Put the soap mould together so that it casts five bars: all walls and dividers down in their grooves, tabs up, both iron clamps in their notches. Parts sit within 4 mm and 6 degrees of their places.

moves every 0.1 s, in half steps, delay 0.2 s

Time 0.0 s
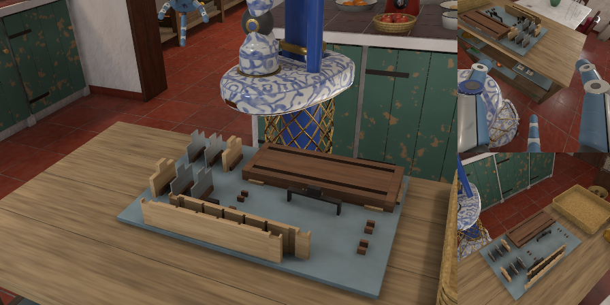C531 R457595617497555417406528522142t500418647i571541647m429541647e516515633

hold
B501502502
B502507506
B504515512
B505522519
B507529526
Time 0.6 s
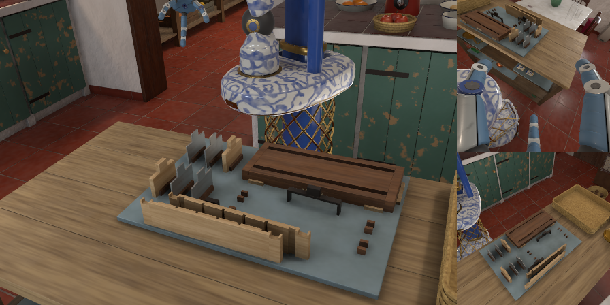C531 R458595614498555417406528520142t500418647i571541647m429541647e516515632

B509536531
B511543536
B511548541
B512552545
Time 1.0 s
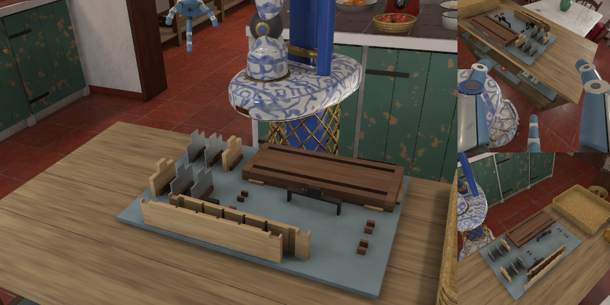C531 R466595596505555417405528513142t500418647i571541647m429541647e522515620

B513557549
B514561552
B514562553
B514564554
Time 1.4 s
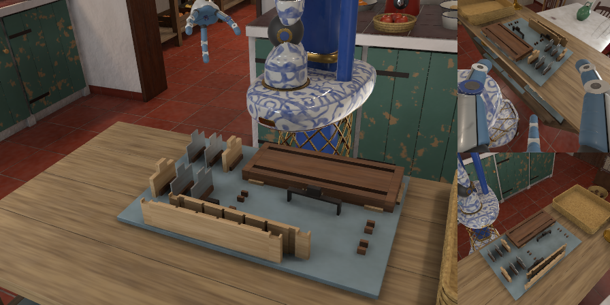C531 R484595566516555418404528500142t500418647i571541647m429541647e535515599

B514564555
B514565556
B514563554
B514561552
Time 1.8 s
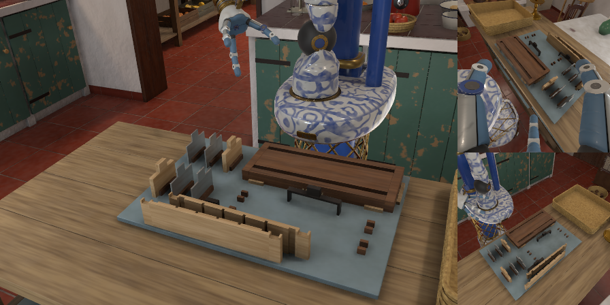C531 R510595535530555422405528484142t500418647i571541647m429541647e555515576

B513558550
B512555547
B512551543
B511545538
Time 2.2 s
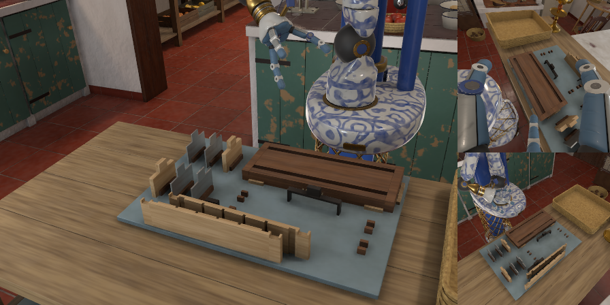C531 R539595510541555428409528469142t500418647i571541647m429541647e578515557

B509539534
B508533529
B507526522
B505519516
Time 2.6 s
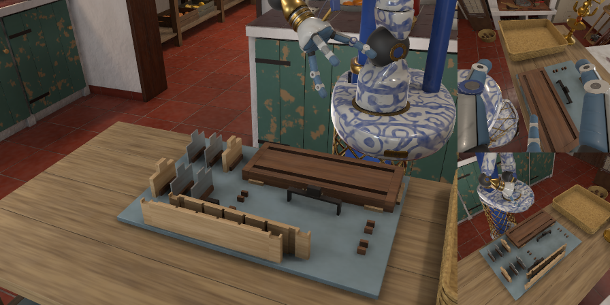C531 R563595494549555433413528459142t500418647i571541647m429541647e597515545

B503511510
hold
hold
hold
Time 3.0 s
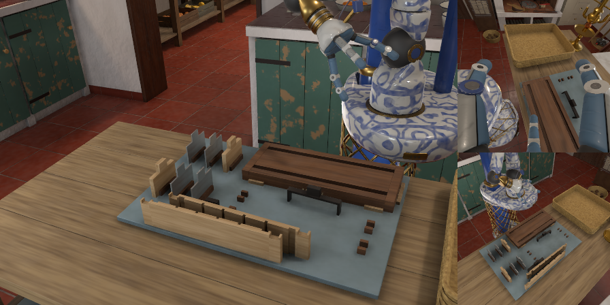C531 R572594489552555435415528456142t500418647i571541647m429541647e606515540

hold
hold
hold
R492502494502508501500t500503500i497499500m503498500
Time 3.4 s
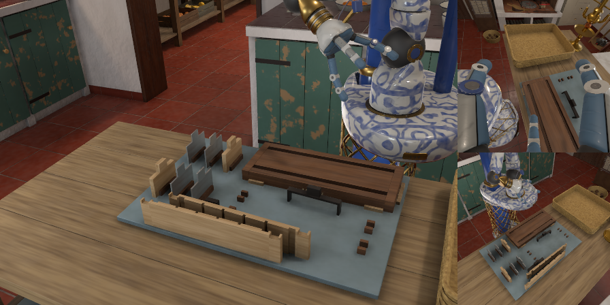C531 R572595489552555435415528456142t500418647i571541647m429541647e605515540

R483506486506516502500t500509500i493496500m507496500
R473510479509524505500t500512500i490494500m510494500
R465514473512532507500t500510500i491494500m509495500
R462516471515536507500t500507500i491495500m509495500
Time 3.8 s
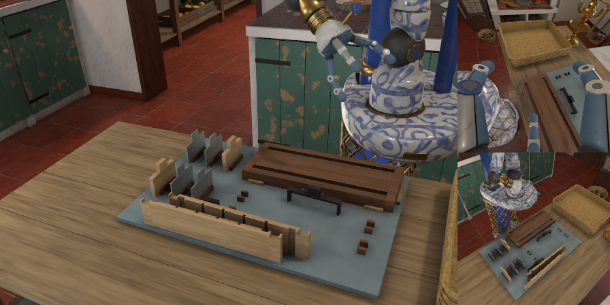C531 R569596487546558432411528463135t500425647i565538647m435538647e606515540

R459516468516538505500t500505500i491495500m509495500
R459516468515538504500t500505500i491495500m509495500
R459516468515540504500t500506500i491495500m509495500
R459516468516540502500t500507500i491495500m509495500
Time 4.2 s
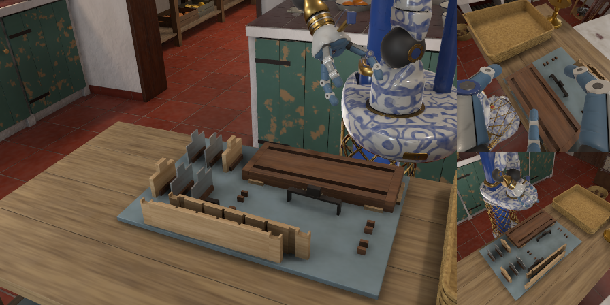C531 R560599480526566430404527490110t500435647i554531647m446531647e610515541

R457514467516540502500t500508500i491494500m509494500
R457516467516540499500t500508500i490494500m510494500
R457516467516540499500t500508500i490494500m510494500
R457516467514540498500t500508500i489494500m511494500
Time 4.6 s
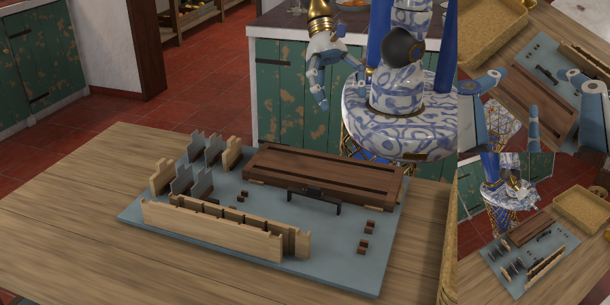C531 R550603473506574433406526521087t500444647i543524647m457524647e612515541

R457516464515538497500t500508500i489494500m511494500
R459516465515538497500t500511499i489494499m511494499
R456516466514540495500t500512499i489493499m512493499
R456514466512540494500t500512500i490494500m510494500
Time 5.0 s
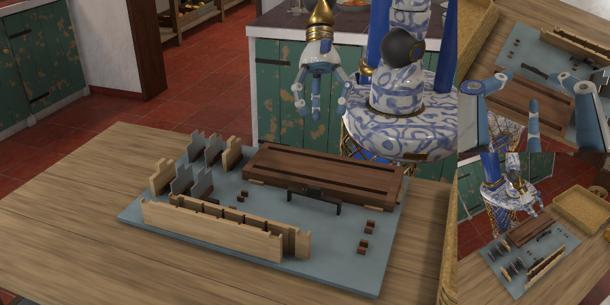C531 R541607466491582443416525549061t500454647i530517647m470517647e608515538

R455516463513538493500t500512500i496498500m504498500
R457516464512538491500t500512500i497498500m503498500
R457516464512538491500t500503500i498499499m502499499
R457516464510540490500t500505498i489494496m511494496
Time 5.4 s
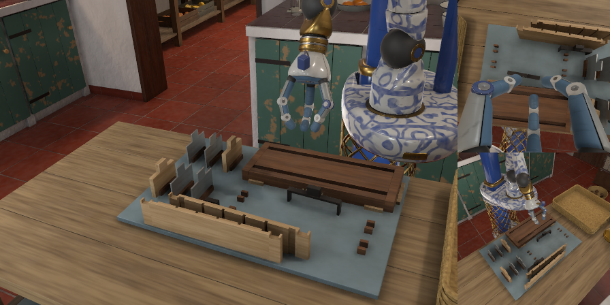C531 R532610459481588456435523573035t500470647i520512647m480512647e599516532

R456516466510540490500t500502500i499500500m501500500
R456516466509540489500t500504500m498501501
R456518466507538488500
R456518466507538488500t500505498i494496497m506496497e452530450
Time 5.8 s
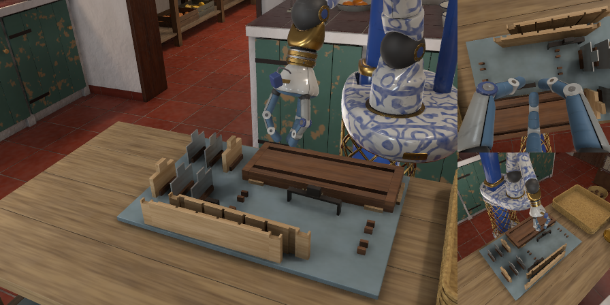C531 R522614452477592469461520590024t500476646i516509645m485509645e589519523

R457516467505538486500t500512495i483490491m517490491
R456516466503538487500t500500501i499499500m501500500
R456518466503538487500i508504504m492505504
R456518466503538487500i511506505
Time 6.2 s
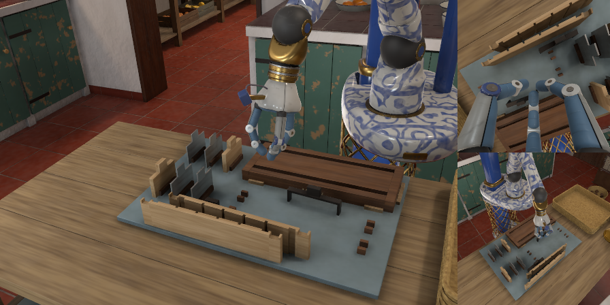C531 R513617445480596480490518598007t500484643i508505641m492504641e579526512

R456516466501538486500m494503502
R456516466501538486500
R455520467498538486500
R458528470497534488500
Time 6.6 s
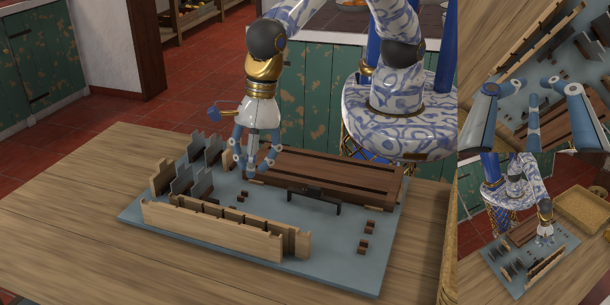C531 R503621437487598487520516597026t500479647i518510646m482511647e570536500

R463536476497530490500
R476542482498520493500
R489544491498510496500
R496536499498504499500
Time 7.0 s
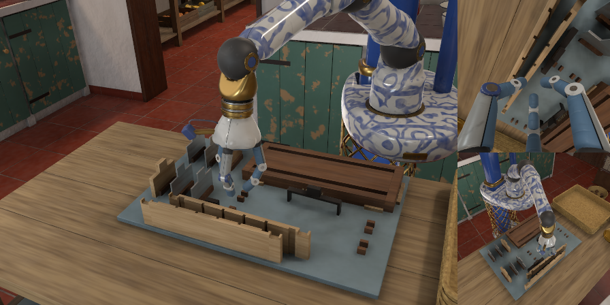C531 R495628431493599488544514589027t500478647i519510647m481511647e560550492

R497524500499502502500
R500510500
hold
hold
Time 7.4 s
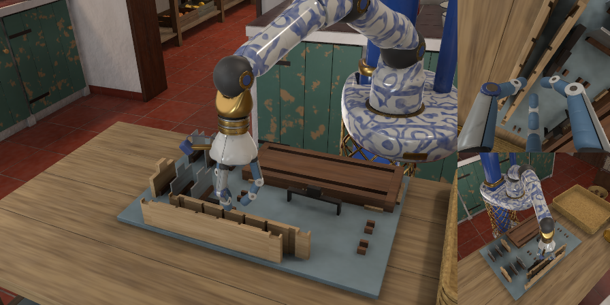C531 R494635430493599488547514587027t500478647i519510647m481511647e558555490

R500500500
R500502500
R498514499
R496528499
R496532499497500500500
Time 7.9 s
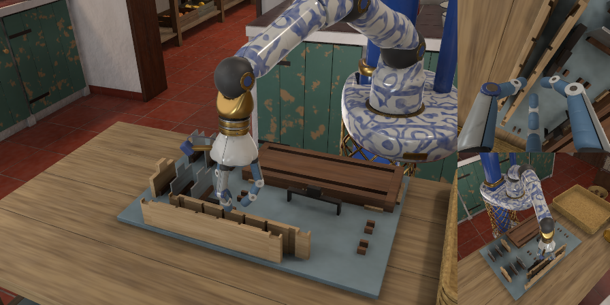C531 R494635430493599488547514587027t500478647i519510647m481511647e558555490

R497528500
R500514500
R503506500
hold
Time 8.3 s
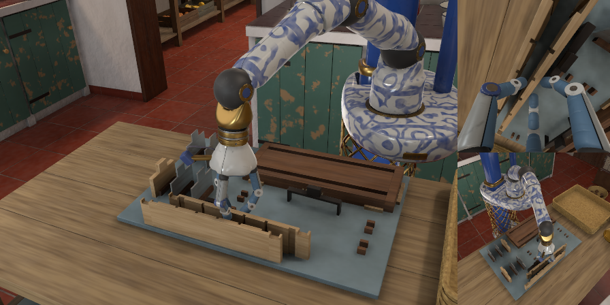C531 R493641430493599487547515587027t500478647i519510647m481511647e557557489

Rt500503500i498499500m502499500
Rt500505500i496498500m504498500
Rt500505500i496498500m504498500
Rt500505500i496498500m504498500
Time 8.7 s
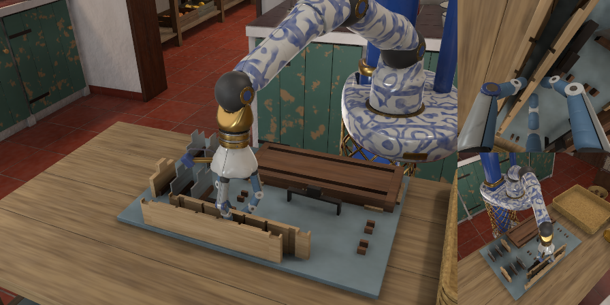C531 R494642430493599487547515587026t500479647i518510647m482511647e557557489

Rt500504498i495497497m505497497
Rt500514492i483490489m517490489
Rt500522487i474484481m525484481
Rt500524485i478484482m522484482
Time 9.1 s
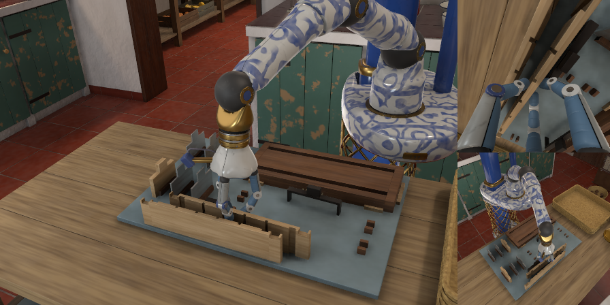C531 R494642430493599487547515587017t500483647i514509646m486509646e557557489

Ri480484483m520485483
hold
Rm520484483
hold
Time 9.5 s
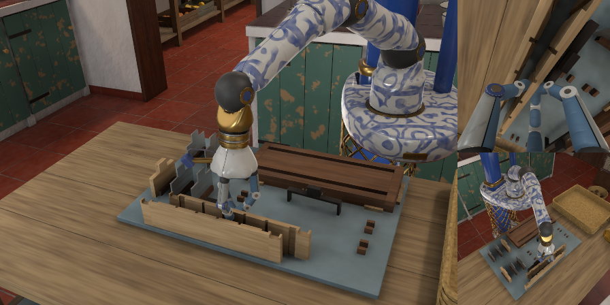C531 R494642430493599487547515587006t500485645i505507642m494507642e557557489

hold
R499498502
R499496502
hold
hold
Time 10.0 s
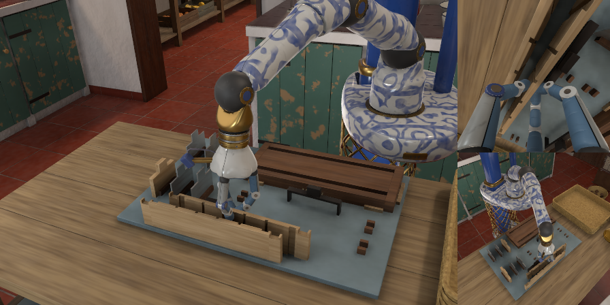C531 R494642430493599487547515587006t500485645i505507642m494507642e557557489

hold
R500474500
R500448500
R500420500
R502404501e506478515
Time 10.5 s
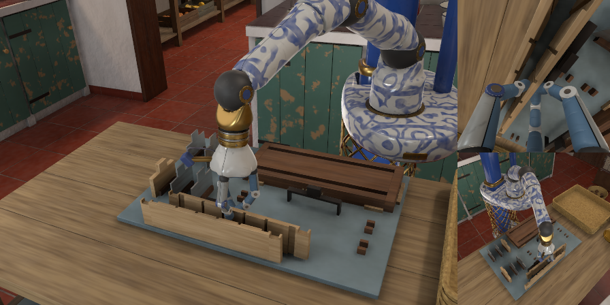C531 R493640430493599487547515587006t500485645i505507642m494507642e557556490

R516404515501500498500
R531420532
R554456552504500498500
R570492567
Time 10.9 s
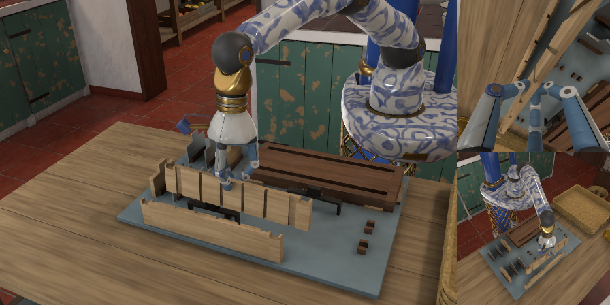C531 R495621432493599487547515587006t500485645i505507642m495507642e560550493

R576510575504498498500
R575514576505498496500
R575514576
R576514575504500498500
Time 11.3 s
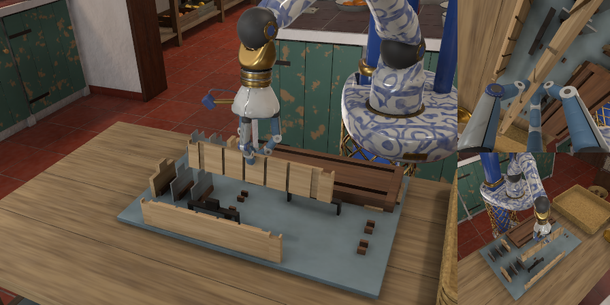C531 R508617444494599488546513588006t500485645i505507642m495507642e571534503

R576514575505498496500
R575514573
R572514574505498496500
R575514576
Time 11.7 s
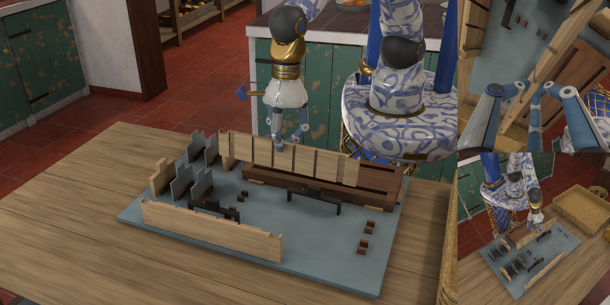C531 R524621461495599491546510588006t500485645i505507642m495507642e583524513

R575514573505500496500
R572514571505498496500
R566512564
R555512556
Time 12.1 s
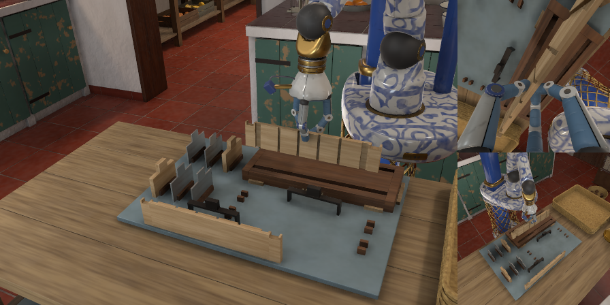C531 R540624477496600493546508589006t500485645i505507642m495507642e594518525

R536518535502500497500
R519522518
R506516505
hold
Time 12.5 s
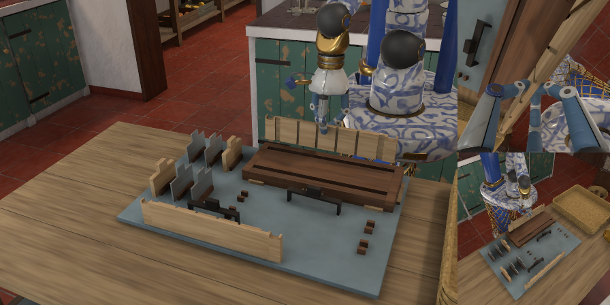C531 R551628489497600494545506589006t500485645i505507642m495507642e602516533

hold
hold
R497506500503500502500
R496512502505500504500
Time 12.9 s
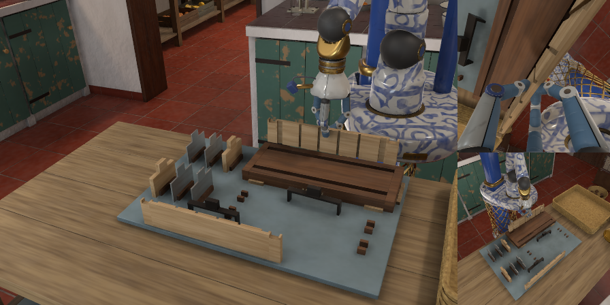C531 R552630489498600495545505589006t500485645i505507642m495507642e601516532

R497512500
R498512499500500503500
R500512500
R503512500
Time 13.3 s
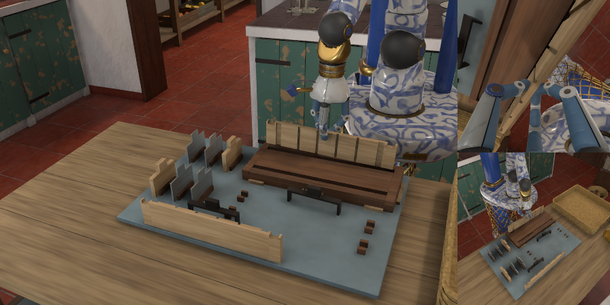C531 R552633489496600497545504589006t500485645i505507642m495507642e600516531

R504508498
R505504496
R503506500500500497500
R499508502498500496500
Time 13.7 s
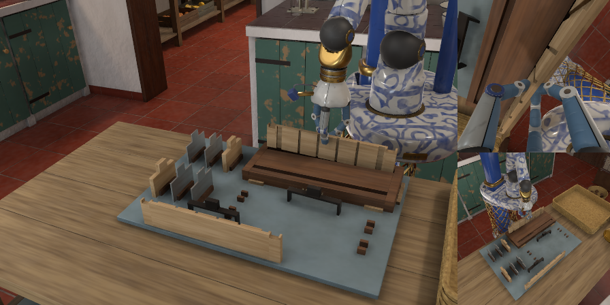C531 R552635489495600497545504589006t500485645i505507642m495507642e599516529

R496510502498500496500
R496508502498500496500
R499504502
hold
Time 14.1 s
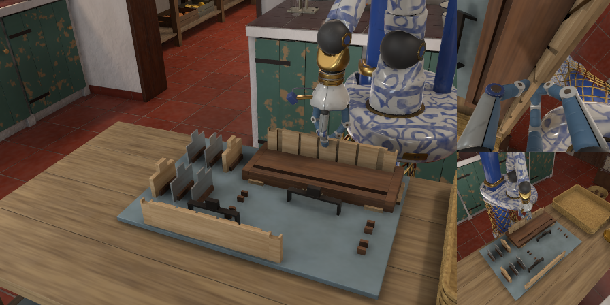C531 R552637489498600496545504589006t500485645i505507642m495507642e597517528

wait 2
R500500500t500512494i490492493m511492493
Rt500501500i499500500m501500500
Rt500499500i501500500m499500500
Rt500499500i501500500m499500500
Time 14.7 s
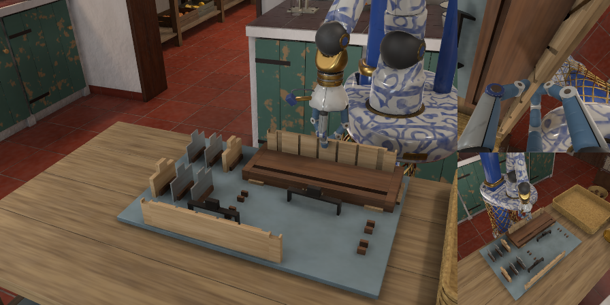C531 R552637489499600496545504589009t500484646i506508643m494508643e597517527

Rt500498499i501500499m498500499
Rt500498499i502501499m498501499
Rt500494500i508503502m493503502
Ri510503503m490503503
Ri509502503m491502503
Rt500499501i506501502m493501502
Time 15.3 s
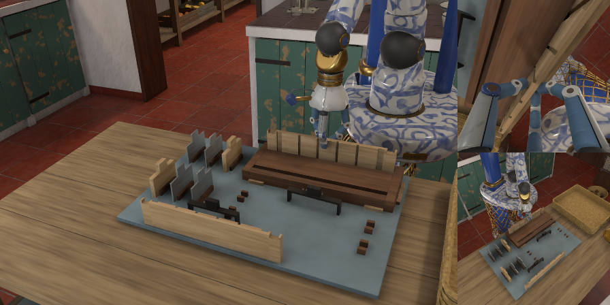C531 R552638489499600496545504589016t500480645i509510643m490510643e597517527

Ri504501501
hold
Ri502500501
hold
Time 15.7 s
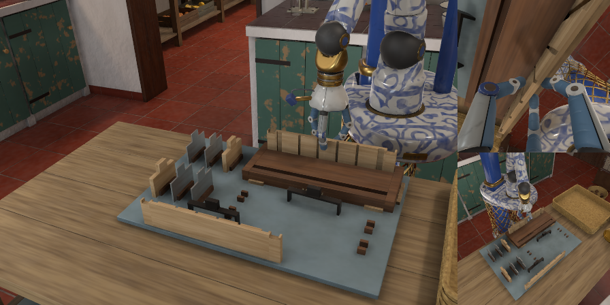C531 R552638489499600496545504589030t500476647i519512646m480512646e597517527

hold
R498474499
R493448492t500497500i502501500m497501501
R471442472502500507500t500496500i504502500m496502501
R442454450507500511500i503502500m496502500
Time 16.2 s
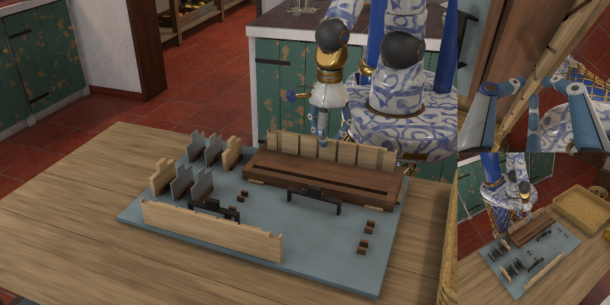C531 R552634489499600496545504589031t500476647i521512647m480512646e598517528

R423478433507500513500t500498500
R418498426506500515500e445520440
R418506423508498516500e444526436
R415506424508498516500
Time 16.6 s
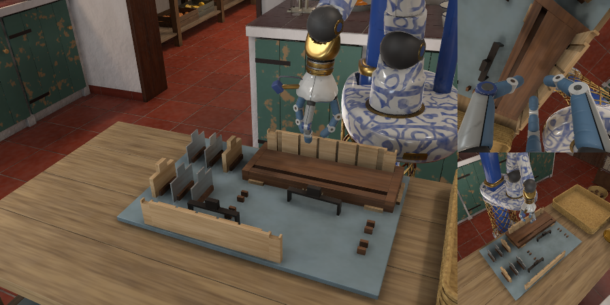C531 R539626478491600500545504589039t500472647i524514647m476514646e596517525

R416508425505500516500
R415508424505500516500
R415508424506500518500e472552415
R415508424506500518500e487560406
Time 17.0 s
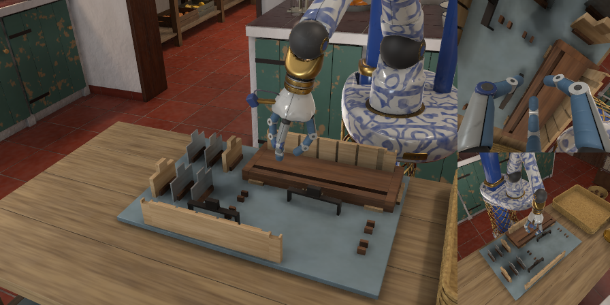C531 R521627462481598505544504590040t500472647i524514647m476514646e584524510

R415506424506500518500e491570404
R415506424508498519500e483578414
R415508424507498521500e470586428
R416508425505498519500e459594438
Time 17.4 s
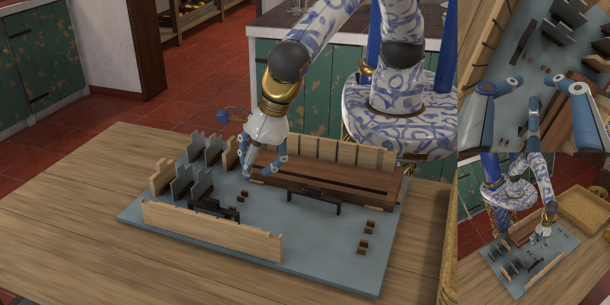C531 R503628446470595511544503590040t500472647i524514647m476514646e579538491

R422508431505498516500e452600450
R431508439505498514500
R452518460503500510500
R475524480501500506500
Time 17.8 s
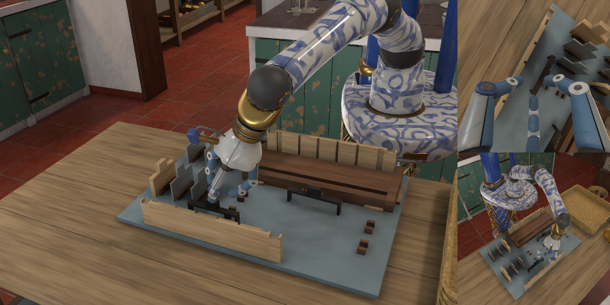C531 R486629430459590516543504590040t500472647i524514647m476514646e570558478

R491516493
hold
hold
hold
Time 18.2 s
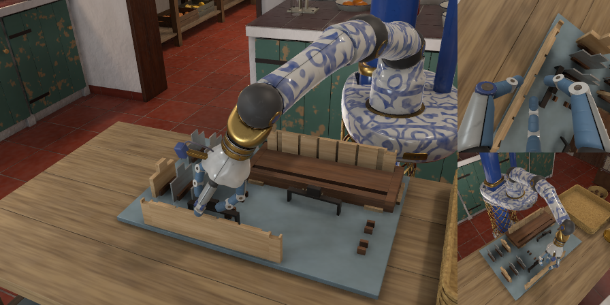C531 R481633426457589517543504590040t500472647i524514647m476514646e564571474

R499518502499500502500t500502500i498499500m501500500
R500536503t500507498i491495497m508496498
R502542501t500503500i498499500m502499500
R500540500t500505498i494496498m505497498
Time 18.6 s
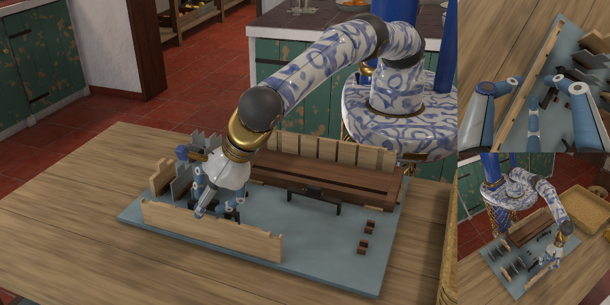C531 R481635426456588516543505590038t500473647i523513647m476514646e565571474

R500536500t500498501i503501501m499501501
R500532500
R500518500
hold
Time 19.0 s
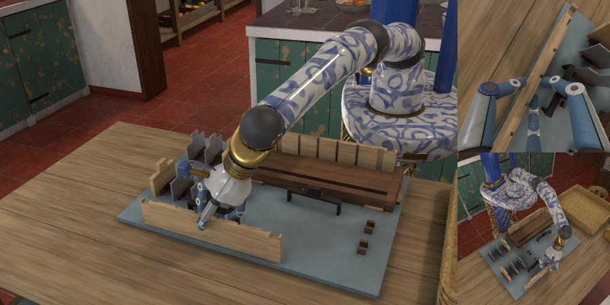C531 R481644426456588516543505590030t500477646i519511646m480512646e565573473

Rm499500500
Rt500503500i498499500m502498500
Rt500509500i493496500m507496500
Rt500504499i497499499m503498499
Rt500511495i486492493m514492493
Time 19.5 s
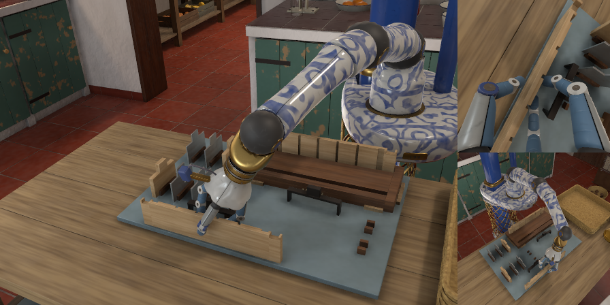C531 R481645426456588516543505590033t500476647i521512646m479512646e565574472

Rt500504500i497498500m503498500
Rt500498501m496502502
Rt500497501i501500503
Rt500504499i498498499m503497499
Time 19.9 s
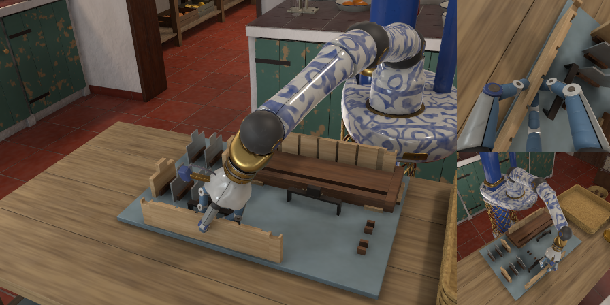C531 R481645426456588516543505590014t500483646i512508644m488508644e565574472

Rt500515493i485491490m518489490
Rt500524487i475485480m528484480
Rt500525485i475484480m525484481
Rm521485483
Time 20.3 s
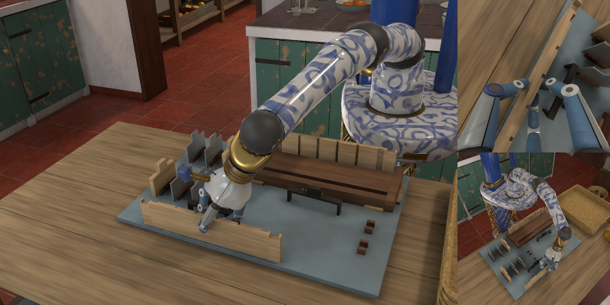C531 R481645426456588516543505590012t500484646i510508644m489508644e565574472

hold
hold
R500472500
R500442500
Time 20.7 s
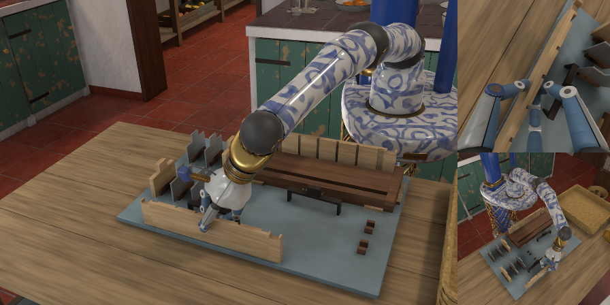C531 R481645426456588516543505590006t500485645i505507642m495507642e565574472

R502414501
R506400505
R532412520
R562438538
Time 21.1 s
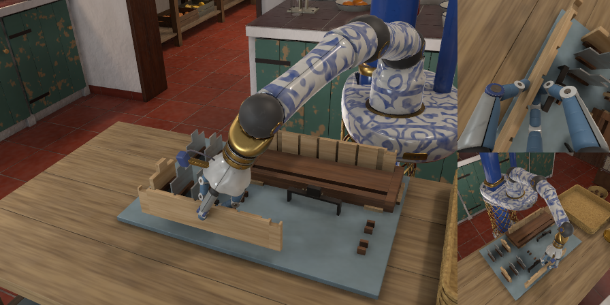C531 R481635426456588516543505590006t500485645i505507642m495507642e565570474

R584464552502500501500
R593486560e600406525
R596498562e605428518
R596498562e606444517
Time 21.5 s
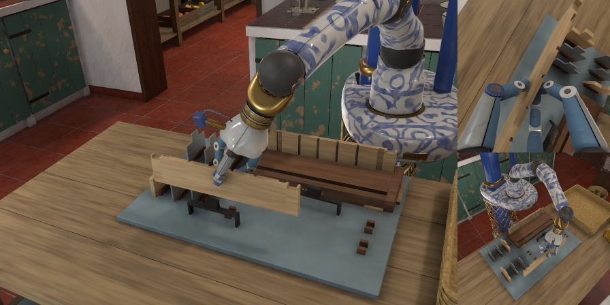C531 R492621433455588516542505590006t500485645i505507642m495507642e578550479

R596498562e602454521
R596498562e600464525
R595498561e599472526
R595498561e598478530
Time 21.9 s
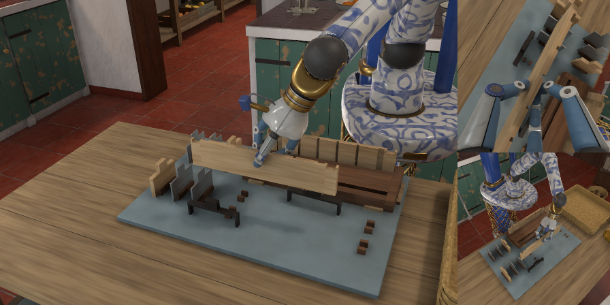C531 R512621447455588515542506591006t500485645i505507642m495507642e600537484

R592500561503502500500e597486532
R587508558e593496527
R568528543e578514505
R543548526e554530479
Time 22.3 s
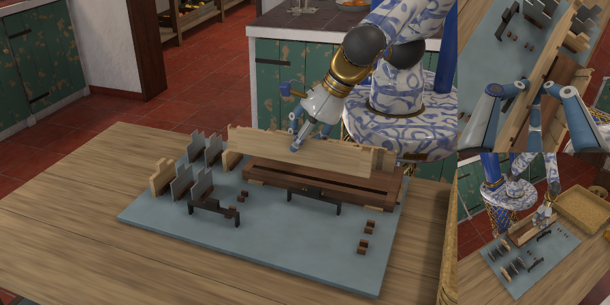C531 R532621460456588516542505590006t500485645i505507642m495507642e621531491

R519552512e533536467
R506540505e517532468
R500520503
R500506500
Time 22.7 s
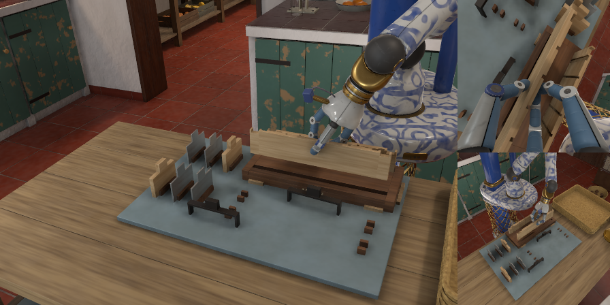C531 R543630467456588517543504590006t500485645i505507642m495507642e633536489

hold
hold
R500508500502502501500
R500518500502502504500e514526478
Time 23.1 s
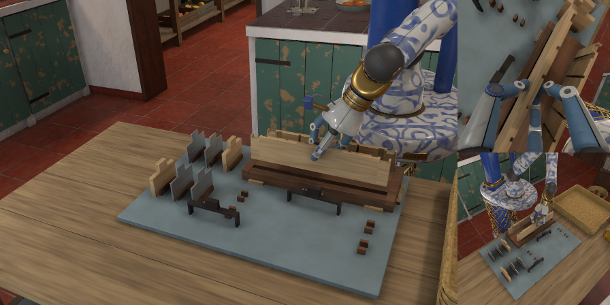C531 R543633467456588517543504590006t500485645i505507642m495507642e634538487

R500520500e514526478
R502514501e508518486
R500510500
R501510498
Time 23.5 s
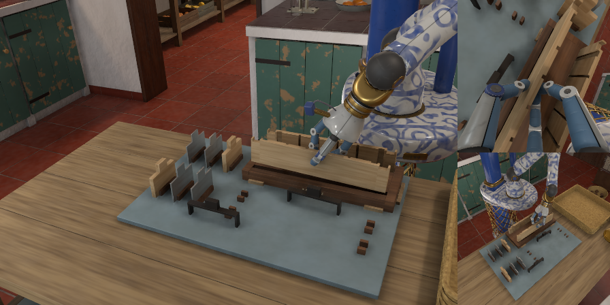C531 R543637467455587518544504590006t500485645i505507642m495507642e636542484

R504508498
R507506498
R504506498500500497500
R500508500498500496500
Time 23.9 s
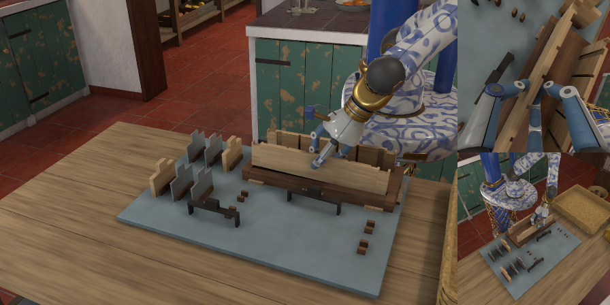C531 R543639467455587518543504590006t500485645i505507642m495507642e637543482

R497510500498500496500
R499508502498500496500
R499504502
hold
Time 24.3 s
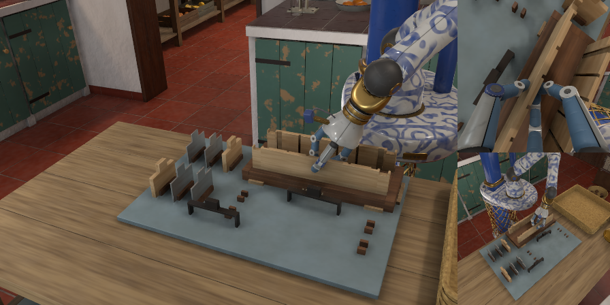C531 R543641466457588517544504590006t500485645i505507642m495507642e635543482

hold
R500500500t500518490i484488488m516488488
Rt500506497i494496496m506496496
Rt500499500i501500500m499500500
Rt500499500i501501500m499501500
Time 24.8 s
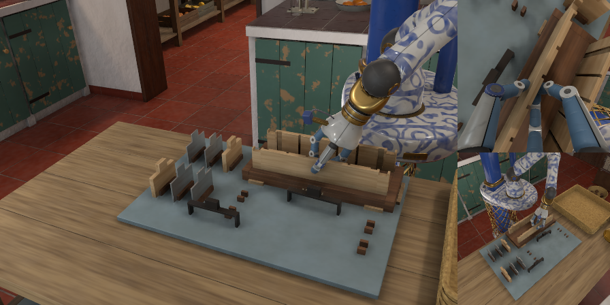C531 R543641467457589517544504590006t500485645i506507642m495507642e634543482

Rt500499500i501501500m499501500
Rt500498500i501501500m498501500
Rt500495500i506502501m494502501
Rt500494500i509503502m491503502
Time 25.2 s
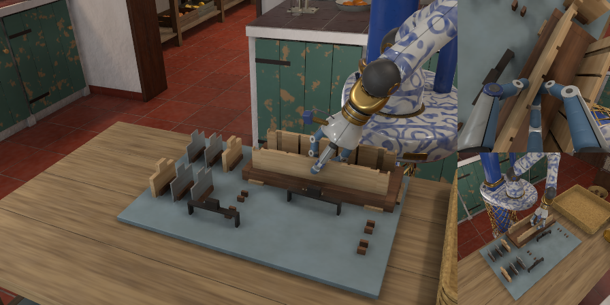C531 R543641467457589517544504590011t500482646i508509643m493509643e634543482

Ri510502503m490502503
Ri507502502m492502502
Ri505501502m495501502
hold
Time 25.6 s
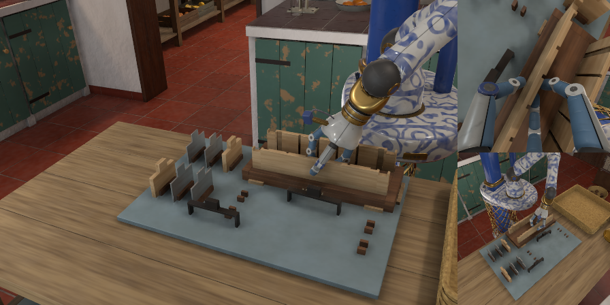C531 R543641467457589517544504590027t500476646i517511645m483511645e634543482

Rm498500501
Rm499500500
Ri501500500
R500494500t500500501
R500472500
R500448500
R500430500
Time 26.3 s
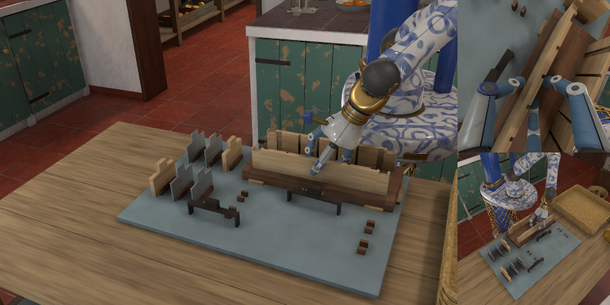C531 R543641467457589517544504590032t500476646i521512646m479512646e634542482

R500422500
R500434500
R500454500
R500478500
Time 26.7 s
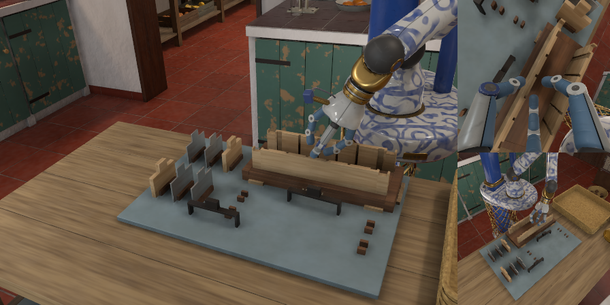C531 R543627467458589516543504590032t500476647i521512646m479512646e637538488

hold
hold
R498500499
hold
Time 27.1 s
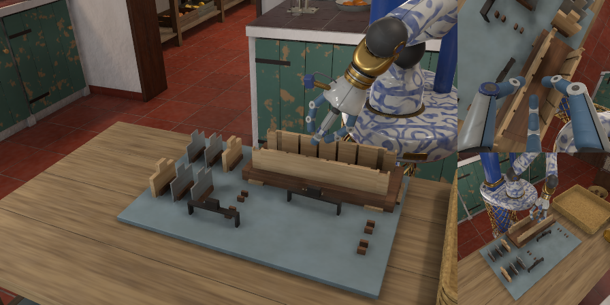C531 R543621467457589517544504590032t500476647i521512646m479512646e638536491

B497498500
B489494500
B478487499
B467481499
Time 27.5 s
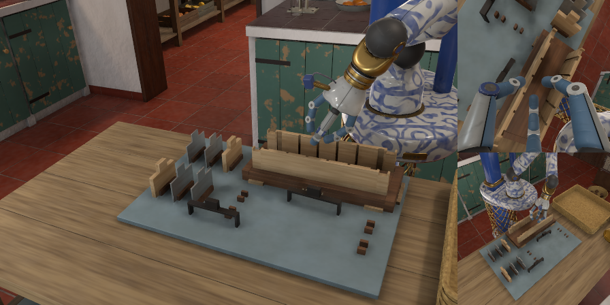C531 R543622467457589517544504590032t500476647i521512646m479512646e637536491

B461477499
B458476498
B459477498
B465480499
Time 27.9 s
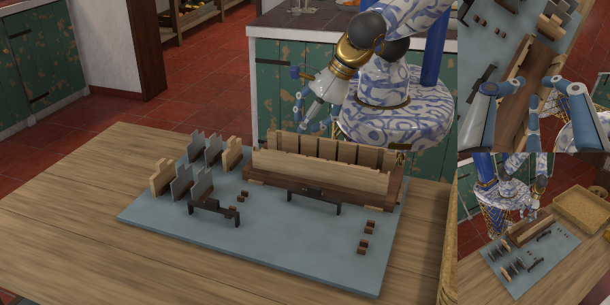C531 R537621483457589517544504590032t500476647i521512646m479512646e632536504

B474484499
B485491499
R501500498
hold
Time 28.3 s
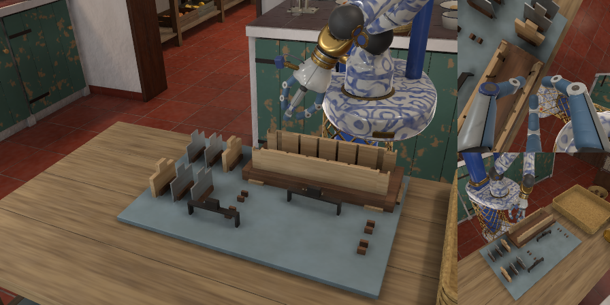C531 R531621499458589517544504590032t500476647i521512646m479512646e626536521

hold
hold
hold
hold
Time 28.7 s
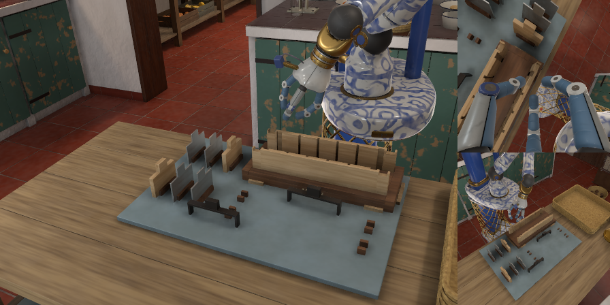C531 R531621499458589517544504590032t500476647i521512646m479512646e626536522

hold
R476502494500486500500t500498500i502501500m498501500
R450504489500472500500
R422506483502458501500
R409508480502448501500
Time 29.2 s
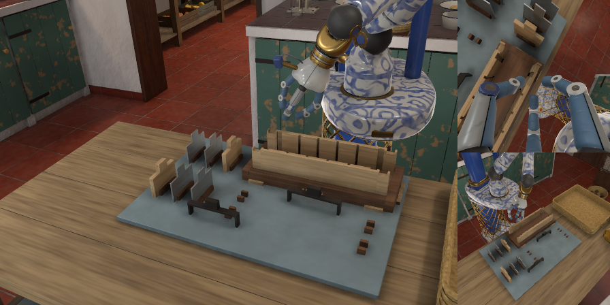C531 R530622498457589516541504591033t500475647i521512646m479512646e624536522

R400510478500444500500
R398510479499442502500
R396510477499442502500
R399510477497442500500
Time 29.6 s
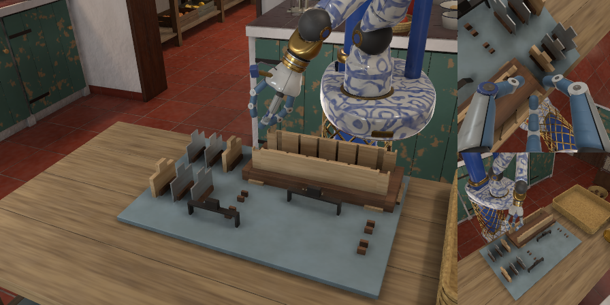C531 R511623494454589501507502600036t500474647i523513647m478513647e606530523

R397508476496442502500
R394506476496440502500
R394508476496440502500
R396508477494442501500
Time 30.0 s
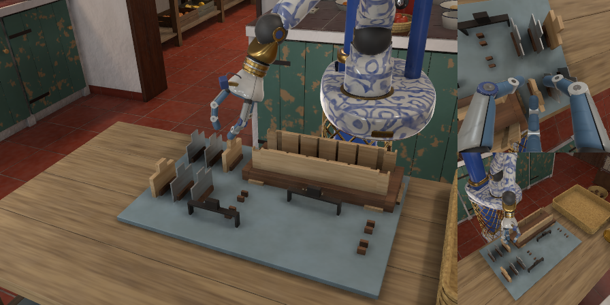C531 R489626488457588482466503594036t500474647i523513647m478513647e580529529

R394508476494442501500
R396508475497442500500
R404510476497448500500
R418510482494456501500
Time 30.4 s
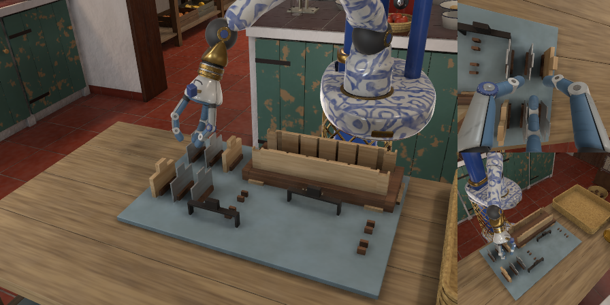C531 R467627482467588464430503571036t500474647i523513647m478513647e554537535

R446518491494470501500
R472524496497484500500
R490516497499494502500
hold
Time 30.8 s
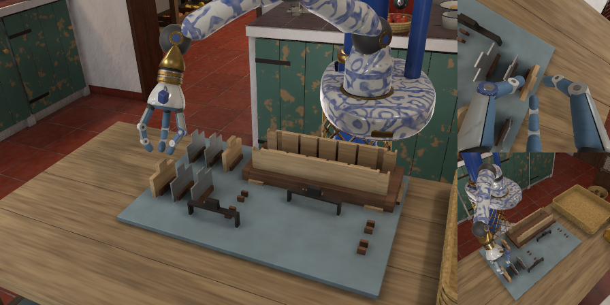C531 R451629478480587455411504546036t500474647i523513647m478513647e535554537

hold
hold
hold
R501500498
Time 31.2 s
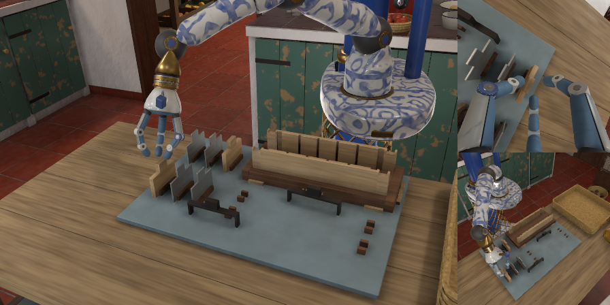C531 R450631478481587454410503543036t500474647i523513647m478513647e534557538

R501502498
hold
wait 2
R500514497
R501530496497500500500
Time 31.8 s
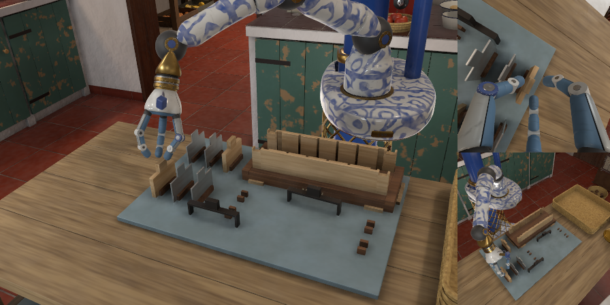C531 R450632477481587454410503543036t500474647i523513647m478513647e534557537

R500536497
R500530500
R500518500
hold
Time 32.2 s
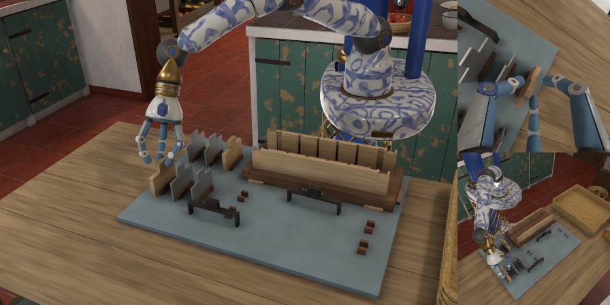C531 R450637477481586453410504543036t500474647i523513647m478513647e533559537

hold
Rt500504500i498499500m502499500
Rt500509500i493496500m507496500
Rt500511500i490494500m510494500
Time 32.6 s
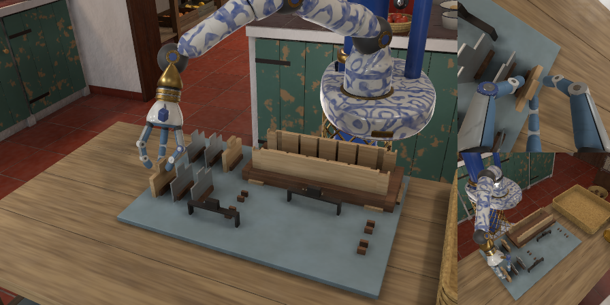C531 R450639477481586453410504543036t500474647i523513647m478513647e532560537

Rt500507497i491495497m509495497
Rt500502500i499499500m501499500
Rt500507497i493496497m506496497
Rt500518492i483489490m517489490
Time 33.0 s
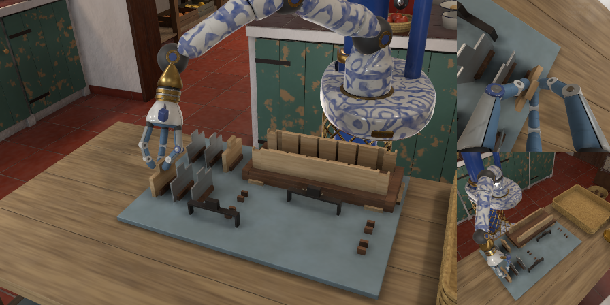C531 R450639477481586453410504543017t500483646i514508646m486508646e532560537

Rt500525485i472483479m527483480
Rt500526484i477483481
Rt500523486i486484487m515485487
Rt500521488i484486487m516486487
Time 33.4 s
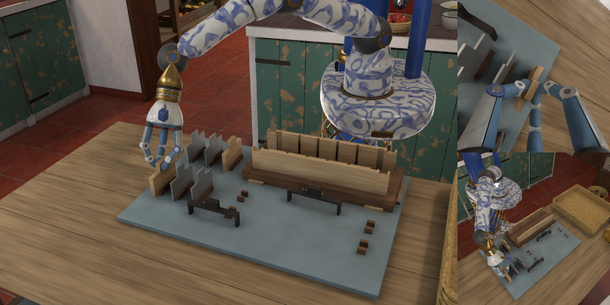C531 R450639477481586453410504543006t500485646i506508643m494507643e532560537

Rt500520489i485487488m515487488
Rt500519490i486488489m514487489
R500494500t500518490i487488489m513488489
R500474500i487488490m513488490
R500450500i488489490
R506422499m512489490
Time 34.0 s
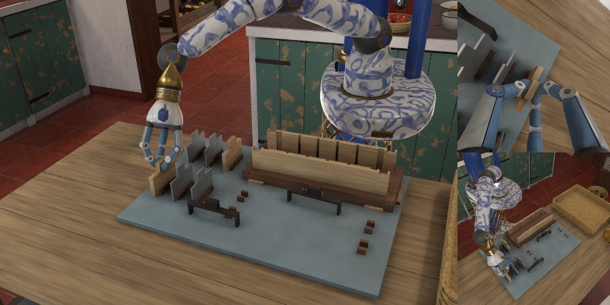C531 R450639477481586453410504543007t500485646i506508643m494508643e532560537

R514408498t500517491
R545422494i488489491
R579450490
R598474488
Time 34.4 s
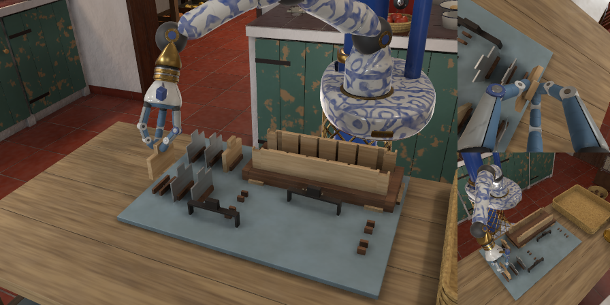C531 R451624477481586453410503543007t500485646i506508643m494508643e536553538

R605486488
R608494488501498498500m512489491
R608494488
R607494487
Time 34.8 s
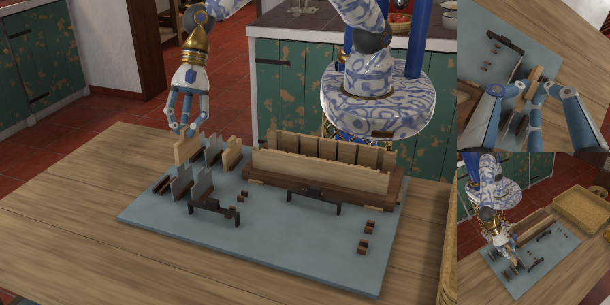C531 R470617474480586453410503543007t500485646i506508643m494508643e550537540

R605496488
R607496487
R607494487i489489491
R605494488
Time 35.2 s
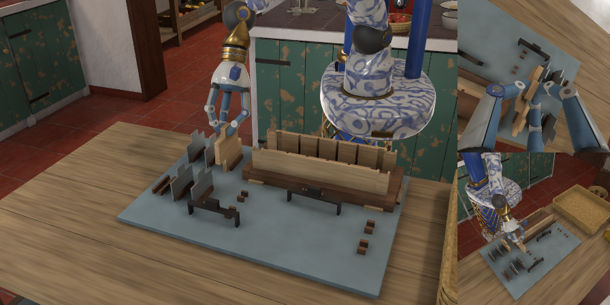C531 R493616472481586453410503543007t500485646i506508643m494508643e565527543

R605494488
R607494487
R607494487
R607494487
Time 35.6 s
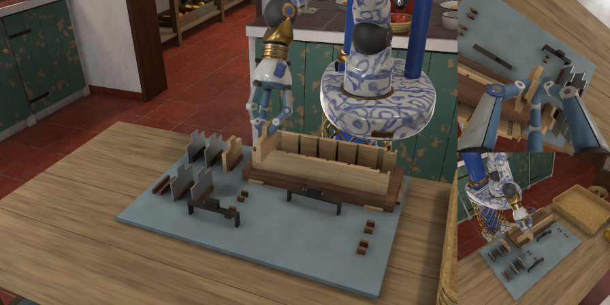C531 R516615469481586453410504543007t500485646i506508643m494508643e578521548

R607494487
R607496487
R607496487502500501500
R605496488
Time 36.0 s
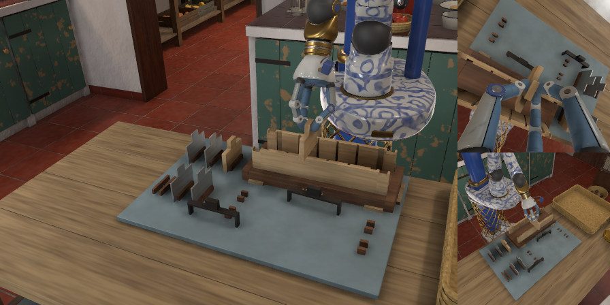C531 R539614467481586453410504543007t500485646i506508643m494508643e589517554

R607494487
R595494488
R580498491
R553510493
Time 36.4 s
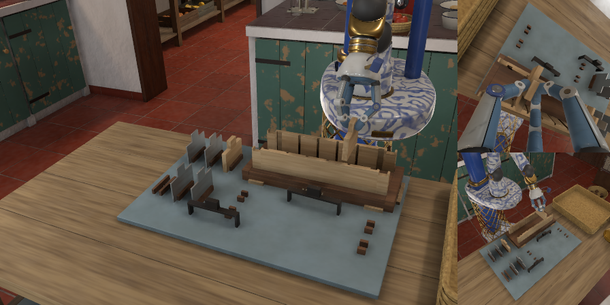C531 R562613464480586453410503543007t500485646i506508643m494508643e595516559

R528520496500498497500
R508516499
hold
hold
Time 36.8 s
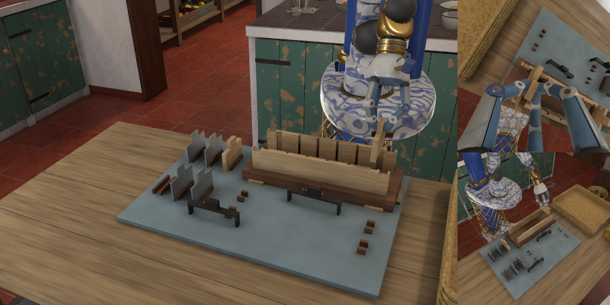C531 R574615463481586453410503543007t500485646i506508643m494508643e597516558

hold
hold
hold
hold
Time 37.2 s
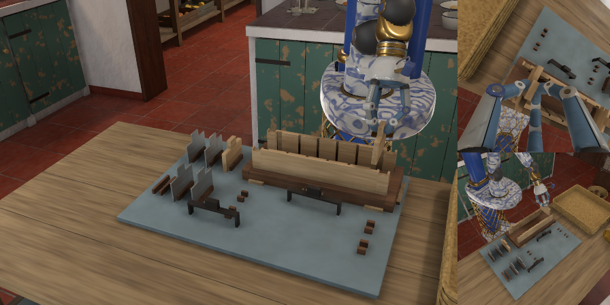C531 R575616463482586453410504542007t500485646i506508643m494508643e597516558

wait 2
R499504502501500498500
R497508500502500497500
R498510499501500496500
R500510500
R500512503
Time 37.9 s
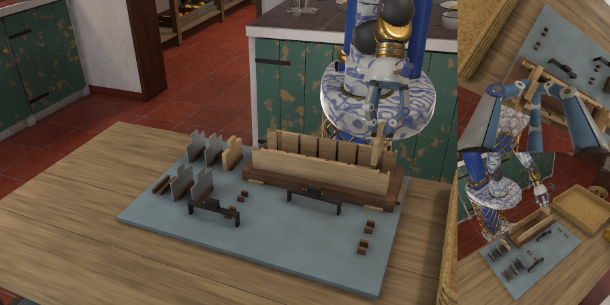C531 R574617463483587454410504542007t500485646i506508643m494508643e597516557

R499516502
R500526500
R500534500
R500538500
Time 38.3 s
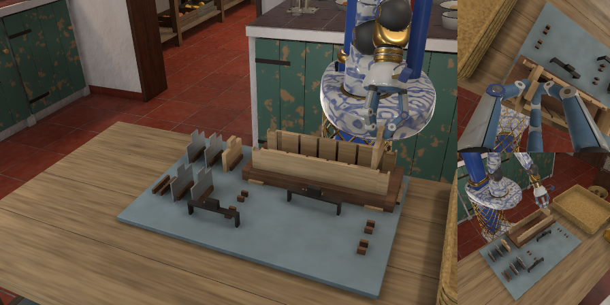C531 R574620463484587454410506542007t500485646i506508643m494508643e596516555

R500542500
R502536501
R500528503
R499518502
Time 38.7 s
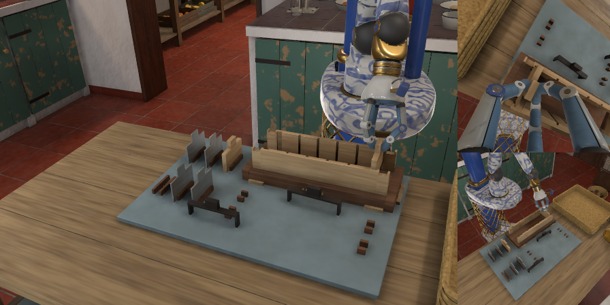C531 R574628463484587454410505542007t500485646i506508643m494508643e596518549

R500510500
hold
hold
hold
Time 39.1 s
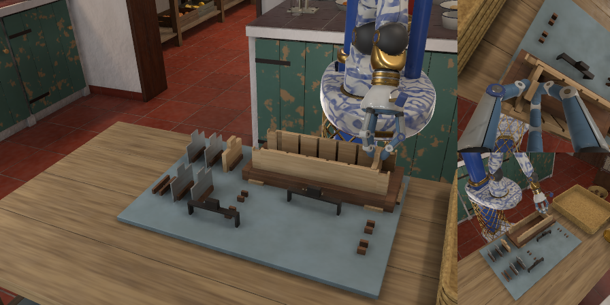C531 R574632463484587454410505542007t500485646i506508643m494508643e597519546

Rt500513494i491492494m509492494
Rt500504498i497497498m503497498
Rt500499500i501500500m499500500
Rt500499500i501501500m499501500
Rt500499500i501501500m499501500
Rt500498500i502501500m498501500
Rt500495499i505502500m495502500
Rt500495500i508502502m492502502
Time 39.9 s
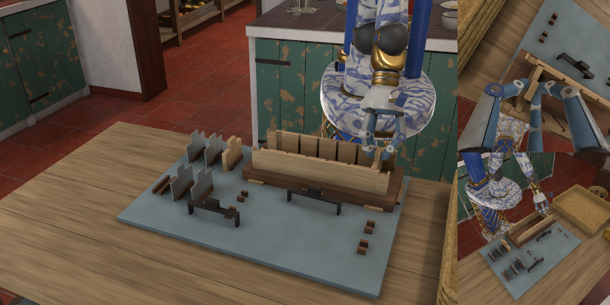C531 R574632463484587454410505542011t500483647i507509643m493509643e597519546

Rt500497500i509502503m491502503
hold
Ri504500501m496500501
Ri503500501m497500501
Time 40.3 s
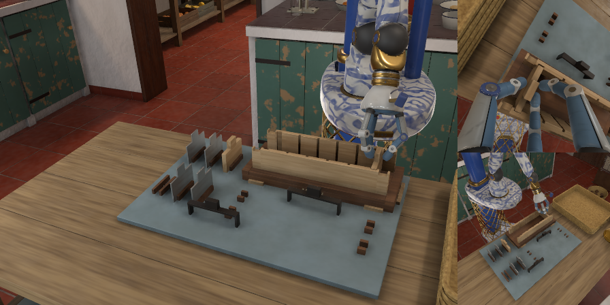C531 R574633463484587454410505542023t500478646i515511645m485511645e597519546

hold
hold
R498476499
R490454500i500499500m501500500
R459456501503500500500t500503499i495497498m505497498
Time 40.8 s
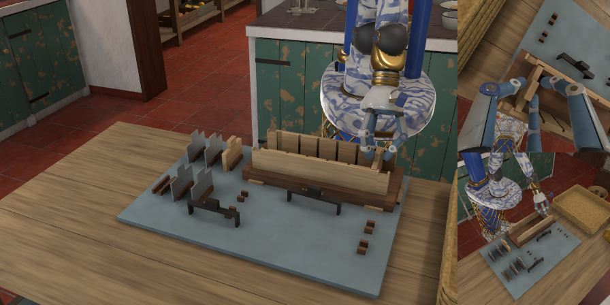C531 R574633463484587454410505542029t500478646i519511647m481511647e597519546

R423472501t500501500i499500500m501499500
R403488501
R398498501m498501501
R395504502
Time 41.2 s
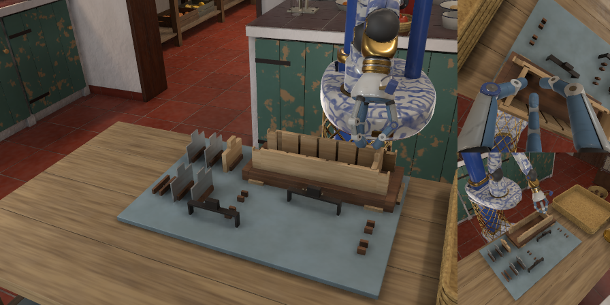C531 R566624463484588455410505543024t500479646i517510646m483510646e593517551

R394506503502500501500
R394506503
R394504503502500501500
R394504503
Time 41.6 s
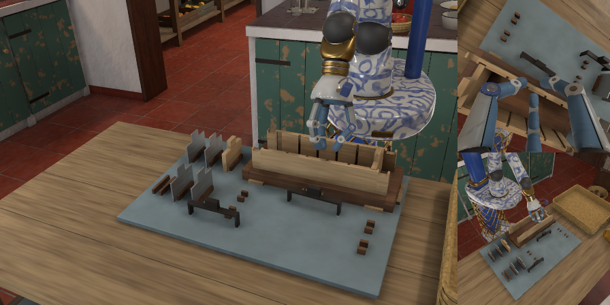C531 R543625463484588455410505543026t500479646i518511647m482510647e584520547

R395506502501500498500e436526488
R395506502e435528490
R395506502502502501500e437532489
R396504503e441534487
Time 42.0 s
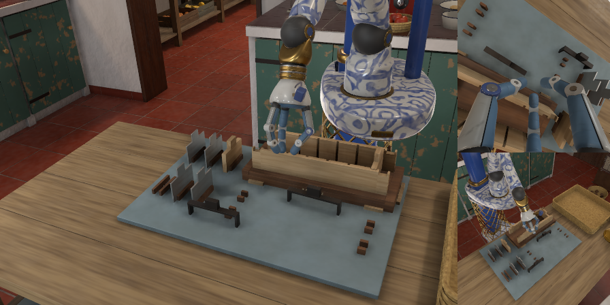C531 R521626464484589457410505543027t500479646i518511647m482511647e571524544

R395504502
R394504503
R396506503502500501500
R408506502
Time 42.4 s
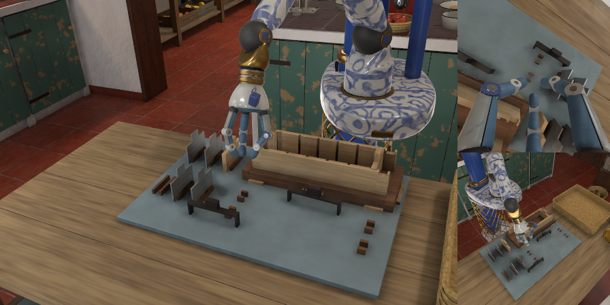C531 R498627464484589458410504543027t500479646i518511647m482511647e557532541

R422506500
R449512501
R476520502
R493516499
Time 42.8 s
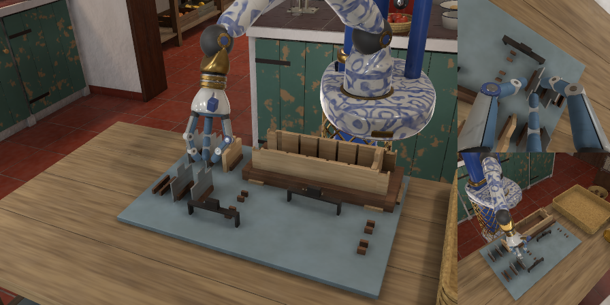C531 R477628464484590459410504543027t500479646i518511647m482511647e546542538

hold
hold
hold
hold
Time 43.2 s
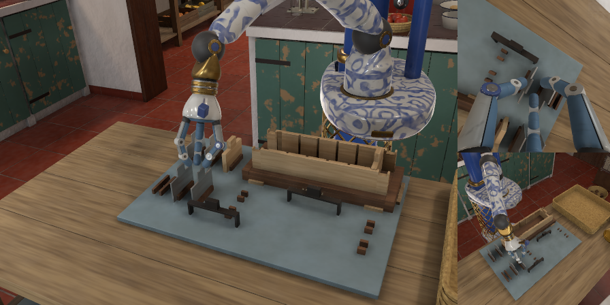C531 R474631464483589458410503543027t500479646i518511647m482511647e543545537

R502518501
R503534502501500498500
R502538501
R500532500
R502520501
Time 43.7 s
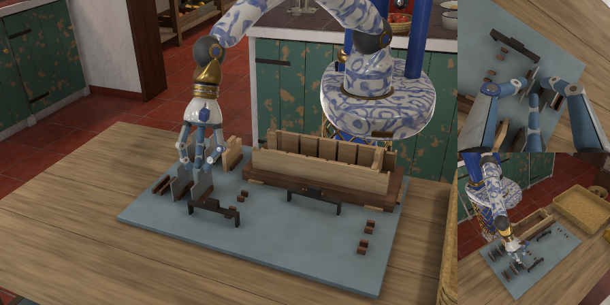C531 R474635464484590459410504543027t500479646i518511647m482511647e542546537

hold
R500498500
Rt500502500i498498500m503499500
Rt500505500i496497500m505497500
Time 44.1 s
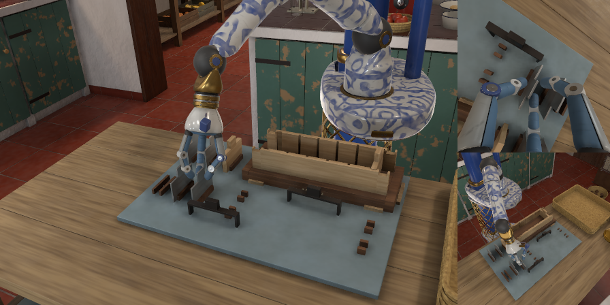C531 R474639465484590459410504543027t500479646i518511647m482511647e541548536

hold
Rt500505500i496498500m505497500
Rt500505500i496498500m505497500
Rt500505500i496498500m505497500
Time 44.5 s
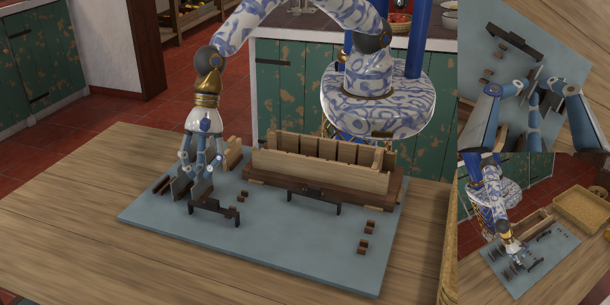C531 R474639465484590459410504543019t500483646i515509647m485508647e541548536

Rt500505500i495497500m505497500
Rt500505500i495497500m505497500
Rt500499500i495497500m501499499
Rt500499499i494496499
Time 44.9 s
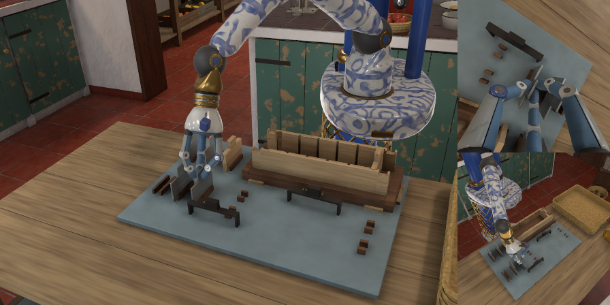C531 R474639465484590459410504543008t500488647i511506647m490506647e541548536

Rt500507497i494496496m507495496
Rt500518491i483490487m519488487
Rt500526485i474484477m529483477
Rt500527483i471482473m530481473
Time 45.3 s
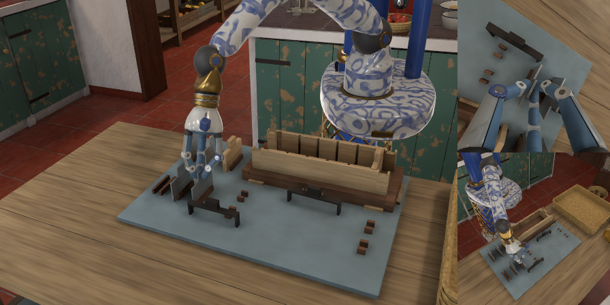C531 R474639465484590459410504543004t500488647i506504647m492505647e541548536

Rt500526483
hold
hold
R500474500
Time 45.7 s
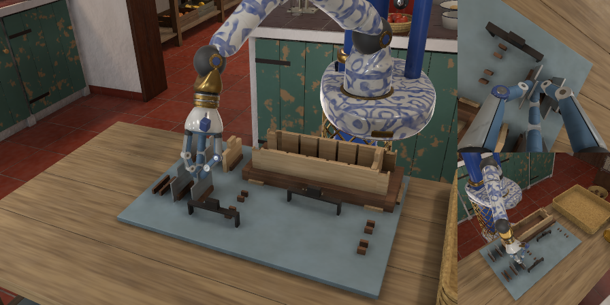C531 R474639465484590459410504543000t500491646i505504646m495504646e541548536

R500446500
R500420500
R506406499
R532412502
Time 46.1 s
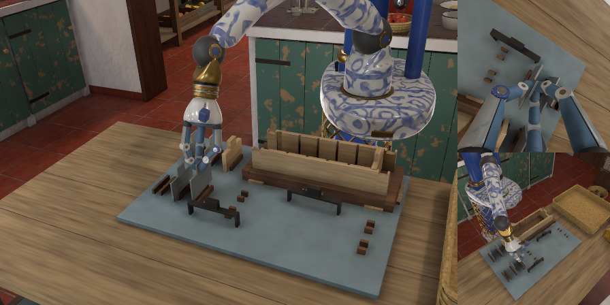C531 R475632464484590459410504543000t500491646i505504646m495504646e543546537

R565432505
R589462503
R602484503
R608496505
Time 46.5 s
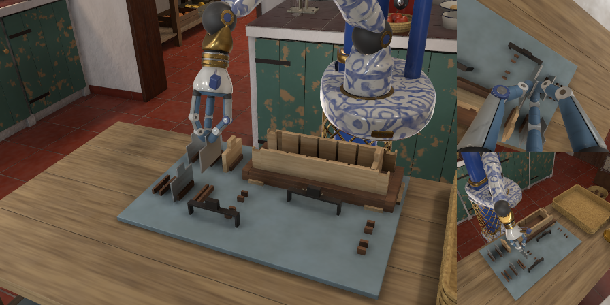C531 R484615465484589458410504543000t500491646i505504646m495504646e552536540

R609496506
R608496505
R608496505
R608496505
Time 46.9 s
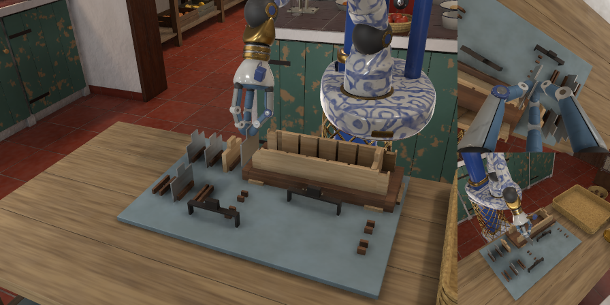C531 R507614466483589458410503543000t500491646i505504646m495504646e566526545

R608496505
R609498503
R606498504
R606496504500500500500
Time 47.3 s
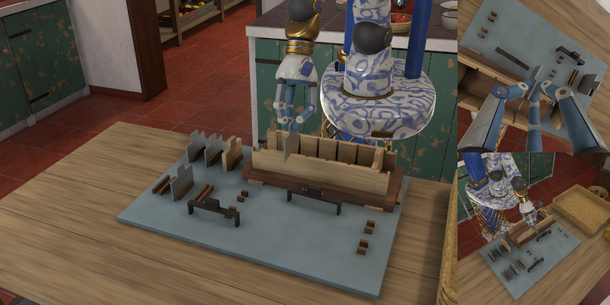C531 R530613467483589458410504543000t500491646i505504646m495504646e580519551

R605496505
R596496504
R582498503
R552510502
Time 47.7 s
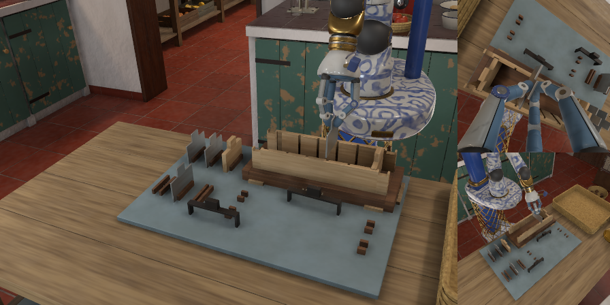C531 R553613469483589458410503544000t500491646i505504646m495504646e591516558

R527520501
hold
R503504500
hold
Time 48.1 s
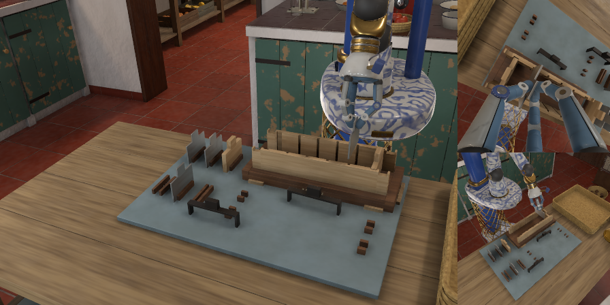C531 R563616469483589458410503544000t500491646i505504646m495504646e594516560

hold
R497504500504500498500
R499508502
R500510500504500498500
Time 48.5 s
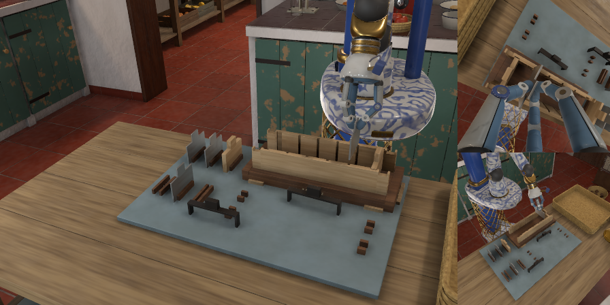C531 R563616469484590459410504544000t500491646i505504646m495504646e594516560

R502510501
R500512500
R499516502
R500524500
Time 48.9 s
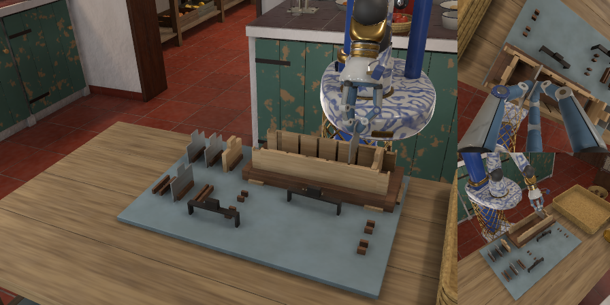C531 R563618469485591461410504544000t500491646i505504646m495504646e593516558

R500534500
R502540501
R502540501e483506476
R500534500e483506479
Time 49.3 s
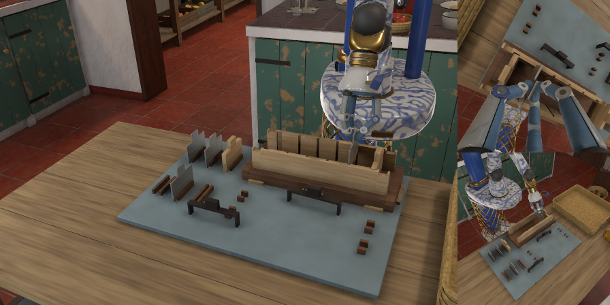C531 R563624469485591461410504544000t500491646i505504646m495504646e592517555

R499528502
R502518501
R500510500
R500504500
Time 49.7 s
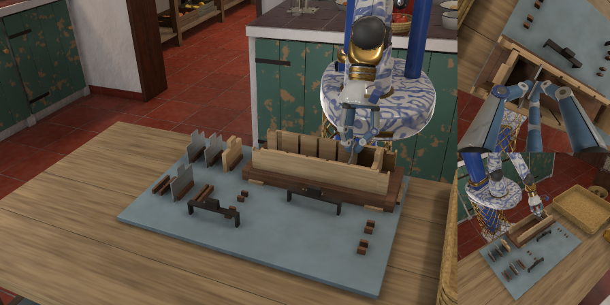C531 R563631469485591461410503544000t500491646i505504646m495504646e589518550

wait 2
Rt500520488i478486482m523485482
Rt500507497i492495495m509495495
Rt500499500i501500500m499500500
Rt500499500i501500500m499500500
Rt500499499i501500499m499500499
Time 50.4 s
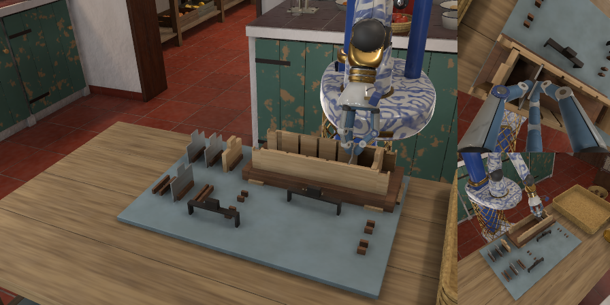C531 R563632469484591461410503544000t500490647i506505646m495505646e588518549

Rt500499499i501501499m498501499
Rt500495500i505503500m494503500
Rt500493500i507503501m493503501
Rt500495500m494502501
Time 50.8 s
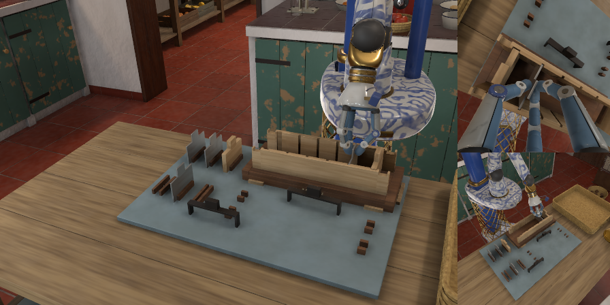C531 R563632469485591461410503544006t500487646i508506646m492506646e588518549

Rt500499500
Rm498500500
hold
hold
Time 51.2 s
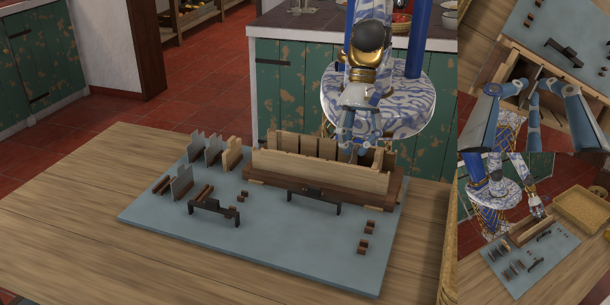C531 R563632469485591461410503544019t500482647i514509647m486509647e588518549

hold
R497476500
R490454500t500498500i503501500m497501500
R456456501t500496500i504502500m496502500
R423472501t500497500m497502500
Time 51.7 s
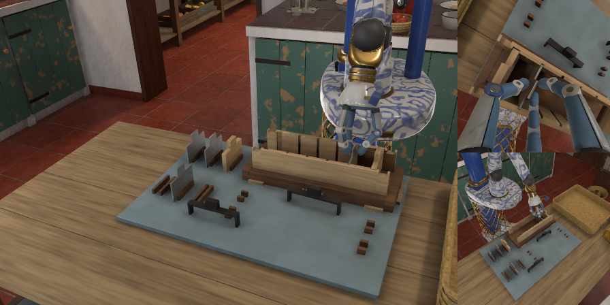C531 R563631469485591461410503544019t500482647i515509647m485509647e589518550

R400488501499502502500
R395498502
R395504502
R392506502
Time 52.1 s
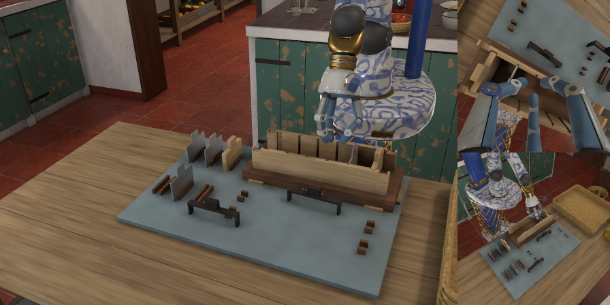C531 R549624469484591461410503544026t500479647i518511647m482510647e585518552

R394506503497500500500
R394506503
R394506503
R395506502
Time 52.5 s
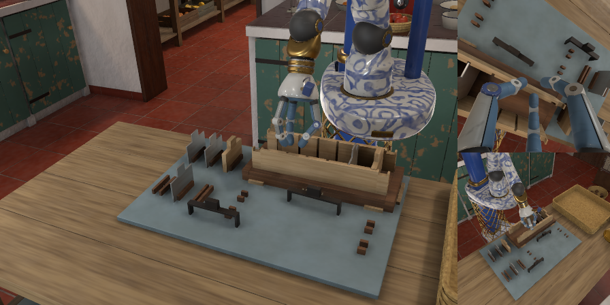C531 R526625470484590460410504544027t500479647i519511647m482511647e574522549

R395504502499500502500e434534497
R392504502
R392504502
R395506502
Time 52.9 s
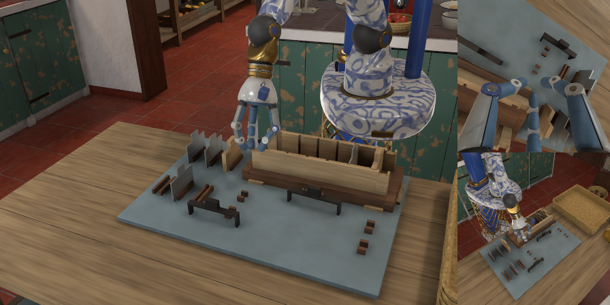C531 R503626470484590460410504544027t500479647i519511647m482511647e560528547

R395506502498500503500
R396506503
R406504503
R420506501
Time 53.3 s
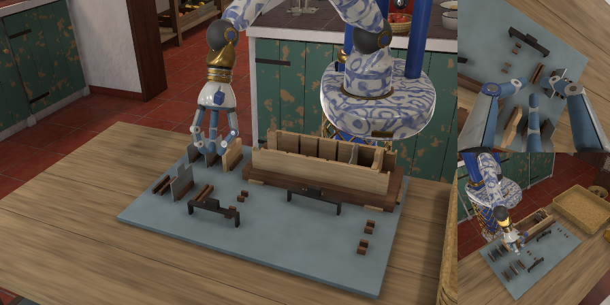C531 R480627470484590459410504544027t500479647i519511647m482511647e546539545

R449514501
R474522500
hold
R498504499
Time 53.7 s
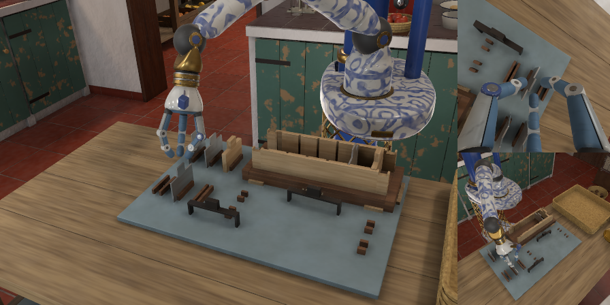C531 R463629471484590459410504543027t500479647i519511647m482511647e536550542

hold
hold
hold
R502518501
R502536501498498499500
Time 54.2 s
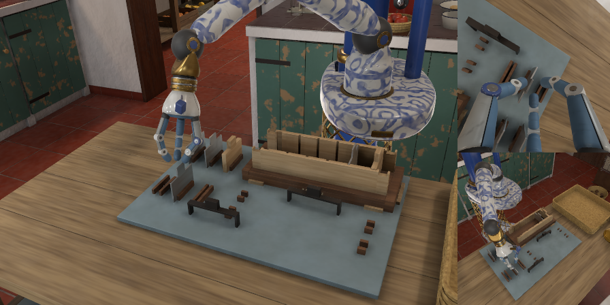C531 R462631470483590459410503544027t500479647i519511647m482511647e535551542

R502540501
R502530501
R503518500
R500506500
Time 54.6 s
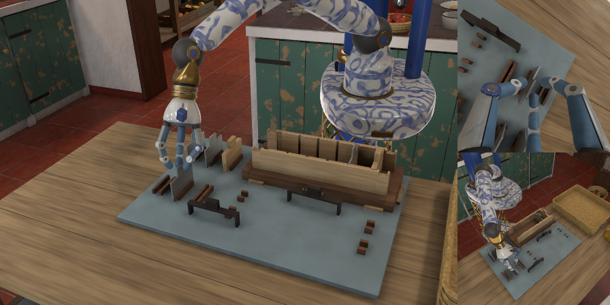C531 R462637471484589458410504543027t500479647i519511647m482511647e534554542

hold
Rt500503500i497498500m502499500
Rt500505500i495497500m504498500
Rt500505500i495497500m504498500
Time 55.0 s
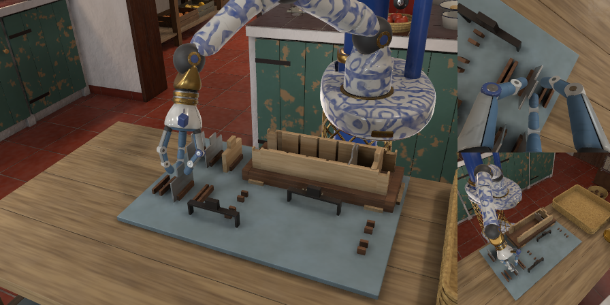C531 R462639471484589458410504543027t500479647i519511647m482511647e533554542

Rt500505500i495497500m504497500
Rt500505500i495497500m504497500
Rt500505500i495497500m504497500
Rt500505500i494497499m505498500
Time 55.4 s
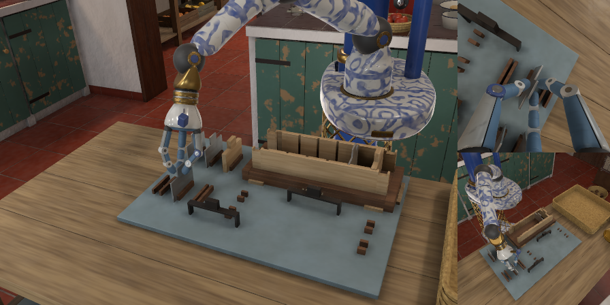C531 R462639471484589458410504543014t500485647i513507647m486508647e533554542

Rt500501500i494497499m505498500
Ri499499499m505497499
Rm505496499
Rt500502499i499498499m503497499
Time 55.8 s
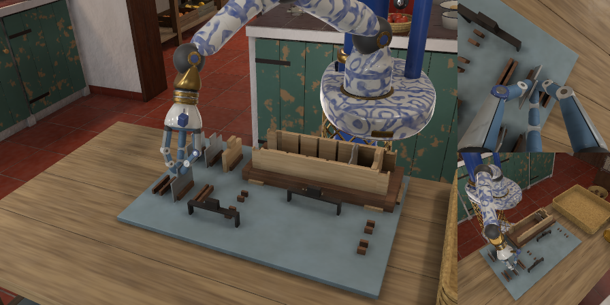C531 R462639471484589458410504543006t500488647i507506647m491506647e533554542

Rt500512494i487491492m512492492
Rt500521488i475485482m523486482
Rt500527482i470482473m529482472
Rm529483473
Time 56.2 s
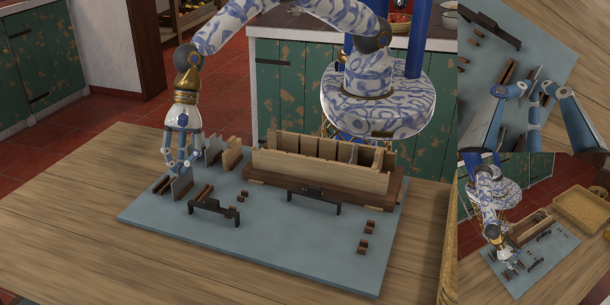C531 R462639471484589458410504543001t500489647i506504646m494504646e533554542

hold
Rm528483474
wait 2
R500476500
R500448500
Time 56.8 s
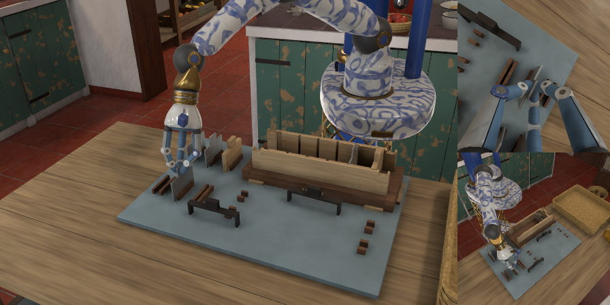C531 R462639471484589458410504543000t500490646i505504645m495504646e533554542

R506420499
R513408500
R543422500
R574448502e553434523
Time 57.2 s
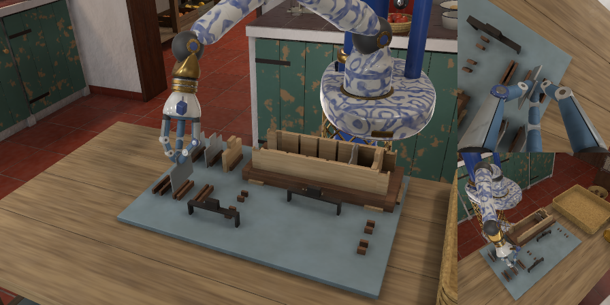C531 R463629471484589458410504543000t500490646i505504645m495504646e536550542

R598470505
R603486507
R607492502
R607492502
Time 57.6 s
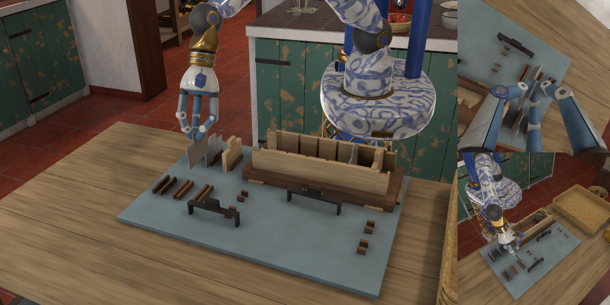C531 R476617471483589458410503543000t500490646i505504645m495504646e547537547

R606492504501500498500
R608494505
R606494504
R603492504
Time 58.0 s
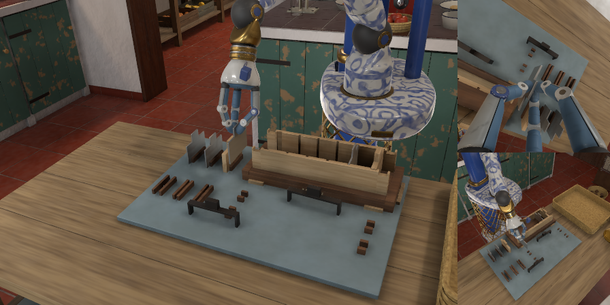C531 R499615472483589458410503543000t500490646i505504645m495504646e562526550

R606492504
R606492504
R606492504501500498500
R603492504
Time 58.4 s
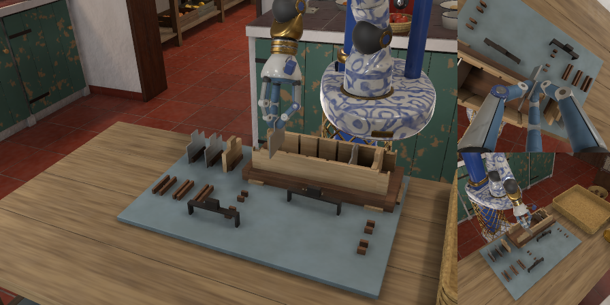C531 R522614473483589458410503543000t500490646i505504645m495504646e577519555

R594494502
R579498503
R552508502
R526516500
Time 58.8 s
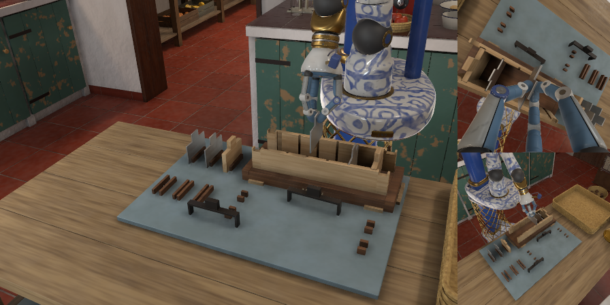C531 R544613474483589458410503543000t500490646i505504645m495504646e590516561

R508514499
hold
R500500500
hold
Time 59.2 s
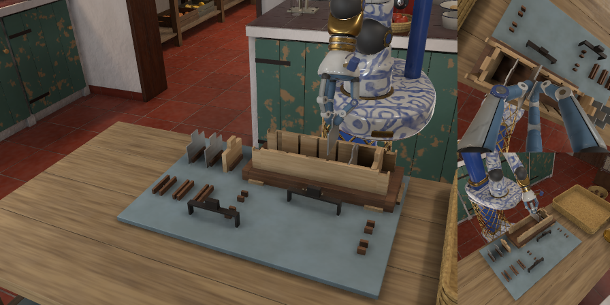C531 R552615475484589458410504543000t500490646i505504645m495504646e592516562

hold
R500504500
R503510500500502503500
R501512498
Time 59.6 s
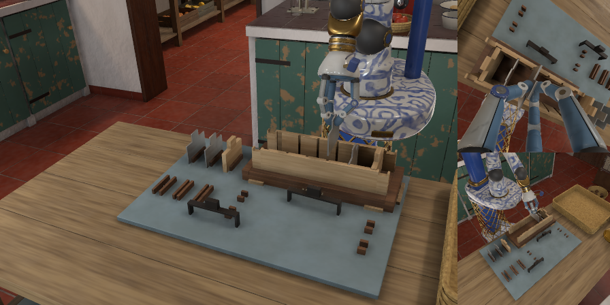C531 R552616475484589458410504543000t500490646i505504645m495504646e592516561

R500510500
R499512502
R500516500
R500524500
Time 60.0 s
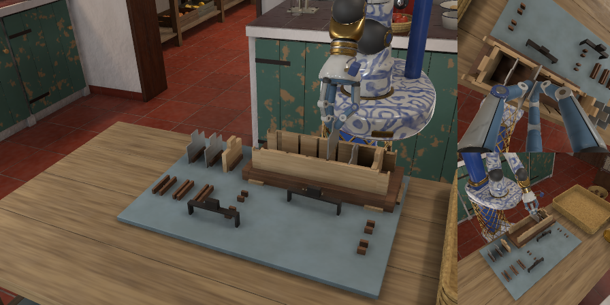C531 R552618474482589459410503544000t500490646i505504645m495504646e591516560

R502534501
R502540501
R500540500
R500536500
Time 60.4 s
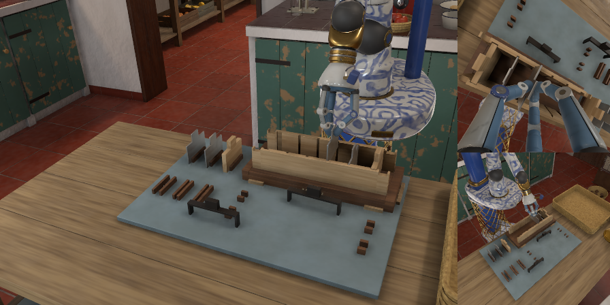C531 R552623475482589459410503544000t500490646i505504645m495504646e589516558

R502528501
R502518501
R500510500
hold
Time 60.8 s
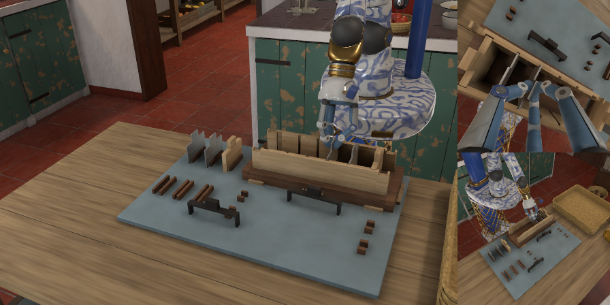C531 R552631475482589459410503544000t500490646i505504645m495504646e585518553

hold
Rt500519488i477486482m522486482
Rt500507497i492495495m508495495
Rt500499500i501500500m499500500
R500502500t500499500i501501500m499501500
Rt500499499i501501499m499501499
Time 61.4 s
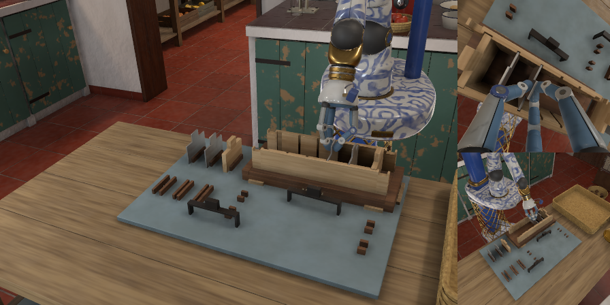C531 R552632475482589459410503544001t500489646i505504646m494504646e585518552

Rt500499499i501501499m499501499
Rt500495500i506503500m494503500
Rt500493500i507503501m493503501
Rt500495500i506502501
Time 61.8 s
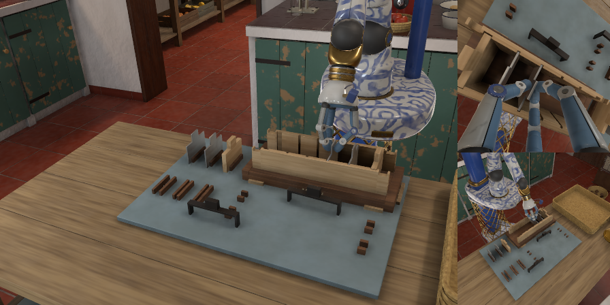C531 R552633475482589459410503544006t500487646i507506645m492506646e585518552

Rt500500501i504501501
Rt500501500
Rt500501500m499500500
hold
hold
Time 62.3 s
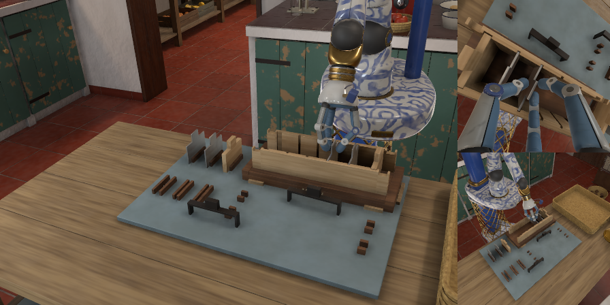C531 R552633475482589459410503544019t500482646i515509647m485509647e585518552

R497474500
R490454503t500497500i503502500m497501500
R461456518497500500500t500496500i504502500m497502500
R429474533496500502500t500497500
R408490543496500502500
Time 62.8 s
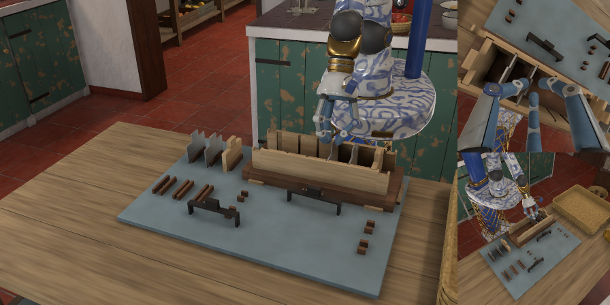C531 R550626475482589458410503544022t500481646i516509647m484509647e587517555

R404502545496500502500e459506516
R403506544495500504500e448508518
R400506547495500504500e444510520
R402506545495500504500e443514521
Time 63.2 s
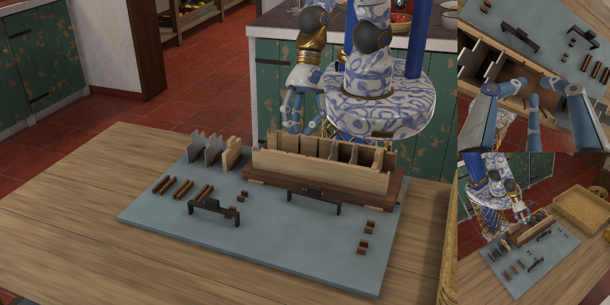C531 R531625484481588456410503544026t500479646i518511647m482511647e582517560

R403508544496500502500e442518523
R402508545496500502500e440520525
R403508546495500504500
R404508545495500504500
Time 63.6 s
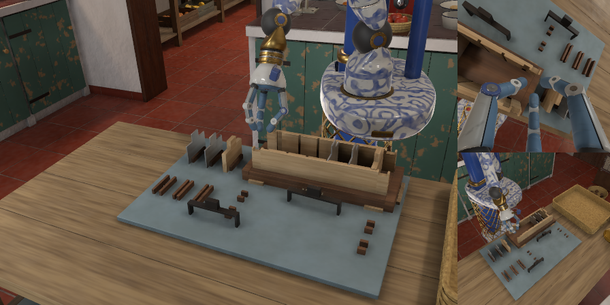C531 R510626493480586452410503544027t500479646i519511647m482511647e569520564

R406508543495500504500
R414506539495500504500
R425508535
R452516523
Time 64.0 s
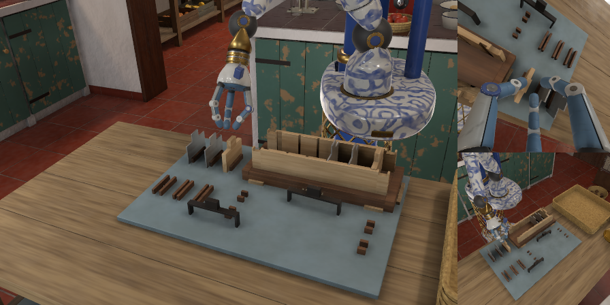C531 R489628502479583449410503543027t500479646i519511647m482511647e557526570

R477522510499500502500
R493514502
hold
hold
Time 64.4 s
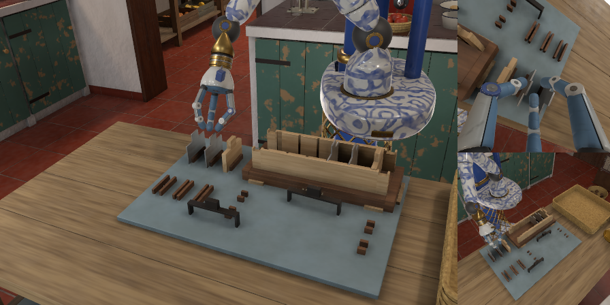C531 R480631507478582448410503543027t500479646i519511647m482511647e549531574

hold
R500518500
R500536500
R500540500
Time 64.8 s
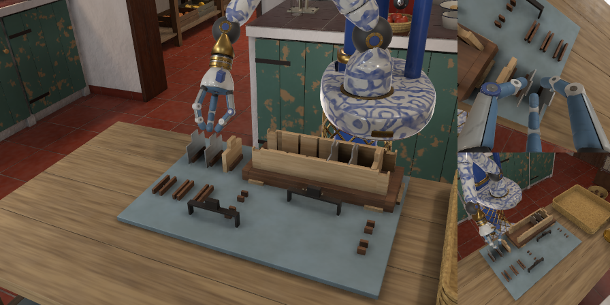C531 R480632506478582448410503543027t500479646i519511647m482511647e548531574

R500532500
R502518501
hold
hold
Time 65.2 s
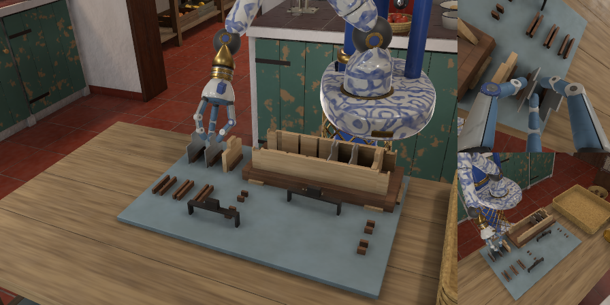C531 R480639506478582448410503543027t500479646i519511647m482511647e544535575

Rt500502500i498499500m502498500
Rt500505500i496498500m504497500
Ri496498500m504497500
Rt500505500i496497500m505497500
Rt500505500i496497500m505498500
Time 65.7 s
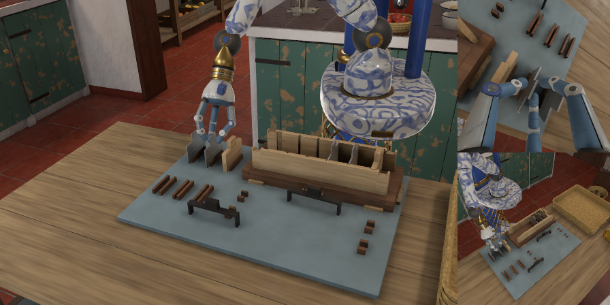C531 R480640507478582448410503543023t500481646i517510647m484509647e544535575

Rt500505500i496497500m505498500
Rt500505500i495498500m505497500
Rt500505500i495498500m505497500
Rt500499500i495497500m503498500
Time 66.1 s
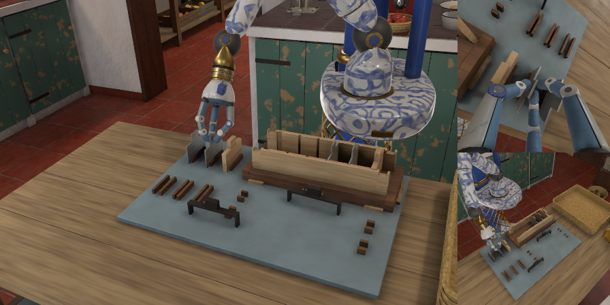C531 R480640507478582448410503543011t500487647i512507647m489507647e544535575

Ri495496499m500499499
Rt500502499i496497499m502498499
Rt500513494i488493492m514491491
Rt500523488i478487482m525485481
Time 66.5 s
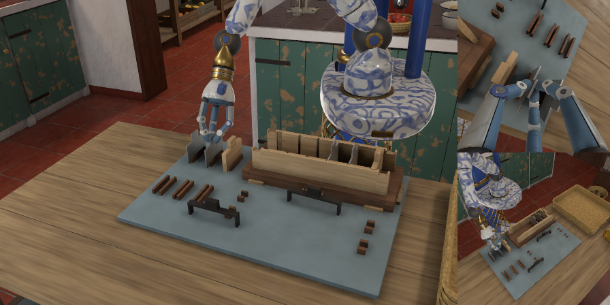C531 R480639507478582448410503543005t500487647i508505647m492505647e544535575

Rt500528482i471482472m531481472
R500500500
hold
hold
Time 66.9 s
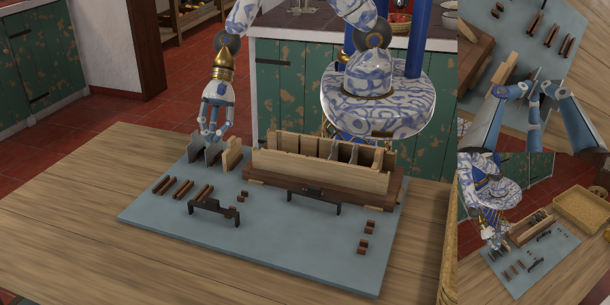C531 R480640507478582448410503543000t500490646i505504646m495504646e544535575

R500476500
R500448500
R504420498
R512408494
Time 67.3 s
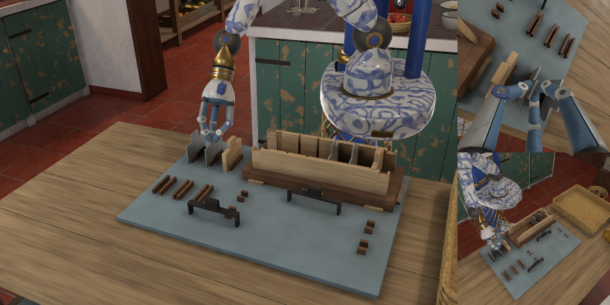C531 R480638507478582448410503543000t500490646i505504646m495504646e545534575

R539422482
R569446470
R586468461
R594482457
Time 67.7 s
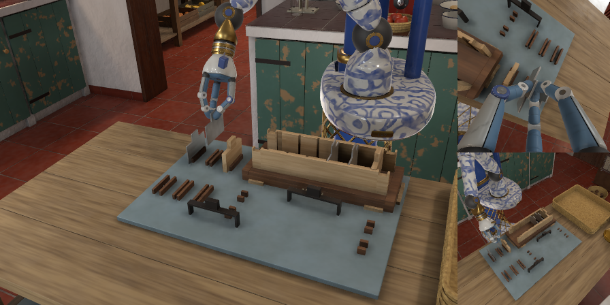C531 R484621505478582448410503543000t500490646i505504646m495504646e557526572

R596490458
R596492458
R596492458
R598490459
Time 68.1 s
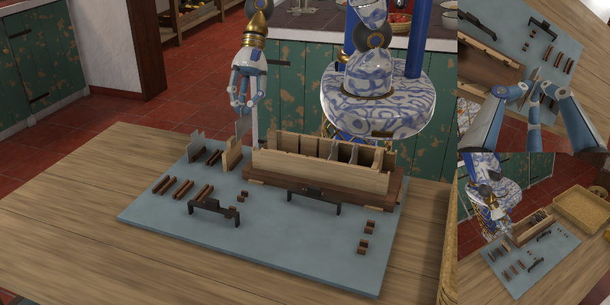C531 R504616496477582448410503543000t500490646i505504646m495504646e572519568

R599490458
R596490458
R585492462
R573494468
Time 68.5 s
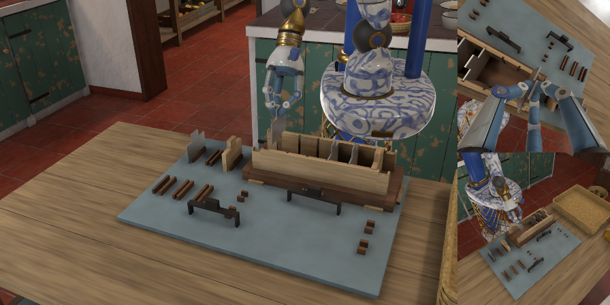C531 R525614488478582448410503543000t500490646i505504646m495504646e587516565

R547506478
R524518488
R506514495
R501504498
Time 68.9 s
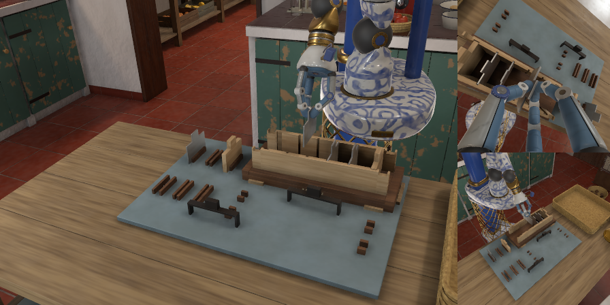C531 R540614481478582448410503543000t500490646i505504646m495504646e595515565

hold
hold
R500504500
R500510500499500502500
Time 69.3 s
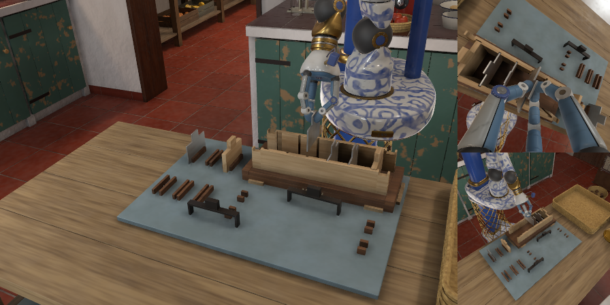C531 R541616480478582448410503543000t500490646i505504646m495504646e594515564

R500510500
R500510500
R500512500
R500516500
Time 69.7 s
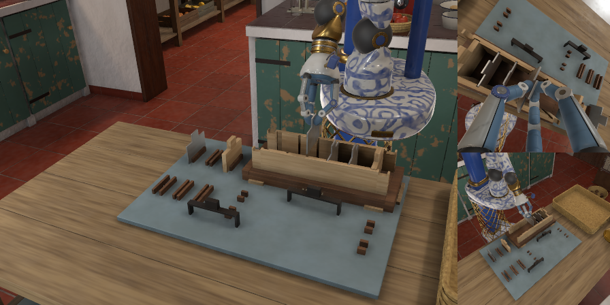C531 R541618480478582447410503543000t500490646i505504646m495504646e593515564

R500524500
R502534501
R500540500
R500542500
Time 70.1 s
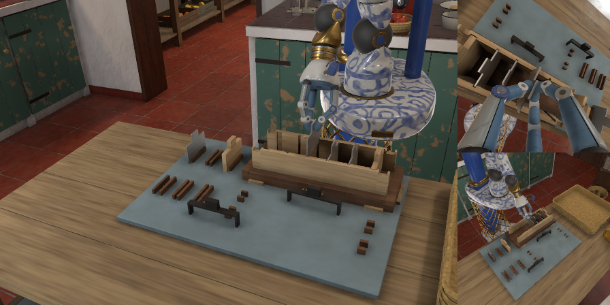C531 R541622480478582447410503543000t500490646i505504646m495504646e589516563

R500536500
R502528501
R502516501
R500510500
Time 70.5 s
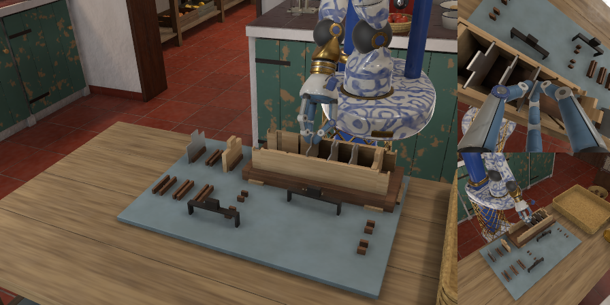C531 R541631480478582447410503543000t500490646i505504646m495504646e578518562

hold
hold
hold
Rt500514493i484490489m516490489
Rt500500501i499500500m501500500
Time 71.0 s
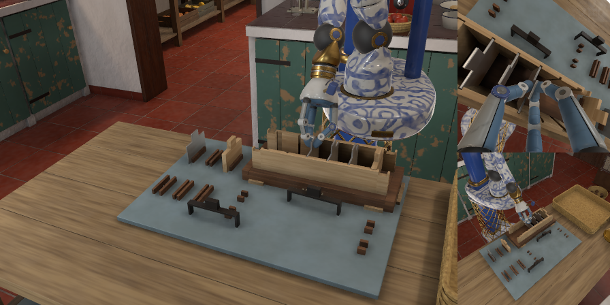C531 R541633480478582447410503543000t500490646i505504646m495504646e574519561

Rt500499500i501500500m499500500
Rt500499499i501500499m499500499
Rt500499499i501500499m499500499
Rt500498499i502501499m498501499
Rt500493499i507503500m493503500
Rt500493500m492503501
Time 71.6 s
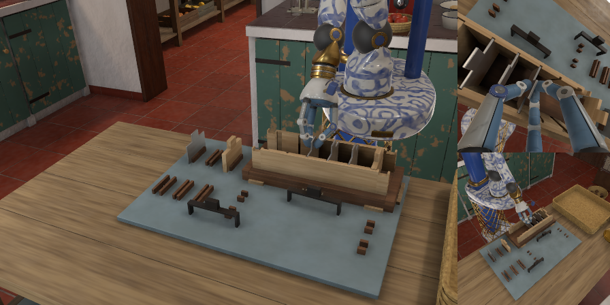C531 R541633480478582447410503543005t500487647i507506646m493506646e574519561

Rt500497500m494502501
Ri503501501
hold
Rt500501500
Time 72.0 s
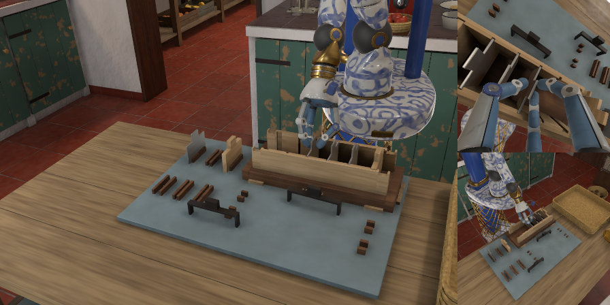C531 R541633480478582447410503543018t500481646i513508646m486508647e574519561

hold
hold
hold
R499474502
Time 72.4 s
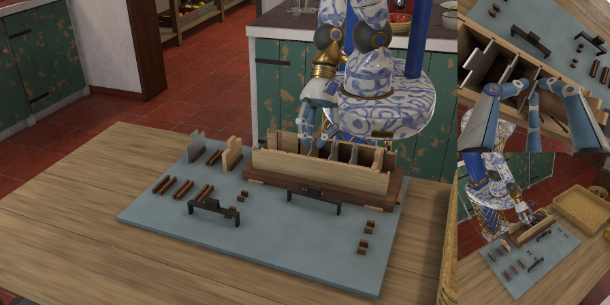C531 R541633480478582447410503543019t500482646i515509647m485509647e574519561

R489452504t500497500i503502500m497502500
R460456519t500496500i504502500
R426474534m497502500
R405492540
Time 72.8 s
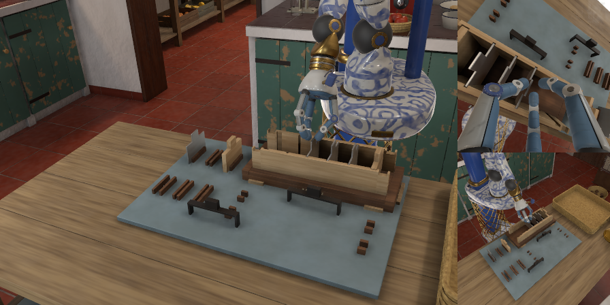C531 R540626481477582447410503543022t500481646i516509647m484509647e581517562

R403502544
R402506545
R400508544
R400508544
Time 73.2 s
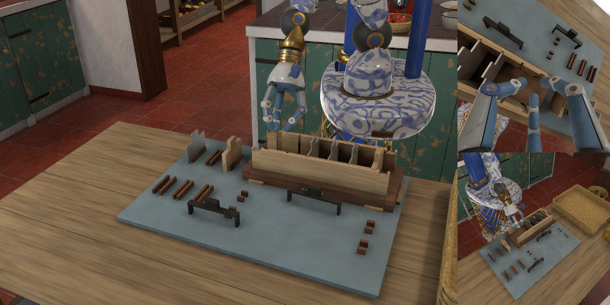C531 R520625490478582447410503543027t500478646i519511647m482511647e575518567

R400508544
R402506545
R402506545
R402508545
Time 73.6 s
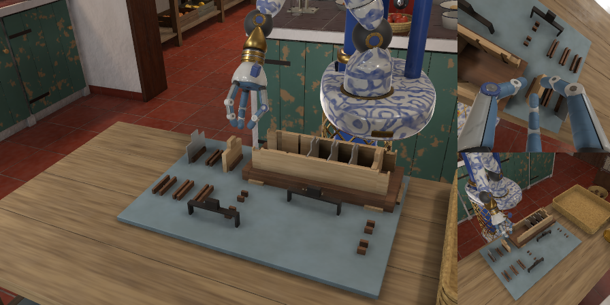C531 R498626499478582447409503542027t500478646i519511647m482511647e562523571

R403508544
R411506540
R423506534
R450514522
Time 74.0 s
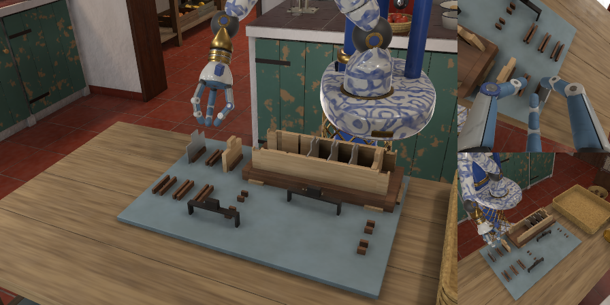C531 R477628509478582447410503542027t500478646i519511647m482511647e550530574

R474522510500502500500
R492516504
hold
hold
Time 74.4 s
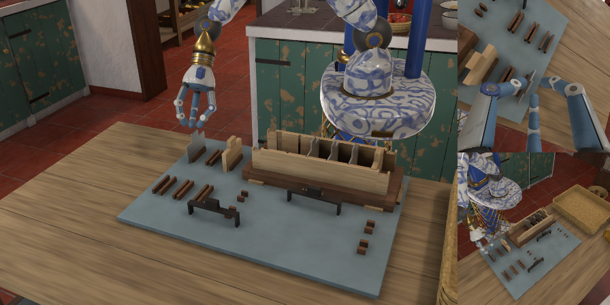C531 R467631513478582447410503543027t500478646i519511647m482511647e543536575

hold
R501516498503498500500
R501534498
R500538497
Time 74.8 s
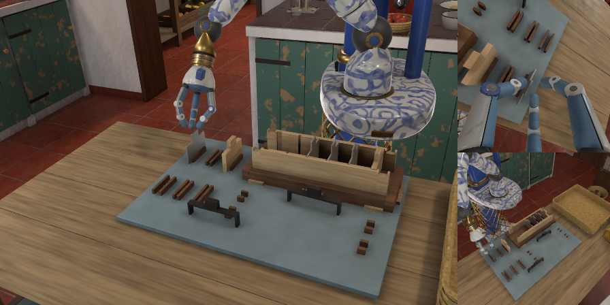C531 R467632513478582448410503543027t500478646i519511647m482511647e542536575

R500532500
R503520500
hold
R500500500
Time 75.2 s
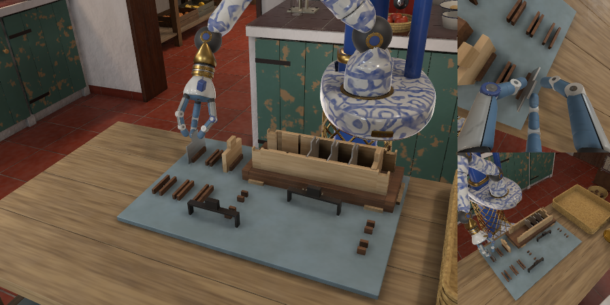C531 R467639513478583448409503542027t500478646i519511647m482511647e539539575

Rt500502500i497498500m503498500
Rt500504500i495497500m505497500
hold
Rt500504501i495497500m505497500
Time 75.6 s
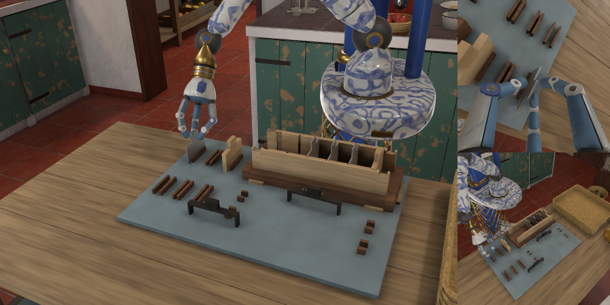C531 R467640513478583448409503542024t500480646i517510647m483510647e539540575

Rt500504501i495497500m505497500
Rt500505500i495497500m505497500
Rt500506500i495497500m505497500
Rt500506500i495497500m505497500
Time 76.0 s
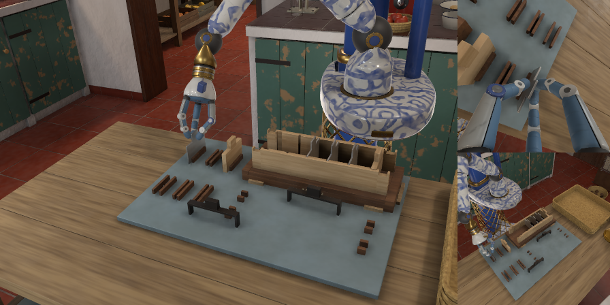C531 R467640513478583448409503542012t500485647i511507647m489507647e539540575

Rt500501499i499499499m505497499
Rt500506496i492495495m507495495
Rt500516491i481488486m518488486
Rt500525484i472483476m526484476
Rt500526483i471483473m528483474
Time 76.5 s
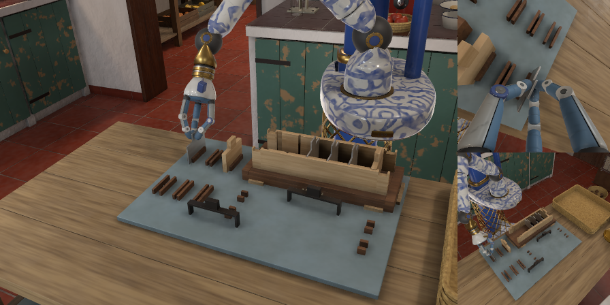C531 R467640513478583448409503542003t500488647i508505647m494505647e539540575

Ri471483474m528483474
hold
hold
R500474500e511490506
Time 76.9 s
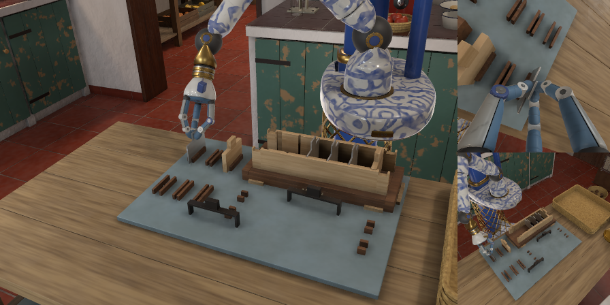C531 R467640513478583448409503542000t500490646i505504645m495504645e539540575

R500446500
R506420499
R512406494
R540422481
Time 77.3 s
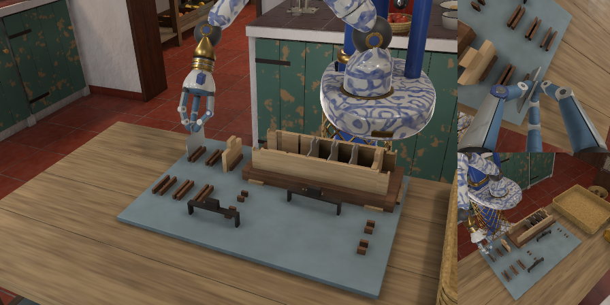C531 R468632513478583448409503542000t500490646i505504645m495504645e541537576

R570448468
R592470460
R597484456
R597492456498500499500
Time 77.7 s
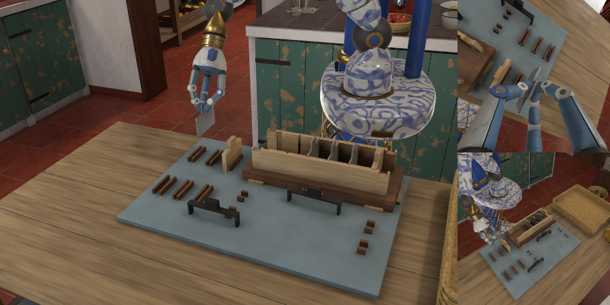C531 R479618508478583448410502543000t500490646i505504645m495504645e553528573

R597492456
R600490456
R600490456
R599490458
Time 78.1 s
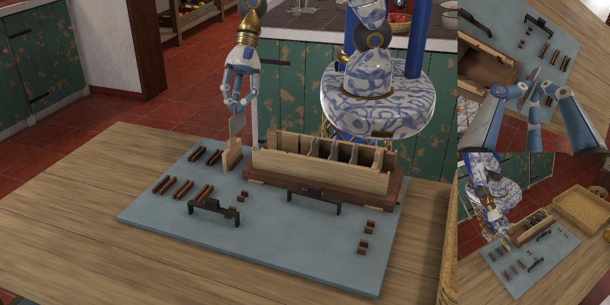C531 R500616499478582448410503543000t500490646i505504645m495504645e568520570

R596490458
R589492460
R574496466
R547506478
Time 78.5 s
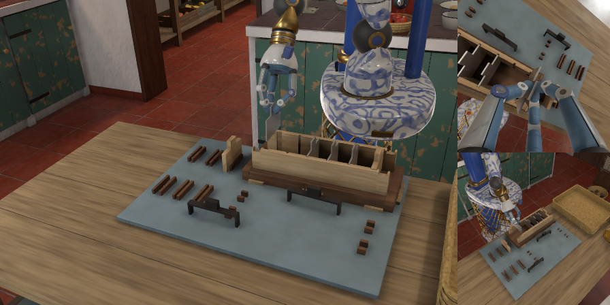C531 R521614490478582448410503543000t500490646i505504645m495504645e583516566

R524516488
R509514495
hold
hold
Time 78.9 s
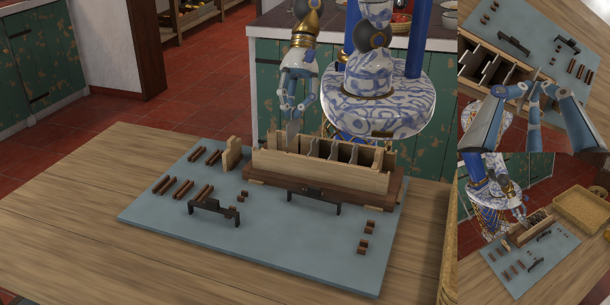C531 R530616485478582448410503543000t500490646i505504645m495504645e589515565

hold
R499506502499502502500
R500510503
R500510500499502502500
R500510500
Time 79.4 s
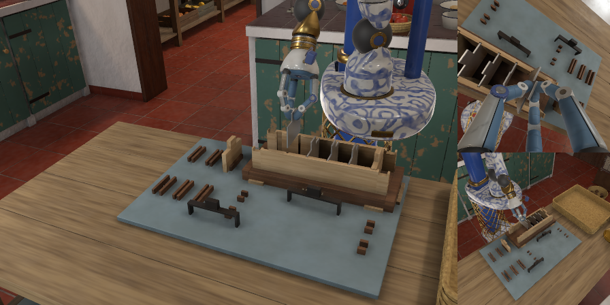C531 R530617485478582448410503543000t500490646i505504645m495504645e588516565

R500512500
R500516500
R500526500
R500534500
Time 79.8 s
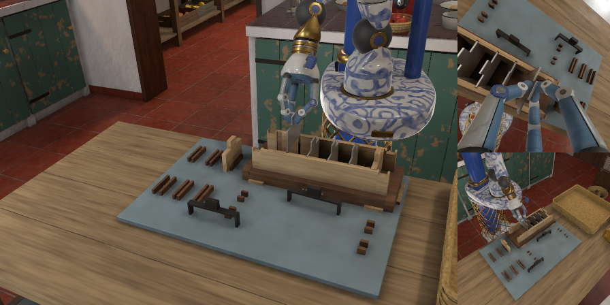C531 R530619485477582447410502544000t500490646i505504645m495504645e587516565

R500540500
R502540501
R502534501
R500526500
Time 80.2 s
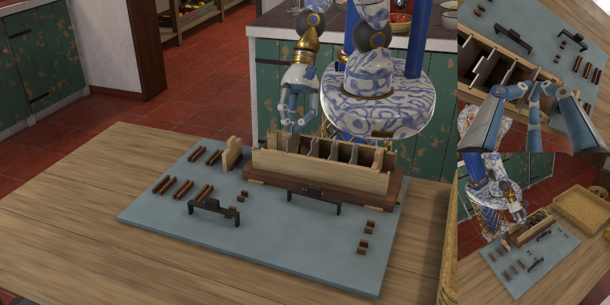C531 R530626485477582447410503544000t500490646i505504645m495504645e579517564

R500518500
R500510500
hold
hold
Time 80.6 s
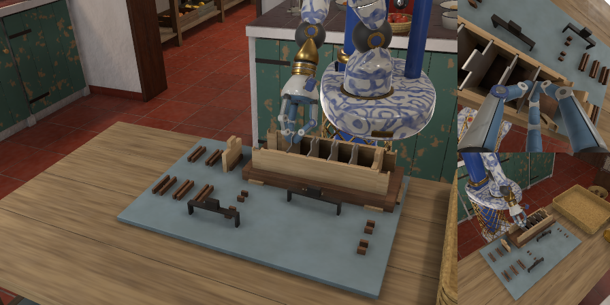C531 R530632485477582447410503544000t500490646i505504645m495504645e569520566

hold
R500500500t500513493i484490489m515490489
Rt500500501i499500500m501500500
Rt500499500i501500500m499500500
Rt500499499i501501499m499501499
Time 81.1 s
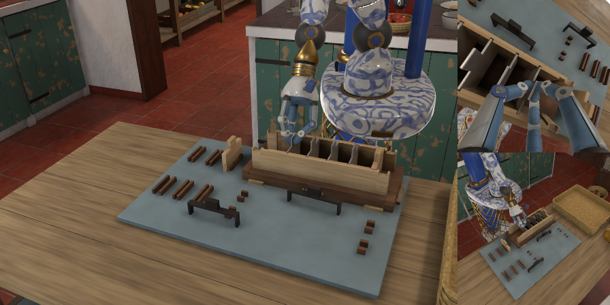C531 R530633485477582447410503544000t500490646i505504645m495504645e568520566

Rt500499499i501500499m499500499
Rt500498499i502501499m498501499
Rt500494500i506503501m493503501
Rt500494500i506503501m493503501
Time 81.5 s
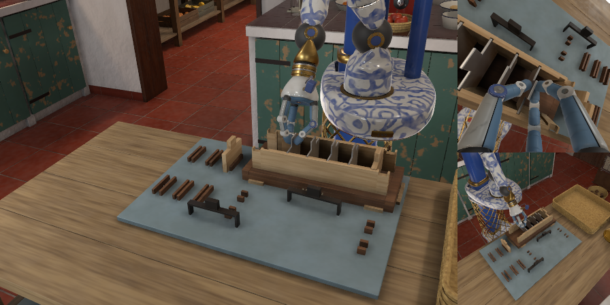C531 R530633485477582447410503544005t500487646i507506646m493506646e568520566

Rt500497501i505502501
Rt500501500i503501500
Rt500501500
Ri501500500m499500500
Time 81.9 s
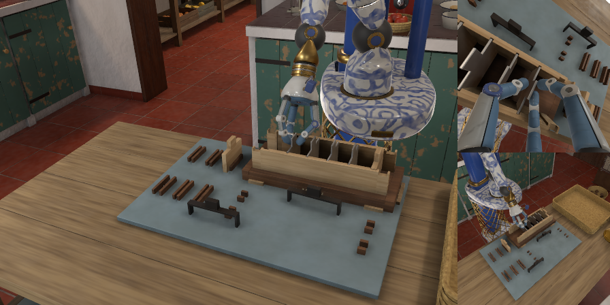C531 R530633485477582447410503544018t500481646i513508646m486508646e568520566

hold
hold
R499478502
R492458504t500497500i503502500m497502500e561480489
R466458514503500500500t500492500i508505500m492504500e543488493
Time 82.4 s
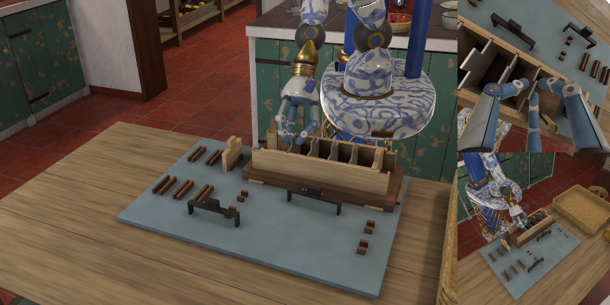C531 R530633486477582447410503544019t500482646i515508646m485509646e568520566

R432474526504500498500m493504500e503500500
R410494534505500496500
R405506538505500496500
R405512538504500498500
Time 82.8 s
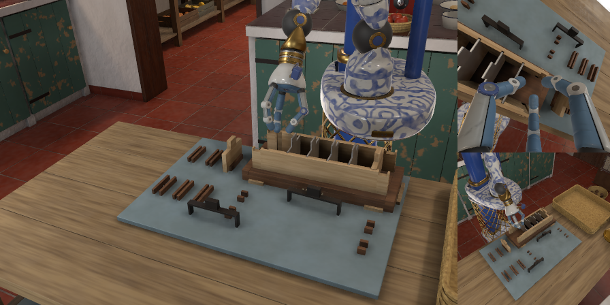C531 R520625489478583449410503544034t500475646i521513646m479512646e576518565

R406512536504500498500
R416510533504500498500
R431510527504500498500
R454516517503500500500
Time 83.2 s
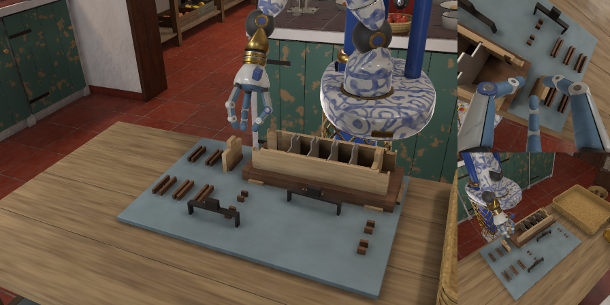C531 R500627497480585451410504543036t500474646i523513646m478513646e564522566

R478522508
R493516502
hold
hold
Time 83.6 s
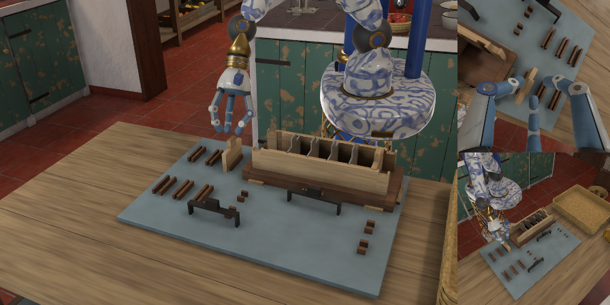C531 R492631500481586453410504543036t500474646i523513646m478513646e556526566

hold
hold
R503518500
R503534500502500501500
R501538498
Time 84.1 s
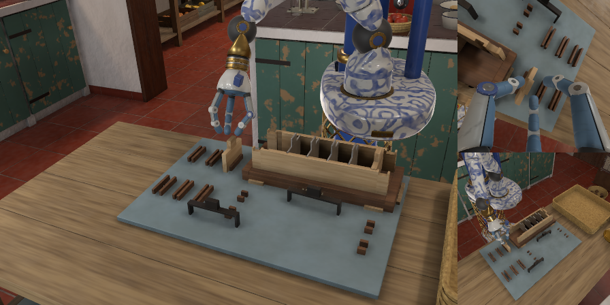C531 R492632500480586453410503543036t500474646i523513646m478513646e556527566

R501532498
R500520500
hold
hold
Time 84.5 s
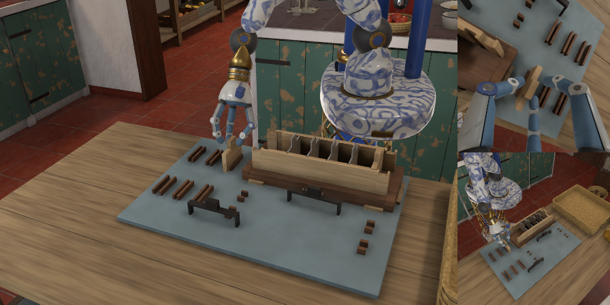C531 R492639500480586453410503543036t500474646i523513646m478513646e551529565

Rt500502500i498499500m502499500
Rt500508500i494496500m507496500
Rt500511500i491494500m510494500
Rt500502499i497498499m503498499
Rt500510495i487492493m513492493
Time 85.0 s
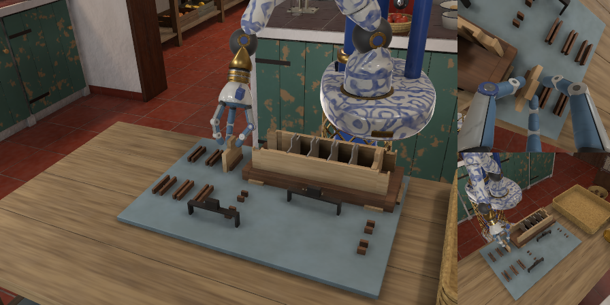C531 R492640500480586453410502543031t500477646i521512646m480512647e551530566

Rt500519490i476486485m523486485
Rt500525486i472483479m529483479
Rt500525485i481485485m520485484
Rt500524486i481486484m520485483
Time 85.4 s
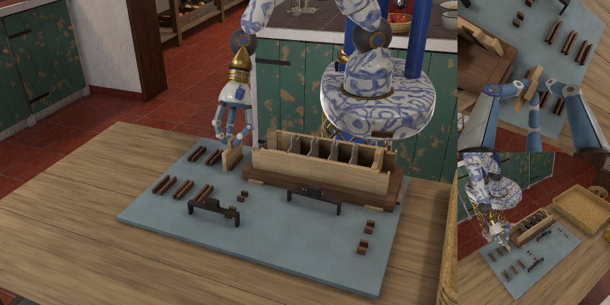C531 R492640500480586453410502543008t500484645i508507642m493507642e551530566

hold
Ri481485484
R500496500
R500478500
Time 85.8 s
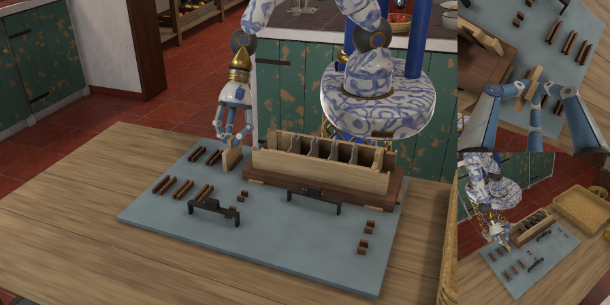C531 R492640500480586453410502543006t500485645i505507641m495507642e551530566

R500454500
R503428500
R507412498
R529418489
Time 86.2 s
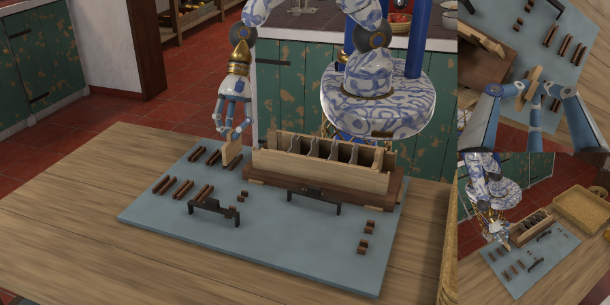C531 R492633500480586453410502543006t500485645i505507642m495507642e554528565

R556434480
R576456473
R585472469
R579482470
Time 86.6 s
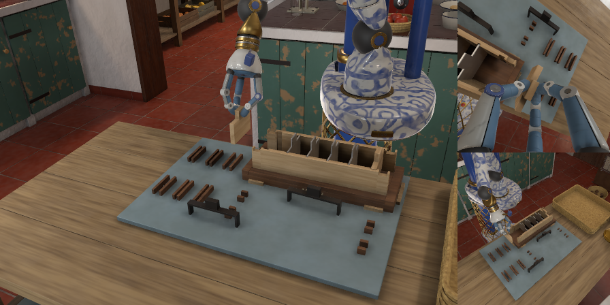C531 R500617498480586453410502543006t500485645i505507642m495507642e568521565

R567488476
R544502486
R522516494
R507514498
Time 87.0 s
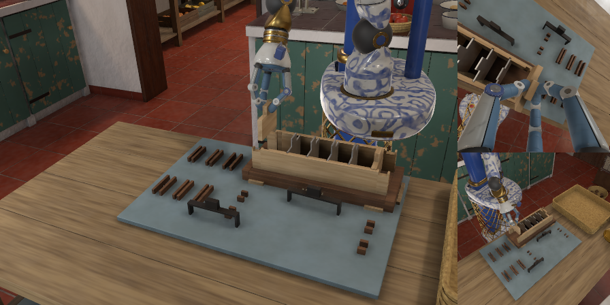C531 R516614492480586453410502543006t500485645i505507642m495507642e582517564

hold
R500500500498500499500
hold
hold
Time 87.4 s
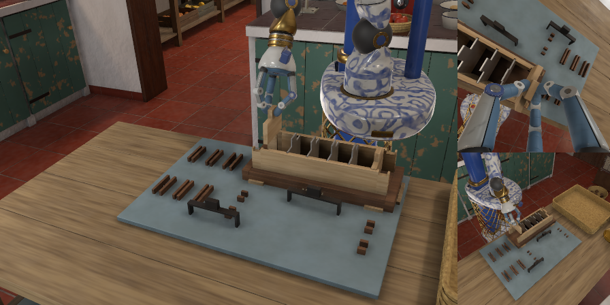C531 R518616492480586453410503543006t500485645i505507642m495507642e582517564

R500504500500498500500
R501508498
R501510498
R500510500
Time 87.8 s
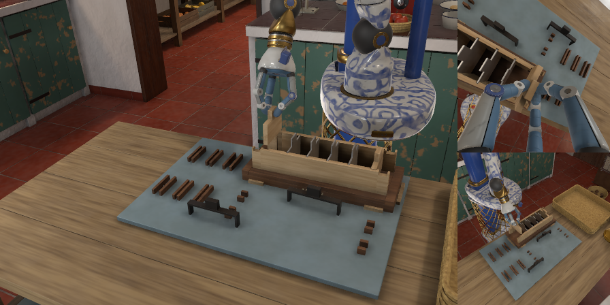C531 R518617492481586453410503543006t500485645i505507642m495507642e581517564

R500512500
R500516500
R502524501
R502534501e470508502
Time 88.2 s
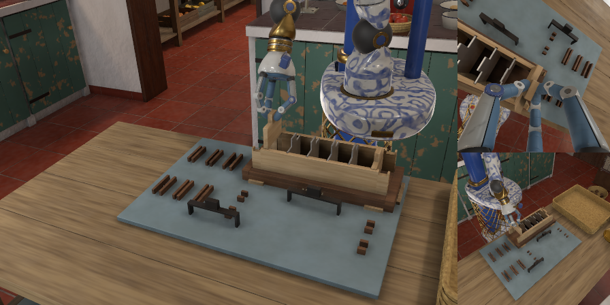C531 R518619491481586453410503543006t500485645i505507642m495507642e580517563

R500540500
R500540500
R502534501
R502526501
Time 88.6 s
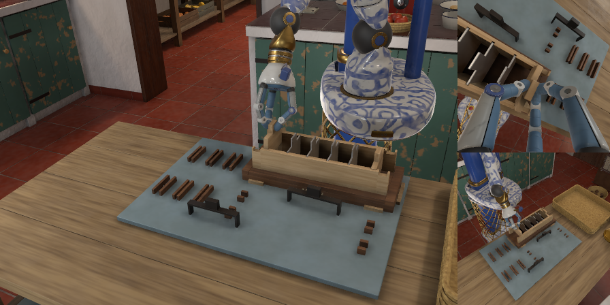C531 R518627491481586453410503543006t500485645i505507642m495507642e574519563

R500518500
R500510500
R500504500
hold
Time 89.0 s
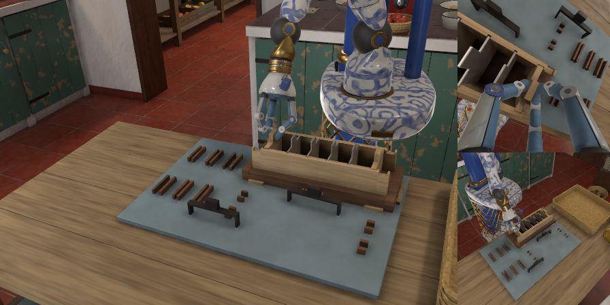C531 R518632491481586453410503543006t500485645i505507642m495507642e569521563

hold
Rt500518491i485488489m515488488
Rt500506497i495496496m506496496
Rt500499500i501500500m499500500
Rt500499500i501501500m499501500
Rt500499500i501501500m499501500
Rt500498500i501501500m498501500
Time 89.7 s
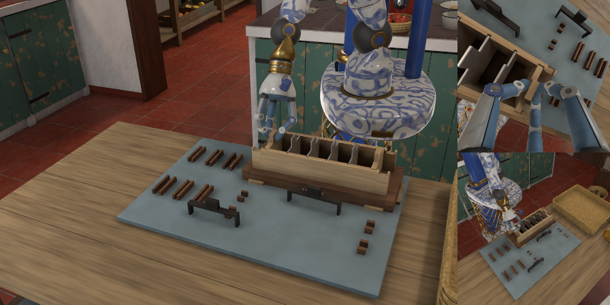C531 R518632491481586453410503543008t500484645i507508642m494508642e568521563

Rt500495500i506502501m493503501
Rt500493500i509503502m490503502
Rt500496501i510503503m490503503
Rt500498501i508502503m492502503
Rm495501502
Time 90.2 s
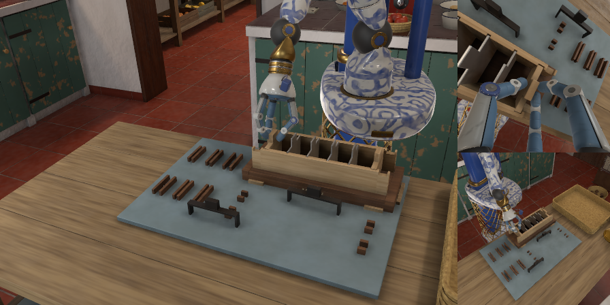C531 R518633491481586453410503543021t500478646i512510643m487511644e568521563

Ri503500501
Ri502500501m498500500
hold
Rm499500500
R498496499
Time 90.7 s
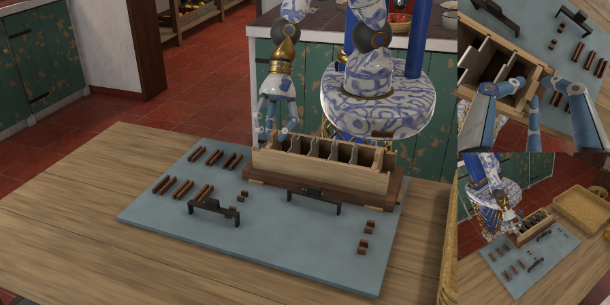C531 R518633491481586453410503543033t500476647i521512647m479512646e568521563

R497476498502498501500
R492458491505492504500t500497500i503502500m498501500
R479468471512476507500t500491500i507504500m493504500
R462488451521460512500t500487500i511506500m489506500
R454500442523452516500
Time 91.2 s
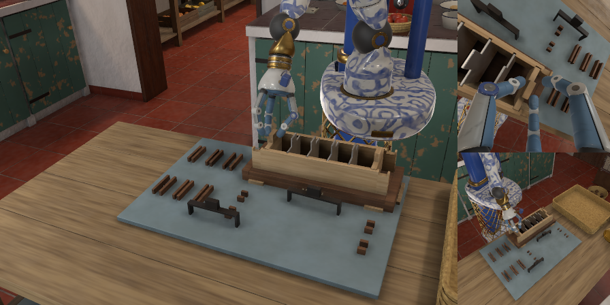C531 R517628491481586453408501540034t500475647i522513647m478513646e572520562

R454500442521450519500t500495500
R456500443518450522500
R457502441516450525500
R459502442513452525500
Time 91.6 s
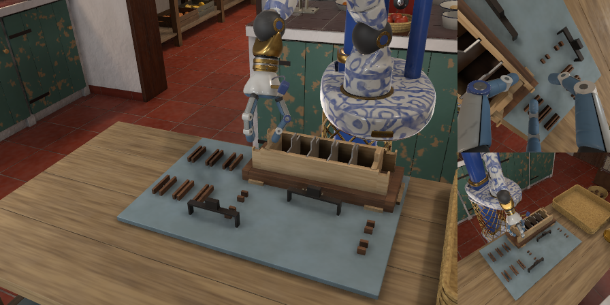C531 R509626480485591462401487507058t500462647i532518647m468518646e564524553

R457500444512452527500
R457500444508452529500
R457500444505450529500
R459500442501450528500
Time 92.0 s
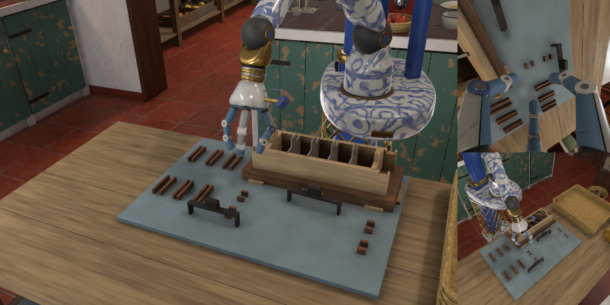C531 R500627467481592467409471470059t500462647i532519647m467519646e556531544

R457502444498452529500
R458502447495452529500e457536497
R459508448494454528500
R467532461493464522500
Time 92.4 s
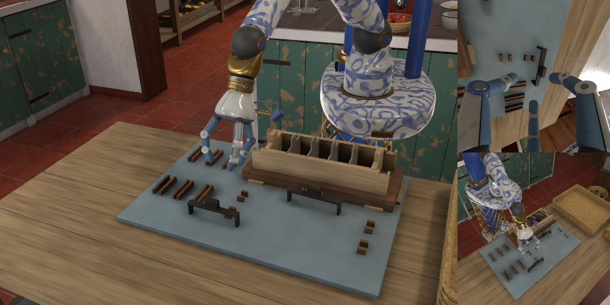C531 R490627455476589461434455439059t500462647i533519647m467519646e549539539

R480554474493476515500
R493554487495488506500
R498542496
R499522502
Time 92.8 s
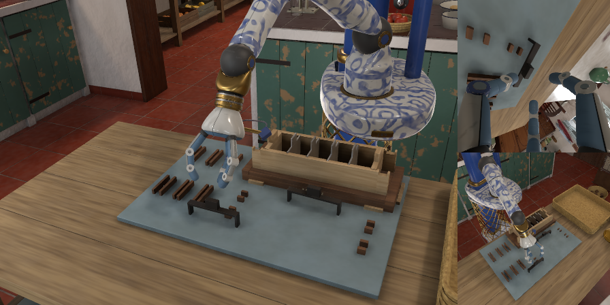C531 R483633446474583451461444426059t500462647i533519647m467519646e540548538

hold
R502500501
hold
hold
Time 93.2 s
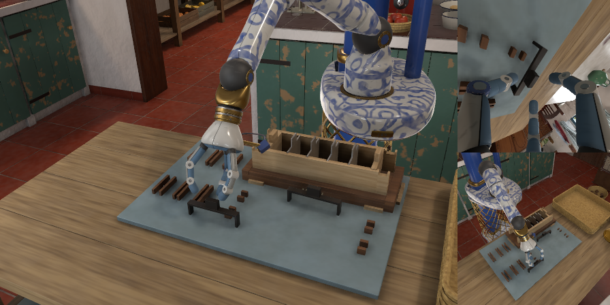C531 R483639445474582450463443426059t500462647i533519647m467519646e538550537

hold
R502514501t500505500i496498500m504498500
R502530501
R503534500t500501500i499500500m501500500
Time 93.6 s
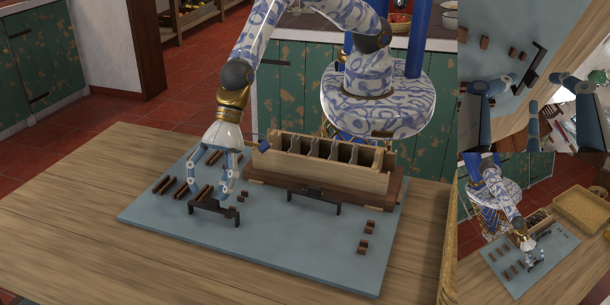C531 R483639445474582450463443427059t500462647i532519647m467519646e539550537

R503528500t500507498i491495497m508495498
R502516501t500501500i499499500m502499500
Rt500505499i494496499m506497499
Rt500498501i502501501m498501501
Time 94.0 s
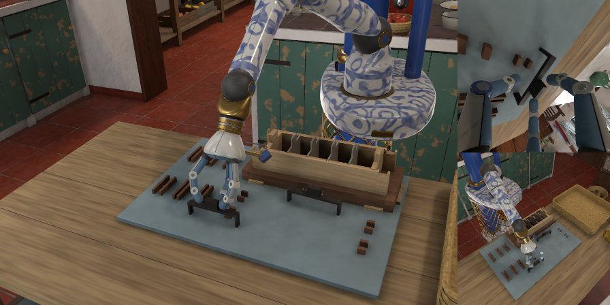C531 R483646445474582450463443427045t500469646i526515646m473515646e537553536

Rt500501501i499500501m501500501
Rt500506501i495497501m505497501
Rt500512500i490494500m510494500
Rt500513500i489494500m511494500
Rt500502499i497498498m503498498
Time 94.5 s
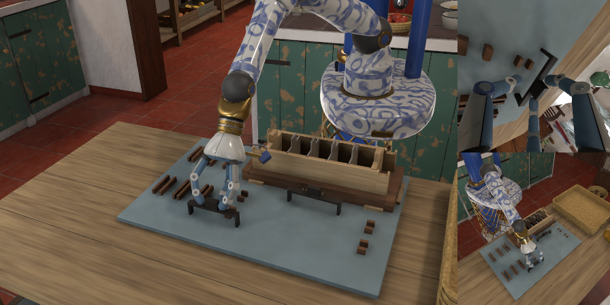C531 R483646445474582450463443427041t500471647i525514647m475514647e537553536

Rt500505495i487493492m513493492
Rt500513491i476488484m524487484
Rt500520488i469485479m531485479
Rt500514492m530488481
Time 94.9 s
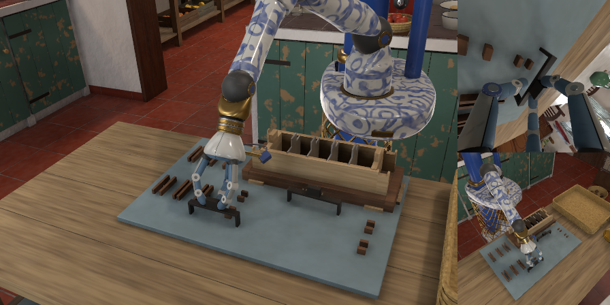C531 R483646445474582450463443427027t500481645i521509646m479510646e537553536

Rt500506497i470490482
hold
hold
R500478500
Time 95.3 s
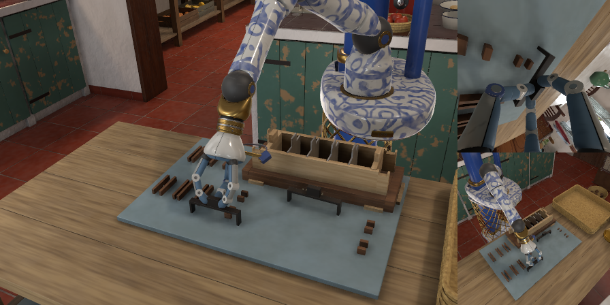C531 R483646445474582449463443427016t500493638i520504644m480505644e537553536

R500452503500498500500i470491482
R504426511500488500500m530491482
R513414523500478500500
R522430540500464500500
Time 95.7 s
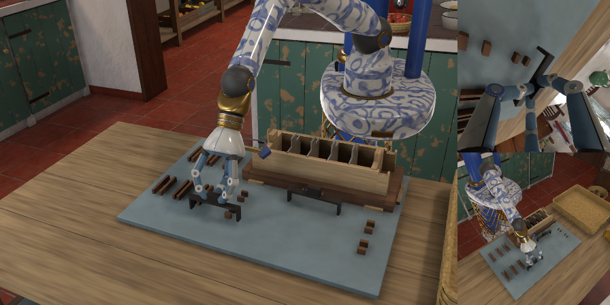C531 R483641446474582450463443426016t500492639i520504644m480504644e538551537

R529456551501452498500
R530468556501446498500i469492481
R531472557498444499500t500505497m531492482
R534472557498444499500
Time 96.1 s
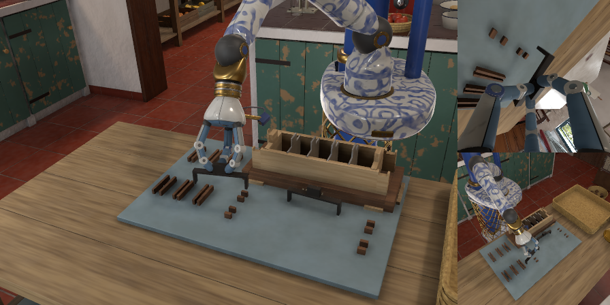C531 R488627453487583446482444419016t500492639i520504644m480504644e536546552

R531472557500444500500
R531474557500444500500
R533474556501444498500e482524542
R534474557501444498500i469493481e484524533
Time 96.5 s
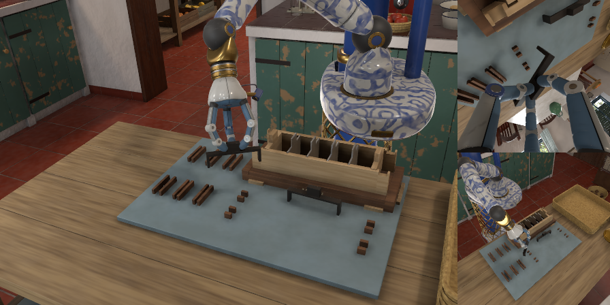C531 R496622466509583445516445418016t500492639i520504644m480504644e531549567

R533474556500446500500
R533474556500444500500m531492481
R533474556503444500500
R534480554503444500500t500505498i468493481
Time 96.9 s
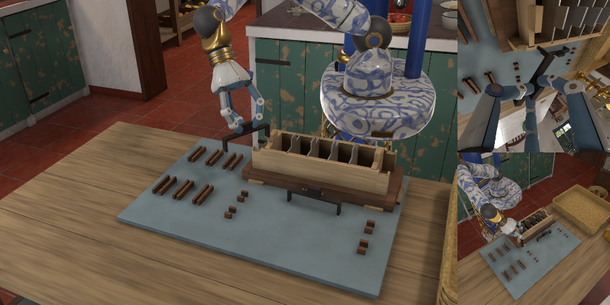C531 R503617478529584454546445430016t500492639i520504644m480504644e528552575

R534486551500448500500m531493481
R526514541500460500500
R518542526501472498500m532493481
R509548512501486498500
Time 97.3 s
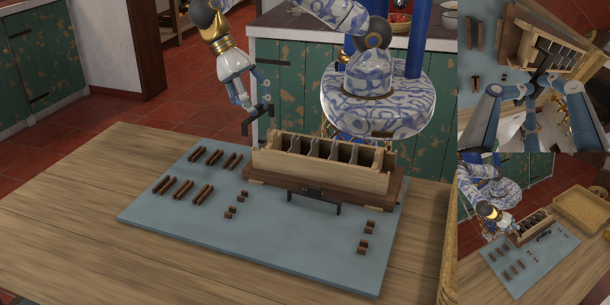C531 R510612490544584469570446453016t500492639i519504644m480504644e527554577

R504538505
R502520501
hold
Rt500504498
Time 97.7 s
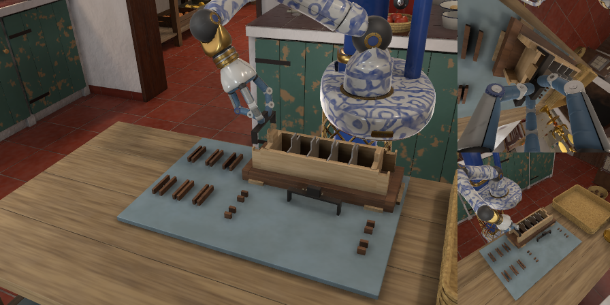C531 R513621494548584475575446462016t500493639i520504644m480505644e525558578

hold
Ri467493480
R502498504
R505500506
R505502504502498501500m532493480
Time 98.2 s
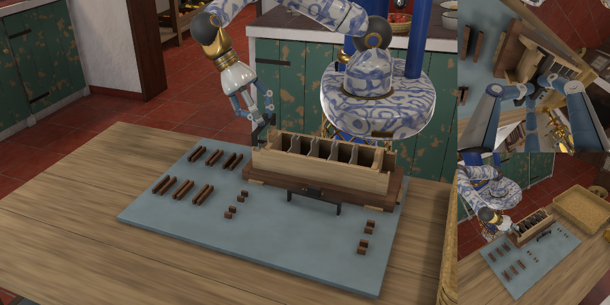C531 R513622494548584475575446462016t500492639i519504644m480505644e525558578

R502506501
R500508500500500500500
R499510502t500503498m533493480
R500510500
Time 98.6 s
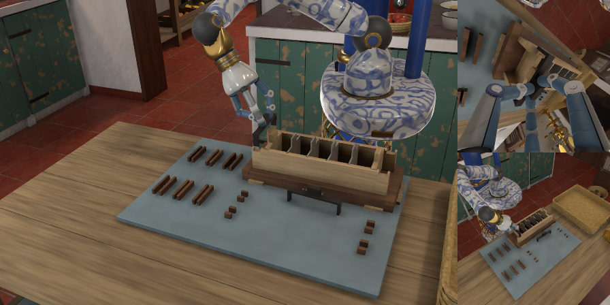C531 R513623494548585476576447462016t500492639i519504644m480505644e525558578

R500514500i467494480e493512502
R500522500
R500526500t500503499
R502524501
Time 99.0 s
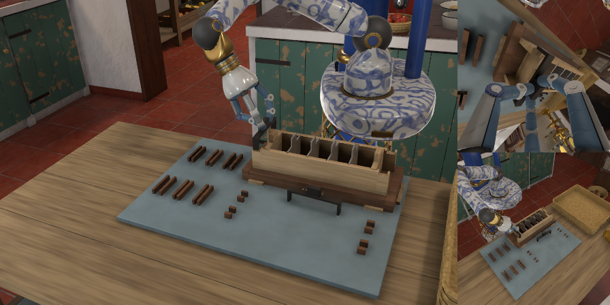C531 R513626494548584476576446462016t500492639i519504644m480505644e524559579

R502518501
R500512500
R500512500
R500512500
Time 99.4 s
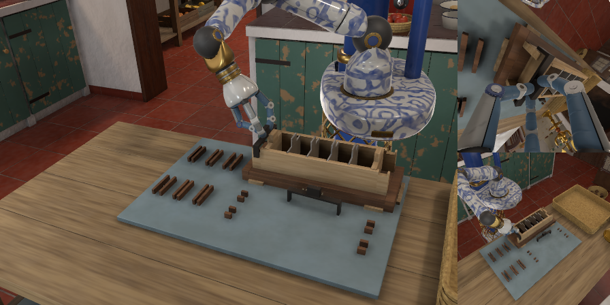C531 R513631495548584476575446462016t500492639i519504644m480505644e523562579

R500510500i466494479
hold
Rm533493479
Rt500502499
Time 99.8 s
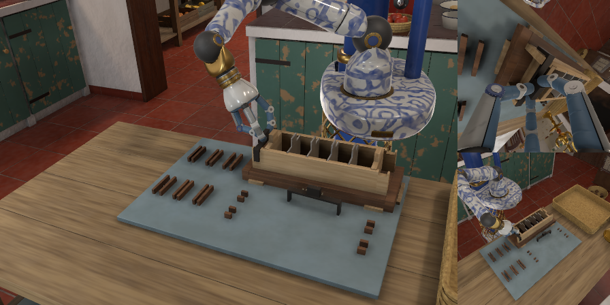C531 R513633494548584476575446462016t500492639i519504644m480505644e523563579

Rm534493479
R500500500i474491484m525491485
Rt500501499i490498496m510498496
Rt500499500i500501500m500501500
Ri501501500m499501500
Rt500498500i501501500m499501500
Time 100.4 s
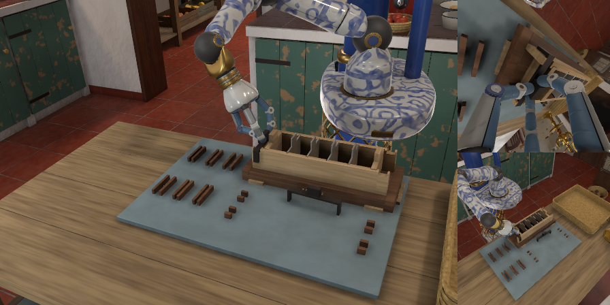C531 R513634494548584476575446462017t500492639i520504644m480504644e522563579

Rt500497501i501501500m499501500
Rt500491502i504504500m496504500
Rt500485505i506509501m494509501
Rt500485505m495508502
Rt500489504i502506501m498506501
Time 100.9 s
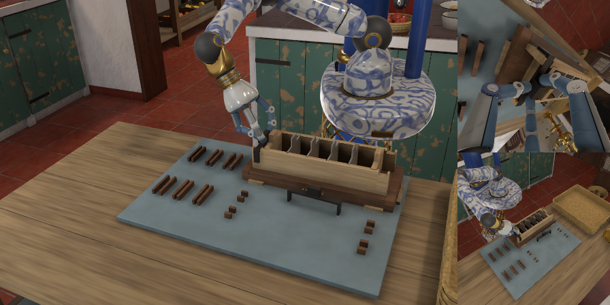C531 R513634494548584476575446462028t500485641i524507645m475507645e522563579

Rt500493502i501503501m500503501
hold
hold
hold
R500474500
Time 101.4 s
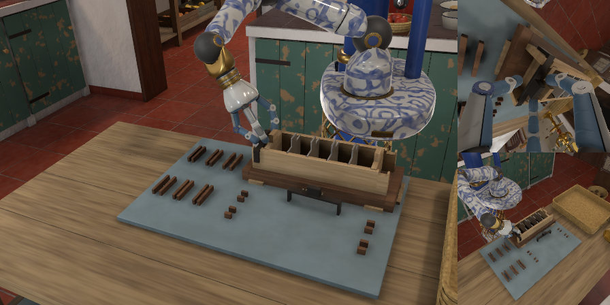C531 R513634494548584476575446462046t500470646i528515646m472515646e522563579

R501446498500498500500t500496500i502502500m497502500
R508434483504484505500t500493500i505504500m495503500
R515438464504470511500
R523468447506458515500m497502500
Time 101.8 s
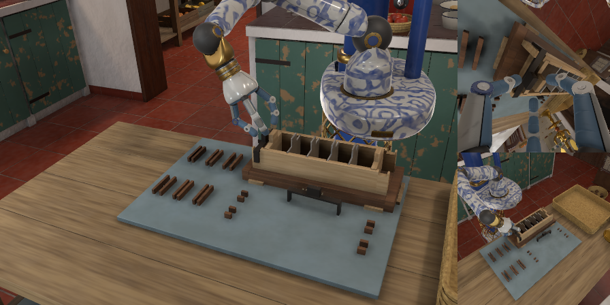C531 R514626494548585476576447463050t500467646i529516646m471516647e524560578

R528498441505450519500
R529514436504446521500
R531516438501446521500
R531516438498446522500e510514422
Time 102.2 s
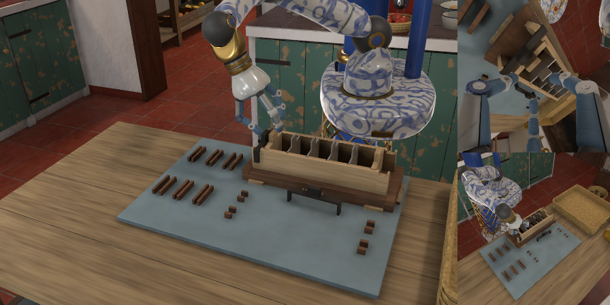C531 R519621483542591495590458489059t500462646i533519646m467519647e525558563

R531514438497446520500
R529514439494446521500
R531516441492448519500
R531516441490446520500
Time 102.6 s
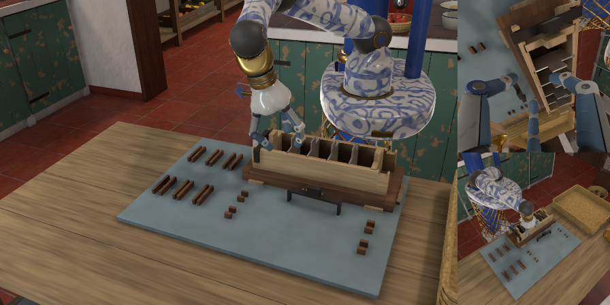C531 R525625470527596508592472527059t500462646i533519646m467519647e528560546

R531514441488446519500
R531514441486448517500
R530516442485448516500
R526522450485452513500e506512479
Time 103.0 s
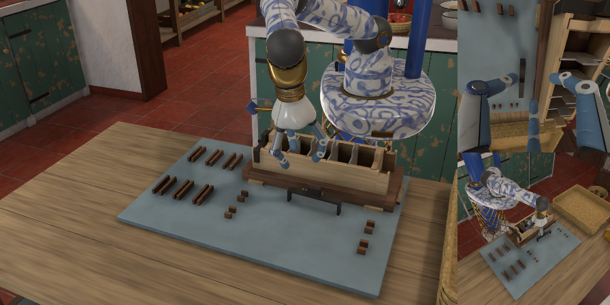C531 R531628458510599508576487563059t500462646i533519646m467519647e533561534

R522526459485460509500
R512532474491476505500
R506532489
R501522498497498500500
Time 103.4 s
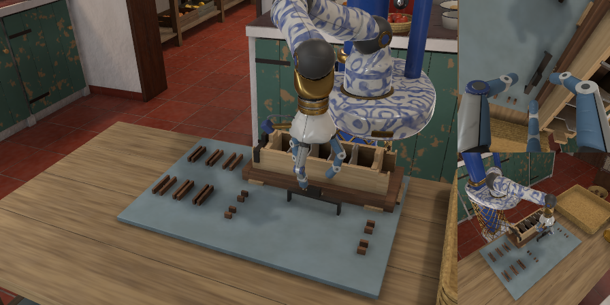C531 R536633447500600500552500585059t500462646i533519646m467519647e535564528

hold
hold
hold
R500514503501500498500t500504500i496498500m504498500
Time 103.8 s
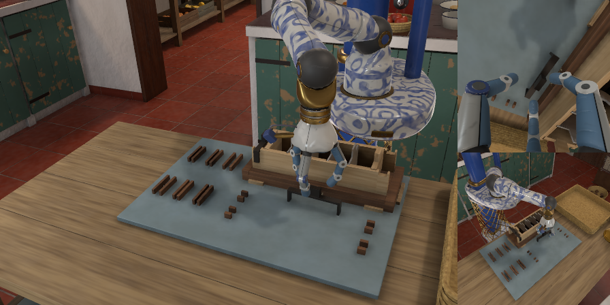C531 R536637446499600499550502586059t500462646i533519646m467519647e534565528

R500530503504500498500
R500534503i496498500m504498500
R500528500t500502500i496497499m504498499
R502516501t500510497i487492495m514492495
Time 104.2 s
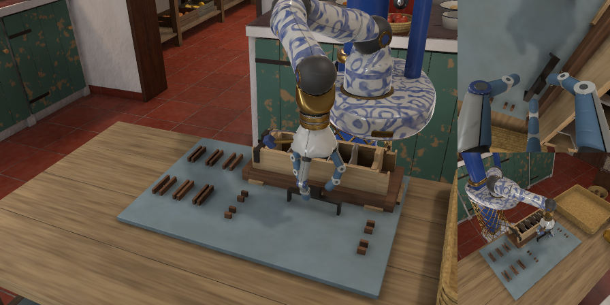C531 R536641447500600500550500586053t500466646i530517646m470517647e534567527

Rt500501500i498498499m503498499
R500498500i503502502m496502502
Rt500498502i505503503m496503503
Rt500506501
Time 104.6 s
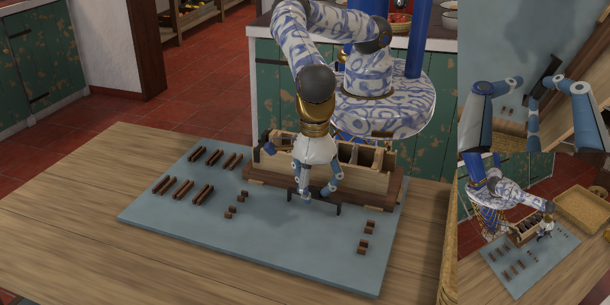C531 R536644447500600500550500586039t500470645i523513644m477513645e534568527

Rt500511500
Rt500512500
Rt500504500i498499499m503498499
Rt500504498i488493496m513492496
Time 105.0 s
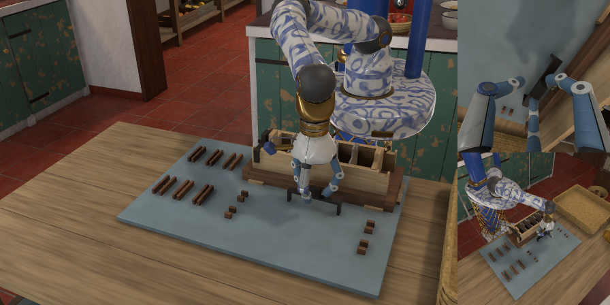C531 R536644447500600500550500586041t500477646i527516647m474515647e534568527

Rt500502500i498499500m502498500
Rt500503501i496498501m501500501
Rt500502501i502502501m498502501
Rt500504498i492496497m509496497
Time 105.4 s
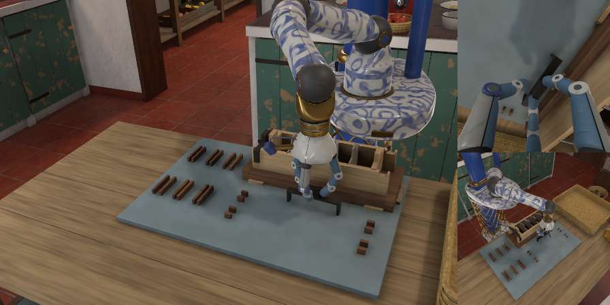C531 R536644447500600500550500586030t500482646i523513646m478512646e534568527

Rt500513492i480489490m521488489
Rt500521486i470483481m531483479
Rt500517489i470486481m530485480
Rt500511494
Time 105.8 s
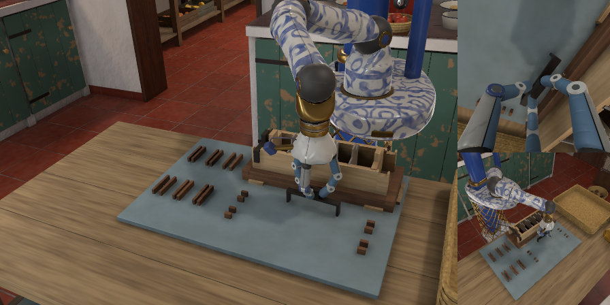C531 R536644447500600500550500586018t500492641i521507645m481506645e534568527

Rt500509495m529489482
hold
Rt500510494m529490482
hold
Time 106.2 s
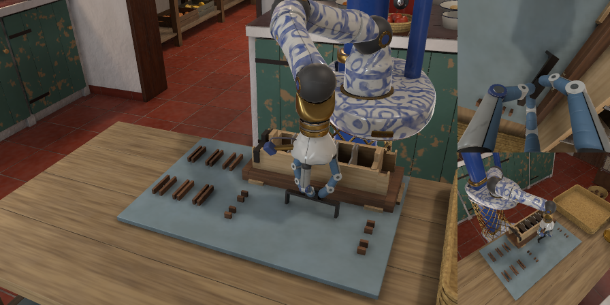C531 R536644447500600500550500586015t500494640i521506644m481505644e534568527

Ri470490482
R500494500
R500472500
R500444500e505482506
R499414502
R499396502500502500500t500509494m530491481
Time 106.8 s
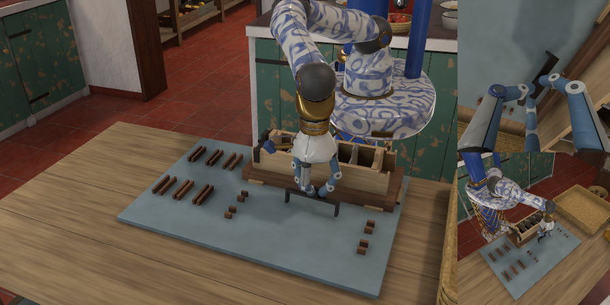C531 R536642447500600500550500586015t500494640i521506644m481505644e534567527

R504392501500510500500
R509402502501522498500
R513440503501538498500e518476499
R516476505503552500500e510486500
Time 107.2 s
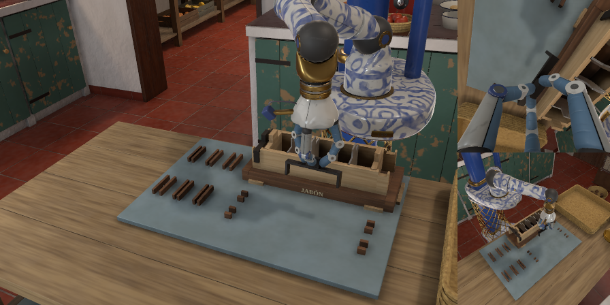C531 R536622447500600500553500585015t500494640i521506644m481505644e538559528

R519496505503558500500
R519500505501558498500i469491481
R519500508501558498500
R518498506501560498500
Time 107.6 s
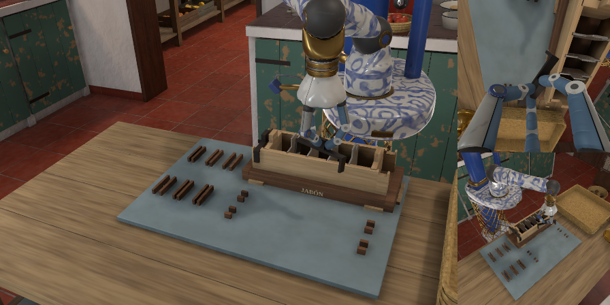C531 R540614448501600501579499562015t500494640i521506644m481505644e541555529

R521500506502560497500m531491481
R521498506501558496500
R518498506500558497500
R519498508501558498500e507484511
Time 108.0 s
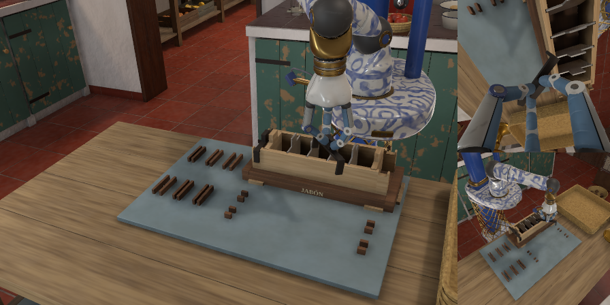C531 R544614449503600501598497522015t500495640i521507644m481505644e543551530

R521500506501558498500t500508495m531492481e508486509
R519500505500558497500
R519498508500558497500
R519498508500560497500
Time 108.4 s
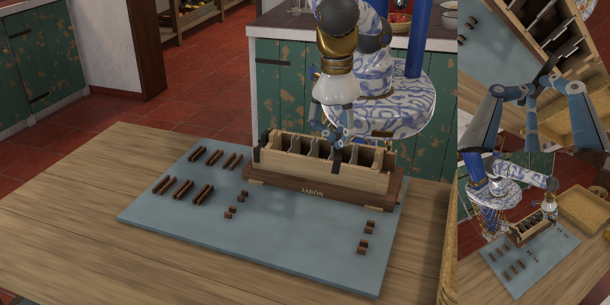C531 R548614450504600499598496479015t500495640i521507644m481505644e545547532

R521498506498558499500
R519498505498558499500
R519498508500558497500
R519498508500558497500e517480511
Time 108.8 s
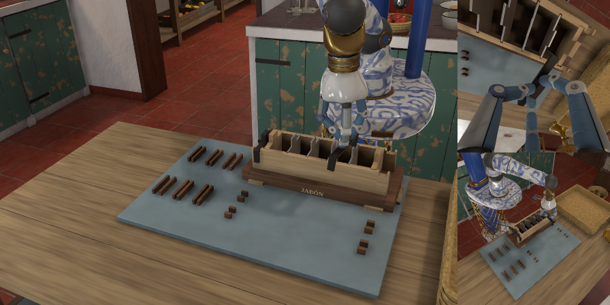C531 R553614452505600496579494440015t500494640i521507644m481505644e549541534

R519498508498558499500i468491481
R521498506498558499500
R521498506498558499500
R519498505498558499500
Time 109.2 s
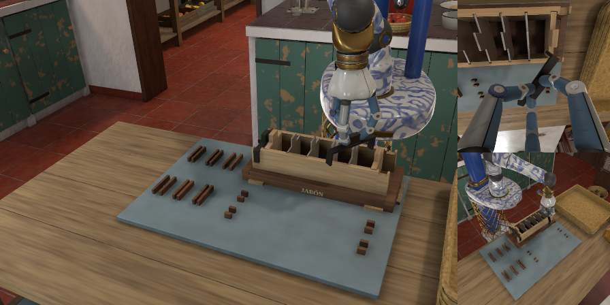C531 R557615453504600494546493412015t500494640i521507644m481505644e554536537

R518500506500558500500
R521498506500558500500t500508496m532492481
R521498506497558500500i468491480e528482506
R521498506497560500500
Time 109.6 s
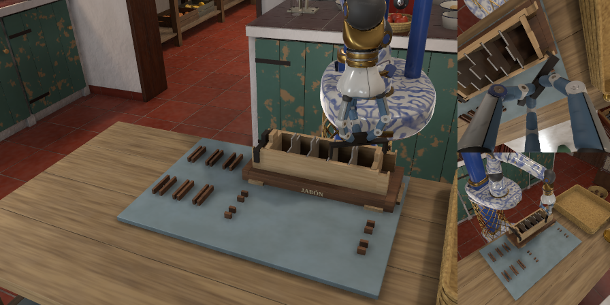C531 R561615454501600491505491400015t500494640i521507644m481505644e561532538

R519500508499558502500m532492480
R521500506499558502500
R521498506497558500500
R521498506497558500500t500507495
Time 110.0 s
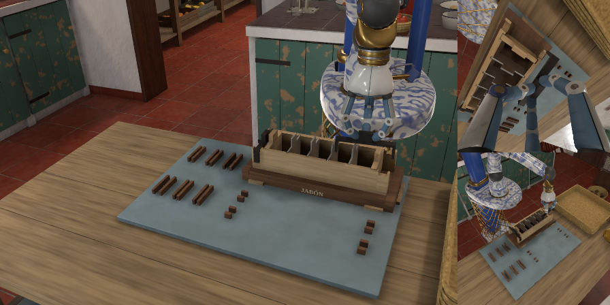C531 R565615455496599491462490408015t500495641i521507644m481506644e567528538

R521498506499558502500
R522498504499558502500
R521500506499558502500t500507496e518498494
R519500505499558502500
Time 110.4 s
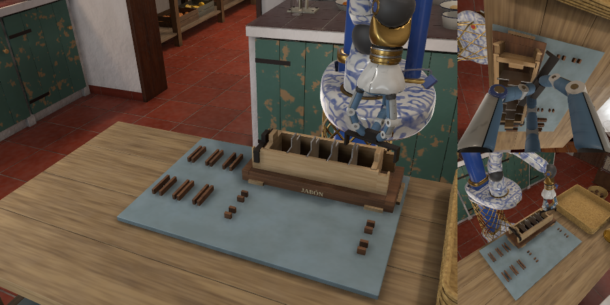C531 R570615457492599491427488433015t500495640i521507644m481506644e574525538

R519498505499558502500i467492480
R521498506500558503500
R521498506500558503500
R520500503500558503500
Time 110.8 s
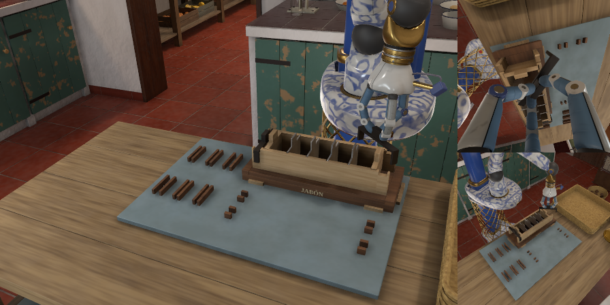C531 R574615458488599495405487470015t500494640i521507644m481506644e578525537

R520500503500560503500
R519500505500558503500
R516506505499552502500i467491479
R515514504500544500500
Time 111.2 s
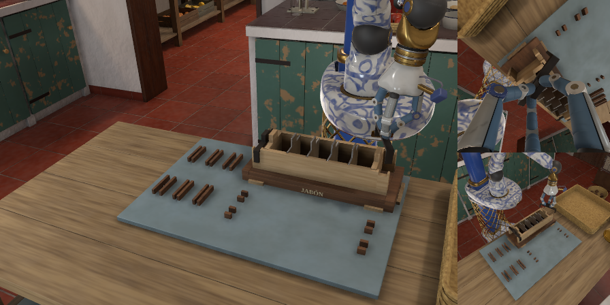C531 R578615459485599501402485513015t500494640i521507644m481506644e582525534

R510524503500528500500t500506496m533492479e497508485
R504530501500512500500e493508487
R502520501e496506492
R500506500500500500500e500502497
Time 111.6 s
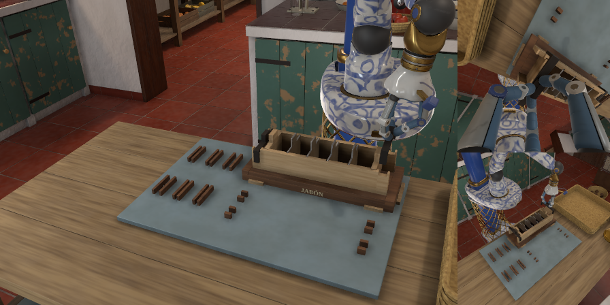C531 R581618460486599506411485543015t500494640i521507644m481506644e584526531

Re498500499
hold
R499500502t500506497
R500500503
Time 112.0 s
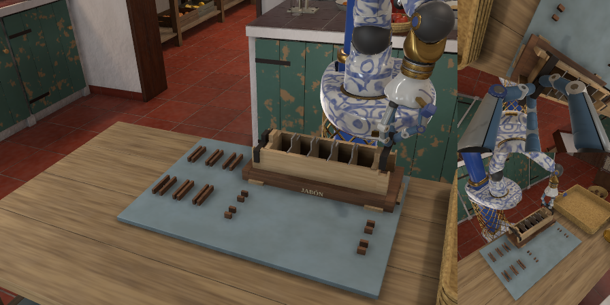C531 R581621460486599506412485545015t500494640i521507644m481506644e583527530

R500504503500498500500
R502508504498496499500
R502508504498496499500i466492479
R502508501
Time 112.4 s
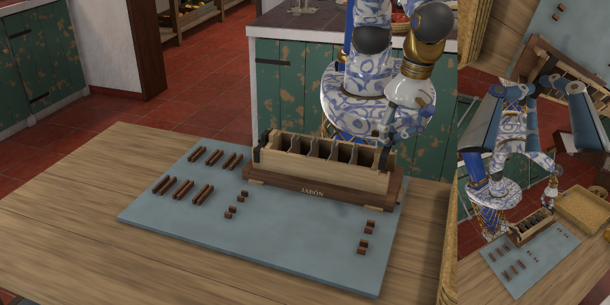C531 R581621460486599506412485544016t500494641i521507644m481506644e583527530

R500510500
R500514500
R500522500
R500526500
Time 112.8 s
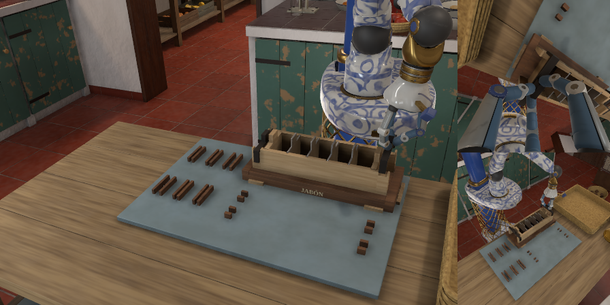C531 R582624460486599505411485543016t500494641i520507644m481506644e583527530

R500522500
R502516501
R502514501
R500514500
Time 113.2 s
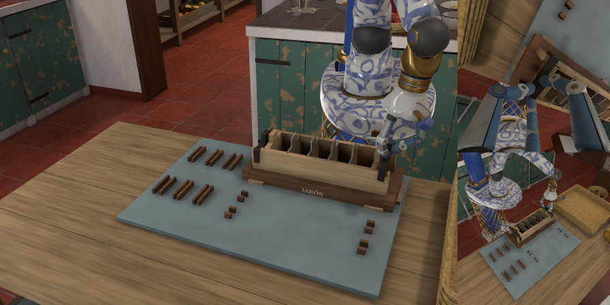C531 R582629460486599505411485543016t500494641i520507644m481506644e582528528

R500512500t500505497
R500508500
R500504500
hold
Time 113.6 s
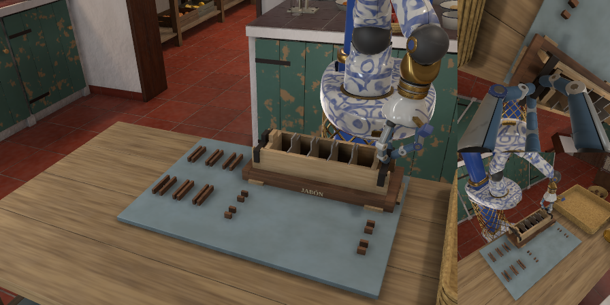C531 R582632460486599505411485543016t500494641i520507644m481506644e582529527

hold
Rt500503498i482494491m518494491
Rt500500501i499500500m501500500
Rt500499500i500501500m500501500
Rt500498500i501501500m499501500
R499502502t500498500i501501500m499501500
Rt500497500i501501500m499501500
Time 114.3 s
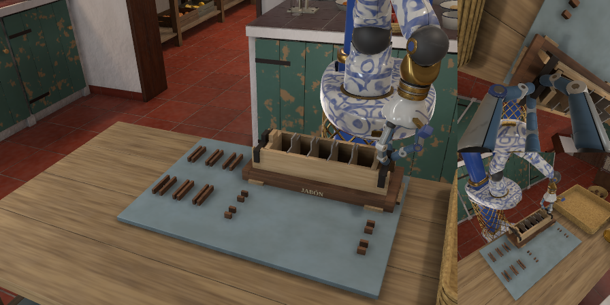C531 R582633460486599505411486543019t500493641i522508645m480506645e582530526

Rt500485503i507507501m493507501
Rt500481504i509510501m492508501
Rt500483504i506507501m495507501
Ri501503501m499503501
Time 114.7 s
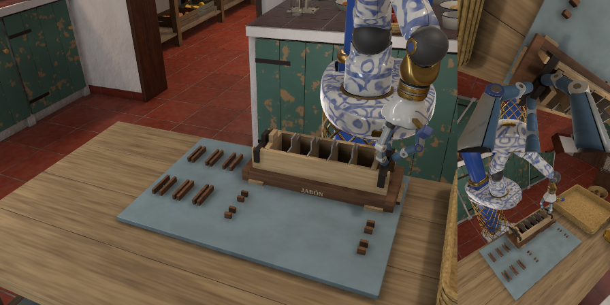C531 R582633460486599505411485543027t500487642i525510645m477509645e582530526

Rt500495501i498500500
Rt500497501i497499500m500501500
Rm500501500
hold
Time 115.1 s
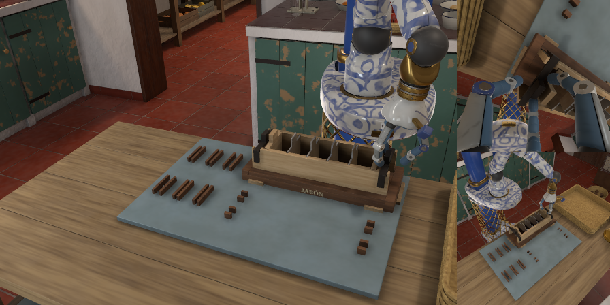C531 R582633460486599505411485543048t500470646i529517646m472515647e582530526

hold
R500478500t500494500i505503500m495503500
R500454500t500488500i510506500m490506500
R501432506t500484500i513508500m486508500
R502422514t500489500i510506500
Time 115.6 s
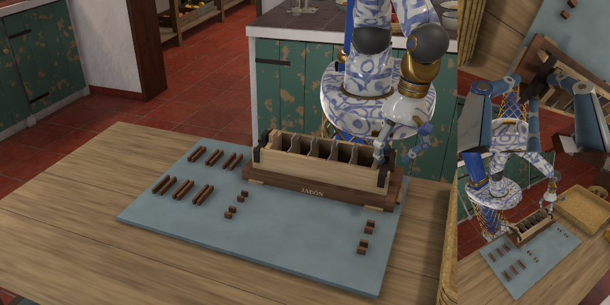C531 R582630460486599505411485543054t500465647i530517646m470517647e582529527

R502420530
R503428545
R502438552
R503450548
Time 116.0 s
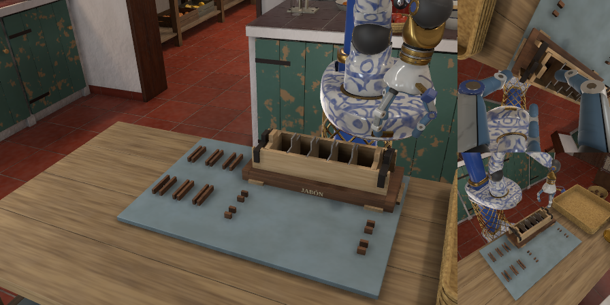C531 R582614465486599505411486543080t500452647i541524647m458524647e585524536

R502464537
R500474526
R500486513
hold
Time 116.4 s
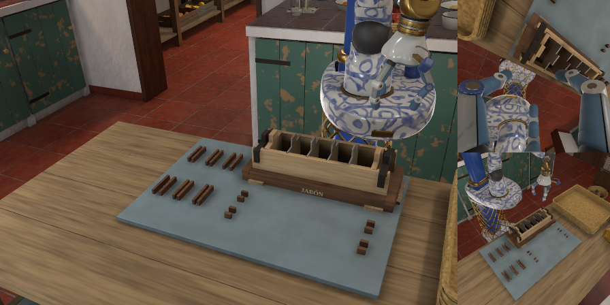C531 R583604474486599504411486542081t500452647i542524646m458524647e590518548

hold
hold
hold
hold
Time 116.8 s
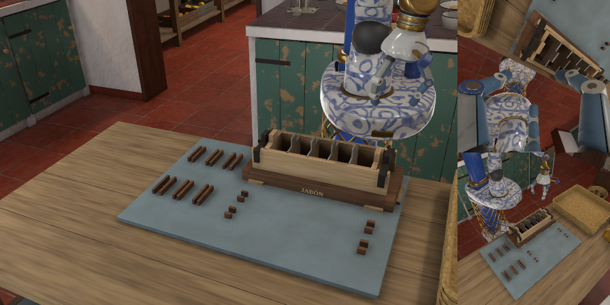C531 R583603475486599505411486543081t500452647i542524646m458524647e591518550

hold
hold
hold
hold
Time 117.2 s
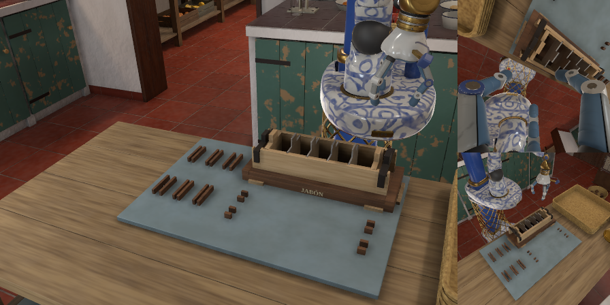C531 R583603475486599505411486543081t500452647i542524646m458524647e591518550

hold
hold
hold
hold
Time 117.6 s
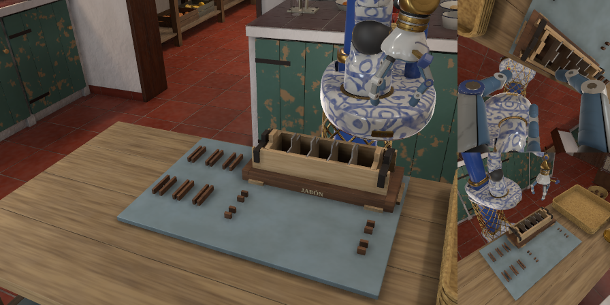C531 R583603475486599505411486543081t500452647i542524646m458524647e591518550

done
